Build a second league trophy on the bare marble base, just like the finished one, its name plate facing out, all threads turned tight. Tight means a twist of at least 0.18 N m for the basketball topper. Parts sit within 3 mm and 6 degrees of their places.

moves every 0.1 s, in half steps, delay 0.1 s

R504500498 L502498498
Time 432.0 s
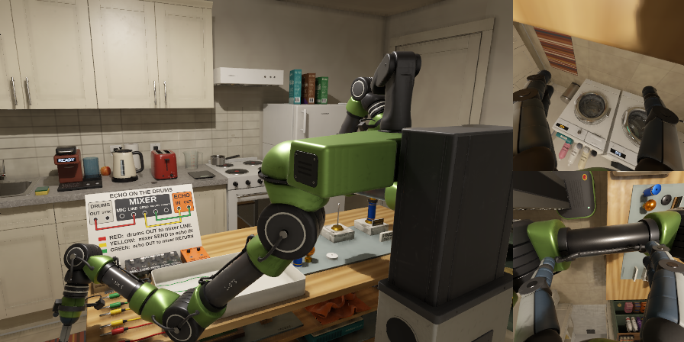C513 R595550502500600500452500588126t500425646i512574647m488574647e571574545 L363664452454588513540533415126t500575645i512426647m488426647e460633431

R504498498 L502494498
R504492498e500496500 L502488498e498490502
R504482498e500486500 L502480500e500480502
R504470498e500474500 L502470500e500470502
R504462498e500466500 L504460500e500460502
R504452500e500456500 L504450498e500452502
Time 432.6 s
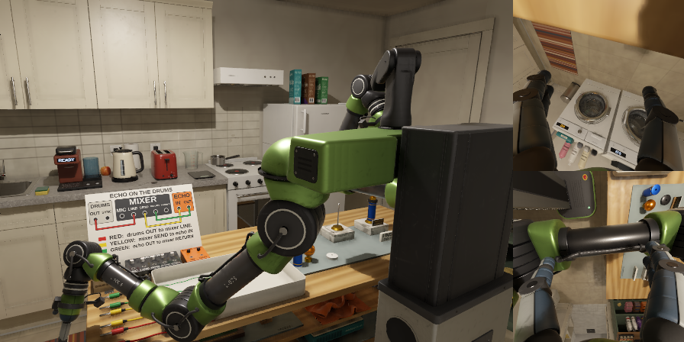C513 R595548502500600500452500588126t500425646i512574647m488574647e571571545 L363661452454588513540533415126t500575645i512426647m488426647e460631431

R502442500e500448500 L502440498e498446502
R502436500e500440500 L502434498e496444502
R502438498e498442500 L502436498e496444502
R504444498e500446500 L502440500e498444502
R504448498e500452500 L502444500e500444502
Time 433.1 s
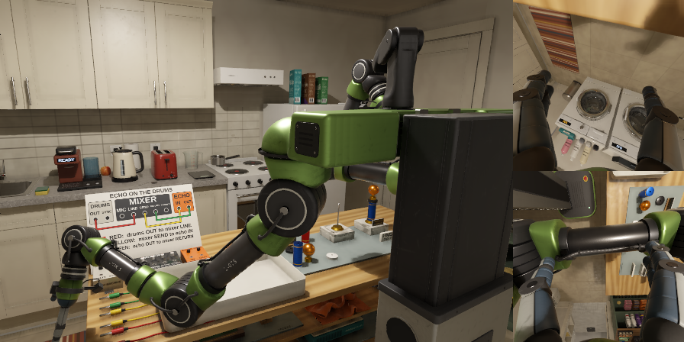C513 R594536502500600500452500588126t500425646i512574647m488574647e571559545 L363650452454588513540533415126t500575645i512426647m488426647e460620431

R504448498e502452500 L502444500e500444502
R504446498e500450500 L504444500e500444502
R504444498e500448500 L504444498e500444502
R504444498e500448500 L504442498e500444502
R504446498e500450500 L502444498e500444502
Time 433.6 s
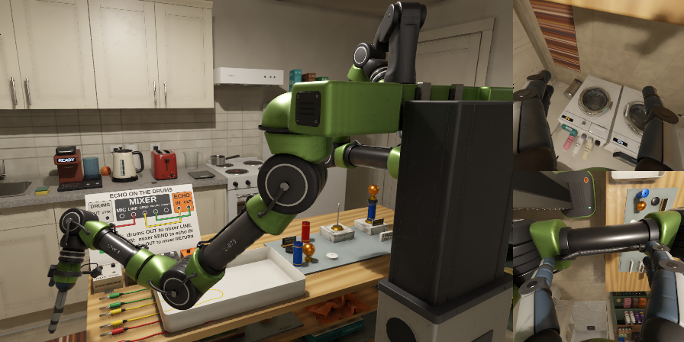C513 R595523502500600500452500588126t500425646i512574647m488574647e571546545 L363637452454588513540533415126t500575645i512426647m488426647e460606431

R504446498e500450500 L502442498e498444502
R504448498e500450500 L502444500e498444502
R504448500e500452500 L502444500e500446502
R504450498e500454500 L504448500e500446502
R504446498e500450500 L504444498e500446502
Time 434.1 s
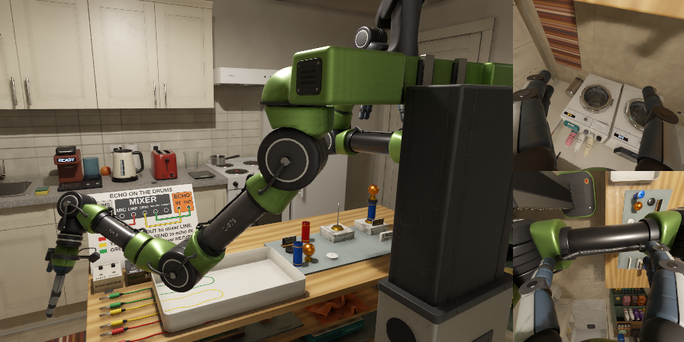C513 R595513502500600500452500588126t500425646i512574647m488574647e571537545 L363627452454588513540533415126t500575645i512426647m488426647e460597431

R504448498e500452500 L504446498e500446502
R504446498e500450500 L502442498e498446502
R504448498e500452500 L502446498e498446502
R504446498e500450500 L502444500e498446502
R504450500e500454500 L502448500e500446502
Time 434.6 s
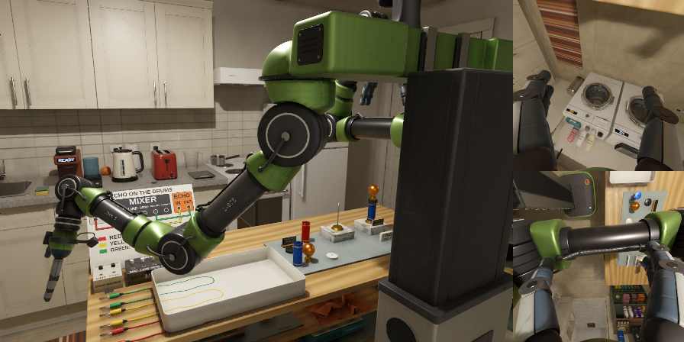C513 R595502502500600500452500588126t500425646i512574647m488574647e571525545 L363615452454588513540533415126t500575645i512426647m488426647e460586431

R504450500e500454500 L504448500e500446502
R504448498e500452500 L504446498e500446502
R504448498e500452500 L504446498e500446502
R504448498e500452500 L502444498e498446502
R504450498e500454500 L502446498e498446502
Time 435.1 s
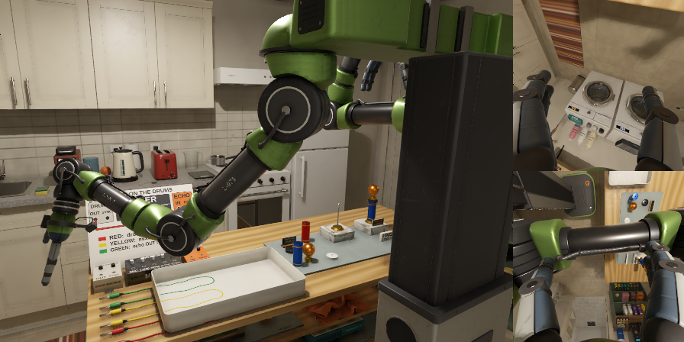C513 R595491502500600500452500588126t500425646i512574647m488574647e571515545 L363605452454588513540533415126t500575645i512426647m488426647e460575431

R504448498e500452500 L502446498e498446502
R504448498e500452500 L504446498e500446502
R504450498e500454500 L504448498e500446502
R504456498e500460498 L504454500e502448502
R504464498e500470498 L504462500e502454502
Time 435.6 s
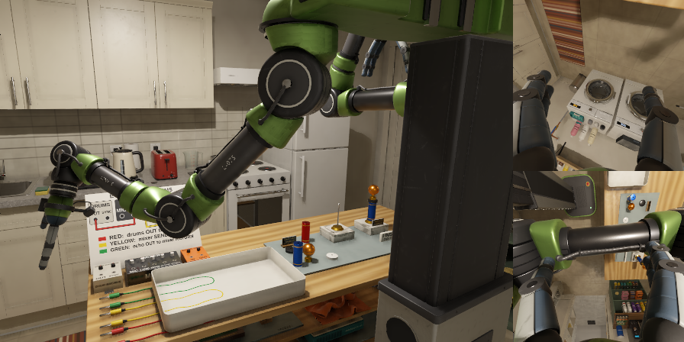C513 R594480502500600500452500588126t500425646i512574647m488574647e571504545 L363594452454588513540533415126t500575645i512426647m488426647e460564431

R504476498 L504474500e500466502
R504486498 L502484498
L502492498
hold
hold
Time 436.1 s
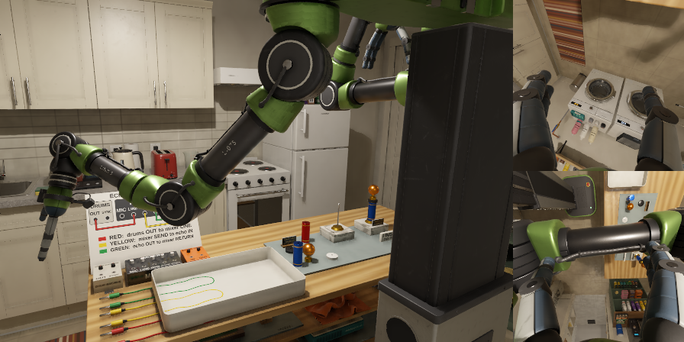C513 R594475502500600500452500588126t500425646i512574647m488574647e571499544 L363589452454588513540533415126t500575645i512426647m488426647e460558431

hold
B501497499
B502489497
B504479495
B505470493
B507461490
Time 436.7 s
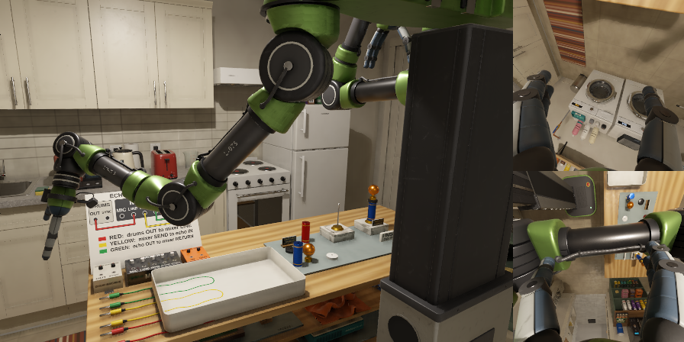C513 R597475503501600500452500588126t500425646i512574647m488574647e576499547 L366590455454588513539534414126t500575645i512426647m488426647e464558434

B508453488
B510446487
B511440486
B511435484
B511432483
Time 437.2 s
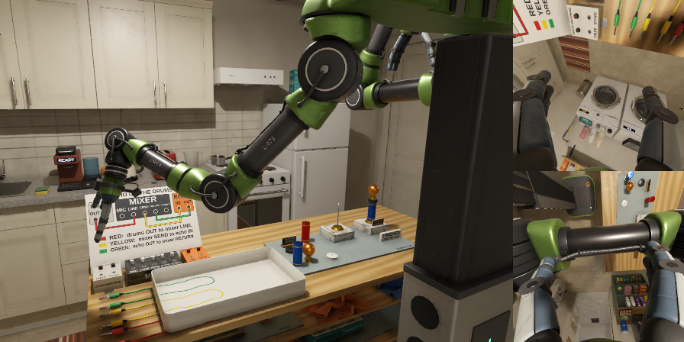C513 R625475521500600500457500590126t500425646i512574647m488574647e609499567 L392589484455588515535533413126t500575645i512426647m488426647e490558461

B512430482
B513429482
B512429482
B512430483
B511433484
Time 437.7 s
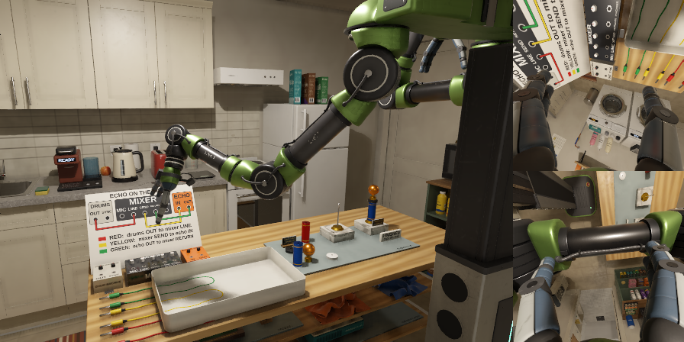C513 R658475539500600500462500593126t500425646i512574647m488574647e639499584 L422589515456588518530533411126t500575645i512426647m488426647e516558483

B511438485
B510444486
B509451487
R496498496 B507458489
B506466491
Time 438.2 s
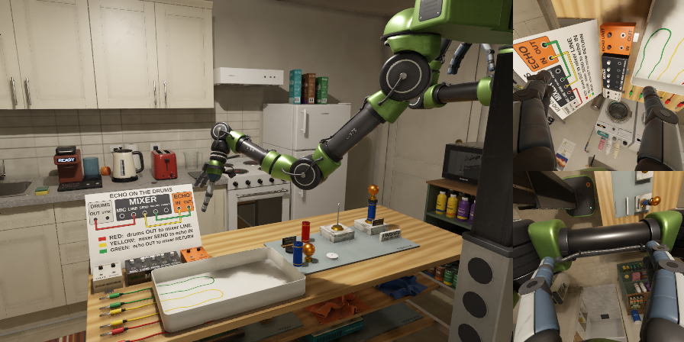C513 R690475554500600500467500594126t500425646i512574647m488574647e673499600 L453588543456588520525533409126t500575645i512426647m488426647e544558506

B505475494
B503485496
hold
hold
hold
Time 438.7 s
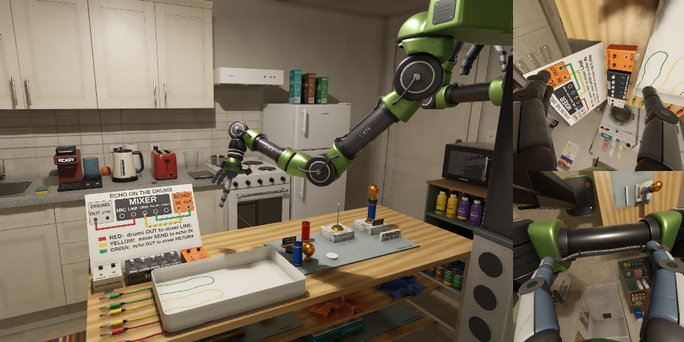C513 R702475559500600500469500595126t500425646i512574647m488574647e685499605 L465588553457588521523533409126t500575645i512426647m488426647e555558514

hold
hold
hold
hold
hold
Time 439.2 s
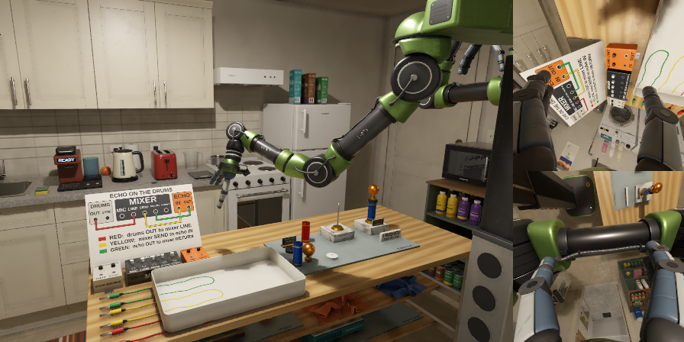C513 R700475559500600500469500595126t500425646i512574647m488574647e686499605 L464589553457588521523533409126t500575645i512426647m488426647e555558514

hold
hold
hold
hold
R506498500498500500500 L506500500502498502500t500499500i500501500m500501500
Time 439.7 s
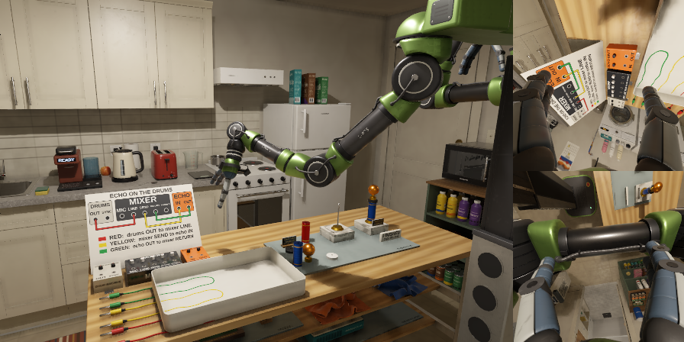C513 R700475558500600500469500595126t500425646i512574647m488574647e685499605 L463589553457588521523533409126t500575645i512426647m488426647e555558514

R504488506486500497500 L509512507508488505500t500491500i500509500m500509500
R501474514469500491500 L517530513515474509500t500488500i500512500m500512500
R496454524443500481500 L528556522527450516500t500489500i500511500m500511500
R491440535420500473500 L544576528539426519500t500489500i500511500m500511500
R488430545402500466500 L564582529545406518500t500489500i500511500m500511500
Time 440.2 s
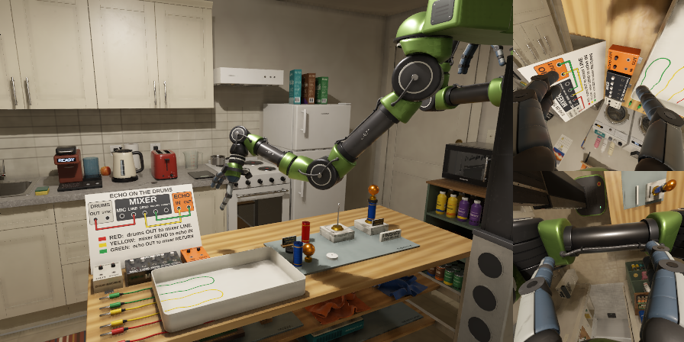C513 R700471560505599485469516594126t500425646i512574647m488574647e686502605 L465593555450584521533541415108t500564646i512438647m488438647e558561513

R486428555393500463500 L578576528545394512500t500489500i500511500m500511500
R483428567387498461500 L590564525542388501500t500489500i500511500m500511500
R478430578387498459500 L598552524539384493500t500489500i500511500m500511500
R468436596387496457500 L603540522533382485500t500489500i500511500m500511500
R461444609387494455500 L604532525532382480500t500489500i500512500m500512500
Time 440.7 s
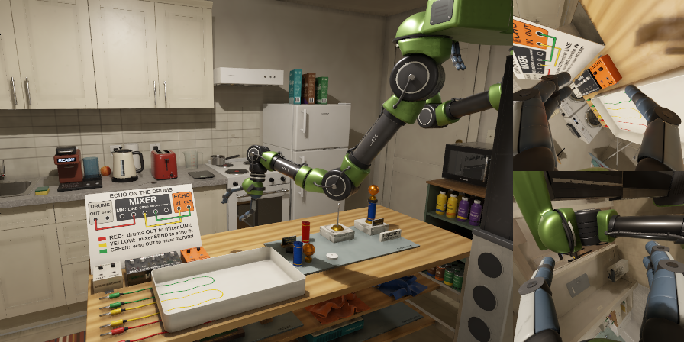C513 R696454573530549418486587547126t500425646i512574647m488574647e686525598 L482610561436576497576563482072t500545646i512456647m488456647e572569512

R452456627387492453500 L602526528530382476500t500489500i500512500m500512500
R447470640389488453500 L598524528532382475500t500488500i500512500m500512500
R440490650391486453500 L594524528532384475500t500488500i500512500m500512500
R435508655393484455500 L592526528532384475500t500495499i500504499m500504499
R431530653397484458500 L590530527532384475500t500485495i500512497m500512497
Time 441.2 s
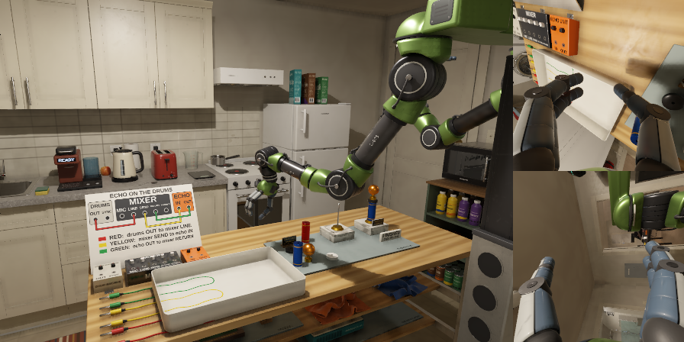C513 R684445601538465415519593470126t500425646i512574647m488574647e688545586 L503616567465589471566546560037t500528646i512474647m488474647e575570514

R432548651403484460500 L586530525532384473500t500496499i500503499m500503499
R432570643407486462500 L586532523532384471500t500487497i500510498m500510498
R435584637411488465500 L584530523531384468500t500503502i500499501m500499501
R439600628414490467500 L582528525529388466500t500496500i500504500m500504500
R444612618416492467500 L576524524525398468500t500506502i500496501m500496501
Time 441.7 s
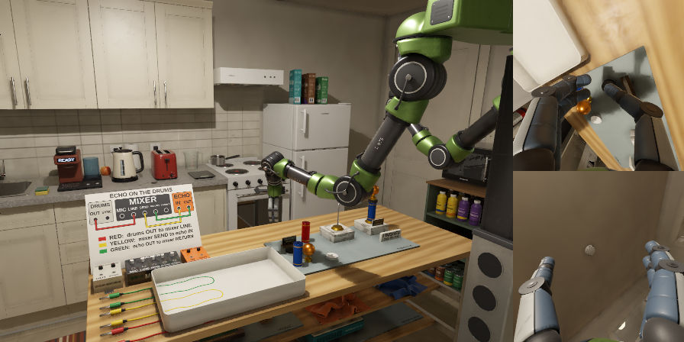C513 R669456634526411463545545423126t500425646i512574647m488574647e691561571 L522623573507598480500520598020t500518644i512481645m488481645e582575507

R451626606420494469500 L557526519518426475500i500497501m500497501
R458638597422498470500 L535526511511456485500
R465646585424500470500 L516522505507480493500
R468654576426500468500 L508514501
R475660562428500470500 L504508500502496498500
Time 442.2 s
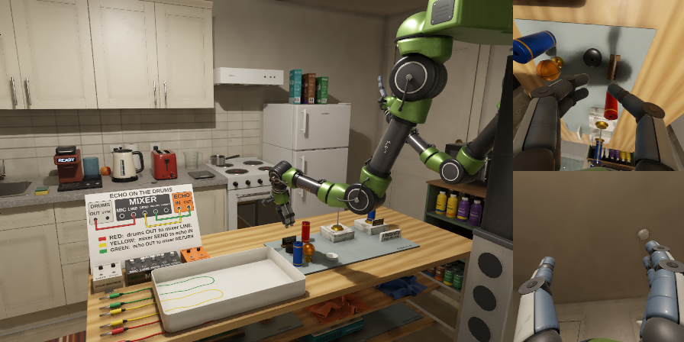C513 R659481655507401514552492415126t500425646i512574647m488574647e695569560 L532628577526597498462512592027t500522645i512478646m488478646e587577503

R480666551430500470500
R487670535432500472500
R490672521434498475500 L502500496
R486672505433494481500
R477670488431490488500
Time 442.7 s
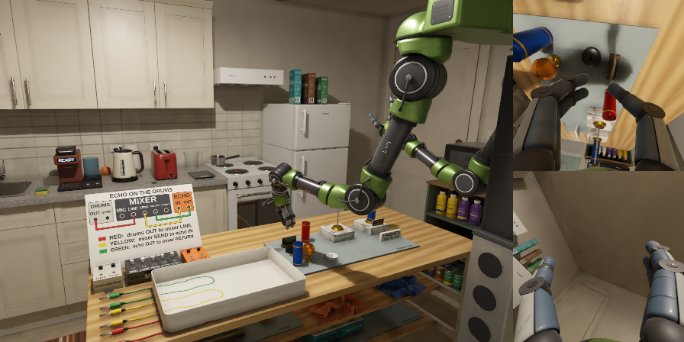C513 R653520668485424564543437435126t500425646i512574647m488574647e702578543 L532630577527596499460512591027t500523645i512478646m488478646e587577502

R464666471430484500500
R455658456431482508500
R458644450437484509500
R468622451445488506500
R483594461460492501500
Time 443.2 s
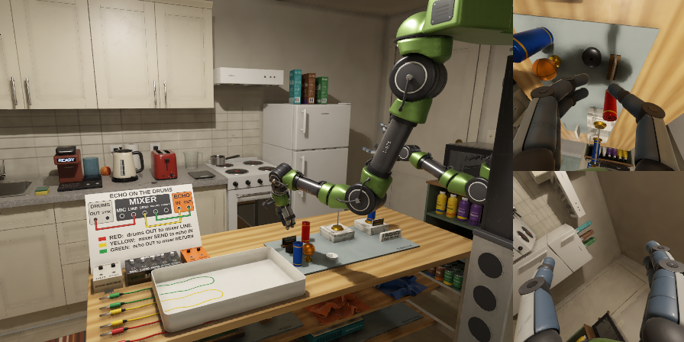C513 R645555662477463590549416478126t500425646i512574647m488574647e706581532 L532630577527596499460512591027t500523645i512478646m488478646e587577502

R494566471472494498500 L502498500
R499536484
R501516492494498498500
hold
hold
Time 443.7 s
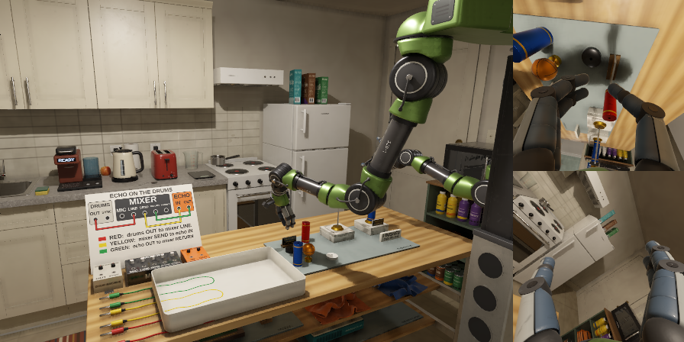C513 R643567657473478594548413493126t500425646i512574647m488574647e707581529 L532630577527596499460512591027t500523645i512478646m488478646e587577502

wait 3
R504496496 L504496496
hold
R504496496
hold
hold
L502498498
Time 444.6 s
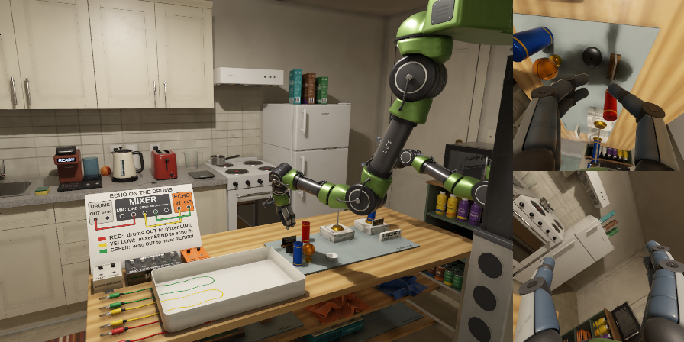C513 R643567657473478594548413493126t500425646i512574647m488574647e707581529 L532629577527596499460512591027t500523645i512478646m488478646e588578502

hold
L502500498
L500508504
L499520512
L496540524
L493556532
L494564528
L497564518
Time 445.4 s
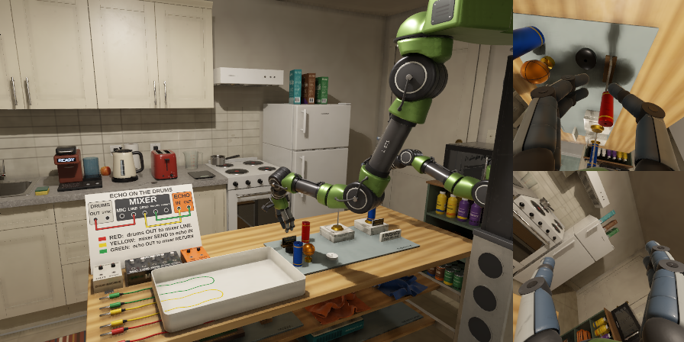C513 R643567657473478594548413493126t500425646i512574647m488574647e707581529 L531637581527596499460512591027t500523645i512478646m488478646e585576506

L499548508
L502532502
R504498496 L502516500
L502510498
L500506498
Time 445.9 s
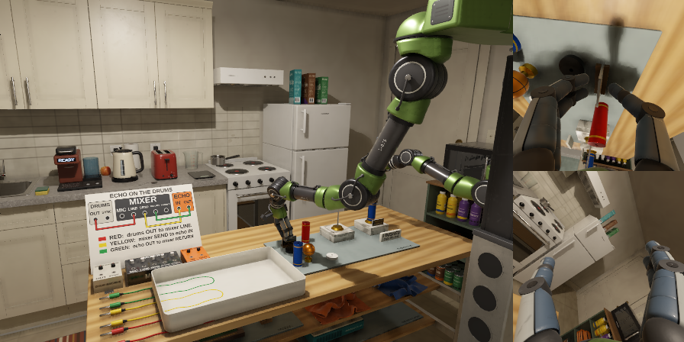C513 R643567657473478594548413493126t500425646i512574647m488574647e707581529 L531645583527596499460512591027t500523645i512478646m488478646e584575507

L500506498500502500500
hold
hold
hold
L502498498
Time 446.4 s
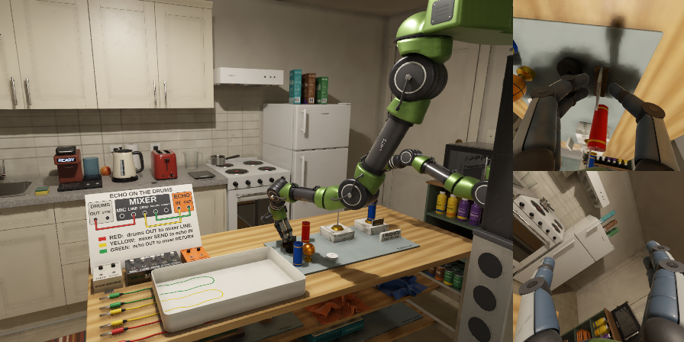C513 R644567657473478594548413493126t500425646i512574647m488574647e707581529 L531647583527596499461512591027t500523645i512478646m488478646e583575508

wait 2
Lt500496500i500505500m500505500
hold
Lt500495500i500505500m500505500
Lt500495500i500505500m500505500
Lt500495500i500505500m500505500
Lt500495500i500505500m500505500
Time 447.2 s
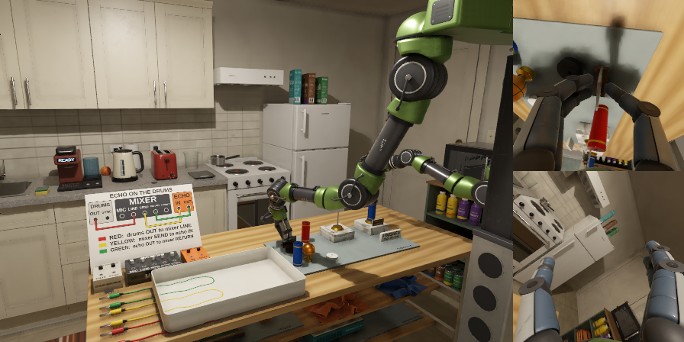C513 R644567657473478594548413493126t500425646i512574647m488574647e707581529 L531647583527596499461512591014t500516645i512485647m488485647e583575508

Lt500495500i500505500m500505500
Lt500495500i500505500m500505500
Lt500495500i500505500m500505500
Lt500495500i500505500m500505500
Lt500499500i500501500m500501500
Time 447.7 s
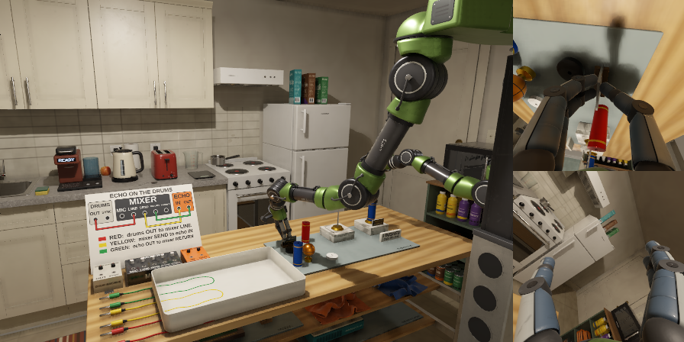C513 R644567657473478594548413493126t500425646i512574647m488574647e707581529 L531647583527596499461512591001t500509646i512491647m488491647e583575508

Lt500488493i500509495m500509495
Lt500477486i500519490m500518490
Lt500470480i500525486m500525486
L502490498t500472481
L502474498
L510448497500510500500t500473482
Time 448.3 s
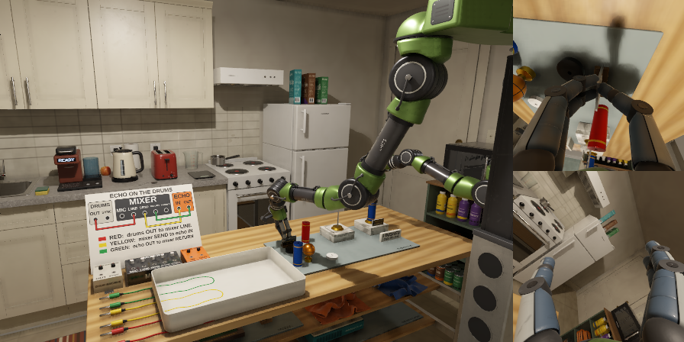C513 R644567657473478594548413493126t500425646i512574647m488574647e707581529 L531646583527596499461512591000t500507644i512492646m488492646e583575507

L525422494498526500500
L548402498496554498500
L576392506494582498500
L598394524494600498500
L613406547496604498500
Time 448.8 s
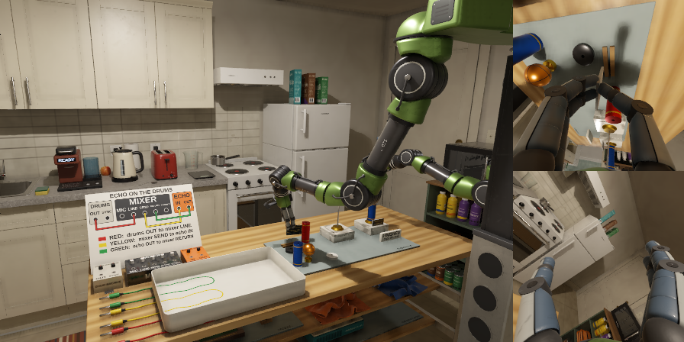C513 R644567657473478594548413493126t500425646i512574647m488574647e707581529 L537631583526596491485513598000t500507644i512492646m488492646e585575508

L621430570498602496500
L625458586500600496500
L627492593502600496500
L627524591502598496500
L618544580504590496500
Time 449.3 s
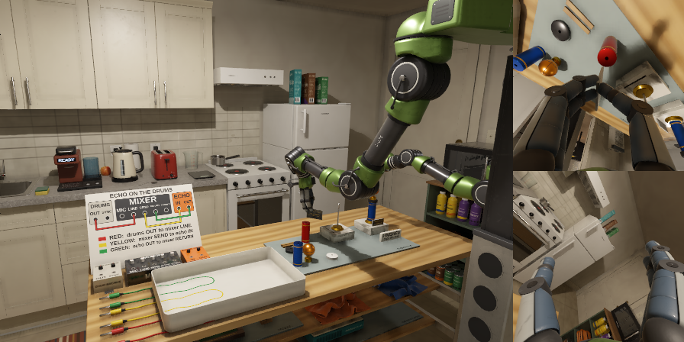C513 R644567657473478594548413493126t500425646i512574647m488574647e707581529 L561618597513596474556515582000t500507644i512492646m488492646e587571521

L605554565504580496500
L581552543504562498500
L554550524504540498500
L529540510502520498500t500474483i500525486m500525486
L512528503502508498500
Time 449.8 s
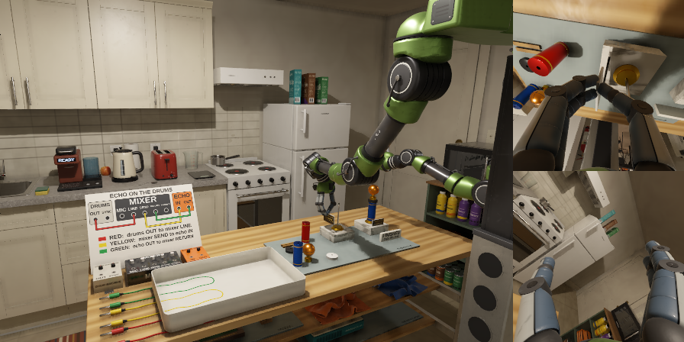C513 R644567657473478594548413493126t500425646i512574647m488574647e707581529 L581630610499596473591513540000t500507644i512492646m488492646e592563537

L502518498
L500512498
L500510498
L502506498
L502506496
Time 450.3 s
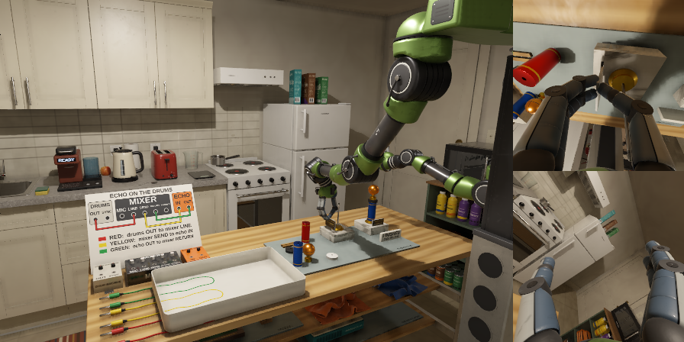C513 R644567657473478594548413493126t500425646i512574647m488574647e707581529 L582634611499596473592512538000t500507644i512492646m488492646e592562537

hold
L500502496
L500500498
L500500498
hold
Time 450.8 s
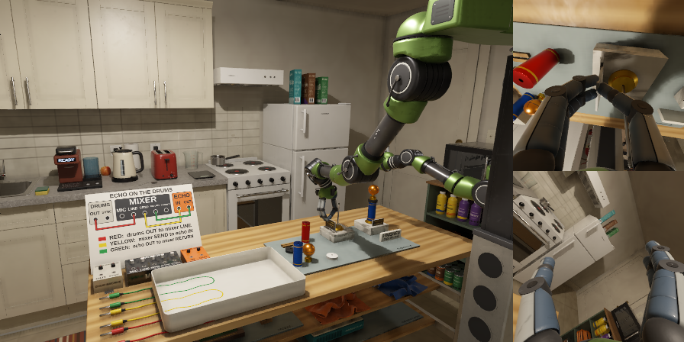C513 R644567657473478594548413493126t500425646i512574647m488574647e707581529 L582635611499596473592512538000t500507644i512492646m488492646e592562537

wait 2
L500500500498502504500
L500500500495502508500
L500502502495502508500
L500506500495502508500
L500508500
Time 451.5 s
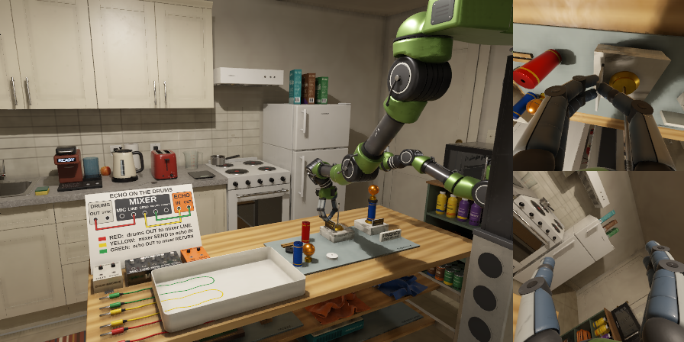C513 R644567657473478594548413493126t500425646i512574647m488574647e707581529 L582636611496596471592515537000t500507644i512492646m488492646e592561539

L502510498t500474484i500525485
L500512498
L500514496
L500516496
L500516498
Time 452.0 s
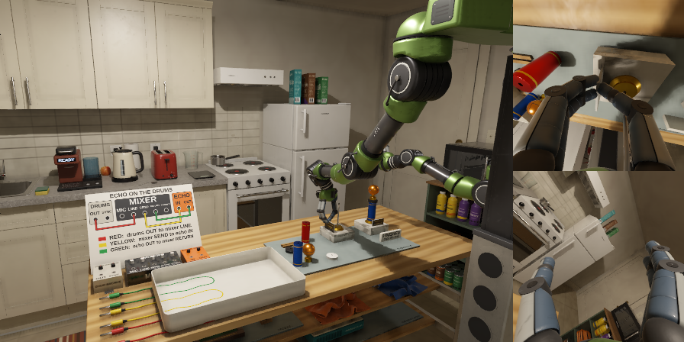C513 R644567657473478594548413493126t500425646i512574647m488574647e707581529 L582639611494595470592517536000t500507644i512493646m488492646e592560541

hold
hold
L500500498
hold
hold
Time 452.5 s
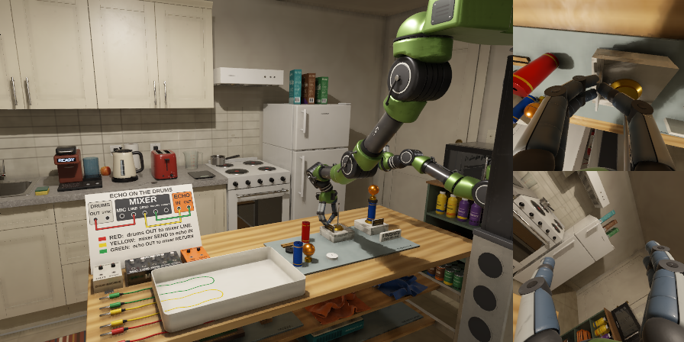C513 R644567657473478594548413493126t500425646i512574647m488574647e707581529 L582640611494595470592517536000t500507644i512493646m488492646e592559542

Lt500480489i500520490m500520490
Lt500493497i500507497m500507497
Lt500501500i500499500m500499500
Lt500502500i500498500m500498500
Lt500503500i500497500m500497500
Lt500504500i500496500m500496500
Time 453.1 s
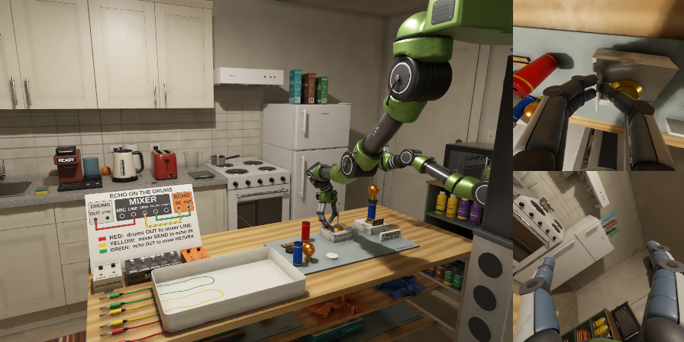C513 R644567657473478594548413493126t500425646i512574647m488574647e707581529 L582640611494595470592517536002t500510644i512490646m488490646e592559542

Lt500512501i500490500m500489500
L502498496t500510501
Lt500507501i500493500m500493500
Lt500503500
L502494498
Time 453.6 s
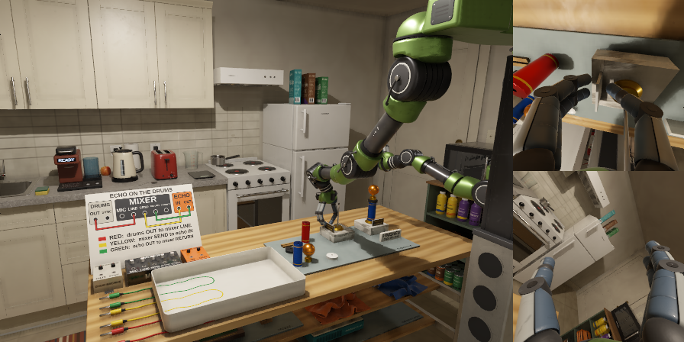C513 R644567657473478594548413493126t500425646i512574647m488574647e707581529 L582641611494595470592517536024t500521645i512480646m488480646e592559541

L502482500t500501500
L500464502500498500500
L486444499502488500500
L467430487504476500500
L437432457506452500500
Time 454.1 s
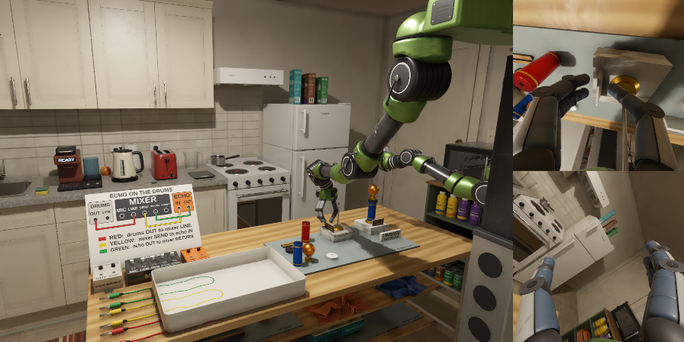C513 R644567657473478594548413493126t500425646i512574647m488574647e707581529 L581636612494595470591517538025t500522645i512479646m488479646e592560540

L414446425508434501500
L404464392508424499500
L408476370508422497500
L419484359508426497500
L428488354508426497500
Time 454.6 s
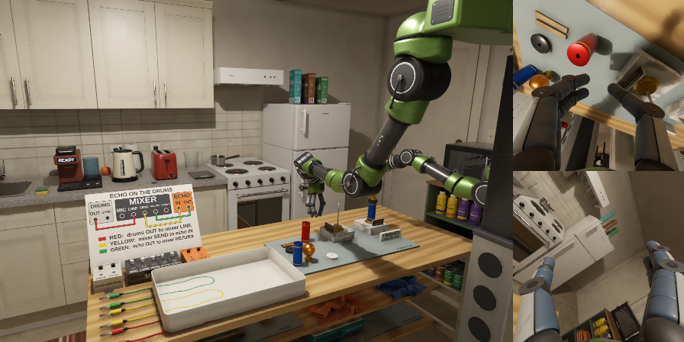C513 R644567657473478594548413493126t500425646i512574647m488574647e707581529 L565625597507597476566514574025t500522645i512479646m488479646e590572520

L432488352508426499500
L432488352508424499500
L430486354510422499500
L429486356510420499500
L437488362510424499500
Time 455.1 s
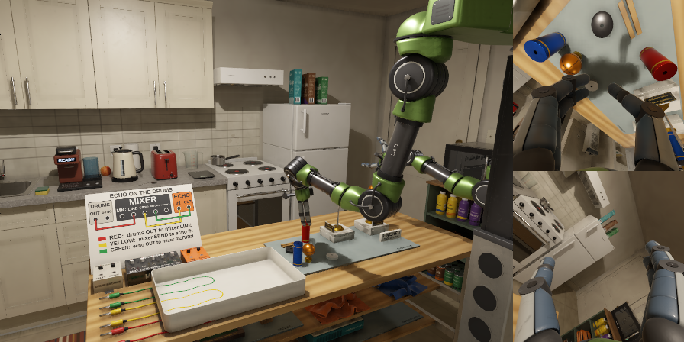C513 R644567657473478594548413493126t500425646i512574647m488574647e707581529 L549622564519598493512505599025t500522645i512479646m488479646e600582490

L448492377508432499500
L467502413504452500500
L482514448502472500500
L492518477
L497514490500494500500
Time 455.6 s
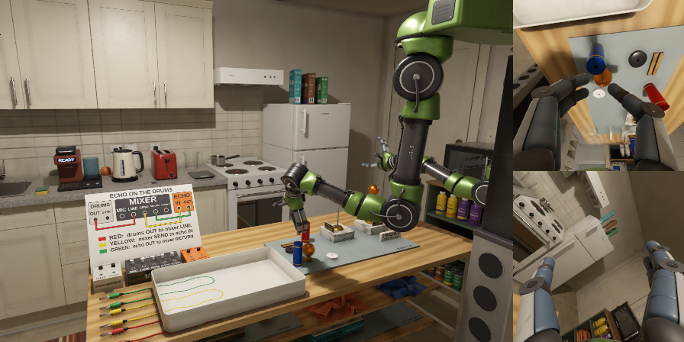C513 R644566657473478594548413493126t500425646i512574647m488574647e707581529 L541622544520598505475500597025t500522645i512479646m488479646e608582482

L498508494
L500504494
hold
hold
L502500498
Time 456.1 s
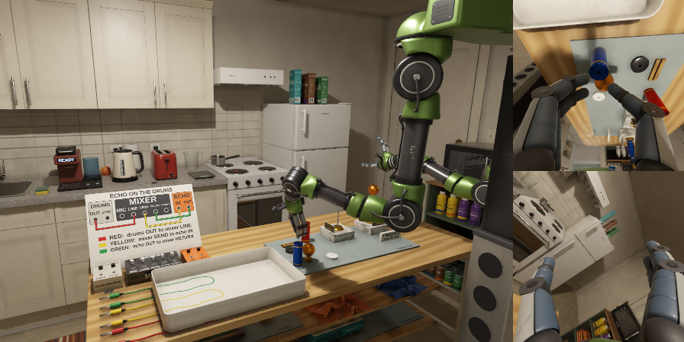C513 R644567657473478594548413493126t500425646i512574647m488574647e707581529 L540624543520598506472500596025t500522645i512479646m488479646e609582482

hold
hold
hold
L502508500t500505500i500495500m500495500
L502516500t500513500i500487500m500487500
L502524500t500516500i500484500m500484500
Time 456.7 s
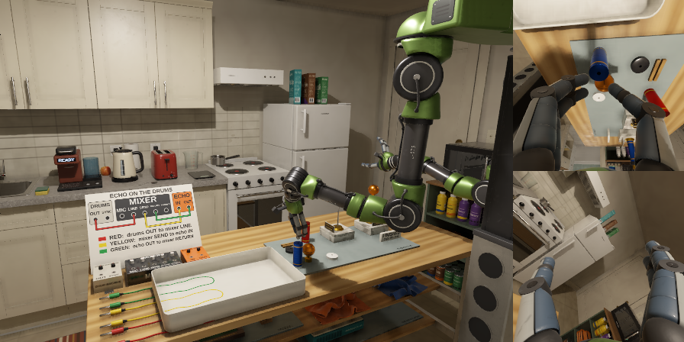C513 R644567657473478594548413493126t500425646i512574647m488574647e707581529 L540625543520598506472500596036t500527645i512474646m488474647e609582482

L500528498
L500540498
L500550498i500497500
L502548498
L502536498
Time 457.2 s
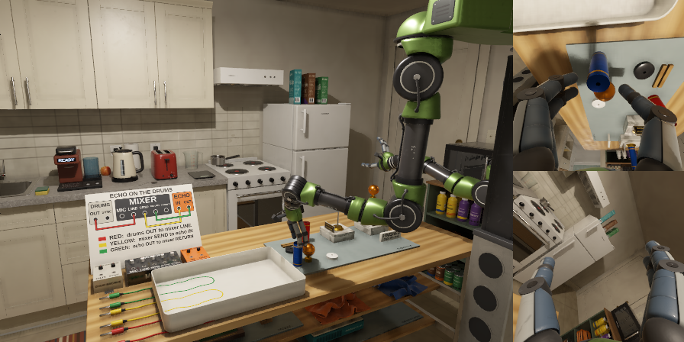C513 R644567657473478594548413493126t500425646i512574647m488574647e707581529 L540634543520598506472500596059t500539645i512463646m488463646e609582482

L502522500
L502514500500500502500
L502510500
L502506498
hold
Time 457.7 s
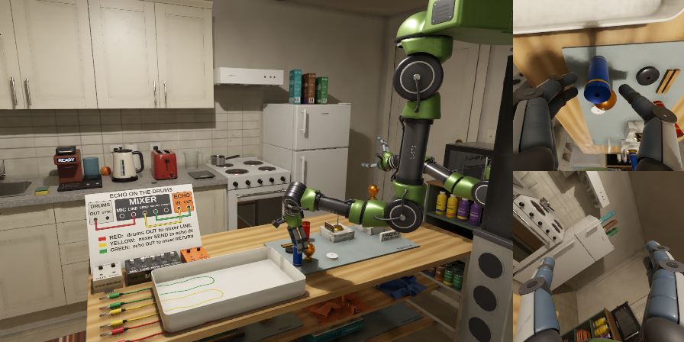C513 R644567657473478594548413493126t500425646i512574647m488574647e707581529 L540638543520598506472500596059t500539645i512462646m488462646e610582482

L500500498
L500500498
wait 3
Lt500492500i500508500m500508500
Lt500488500i500512500m500512500
Lt500488500i500512500m500512500
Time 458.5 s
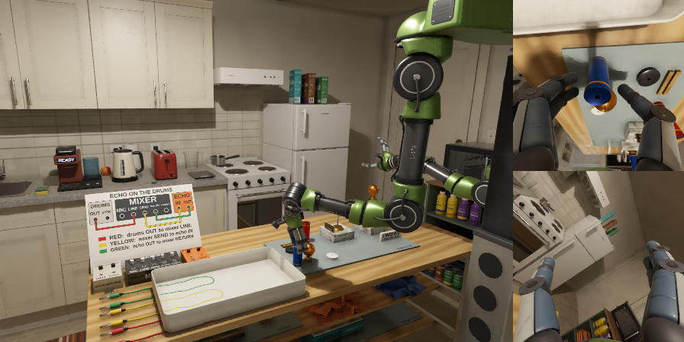C513 R644567657473478594548413493126t500425646i512574647m488574647e707581529 L540638543520598506472500596047t500532645i512468647m488468647e609582482

Lt500488500i500512500m500512500
Lt500497500i500502500m500502500
Lt500487496i500510497m500510497
Lt500476489i500519493m500519493
Lt500469484i500526490m500525490
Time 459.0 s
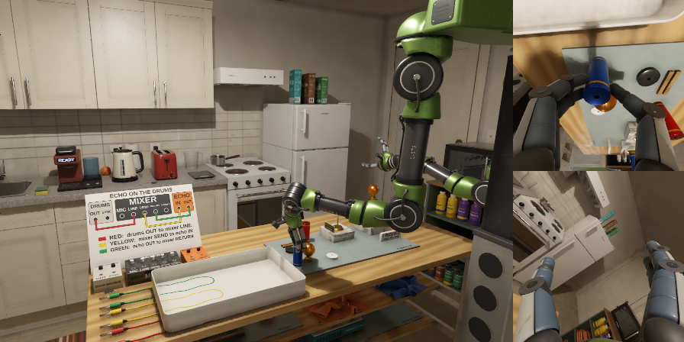C513 R644567657473478594548413493126t500425646i512574647m488574647e707581529 L540638543520598506472500596028t500522645i512477646m488477646e609582482

L502488498m500525490
L502472498t500472487i500526490m500526490
L495448508500504502500t500473487
L486426527500510506500
L483408557499520510500
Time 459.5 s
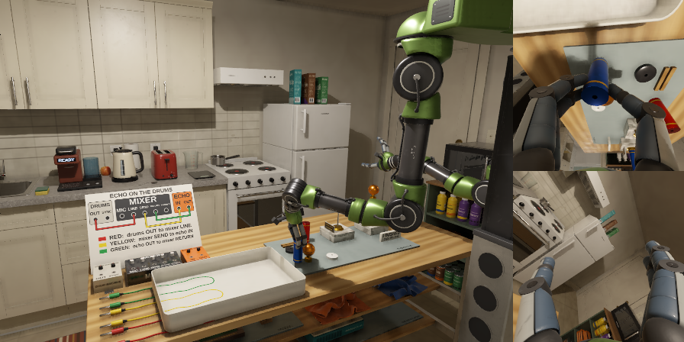C513 R644567657473478594548413493126t500425646i512574647m488574647e707581529 L539631545519598505474500597025t500520643i512477646m488477646e608582482

L491402588499530514500
L517406608497538510500
L553416613498540506500
L590428606498540498500
L615436596498538494500
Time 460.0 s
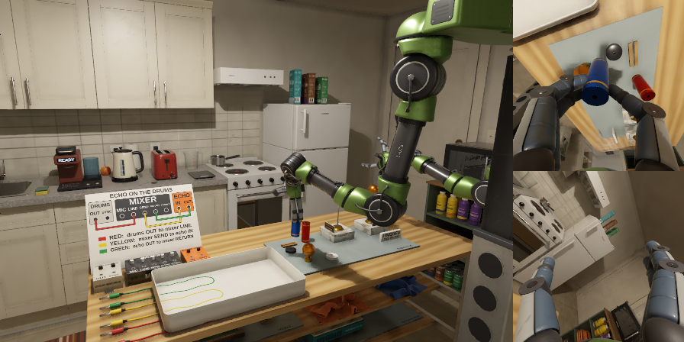C513 R643567657473478594548412493126t500425646i512574647m488574647e707581529 L544613565513599499499501600025t500520643i512477646m488477646e598581492

L625438590499538492500
L627438589499536492500
L623434590501536492500
L617432596500536494500
L614434600500536496500
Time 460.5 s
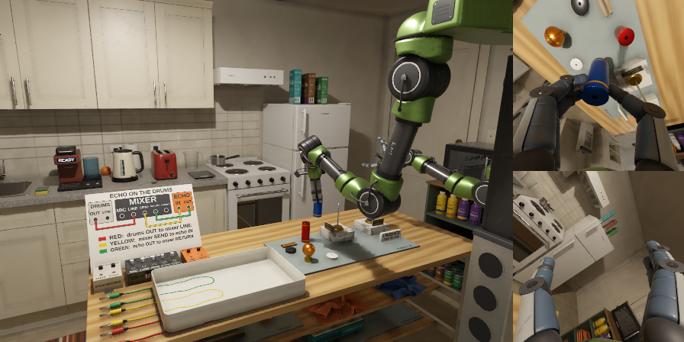C513 R644567657473478594548413493126t500425646i512574647m488574647e707581529 L569600585516598494526501597025t500520643i512477646m488477646e596579503

L614438604500536496500
L612446597500534496500
L607454587500532494500
L591472566502526496500
L569494544502518496500t500474488i500526489m500527489
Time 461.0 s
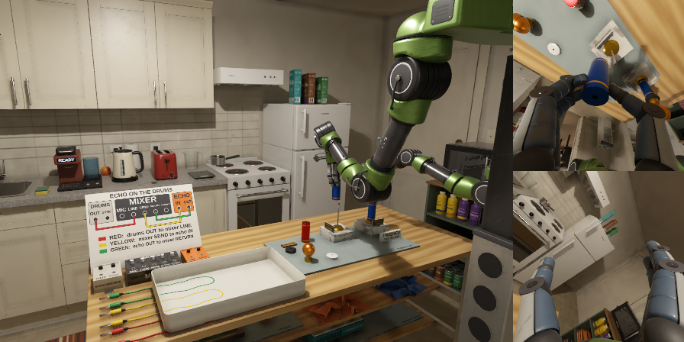C513 R644567657473478594548413493126t500425646i512574647m488574647e707581529 L592589605517598490549501587025t500520643i512477646m488477646e597573522

L542512523502510498500
L519516510500506498500
L506516502500502498500
L500512498
L500510498
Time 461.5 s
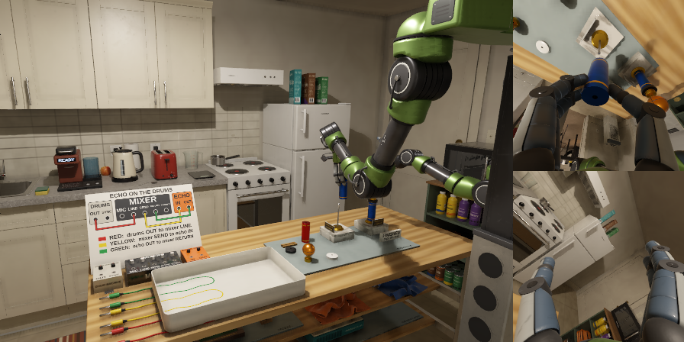C513 R644567657473478594548413493126t500425646i512574647m488574647e707581529 L597592609517598489553500585025t500520643i512478646m488478646e598572523

L500508498
L500506498
L500504498
hold
L500500498
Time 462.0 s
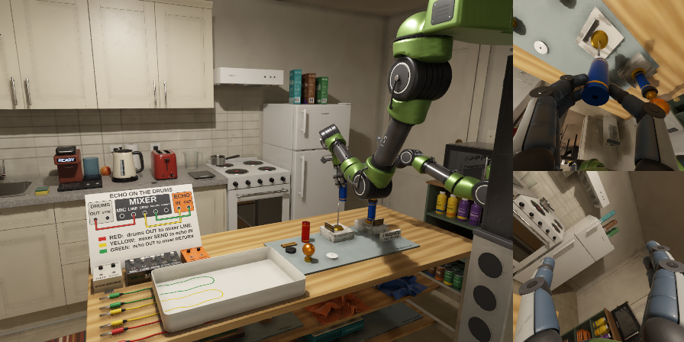C513 R644567657473478594548413493126t500425646i512574647m488574647e707581529 L597594609517598489553500585025t500520643i512478646m488478646e598572523

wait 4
L496504502498500504500
L489508507495500508500
L487510511495500510500
L487510509495500510500
L492510505
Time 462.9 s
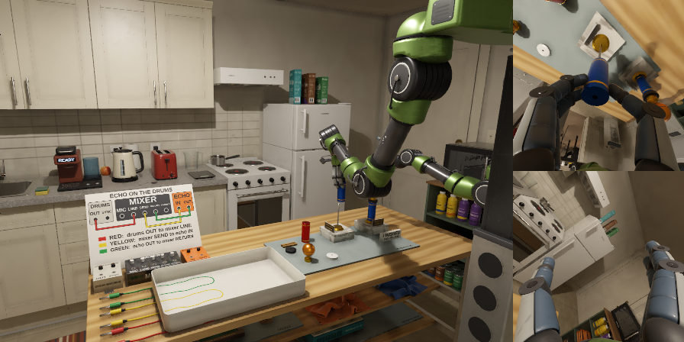C513 R644567657473478594548413493126t500425646i512574647m488574647e707581529 L595595610514598487553503585025t500520643i512478646m488478646e598572524

L496510502
L498512498
L500516498
L500528498
L500544498
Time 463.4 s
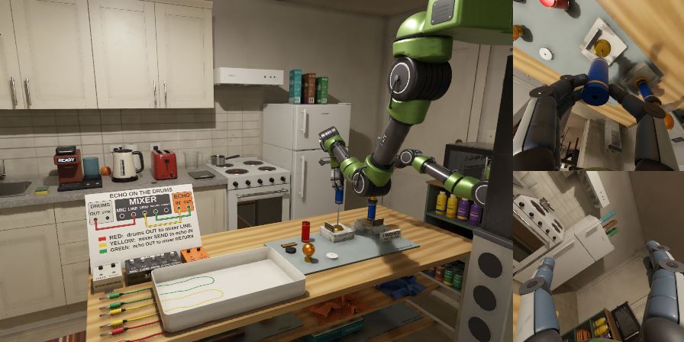C513 R644567657473478594548413493126t500425646i512574647m488574647e707581529 L594599611512598486553506585025t500520643i512478646m488478646e598571525

L500562498
L500576498t500474489i500527489
L500584498
L500586498
L500578496
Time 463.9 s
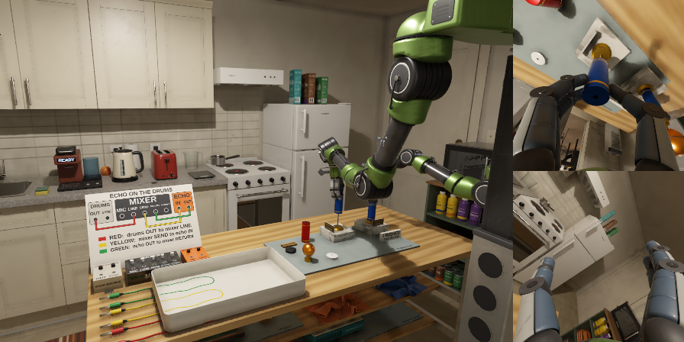C513 R644567657473478594548413493126t500425646i512574647m488574647e707581529 L594611611512598485553506585025t500521644i512478646m488478646e599573522

L500568498
L500550498
L500534498
L500518498
hold
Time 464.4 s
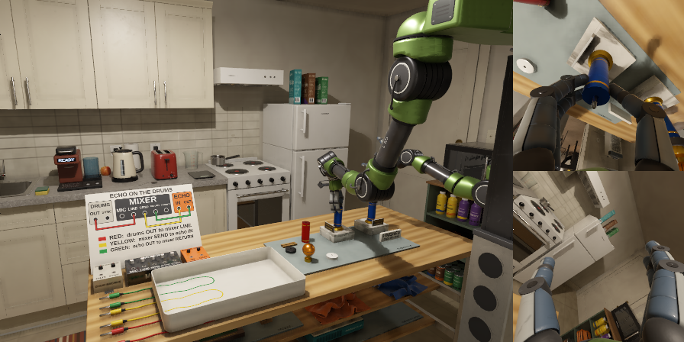C513 R644567657473478594548413493126t500425646i512574647m488574647e707581529 L594625611512598486553506585025t500521644i512478646m488478646e600574520

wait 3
Lt500479492i500520492m500520492
Lt500493498i500507498m500507498
Lt500501500i500499500m500499500
Lt500502500i500498500m500498500
Lt500503500i500497500m500497500
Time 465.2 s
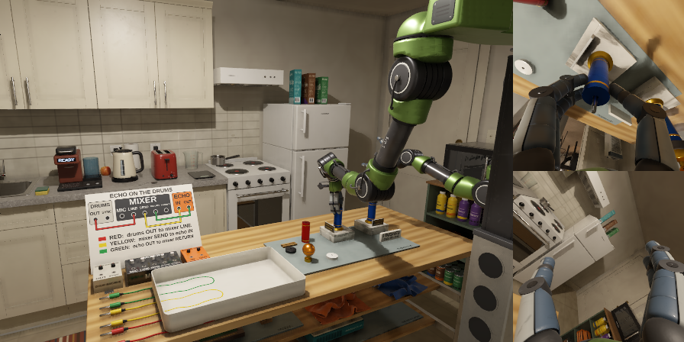C513 R644567657473478594548413493126t500425646i512574647m488574647e707581529 L594626611512598486553506585030t500523644i512476646m488476646e600574520

Lt500504500i500497500m500497500
Lt500513501i500488500m500487500
L502498498t500516501i500485500m500485500
Lt500513501
Lm500494500
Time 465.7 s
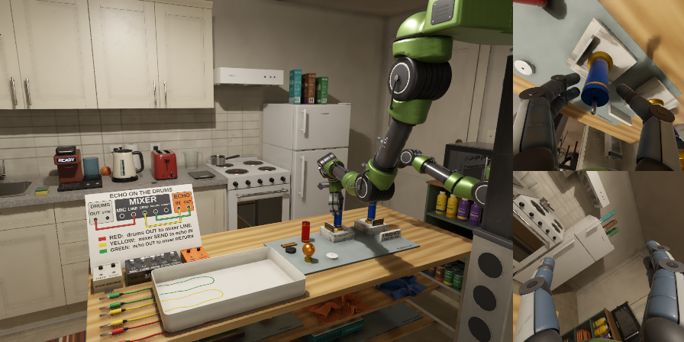C513 R644567657473478594548413493126t500425646i512574647m488574647e707581529 L594626611512598486553506585060t500539645i512462646m488462646e600574520

Lt500503500
hold
L500496498
L500482498
L498466498
L482444499502502500500
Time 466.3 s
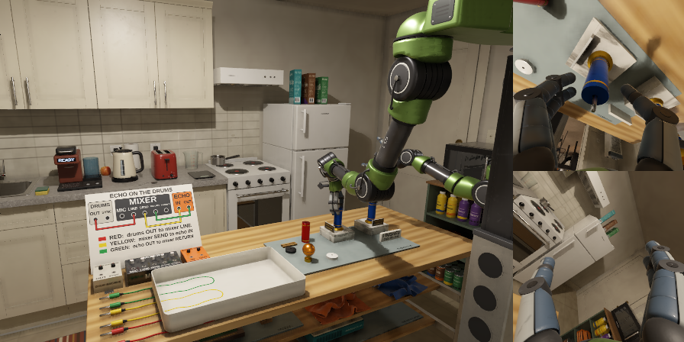C513 R644567657473478594548413493126t500425646i512574647m488574647e707581529 L594624611512598486553506585065t500542645i512460646m488460646e600574520

L458432495504506498500
L423446482508510499500
L395474459512514501500
L387514431510518503500
L395542409508520505500
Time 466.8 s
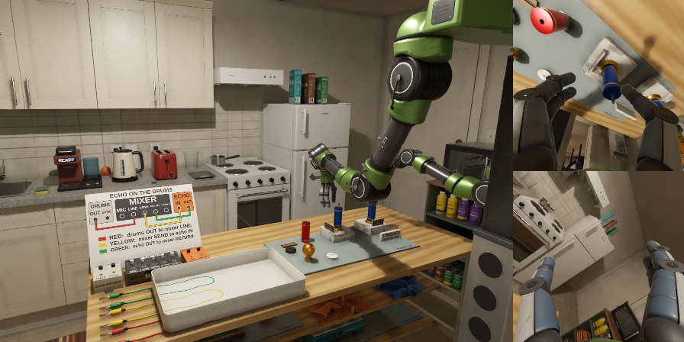C513 R644567657473478594548413493126t500425646i512574647m488574647e707581529 L578616606511599491559501581065t500542645i512460646m488460646e595574517

L408558394506518504500
L417564389506518504500
L417564389505516506500
L410564396505516506500
L399566410507514509500
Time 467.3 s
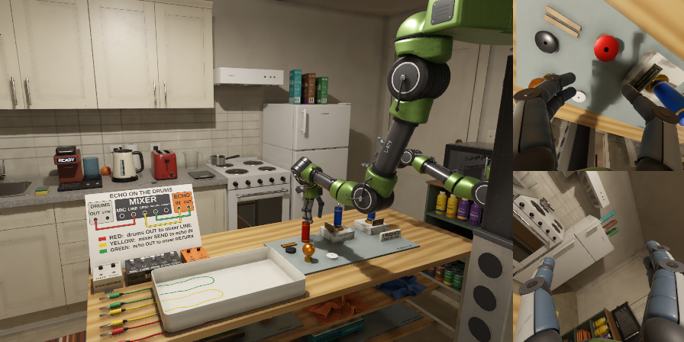C513 R644567657473478594548413493126t500425646i512574647m488574647e707581529 L561628586507600494568500573065t500542645i512460646m488460646e594578506

L390568427507512509500
L394568443507510509500
L407564458507508509500
L440552473
L469538485
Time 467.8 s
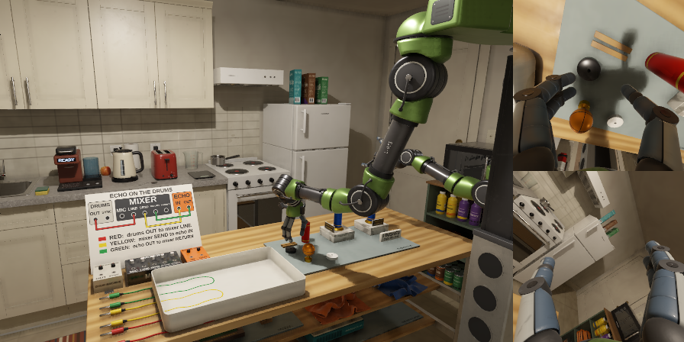C513 R643567657473478594548412493126t500425646i512574647m488574647e707581529 L538643572501600500574499567065t500542645i512460646m488460646e588578501

L489524493
L498514496
L500508498
hold
L500502498
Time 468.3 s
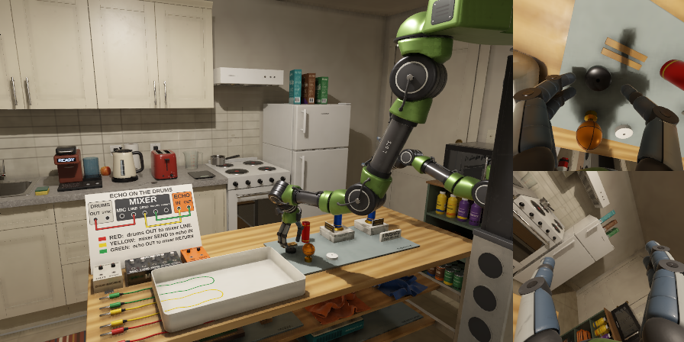C513 R644567657473478594548413493126t500425646i512574647m488574647e707581529 L536647571500600500574500567065t500542645i512460646m488460646e587577502

hold
L502500498
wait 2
L502498498
L502500498
L502512498
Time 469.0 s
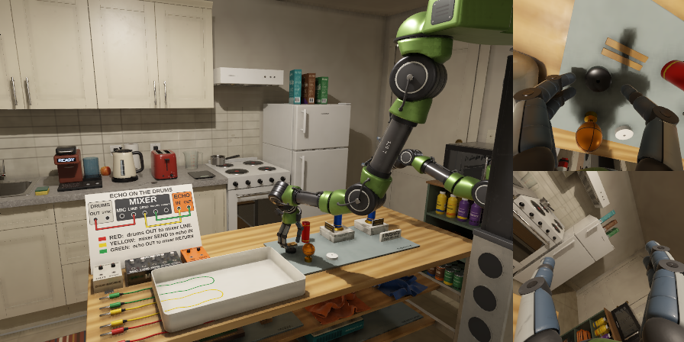C513 R644567657473478594548413493126t500425646i512574647m488574647e707581529 L536647571500600500574500567065t500542645i512460646m488460646e587577502

L504524498
L504528498500502500500
L502524498
L502518498
L502512498
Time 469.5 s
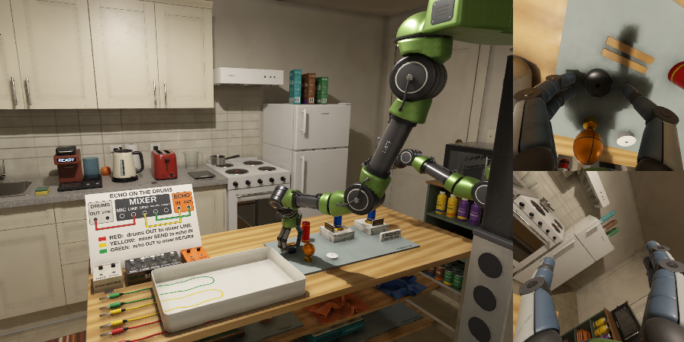C513 R644567657473478594548413493126t500425646i512574647m488574647e707581529 L537652571500600500574500567065t500542645i512460646m488460646e586577502

L502508498
L502504500
L500502500
hold
hold
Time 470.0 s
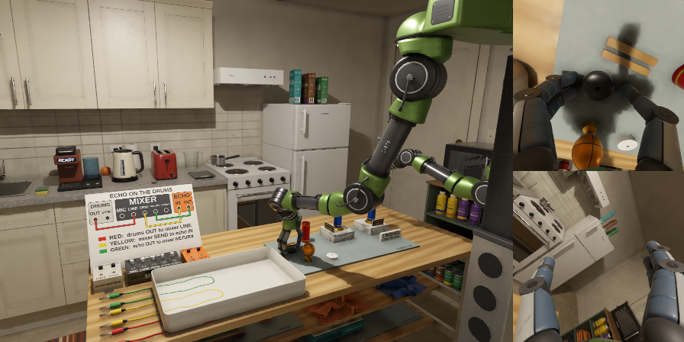C513 R644567657473478594548413493126t500425646i512574647m488574647e707581529 L537654571500600500574500567065t500542645i512460646m488460646e586577503

hold
Lt500496500i500504500m500504500
Lt500488500i500512500m500512500
Lt500488500
Lt500488500i500512500m500512500
Lt500497499i500502500m500502500
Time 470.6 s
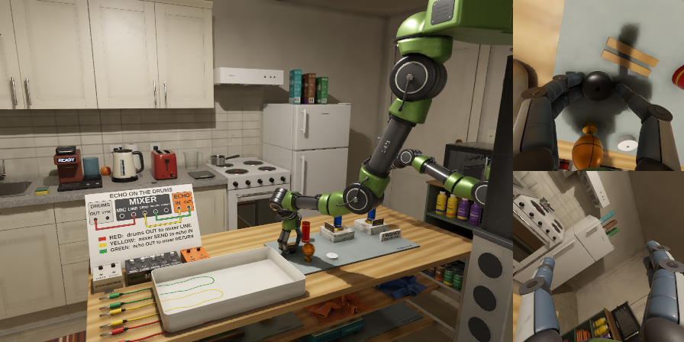C513 R644567657473478594548413493126t500425646i512574647m488574647e707581529 L537654571500600500574500567044t500531645i512470646m488470646e586577503

Lt500486496i500510498m500510498
L502500498t500474490i500519494m500519494
Lt500468486i500526491m500526491
L502496498t500471487
L502484498t500470487i500527491m500528490
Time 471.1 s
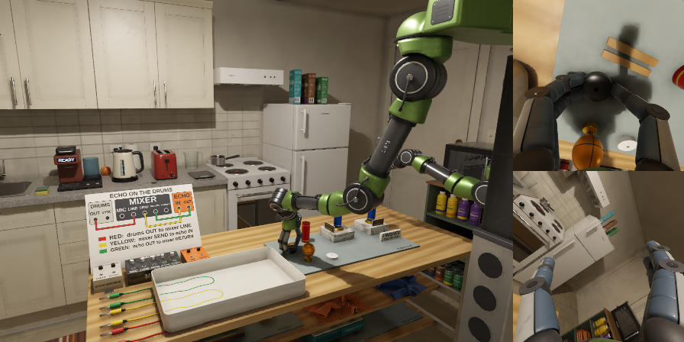C513 R644567657473478594548413493126t500425646i512574647m488574647e707581529 L537654571500600500574500567036t500525644i512472646m488472646e586577503

L504466500t500471488
L514442505500502500500
L531422515500506500500
L560410529500512500500
L587408541498516498500
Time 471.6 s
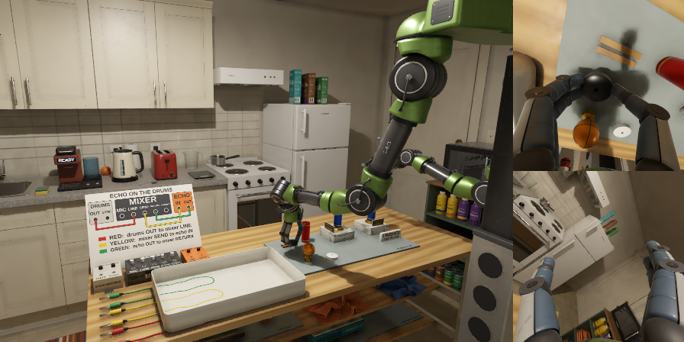C513 R644567657473478594548413493126t500425646i512574647m488574647e707581529 L541642573500600500576500565036t500525644i512473646m488472646e589578501

L604410553498520498500
L610414557498522498500
L611418563500522498500
L611420565500522498500
L611420567500522500500
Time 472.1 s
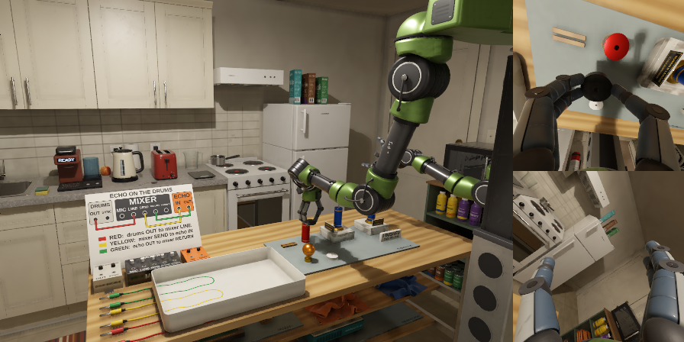C513 R644567657473478594548413493126t500425646i512574647m488574647e707581529 L561626584501600499584500554036t500525644i512473646m488472646e594579504

L613420565500522500500
L615422566500522500500
L615428564500522500500
L606438559502522500500
L592454550502518500500
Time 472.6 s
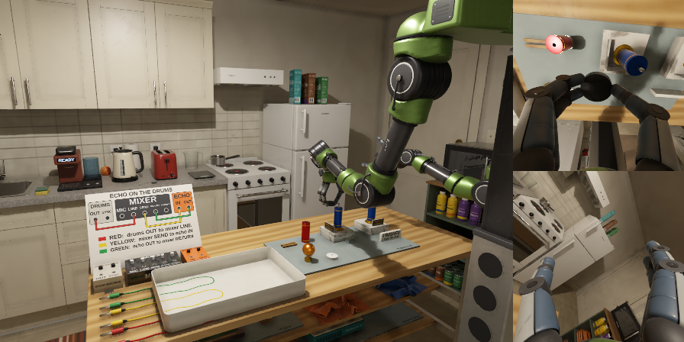C513 R644567657473478594548413493126t500425646i512574647m488574647e707581529 L586609600499600499593501538036t500525644i512473646m488472646e598576515

L567478536502514498500
L544500522
L523514508500504498500
L510516503
L504512498
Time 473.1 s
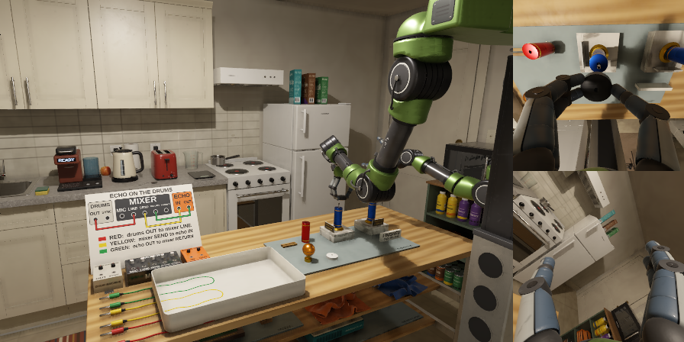C513 R644567657473478594548413493126t500425646i512574647m488574647e707581529 L596608606500600500595500532036t500525644i512473646m488472646e600574519

L500510498
L500508498
L500508498
hold
L500504498
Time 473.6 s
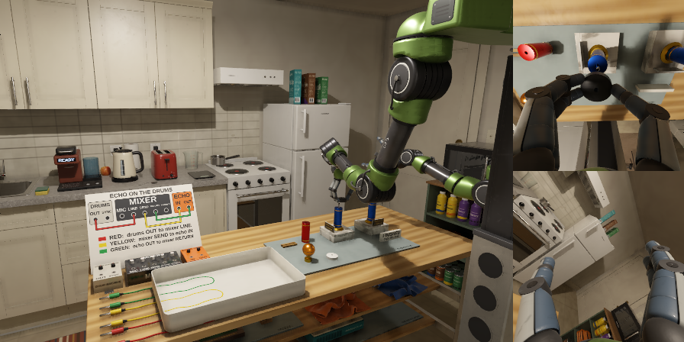C513 R644567657473478594548413493126t500425646i512574647m488574647e707581529 L596610606500600500595500532036t500525644i512473646m488472646e600574519

hold
L500502498
hold
hold
hold
L497500510500500502500
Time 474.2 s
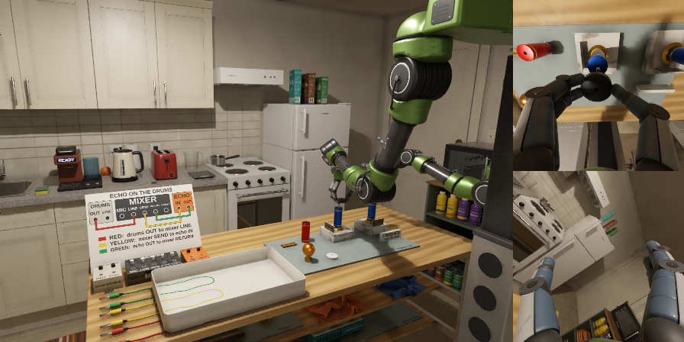C513 R644567657473478594548413493126t500425646i512574647m488574647e707581529 L596611606500600500595500532036t500525644i512473646m488472646e600574519

L494502520500500506500t500472489i500527490
L494504526
L494504524500500506500
L497506514
L500508506
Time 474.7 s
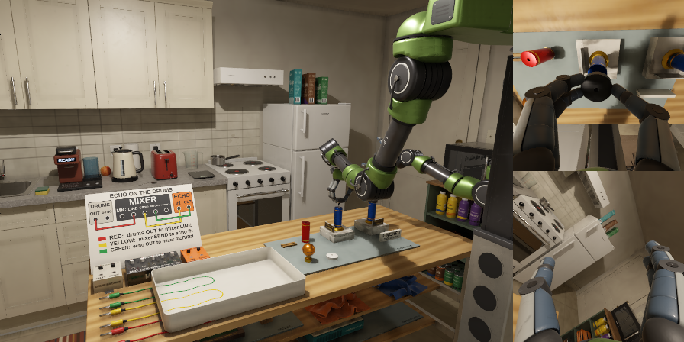C513 R644567657473478594548413493126t500425646i512574647m488574647e707581529 L595612610497600499595503532036t500526644i512473646m488472646e600573523

L500510500
L500512498
L500520498
L500528498
L502528498
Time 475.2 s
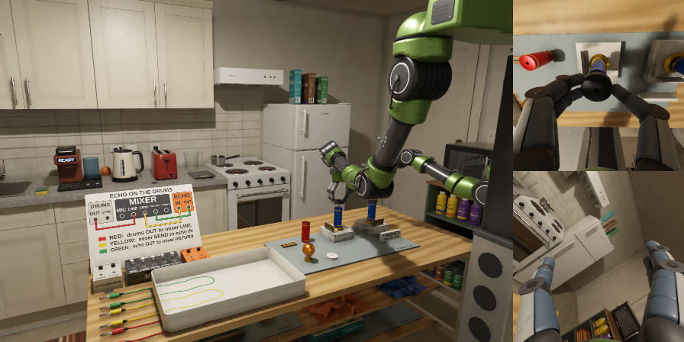C513 R644567657473478594548413493126t500425646i512574647m488574647e707581529 L594615611496600499595504532036t500526644i512473646m488472646e600573522

L502524498
hold
hold
L500500498
hold
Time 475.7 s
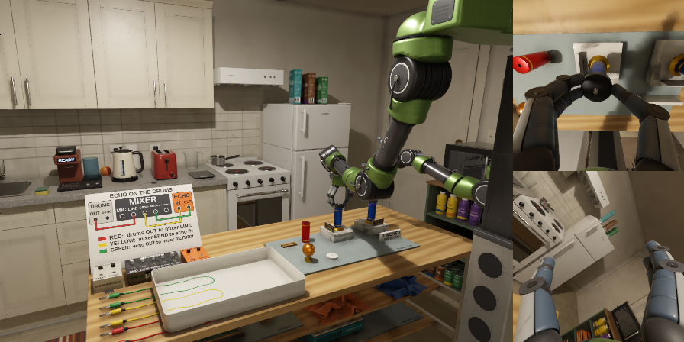C513 R644567657473478594548413493126t500425646i512574647m488574647e707581529 L595619611496600499595504532036t500526644i512473646m488472646e600573522

hold
hold
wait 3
R493506485496500504500 Lt500485496i500514496m500515496
R484518473489500509500 L500496498t500499500i500501500m500501500
R470536447478498518500 L500484498t500501500i500499500m500499500
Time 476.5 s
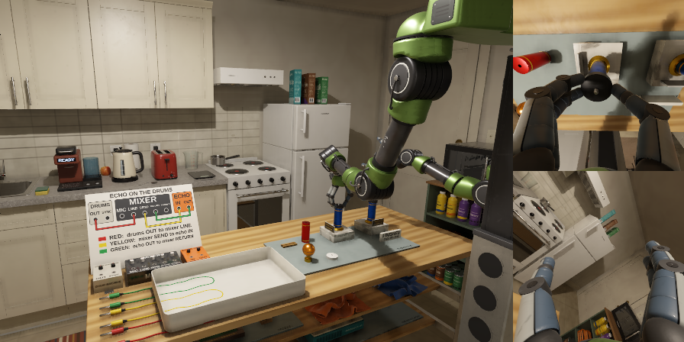C513 R643567656474479594549413494126t500425646i512574647m488574647e707581529 L594619611496600499595504532037t500527644i512473646m488472646e600573522

R458550426470498526500 L498466494498500502500t500502500i500498500m500497500
R447564405461498533500 L488446479492492505500t500503500i500497500m500497500
R440574393455498536500 L473434458483482509500t500508500i500492500m500492500
R435578384453498540500 L450446428473464516500t500515500i500488500m500489500
R433578382451498540500 L430468402462450523500t500512501
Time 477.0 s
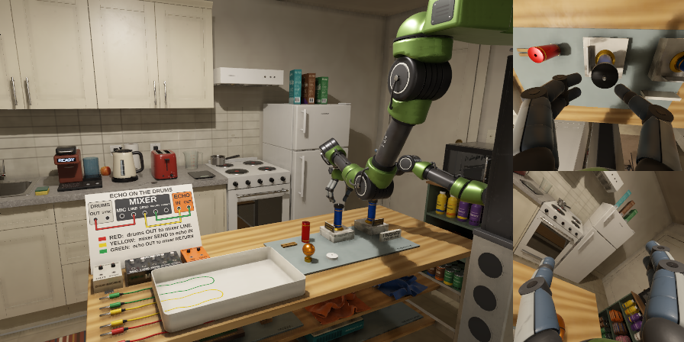C513 R634580639475498597566426515126t500425646i512574647m488574647e711582521 L592610607493600493593509537051t500534645i512466646m488465647e600573522

R431578384451498540500 L415502389457440531500t500507501
R433580384451496538500 L407526386455436532500
R435584386449498538500 L405544388457434535500
R439590391449498536500 L405554388461434537500
R438598399451500534500 L405558388465432539500
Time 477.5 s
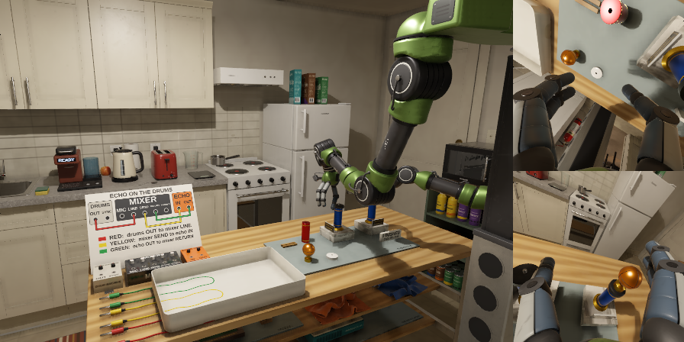C513 R619598615471525592583458537126t500425646i512574647m488574647e716582515 L573612583484590459564541565068t500544646i512458646m488458646e598575516

R441608409451502530500 L405560390467430539500
R440616421454506526500 L412558397469434538500
R443622433456508523500 L423554409473444534500
R450620446460508519500 L449546438482462525500
R459608459467508515500 L471538464489480513500
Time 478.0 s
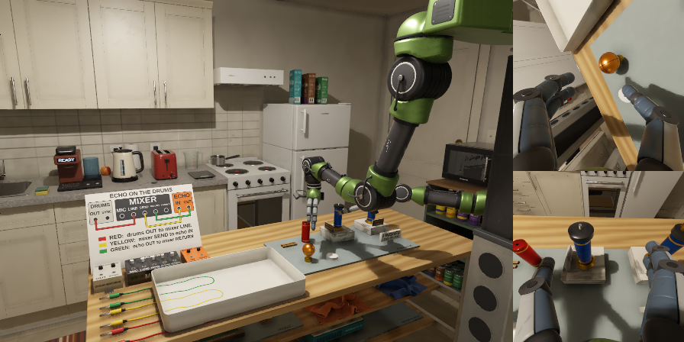C513 R605625596467551580590492543126t500425646i512574647m488574647e714582516 L554625560490573432514568571068t500544646i512458646m488458646e596578508

R474586472477506510500 L489526483496492506500
R487562483 L499516492
R497536490 L500508496500500502500
L502504496500500502500
R502502498 L502502498
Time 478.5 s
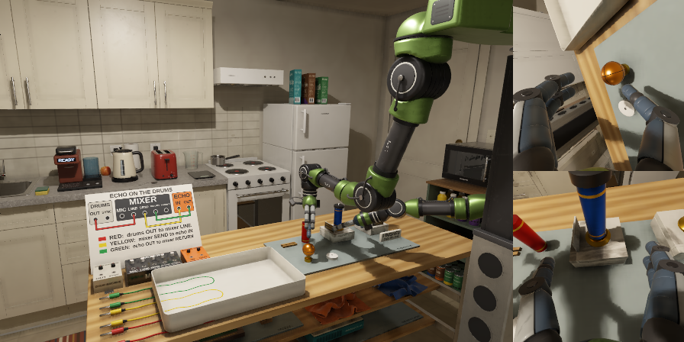C513 R602638592467557575591500540126t500425646i512574647m488574647e710582518 L553629558490571430510570570068t500544646i512458646m488458646e596578508

hold
hold
L500500500
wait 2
L502498498
hold
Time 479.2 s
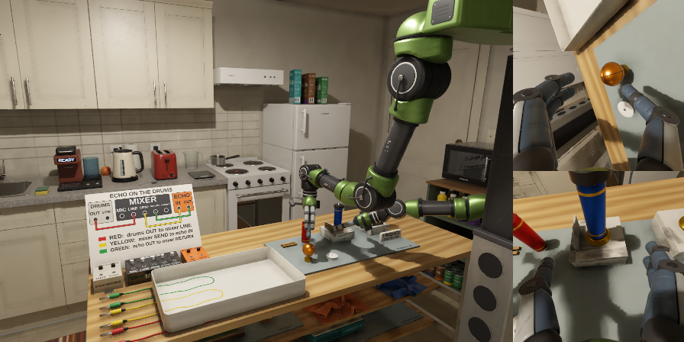C513 R602638592467557575591500541126t500425646i512574647m488574647e710582518 L552629558490571430510570570068t500544646i512458646m488458646e596578508

hold
hold
L504498498
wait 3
R496510506 L502510498
R489524515498500500500 L502524496
R486536523 L500546494
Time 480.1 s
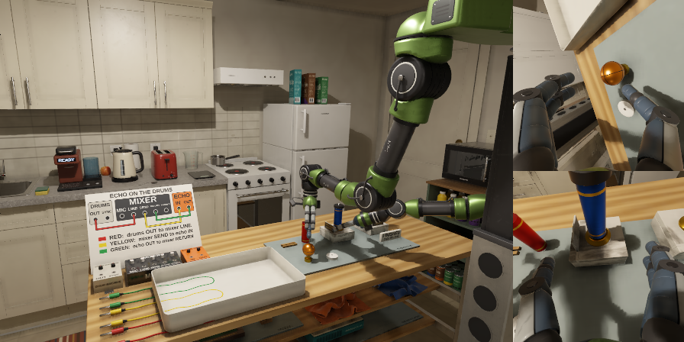C513 R602639593467557575591500541126t500425646i512574647m488574647e708582519 L553630558490571430510570570068t500544646i512458646m488458646e596578508

R486542527 L501560488
R486542529500498500500 L498564480
R486542529 L498556472500500500500
R490538527 L498540474
R492532523 L500524480
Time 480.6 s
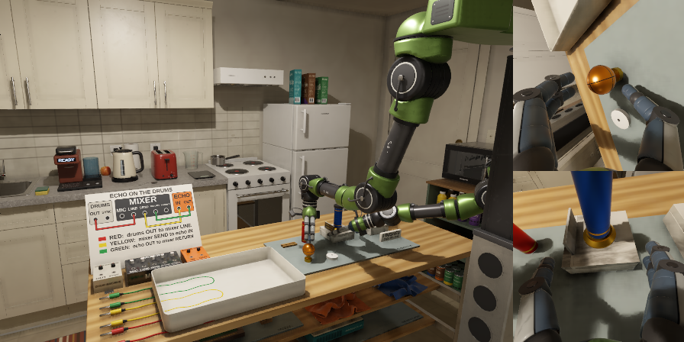C513 R598647599466558574591500541126t500425646i512574647m488574647e702581523 L552641555491571430510571570068t500544646i512458646m488458646e596578506

R497522516 L501514488
L501510492
L502506494
L502504494
hold
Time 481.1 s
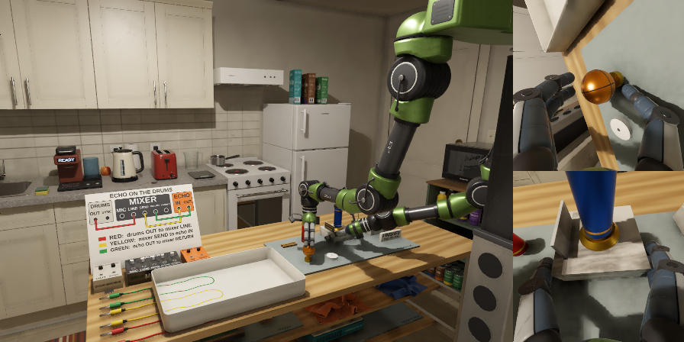C513 R597652602466558574591500541126t500424645i512574647m488574647e697580527 L552645553491571430510571570068t500544646i512458646m488458646e597579504

hold
hold
Ri500496500m500496500 Lt500496500i500504500m500504500
Ri500488500m500488500 Lt500488500i500512500m500512500
Ri500489500m500489500 Lt500488500i500512500m500512500
Ri500490499m500490499 Lt500488500i500512500m500512500
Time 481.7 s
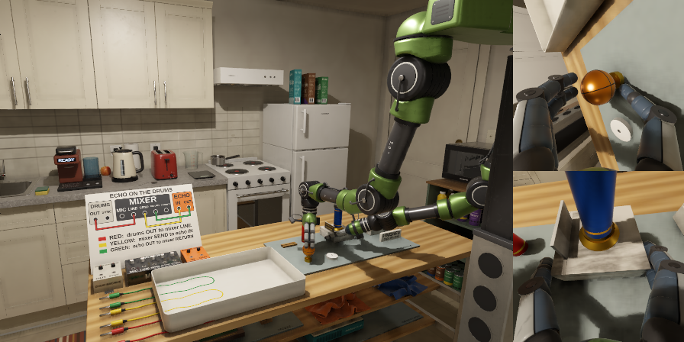C513 R597652602466558574591500541124t500424645i512565647m488566647e697580527 L552645552491571430510571570054t500536646i512465646m488465647e597579504

Rt500516505i500494502m500494502 Lt500492498i500506499m500506499
R500498498t500532507i500484504m500484504 Lt500481494i500514497m500514497
Rt500544507i500473505m500473505 L502496498t500470488i500523493m500522493
Rt500537505i500470504m500470504 L502484498t500470488i500524492m500523492
Rt500532504i500466503m500466503 L504466500i500526492m500525492
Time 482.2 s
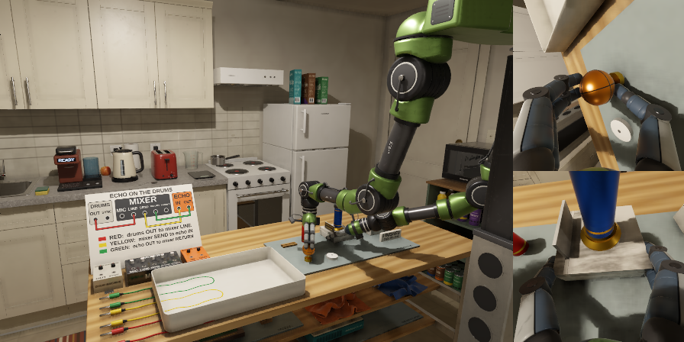C513 R596652601467558575591499541113t500436648i512566647m488566647e697580527 L552645552491571430510571570041t500528644i512470646m488471646e597579504

L513442515
L523424532500504500500t500472490
L543416560500506500500t500473490m500524493
L561414583498510500500
L574416598498510500500
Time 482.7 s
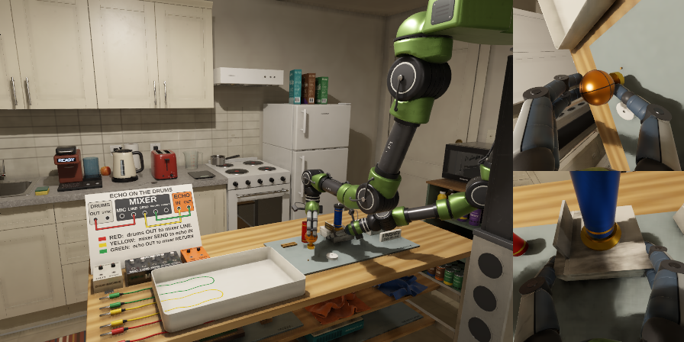C513 R596652602467557575591499541113t500436648i512566647m488566647e697580527 L557630560488571431512570570041t500529644i512470646m488471646e598578508

L580416605498510500500i500525493
L580416603500510500500m500523493
L580416603500512500500t500474491
Rt500529504m500465503 L582416601500512502500
L584418601500512502500
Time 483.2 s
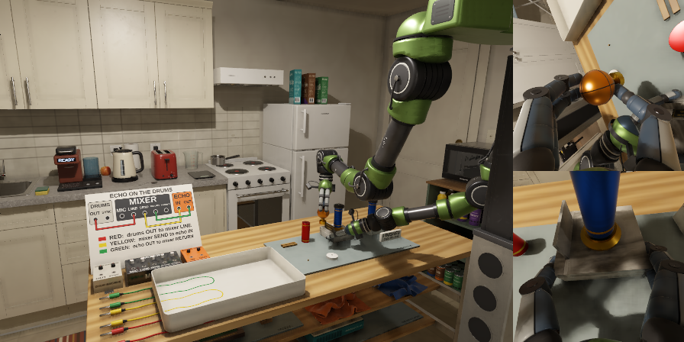C513 R596652602467557575591499541113t500436648i512566647m488566647e697580527 L572615580483571431517571568041t500529644i512470646m488471646e599573521

L588420601500512500500
L588424599500512498500
L585434589500512498500
L576448576502510500500
L558474555502508500500
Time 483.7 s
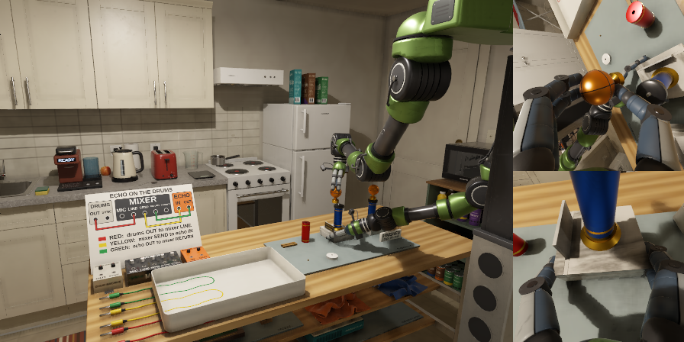C513 R597652602467557575591499541113t500436648i512566647m488566647e697580527 L590598603476570433524571566041t500529644i512470646m488471646e606559543

L539496535
L521512518500502498500
Rt500528504i500465503m500465503 L511514507
L504512502
L502510498
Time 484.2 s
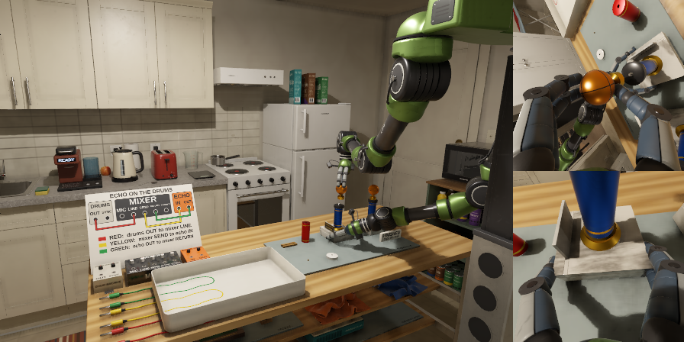C513 R597652602467557575591499541113t500435648i512565647m488566647e697580527 L595599608475571434525571566041t500529644i512470646m488471646e608556547

L502508498
L502508498
L502506500
hold
L502502500
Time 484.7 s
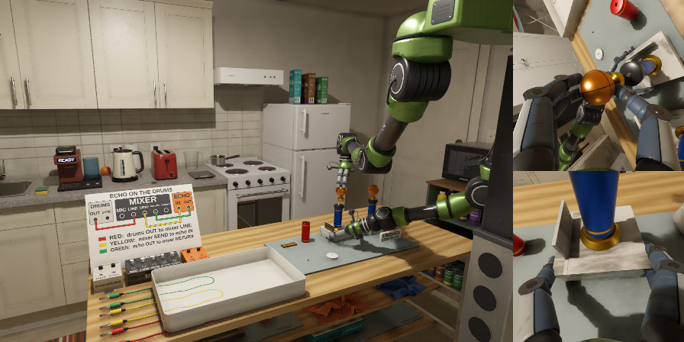C513 R597652602467557575591499540113t500435648i512565648m488565647e697580527 L595601608475571434525571566041t500529644i512470646m488471646e608556547

hold
L502500498
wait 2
Rt500527504i500465503m500464503 L499504510498500502500
L497508518496500504500
L494510520494500504500
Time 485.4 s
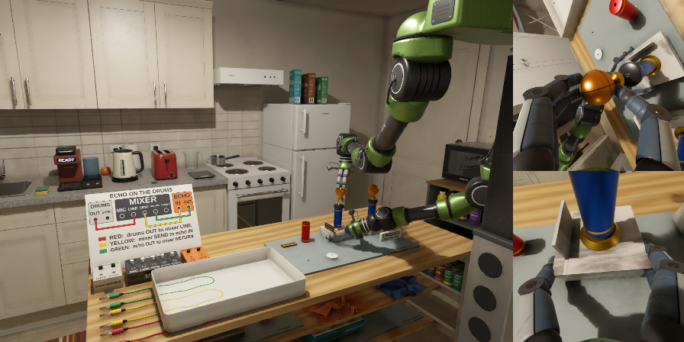C513 R597652602467557575591499540113t500434647i512565648m488565647e697580527 L595602609475570433525571565041t500529644i512470646m488471646e608556547

L497510516
L499512508
L500512502
L500512498
L500512498
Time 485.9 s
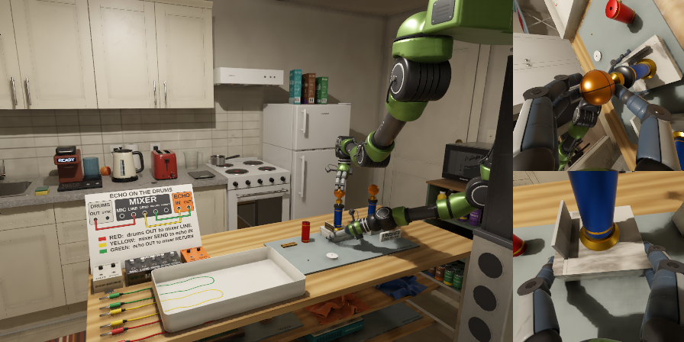C513 R597652602467557575591499540113t500434647i512564648m488564647e697580527 L594605611474568432524573564041t500529644i512470646m488471646e607551552

hold
Lt500475492i500525492
hold
hold
R502498498498500502500 L502500498500524500500t500480495i500519495m500518495
L506500496500552500500t500485497i500516496m500515496
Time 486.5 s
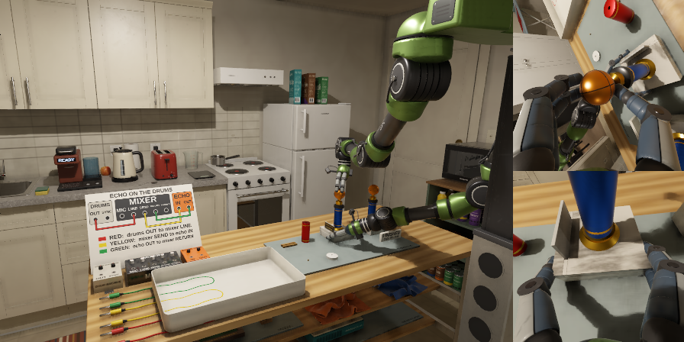C513 R597652602467557575591499541113t500434647i512564648m488564648e697580527 L595606611474568432524573564041t500529644i512470646m488471646e608552551

L509502493500590500500t500488498i500513497m500512497
L509502489500618502500t500490498i500512497m500510497
L507502487500638502500t500492499i500510498m500509498
L505502484498646502500t500493499i500510498m500508498
L501502482498648502500
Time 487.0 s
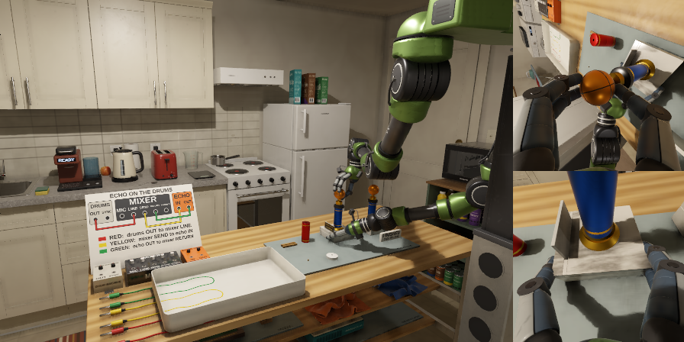C513 R597652602467557575591499541113t500434647i512564648m488564648e697580527 L595606611435569468561573532043t500530645i512470646m488470646e614566535

R502498498 L499502484498648502500
L495502484498646502500t500493499
L493502485498646502500i500509498
L489502487498646502500
L487502489500646502500m500507499
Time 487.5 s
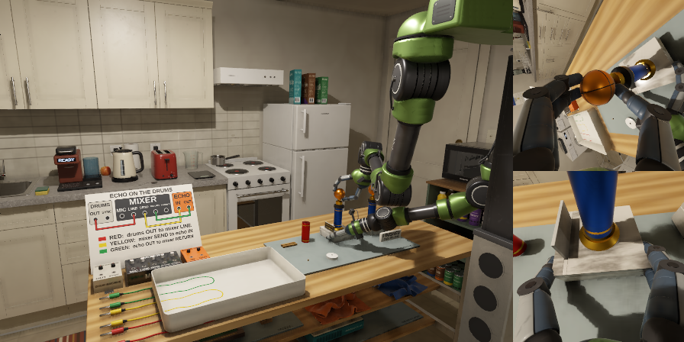C513 R597652602467557575591499541113t500434647i512564648m488564648e697580527 L595606609440568541557573462043t500530645i512470646m488471646e611579508

L487502493500646502500
L486502495500648502500
L486502499500648502500
L486502501502648502500
L488502505502646502500
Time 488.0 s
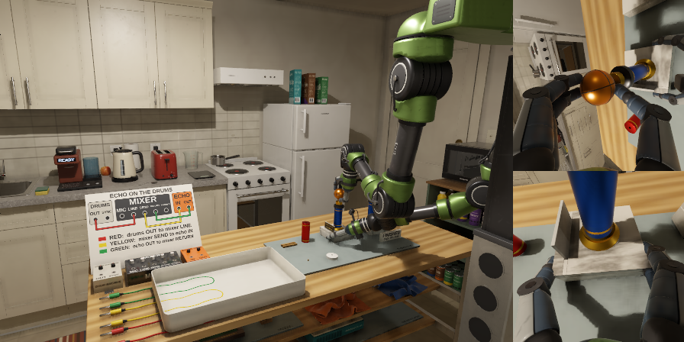C513 R597652602467558575591499541113t500434647i512564648m488564648e697580527 L593606609507568573494573432043t500530645i512470646m488471646e605580501

Rt500526505m500464503 L489502507502646502500
L491502509500646502500
L493502511500648502500
L497500512500648502500
L501500512500646500500
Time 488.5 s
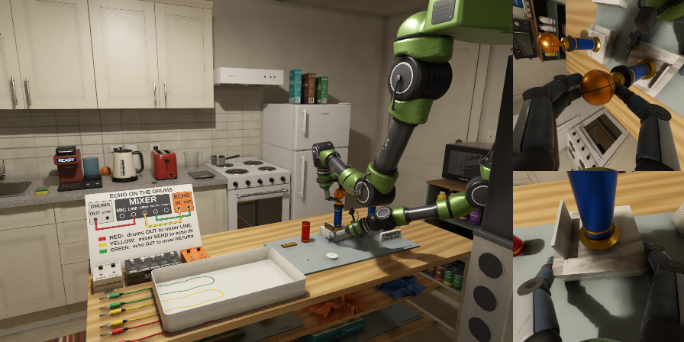C513 R597652602467558575591499541114t500433647i512564648m488564648e697580527 L593606610567568529437573473043t500530645i512469646m488470646e595572522

L503500512500646500500
L507500513500646502500t500494499
L509500511500646502500
L511500507500642502500
L512500505500622500500
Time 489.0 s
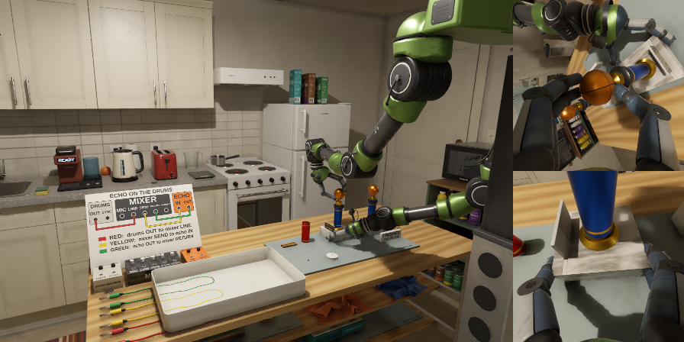C513 R597652602467558575591499541114t500433647i512564648m488564648e697580527 L593606611562568461442573536043t500530645i512469646m488470646e592557543

L510500503502596500500
L506500500502558500500
hold
hold
hold
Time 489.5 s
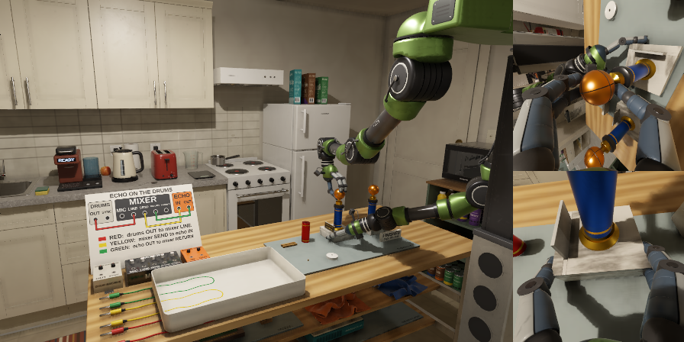C513 R597652602467557575591499541114t500433647i512564648m488564648e697580527 L594606612526568432475573563043t500530645i512469646m488470646e598548553

hold
L498500496500496500500t500497499i500505499m500504499
L498498496500488500500t500501500i500501500m500501500
L496498496500468500500t500501500i500498500m500498500
L495498494500444500500t500502500i500497500m500497500
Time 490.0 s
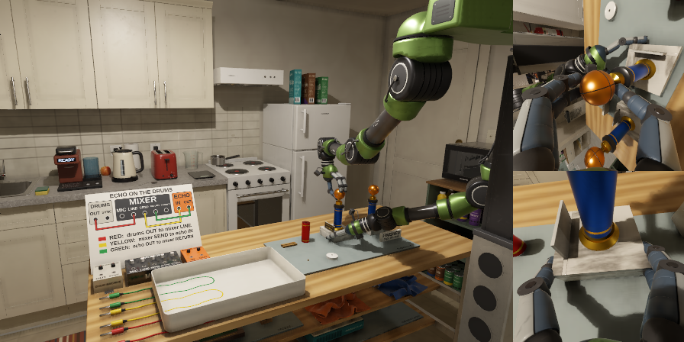C513 R597652602467558575591499541114t500433647i512564648m488564648e697580527 L594606611530568433472573562045t500532645i512469646m488469647e597549553

L491498491500410500500t500503500i500496500m500496500
L491498489500382500500t500503500
L491498487500364500500
L493500483500358500500t500502500m500498500
L497500484500358500500t500502500
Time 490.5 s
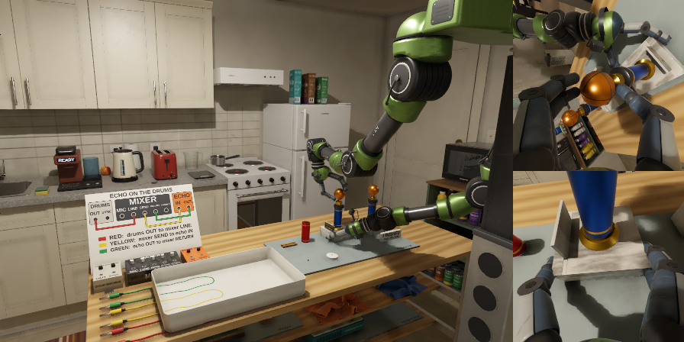C513 R597652602467558575591499541114t500433647i512564648m488564648e697580527 L593606611566569469438573529052t500535645i512465646m488466647e592558542

L501498484500356498500m500499500
L505498484500356498500
L507498485500356498500
L509500487500356498500
L511500489500356498500
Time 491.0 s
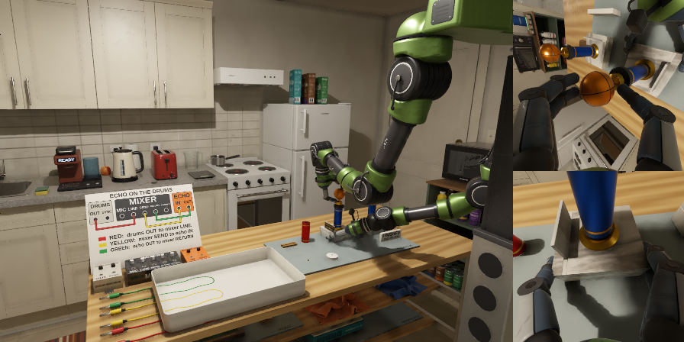C513 R597652602467558575591499541114t500433647i512564648m488564648e697580527 L593606609559569542444573461054t500536645i512465646m488465647e597575516

Rt500526505 L513500491500356500500
L515498493502356500500
L514498497502356500500
L514498499502356498500
L514498503502356498500
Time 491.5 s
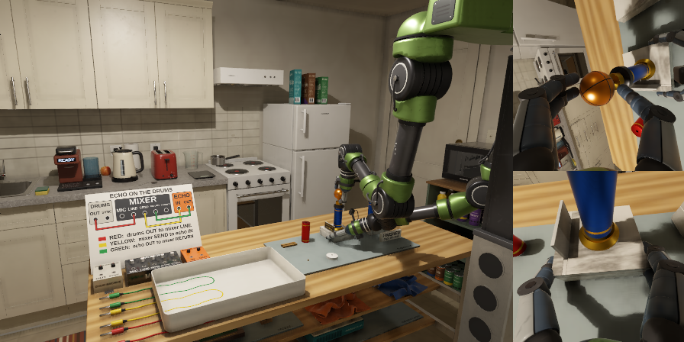C513 R597652602467558575591499541114t500433647i512564648m488564648e697580527 L594606609492568573506573432054t500536645i512465646m488465647e607581499

L514500505500356500500
L511500507500356500500
L511498509500356500500
L507498511502354500500
L505498510502354500500
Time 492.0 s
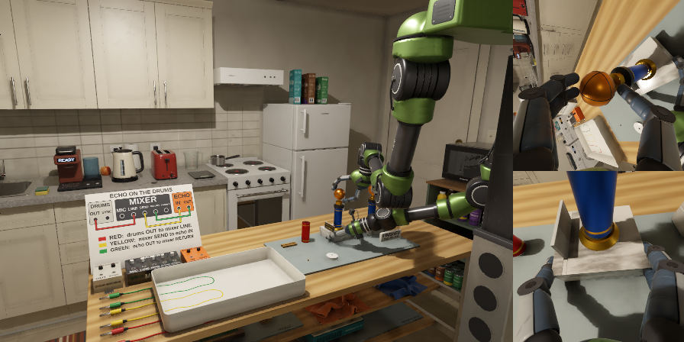C513 R597652602467558575591499541114t500433647i512564648m488564648e697580527 L595606610430568523564574478054t500536645i512465646m488465647e613575518

L501498510502356500500
L499496510502356498500
L497496510502356498500
L493496509502360498500
L493498507500380498500
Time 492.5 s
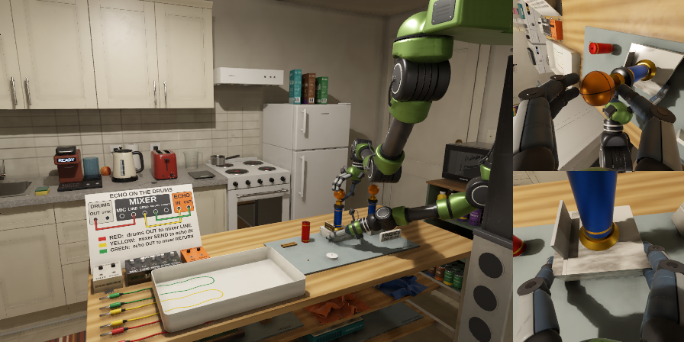C513 R597652602467558575591499541114t500433647i512564648m488564648e697580527 L595606611441568457554574540054t500536645i512465646m488465647e614562540

L494498504502406500500
L496498500502442500500
hold
hold
hold
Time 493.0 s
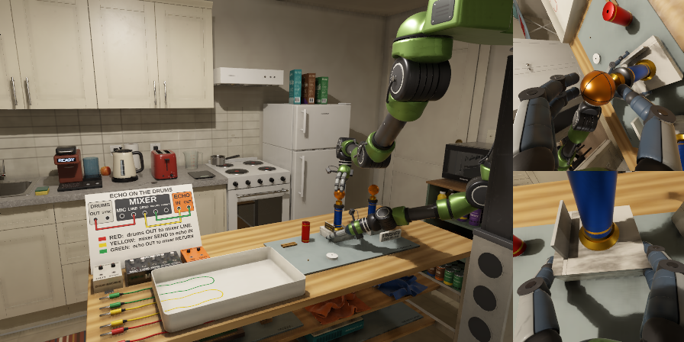C513 R597652602467558575591499541114t500433647i512564648m488564648e697580527 L594606611471568433526573563054t500536645i512465646m488465647e608552551

hold
hold
hold
L500500498
Ri500465503m500463503
L498500498
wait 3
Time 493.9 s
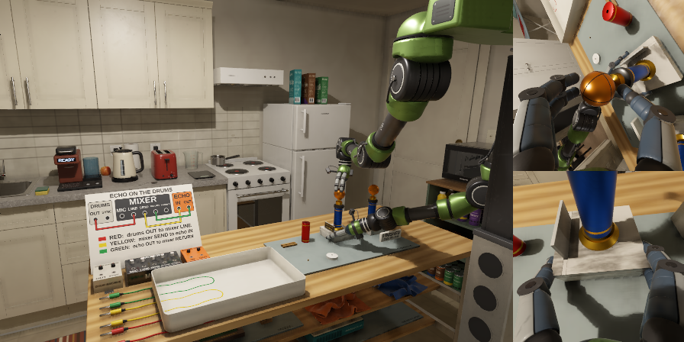C513 R597652602468557575591499540114t500433647i512564648m488564648e697580527 L594606611471568433526573563054t500536645i512465646m488465647e608552551

L502498500500504500500t500496500i500504500m500504500
L502496500500506500500i500505500m500505500
L502496500500506500500t500495500m500505500
L502496498500508500500
L504498496500526500500t500488497i500508498m500509498
L506498495500550500500t500481495i500514497m500515497
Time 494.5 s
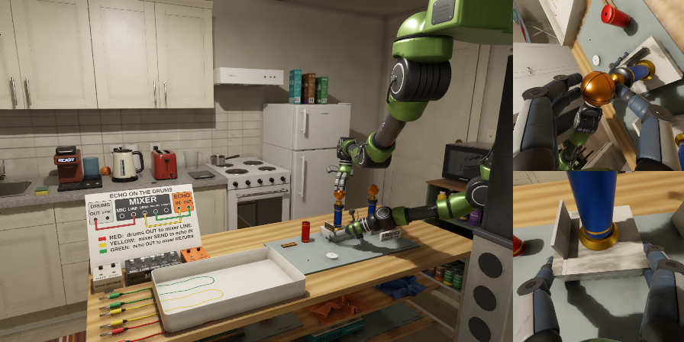C513 R597652602468557575591499540114t500433647i512564648m488564648e697580527 L594605612467568435530573561044t500531645i512470646m488470646e609552551

L509500493500586500500t500480494i500514496m500515496
L509498489498616500500t500482495i500513497m500514497
L509498485498636500500t500485496i500511498m500512497
L507498483498642500500t500486497i500510498m500511498
L503498482500642500500t500488497i500509498m500510498
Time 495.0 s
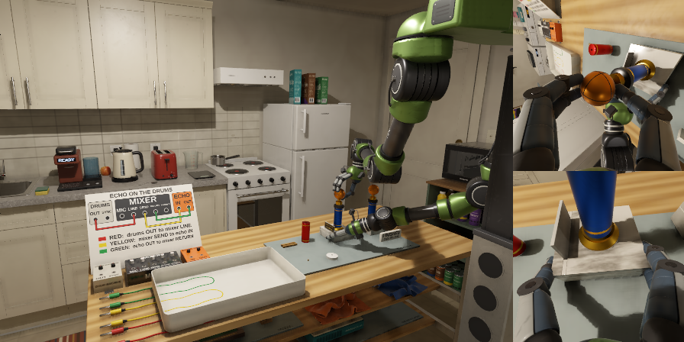C513 R597652602468557575591499541114t500432647i512563649m488563648e697580527 L595606611430568479565573520042t500530645i512471646m488471646e614567534

L499498482500644502500t500488498i500508499m500509499
L495500482498644502500t500489498
L493500483498644502500i500507499m500508499
L489500485498642502500t500489498m500507498
L487500489500642500500t500491498i500506499
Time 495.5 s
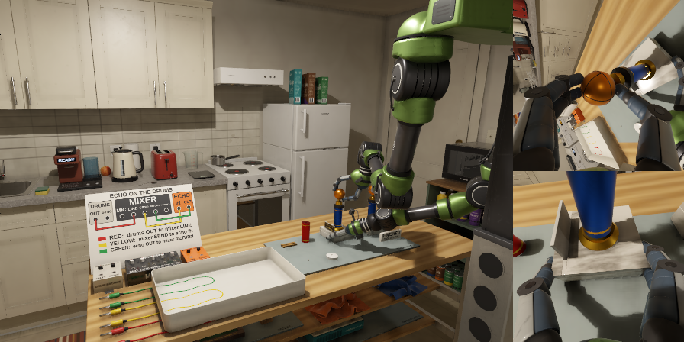C513 R597652602468557575591499541114t500432647i512563649m488563648e697580527 L595606610442568545554573459043t500531645i512471646m488471647e612578512

L485500491500644502500i500505499m500506498
L484500495500644502500t500492499m500506499
L484500497500644502500
L484500501500644500500t500491498
L484498505500644500500
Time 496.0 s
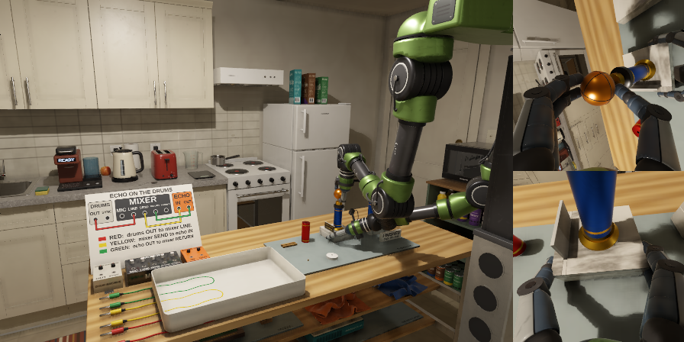C513 R597652602468557575591499541114t500432647i512563649m488563648e697580527 L594606609517568571484573434043t500531645i512471646m488470647e605580501

L485498507500644502500
L489498511500644502500
L491498513500644502500
L495498514500644502500t500493499
L499498516500644502500
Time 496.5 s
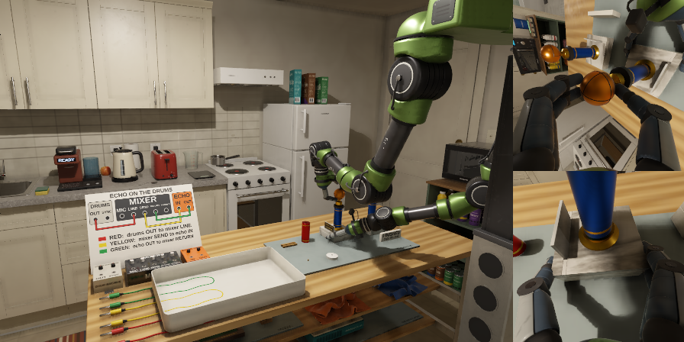C513 R597652602468557575591499540114t500432647i512563649m488563648e697580527 L592606610570568520435573481043t500530645i512470646m488470647e594572523

L503498514500644502500
L505498514500644500500
L509498513500644500500
L511498511502640500500
L511498507502620502500
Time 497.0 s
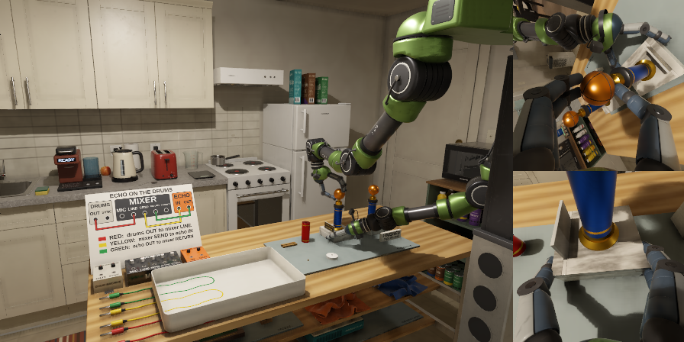C513 R597652602468557575591499540114t500432647i512563649m488564648e697580527 L593606611558567454447574542043t500531645i512470646m488470647e592557544

L510498505502594502500
L508498501502556502500
L504498500502528500500
hold
hold
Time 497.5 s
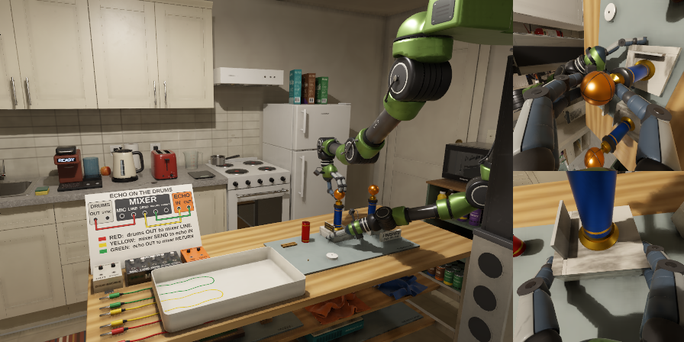C513 R597652602468557575591499540114t500432647i512563649m488563648e697580527 L593606612526568432475573564043t500531645i512470646m488470647e597548553

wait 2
Li500505499m500506499
L502498498500498500500t500496499i500503499m500503499
L502498498500494500500t500501500i500501500m500501500
L500498498500480500500t500502500i500499500m500499500
L498498498500458500500t500503500i500497500m500497500
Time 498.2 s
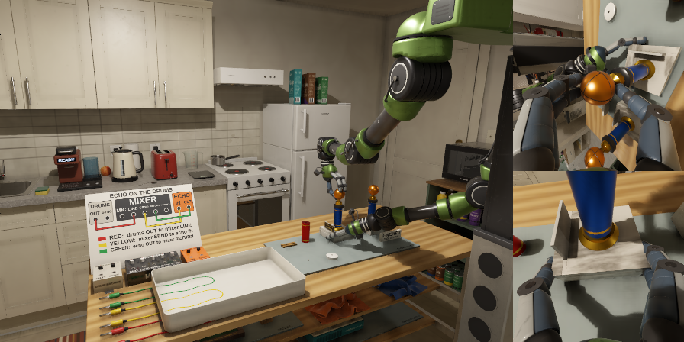C513 R597652602468557575591499540114t500432647i512563649m488563648e697580527 L593606612528568433473573563046t500532645i512470646m488469647e597549553

L495498494500428500500t500503500i500496500m500496500
L493498491500396500500t500503500i500496500m500496500
L491500485500374500500
L491500485500362500500
L495500484500358498500t500501500
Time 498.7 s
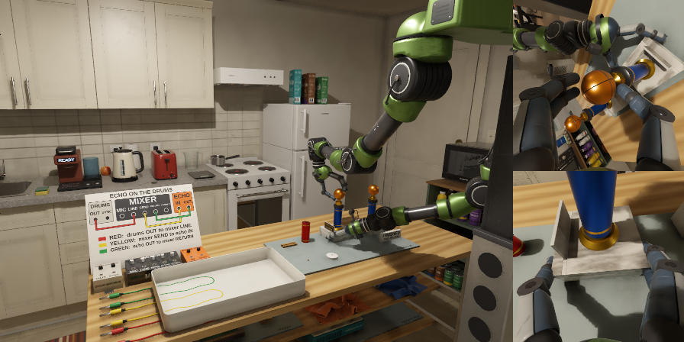C513 R597652602468557575591499540114t500432647i512563649m488563648e697580527 L593606611566569469438572530053t500536645i512465646m488465647e592560540

L499498484500356498500
L503498484500356498500
L505498484500356498500
L509500487500356498500
L511500487500356498500
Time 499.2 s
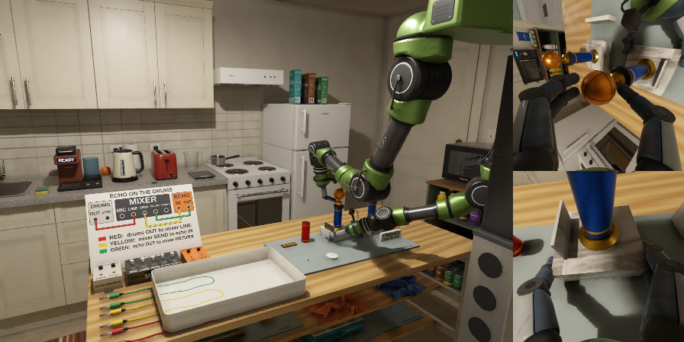C513 R597652602468557575591499540114t500432647i512563649m488563648e697580527 L593605610563569536440573467054t500536645i512465646m488465647e596573519

L513500489500356498500
L515498493500356500500
L514498495500356500500
Ri500465502m500462502 L514498499502356500500
L514500501502356498500
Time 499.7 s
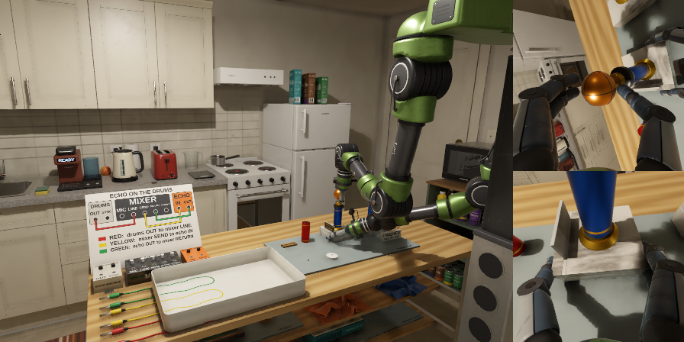C513 R597652602468557575591499540114t500432647i512563649m488563648e697580527 L594605609493568573506573432054t500536645i512465646m488465647e607581499

L514500503502356498500
L514500505502354498500
L511498507500354500500
L509498511500356500500
L507498511500356500500
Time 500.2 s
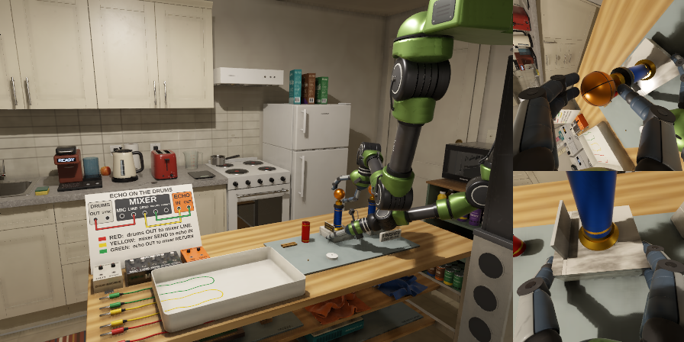C513 R597652602468557575591499540114t500432647i512563649m488563648e696580527 L595606610436568537559573466054t500536645i512465646m488465647e612578510

L503498512502356500500
L501496512502356500500
L497496512502356500500
L493496509502356498500
L491498507502368498500
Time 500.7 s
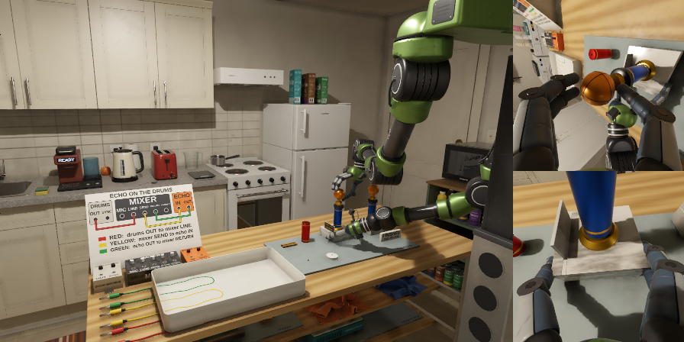C513 R597652602468557575591499540114t500432647i512563649m488563648e697580527 L595606612436567463558574534054t500536645i512465646m488465647e614564538

L492498503502390498500
L496498500500424498500
L498498498502458500500
hold
hold
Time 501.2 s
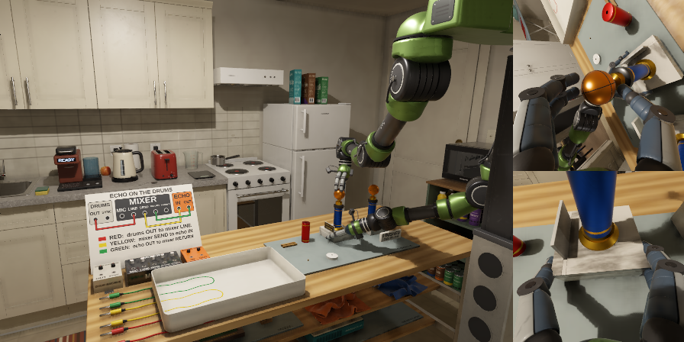C513 R597652602468557575591499540114t500432647i512563649m488563648e697580527 L594605612471568432526573563054t500536645i512465646m488465647e608551552

hold
hold
L500500500500506500500t500495500i500505500m500505500
L502500498500508500500
L502500498t500495500i500505500m500505500
L502500498500508500500t500497500
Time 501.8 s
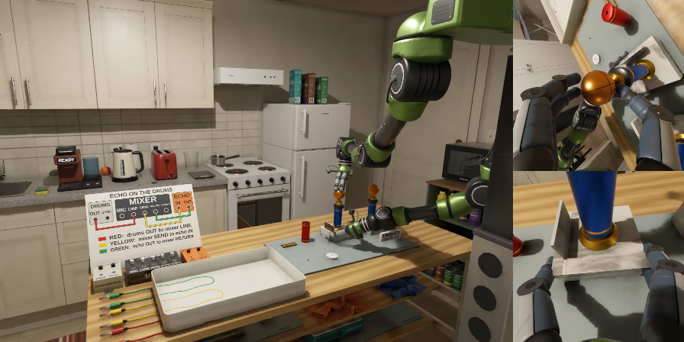C513 R597652602468557575591499540114t500432647i512563649m488563648e697580527 L594606612469568433528573562047t500532645i512469647m488468647e608552551

L502500496500526500500t500489497i500508498m500508498
L506500495500550500500t500482495i500514497m500514497
L509500491500586500500t500484495
L509498489498616500500t500486496
L509498487498636500500t500487497i500511498m500511498
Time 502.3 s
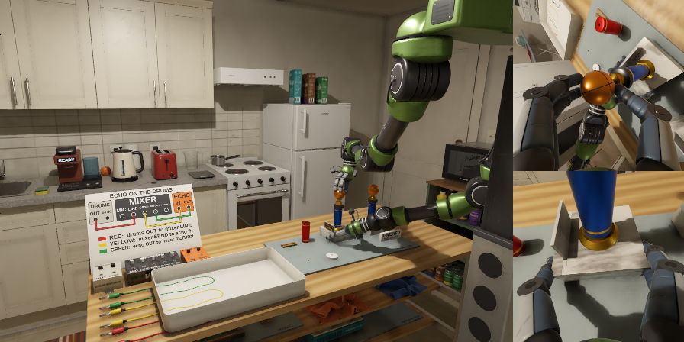C513 R597652602468557575591499540114t500432647i512563649m488563648e697580527 L595606612449568447547573550042t500530645i512470646m488470646e613559543

L507498485498642500500t500489498i500509498m500510498
L503500482498644500500t500490498m500509498
L499500482500644500500i500508498m500508498
L495500484500644502500t500490498i500507499
L493500485500642502500t500491498m500507499
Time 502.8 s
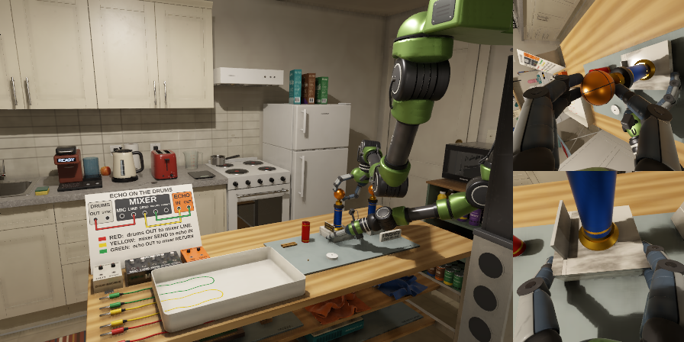C513 R597652602468557575591499541114t500432647i512563649m488563648e697580527 L595606610428568509568573492043t500530645i512471646m488470646e614573523

L491500487498642502500
L489500489498644502500
L487500493500644502500
L486498495500644502500
L486500499500644502500
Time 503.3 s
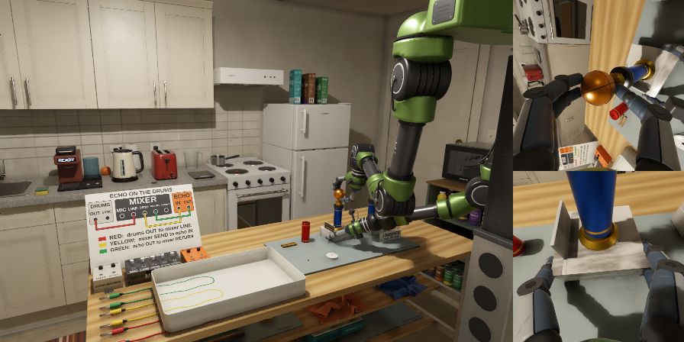C513 R597652602468557575591499541114t500432647i512563649m488563648e696580527 L594606609479568570520573435043t500531645i512470646m488470647e608581499

L486500503500644502500
L488500505500644500500
L487500507500644500500
L491498511500644502500
L493498513500644502500
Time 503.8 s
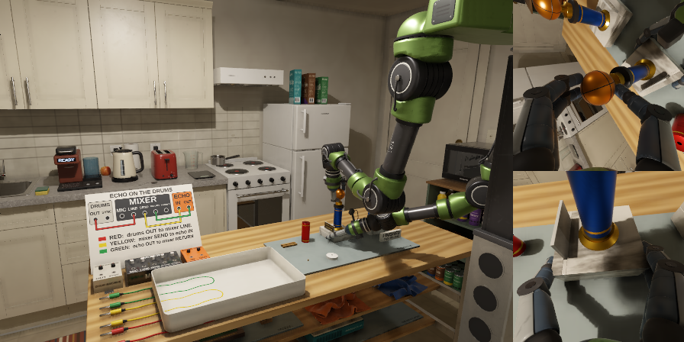C513 R597652602468558575591499540114t500432647i512563649m488563648e697580527 L593606610551568553453574451043t500530645i512470646m488470647e599577512

L497498514500644502500
L499498514500644502500
L503498514500644502500
L507498515500644502500
L509498513500644502500t500492499
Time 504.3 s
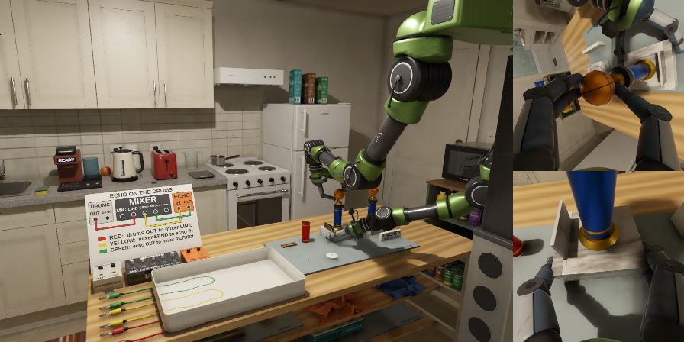C513 R597652602468557575591499540114t500432647i512563649m488563648e697580527 L592606611573568490433573509043t500530645i512470646m488470647e592565533

L511498511502640502500
L511498507502622500500
L512498503502594500500
L508498501500558500500
Lt500492499i500506499m500506499
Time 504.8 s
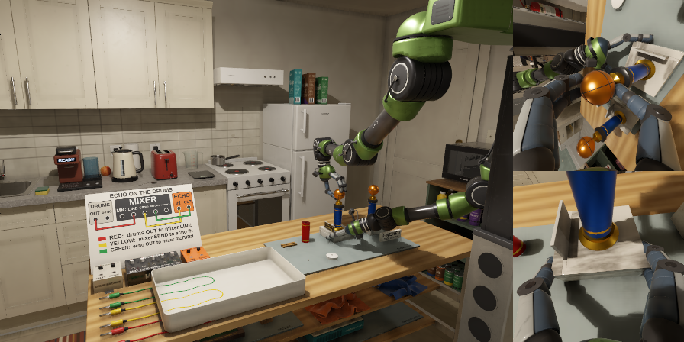C513 R597652602468557575591499540114t500432647i512563649m488563648e697580527 L593606612531568433471573561043t500531645i512470646m488470647e597548553

Lt500493499
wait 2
Li500505499m500505499
Lt500495499i500504499m500504499
L502500498500496500500t500498500i500501500m500501500
L500500498500490500500t500501500i500499500m500499500
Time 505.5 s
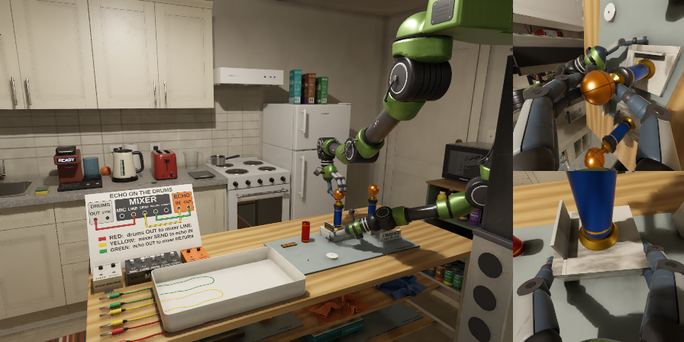C513 R597652602468557575591499540114t500432647i512563649m488563648e697580527 L593606612526568432475573563044t500531645i512470647m488470647e597548554

L498498496500470500500t500502500i500498500m500498500
L496498494502446500500t500504500i500497500m500497500
L493498491502412500500t500504500i500496500m500496500
L491498489500384500500
L491500485500364500500
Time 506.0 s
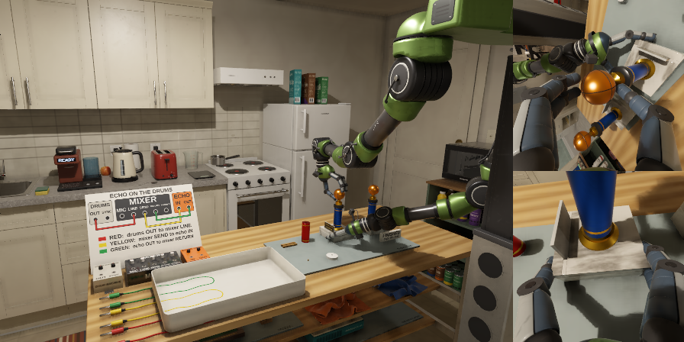C513 R597652602468557575591499540114t500432647i512563649m488563648e697580527 L593606612548569446455573551052t500535645i512466647m488466647e595552550

L493500483500358500500t500501500
L497500484500356500500
L501498484500356498500
L505498484500356498500
L507498485500356498500
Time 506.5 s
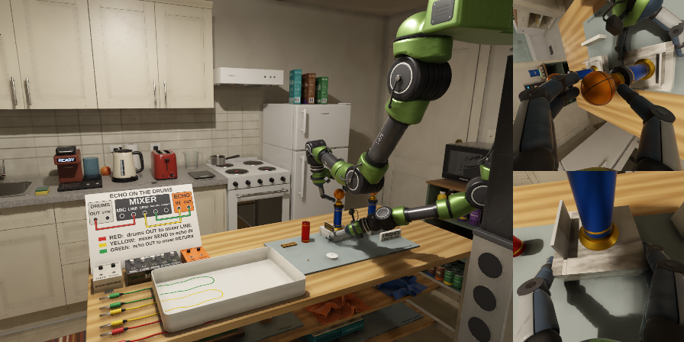C513 R597652602468557575591499540114t500432647i512563649m488563648e697580527 L593606610569569522434573480054t500536645i512465647m488465647e595572522

L509498487500356498500
L511500489500356498500
Rt500527505i500466502 L513500491500356498500
L514500495502356498500
L514498497502356500500
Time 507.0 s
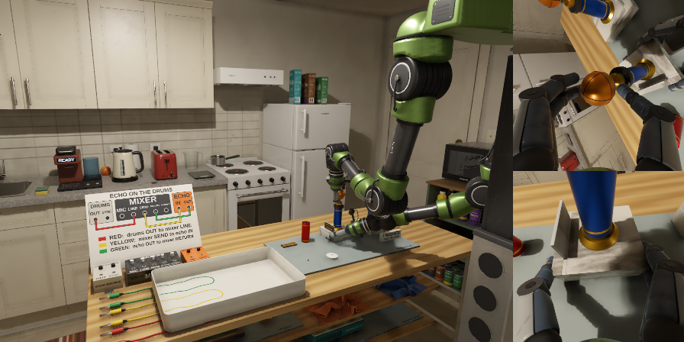C513 R597652602468557575591499540114t500432647i512563649m488563648e697580527 L594606609516568571485573433054t500536645i512465647m488465647e605580501

L514498499502356500500
L514498501500356500500
L514500505500356498500
L511500507502356498500
L509498509502354500500
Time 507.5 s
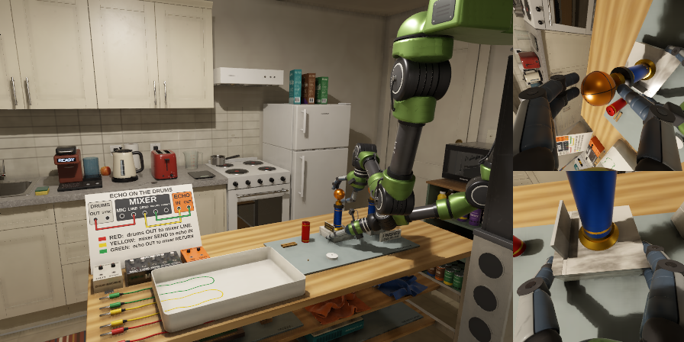C513 R597652602468557575591499540114t500432647i512563649m488563648e696580527 L594606610451568555545573449054t500536645i512465647m488465647e610580504

L509498511500354500500
L507496511500356500500
L503498512500356500500
L499498510502356500500
L495498510502356500500
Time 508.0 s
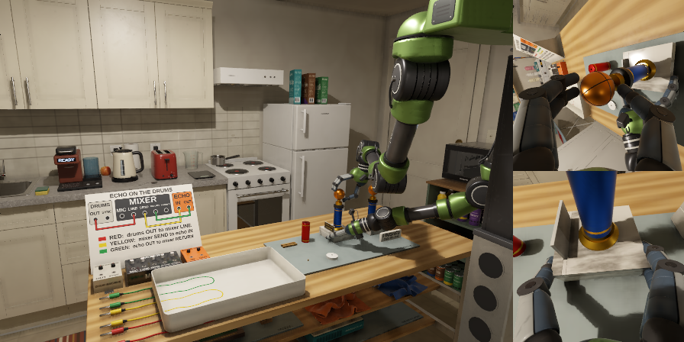C513 R597652602468557575591499540114t500432647i512563649m488563648e697580527 L595606611430567477564574521054t500536645i512465647m488465647e615566535

L491496507502360498500
L492496505502380498500
L494498504502406498500
L498498502502442500500
hold
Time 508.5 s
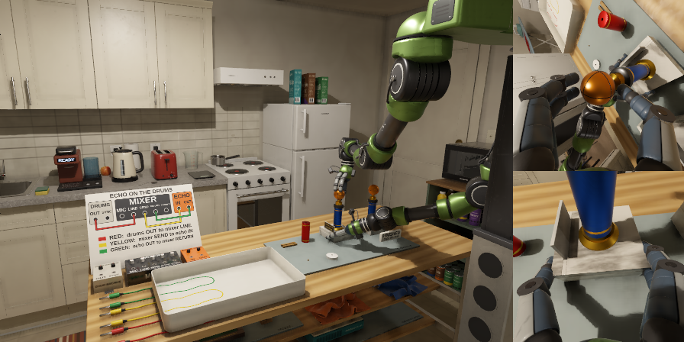C513 R597652602468557575591499540114t500432647i512563649m488563648e697580527 L594606612466568435531574560054t500536645i512465647m488465647e609553550

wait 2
L500500498
hold
L500500496500502500500t500495500i500505500m500505500
L500498496500506500500
L500498496500508500500t500495500i500505500m500505500
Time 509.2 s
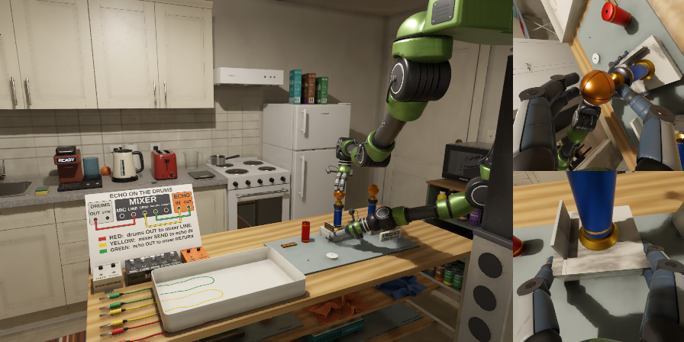C513 R597652602468557575591499540114t500432647i512563649m488563648e697580527 L594606612471568433526573563050t500534645i512467647m488467647e608551552

Lt500496499m500503499
L502500496500514500500t500490497i500508498m500508498
L504500496500536500500t500483495i500512497m500512497
L507498493500568500500
L509498491500602500500t500486497
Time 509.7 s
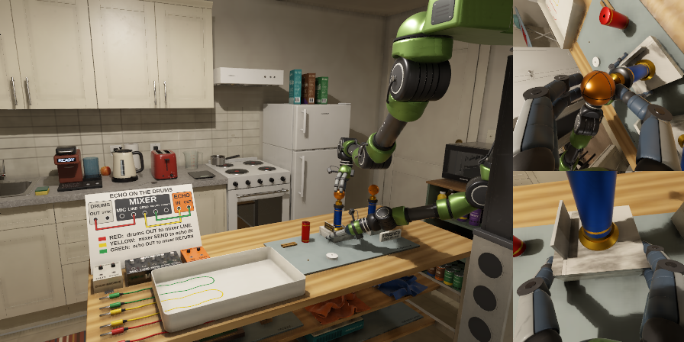C513 R597652602468557575591499540114t500432647i512563649m488563648e697580527 L594606612465568436532573560043t500530645i512470646m488470646e609553550

L509498487500626500500t500487497
L509498485498640500500t500488497i500509498m500510498
L505498482498644500500t500488498m500509499
L501498482498644502500t500489498
L497498482500644502500i500508499
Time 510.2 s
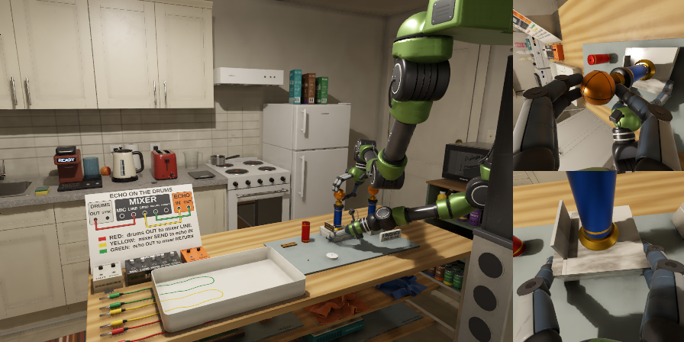C513 R597652602468557575591499541114t500432647i512563649m488563648e697580527 L595606611427568494568573506043t500531645i512471646m488471646e614572525

L495500484500644502500t500489498m500508499
L493500485498644502500t500490498i500507499m500507499
L489500487498642502500t500491498
L487498491498642502500t500492499i500506499m500506499
L487498493500644500500
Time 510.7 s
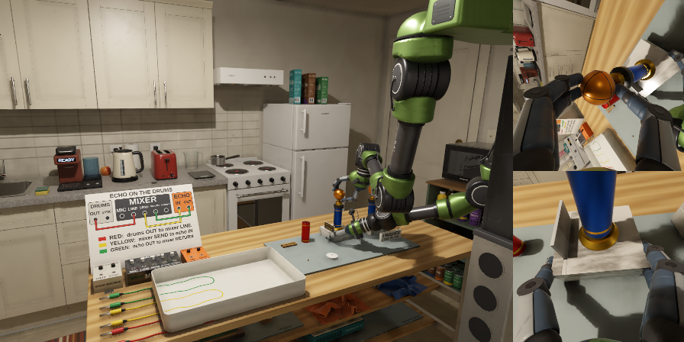C513 R597652602467557575591499541114t500432647i512563649m488563648e697580527 L594606609458568560539573444043t500531645i512470647m488471647e609580502

L486500497500644500500t500493499i500505499m500505499
L486500499500644500500
L486500503500644502500
L488500505500644502500t500494499i500504499m500504499
L489498507500644502500
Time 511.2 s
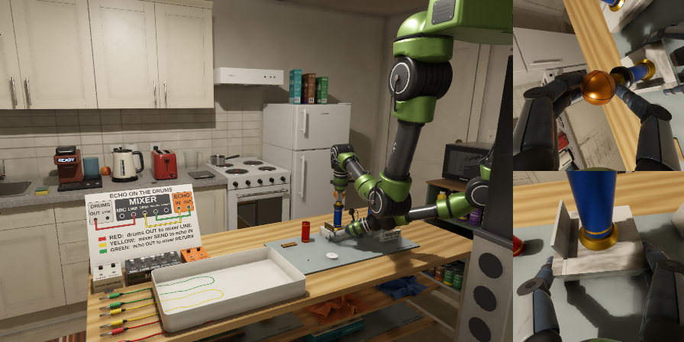C513 R597652602468557575591499541114t500432647i512563649m488563648e697580527 L593606609532568566471573439043t500531645i512470647m488470647e602579506

L491498509500644500500
L495498512500644500500
L497498514500644502500t500493499i500506499m500506499
L501498514500644502500
L505498512500644502500
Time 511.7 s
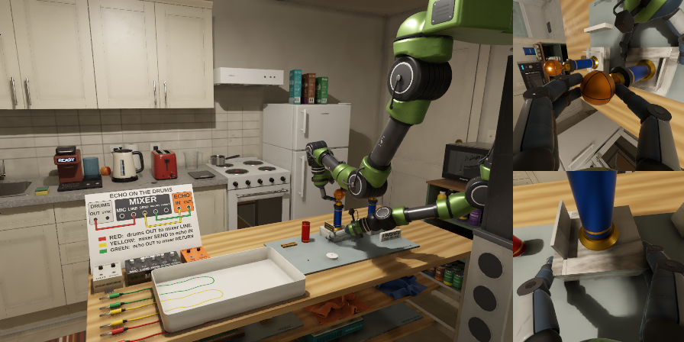C513 R597652602468557575591499541114t500432647i512563649m488563648e697580527 L592606611573568505432573495043t500531645i512470647m488470647e592567531

L507498513500644500500
L511498511502644500500
L511498507502632500500
L510498505502610502500
L508498501502576502500
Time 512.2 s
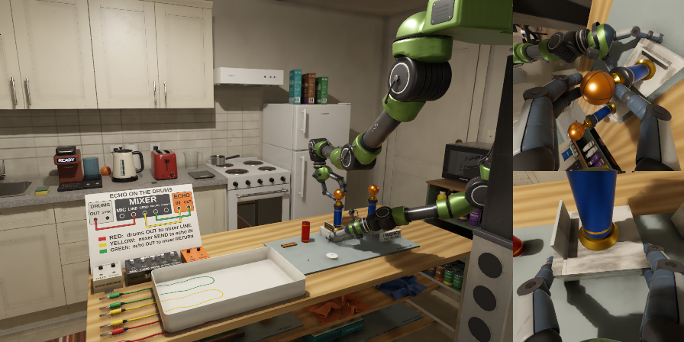C513 R597652602468557575591499541114t500432647i512563649m488563648e697580527 L593606612543568440461574555043t500531645i512470647m488470647e595550552

hold
L502498498500516500500t500494499i500505499m500505499
hold
hold
hold
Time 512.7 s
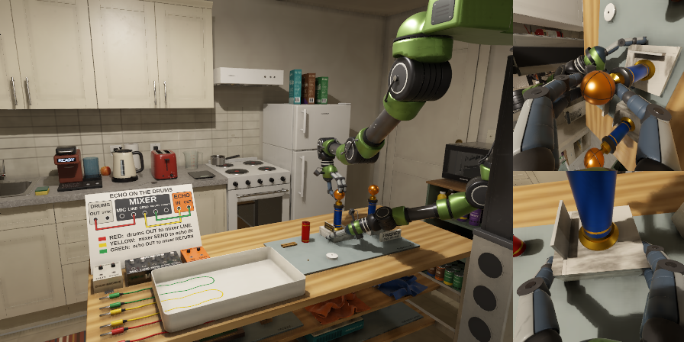C513 R597652602468557575591499541114t500432647i512563649m488563648e697580527 L593606612526568431475573563044t500531646i512470647m488470647e597548554

L500498498502496500500t500496499i500503499m500503499
L500498498502488500500t500498500i500501500m500501500
L498498496500470500500t500501500i500499500m500499500
L494498496500446500500t500502500i500498500m500498500
L493498491500412500500t500503500i500497500m500497500
L491498489500384500500t500504500i500496500m500496500
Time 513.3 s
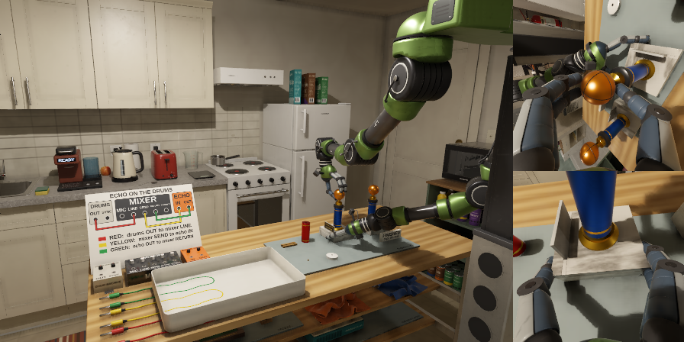C513 R597652602468557575591499541114t500432647i512563649m488563648e697580527 L593606612535568436466573559047t500533646i512469647m488469647e596550552

L491500485500364498500
L493500483500358498500
L497500484500356498500
L501498484500356500500m500499500
L505498484500356500500
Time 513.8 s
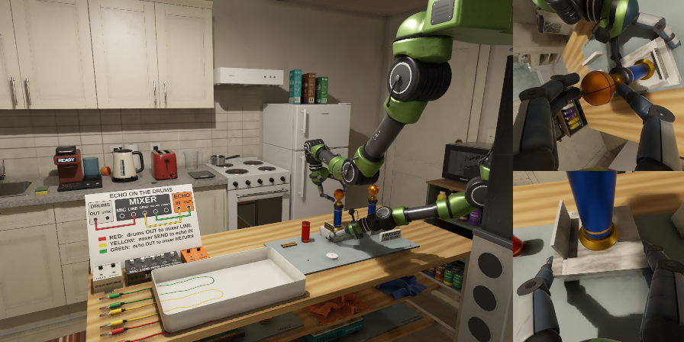C513 R597652602468557575591499541114t500432647i512563649m488563648e697580527 L592606610573569499432573502054t500536646i512465647m488465647e593569527

L507498485500356498500
L511500487500356498500
L513500489500356498500
L513500491500356498500
L514498495502356498500
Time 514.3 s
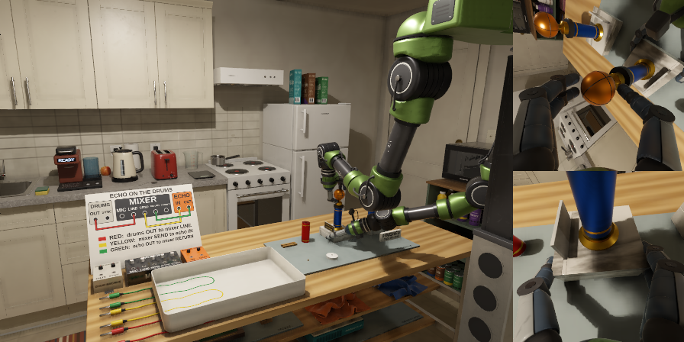C513 R597652602468557575591499541114t500432647i512563649m488563648e697580527 L593606609537569563465573441054t500536646i512465647m488465647e604580503

L514498497502356500500
L514498499500356500500
L514498501500356500500
L514498505502356498500
L511500507502356500500
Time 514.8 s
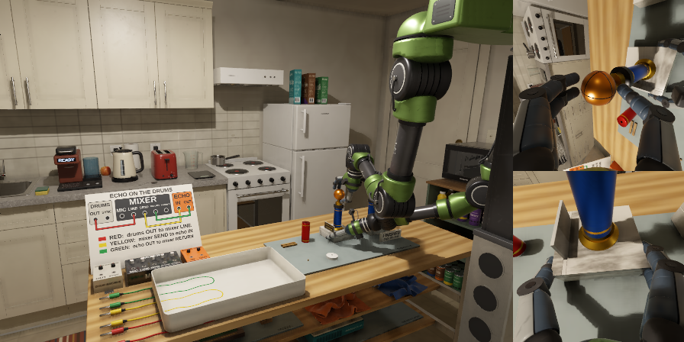C513 R597652602468557575591499541114t500432647i512563649m488563648e696580527 L594606610464568563533573440054t500537646i512465647m488465647e610580504

L509500509502356500500
L507498511500354500500
L505498510500354498500
L503496510502356500500
L499498510502356500500
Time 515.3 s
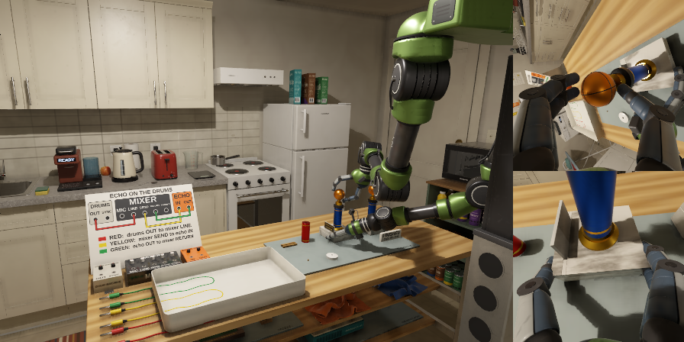C513 R597652602468557575591499541114t500432647i512563649m488563648e697580527 L595606611426568499568574500054t500537646i512465647m488465647e615569529

L495496510502356500500
L493498509502360498500
L494498505502380498500
L494498504502406498500
L496498500502442500500
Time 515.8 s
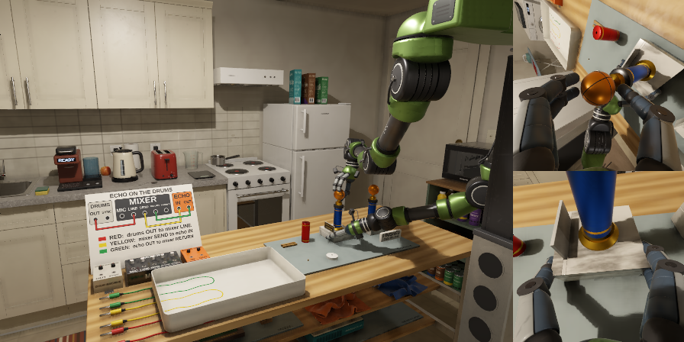C513 R597652602468557575591499541114t500432647i512563649m488563648e697580527 L594606612459568439537574557054t500537646i512465647m488465647e609553550

hold
hold
hold
hold
L502498498500504498500t500496500i500504500m500504500
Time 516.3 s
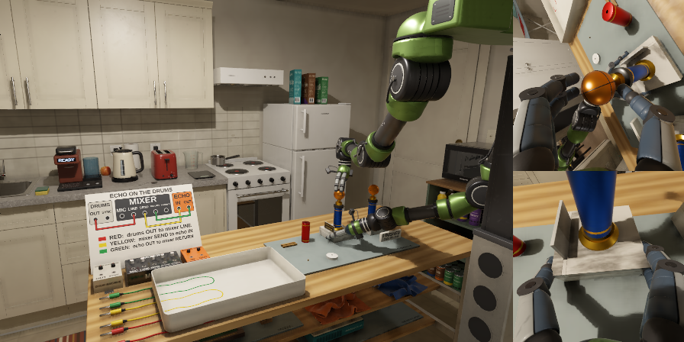C513 R597652602468557575591499541114t500432647i512563649m488563648e697580527 L594606612471568433526573563054t500537646i512465647m488465647e608551552

L502498498500508498500t500495500i500505500m500505500
Lt500495500i500505500m500505500
L502500498500508500500t500496499
L504500496500526502500t500490497i500507498m500507498
L506500495500552502500t500484495i500512497m500512497
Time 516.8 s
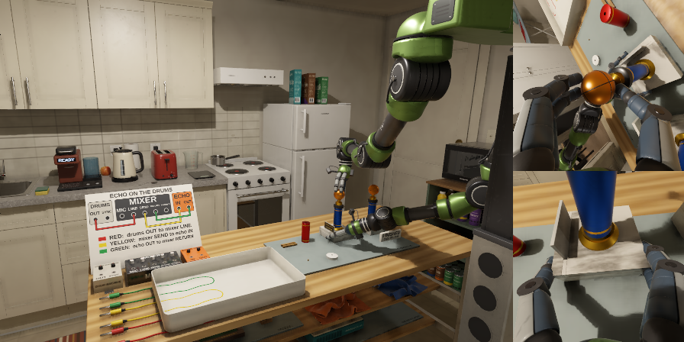C513 R597652602468557575591499541114t500432647i512563649m488563648e697580527 L594606612468568434529573562045t500532645i512469647m488469647e608552551

L509498491500588500500t500486496
L511498489500618500500
L509498485498638500500t500488497m500510498
L507498485498644500500i500510498
L503498482498646500500t500489498m500509498
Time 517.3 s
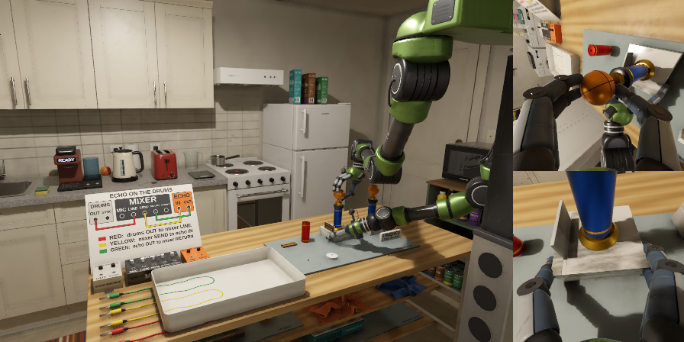C513 R597652602467557575591499541114t500432647i512563649m488563648e697580527 L595606611432568473563573526043t500530645i512471646m488471646e614563538

L499498484500646500500i500509499
L497498484500646502500
L493498485500646502500
L491498487498646502500t500489498i500508498m500507499
L489498489498648502500
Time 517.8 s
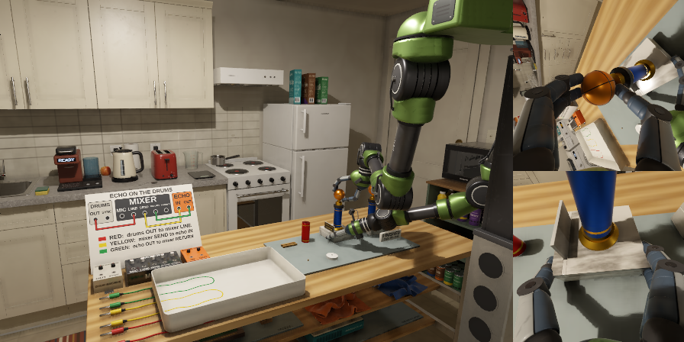C513 R597652602467557575591499541114t500432647i512563649m488563648e697580527 L595606610443568546553573457043t500531645i512471647m488471646e612578511

L489498493500648502500t500490498i500507498
L486500495500648502500m500506499
L486500499500646502500i500506499
L488498503500646502500
L488498505500646500500
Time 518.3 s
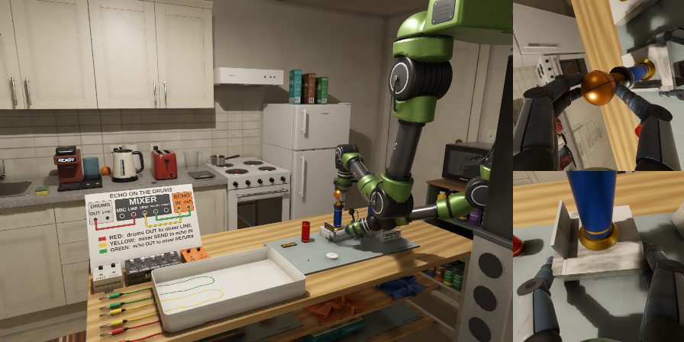C513 R597652602468557575591499541114t500432647i512563649m488563648e696580527 L593606609521568570480573435043t500531645i512471646m488471646e605580502

L489498507500648500500
L491498511500648500500
L495498514500648502500
L497498514500648502500
L501498514500644502500
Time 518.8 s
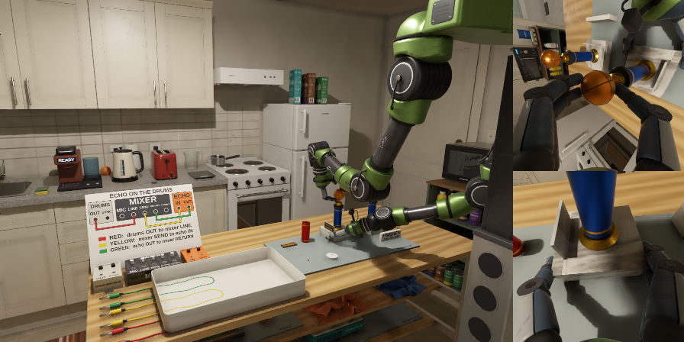C513 R597652602468557575591499540114t500432647i512563649m488563648e697580527 L592606610570568522435573479043t500531645i512470647m488471646e595573519

L503498512500624502500
L505498508502596500500
L504498504502558500500t500492499i500508498
L502498498502528500500
Lm500505499
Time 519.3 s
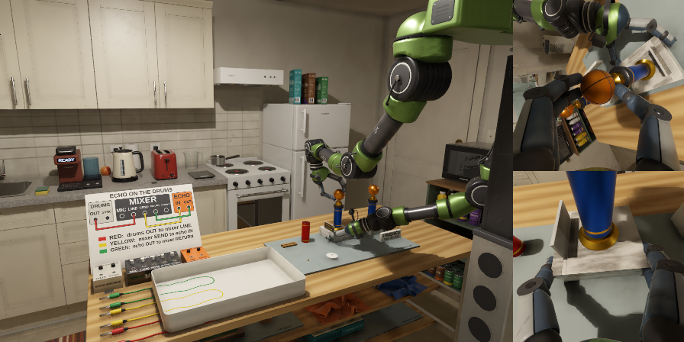C513 R597652602468557575591499540114t500432647i512563649m488563648e697580527 L592606611566568468439574528043t500531645i512470647m488471646e591559541

L502498496i500508498
Li500507498
Lt500492498
Lt500484496i500512497m500511498
Lt500474491i500521494m500519495
Lt500468486i500526491m500524492
Lt500468487
L502498498502506500500
L502496498502514500500t500469488m500524493
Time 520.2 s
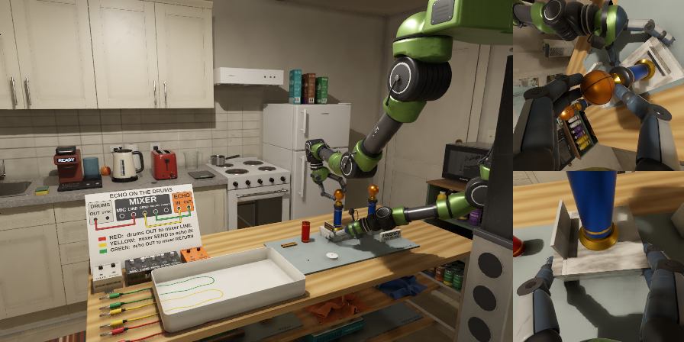C513 R597652602468557575591499540114t500432647i512563649m488563648e697580527 L593606611566568468438573529041t500529645i512471646m488472646e592559541

L504496500502526500500t500470488
L504498502500538500500
L504498502500546500500
L506498502502550500500
L506496500502552500500
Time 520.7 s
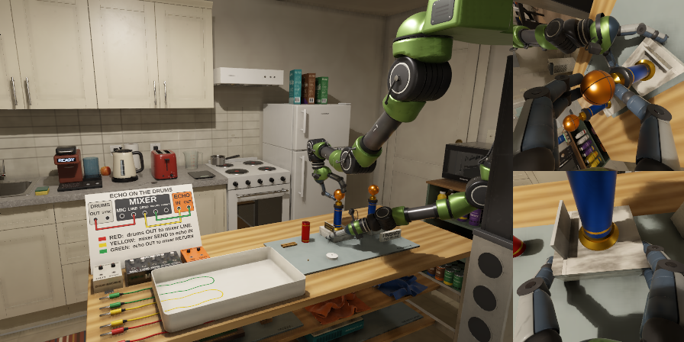C513 R597652602468557575592499540114t500432647i512563649m488563648e697580527 L593606611558568454446574541041t500529645i512471646m488472646e592556545

L506496500502554500500
L506498500502548500500
L504498500502540500500
L504498498502528498500
L502498498502518498500
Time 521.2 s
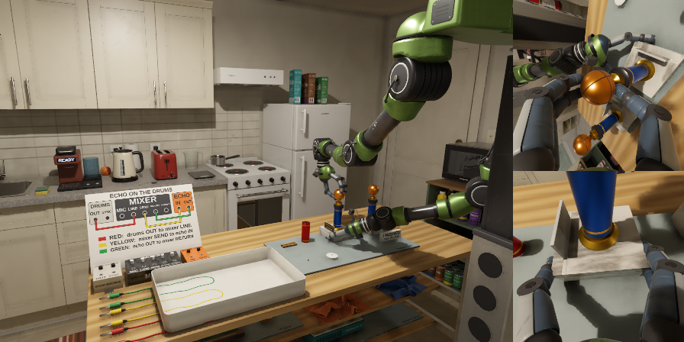C513 R597652602468557575592499540114t500432647i512563649m488563648e697580527 L593606612539568438463573557041t500530645i512471646m488472646e595550552

hold
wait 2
Rt500520505i500474503m500472503 Lt500477493i500519495m500517496
Rt500507502i500491502m500490502 Lt500492498i500507499m500506499
Rt500499500i500501500m500501500 Lt500501500i500499500m500499500
Rt500499500i500502500m500502500 Lt500502500i500498500m500498500
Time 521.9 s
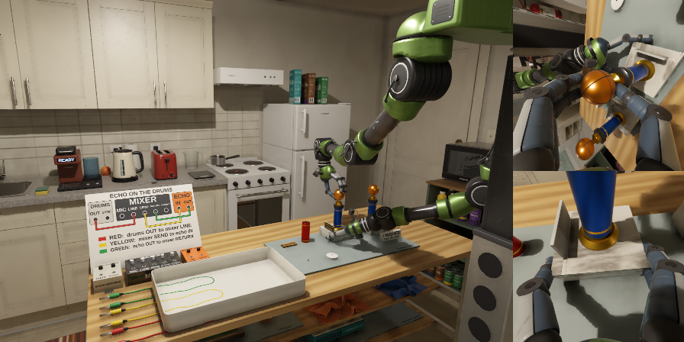C513 R597652602468558575592499540118t500430646i512565648m488565648e697580527 L593606612537568437464573558044t500531645i512470647m488471646e596549552

Rt500498501i500503501m500503501 Lt500503500i500497500m500497500
Ri500502501 Lt500503500i500496500m500496500
Rt500501501 Lt500512500i500489500m500487500
Rm500498501 Lt500514501i500486500m500485501
Rt500503502i500498501 L502498498
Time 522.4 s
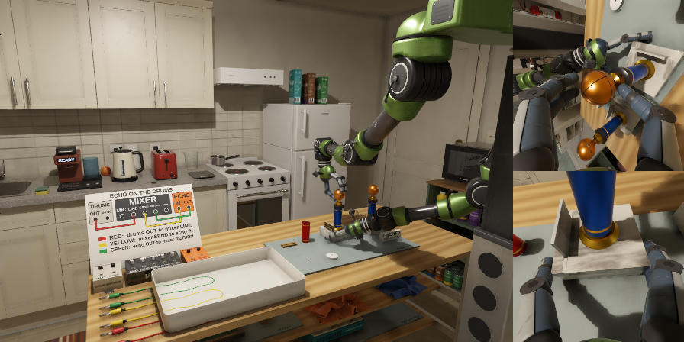C513 R597652602467558575591500541126t500426646i512570649m488570648e697580527 L593606612536568437466573559061t500540645i512462647m488462646e596550552

Rt500503502m500497501 Lm500494500
Rt500504502i500497501 Lt500502500
Rt500506502m500496501
R502496498i500496501
R505488492t500506502i500496501 L498490504
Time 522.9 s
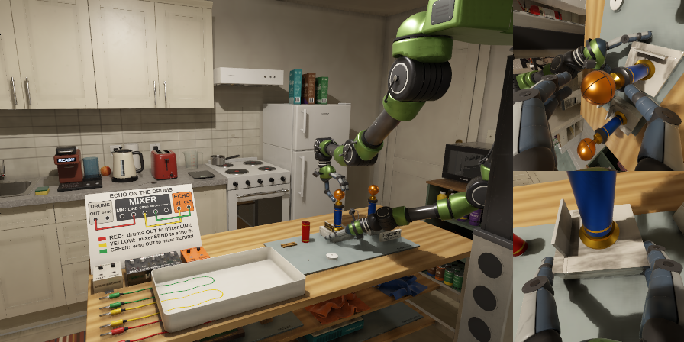C513 R597652602467558574591500541126t500426646i512569649m488569648e697580527 L593606612537568437466573559077t500548646i512454647m488453647e596550552

R507476485i500496501 L493480513
R512460471t500506502m500497502 L486462525
R517444461 L483448535
R522436452 L479436538
R524434448t500498499i500501500m500498500 L479428540
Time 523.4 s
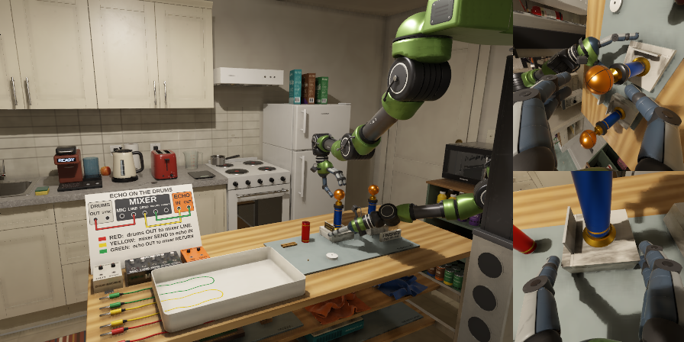C513 R599644596467558574591500541116t500432648i512566650m488566650e705582521 L590599617537568437466573559077t500548646i512454647m488453647e594542557

R527436444t500496498i500503499m500502499 L477422536
R527440440t500494498i500506498m500506498 L479422534
R524452448i500506498m500507497 L484434525
R517464459t500497499i500505498m500505498 L491450517
R510480477m500503498 L495472508
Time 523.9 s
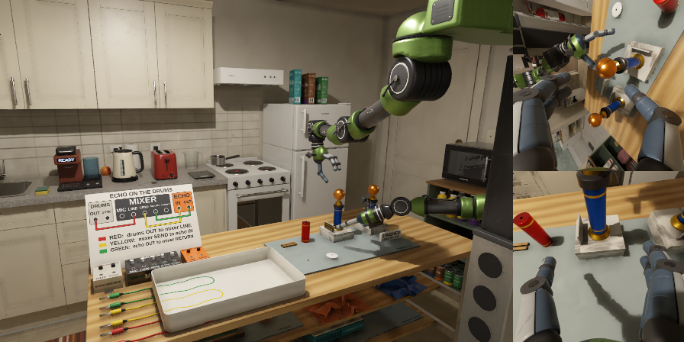C513 R605633585467558574591500541126t500426646i512572648m488572648e716582515 L586585625537568437466573559077t500548646i512454647m488453647e591528565

R505490488t500499499i500502499m500502499
hold
Rm500501500
R500498498 L502496496
hold
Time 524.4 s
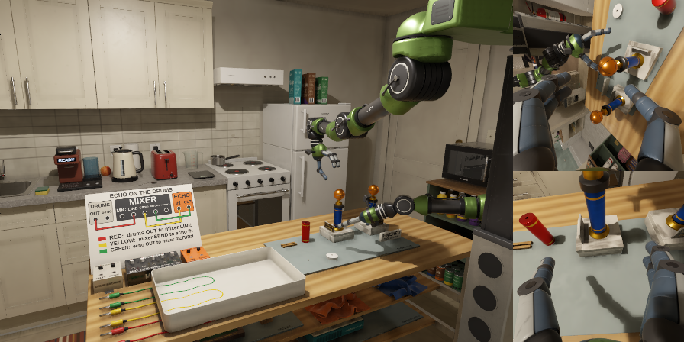C513 R605632584467558574591500541126t500425645i512574647m488574647e717582515 L585583625537568437466573559077t500548646i512454647m488453647e590526566

hold
hold
hold
R498500498 L502498494
hold
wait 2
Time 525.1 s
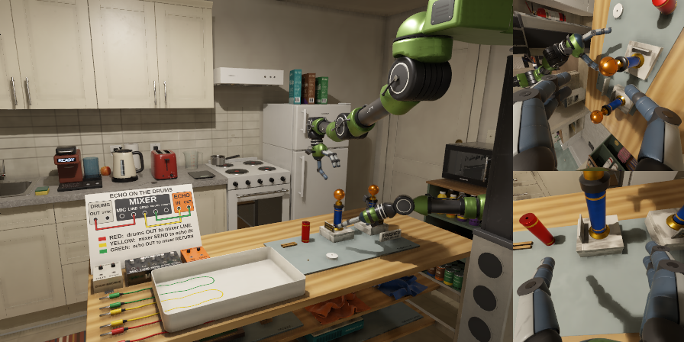C513 R605632584467558574591500541126t500425645i512574647m488574647e717582515 L586583625536568437466573559077t500548646i512454647m488453647e591527565

hold
hold
hold
hold
hold
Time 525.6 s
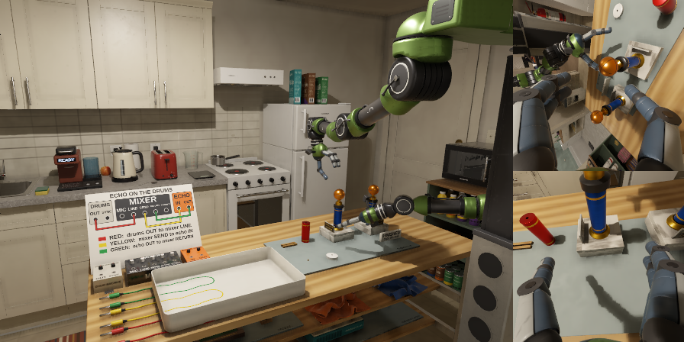C513 R605632584467558574591500541126t500425645i512574647m488574647e717582515 L586583625536568437466573559077t500548646i512454647m488453647e591527565

hold
hold
hold
hold
hold
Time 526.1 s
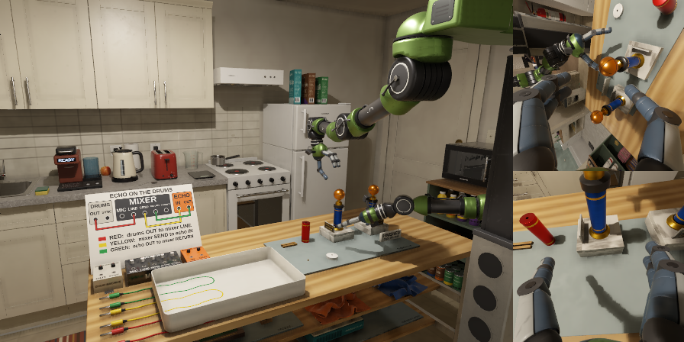C513 R605632584467558574591500541126t500425645i512574647m488574647e717582515 L586583625536568437466573559077t500548646i512454647m488453647e591527565

done
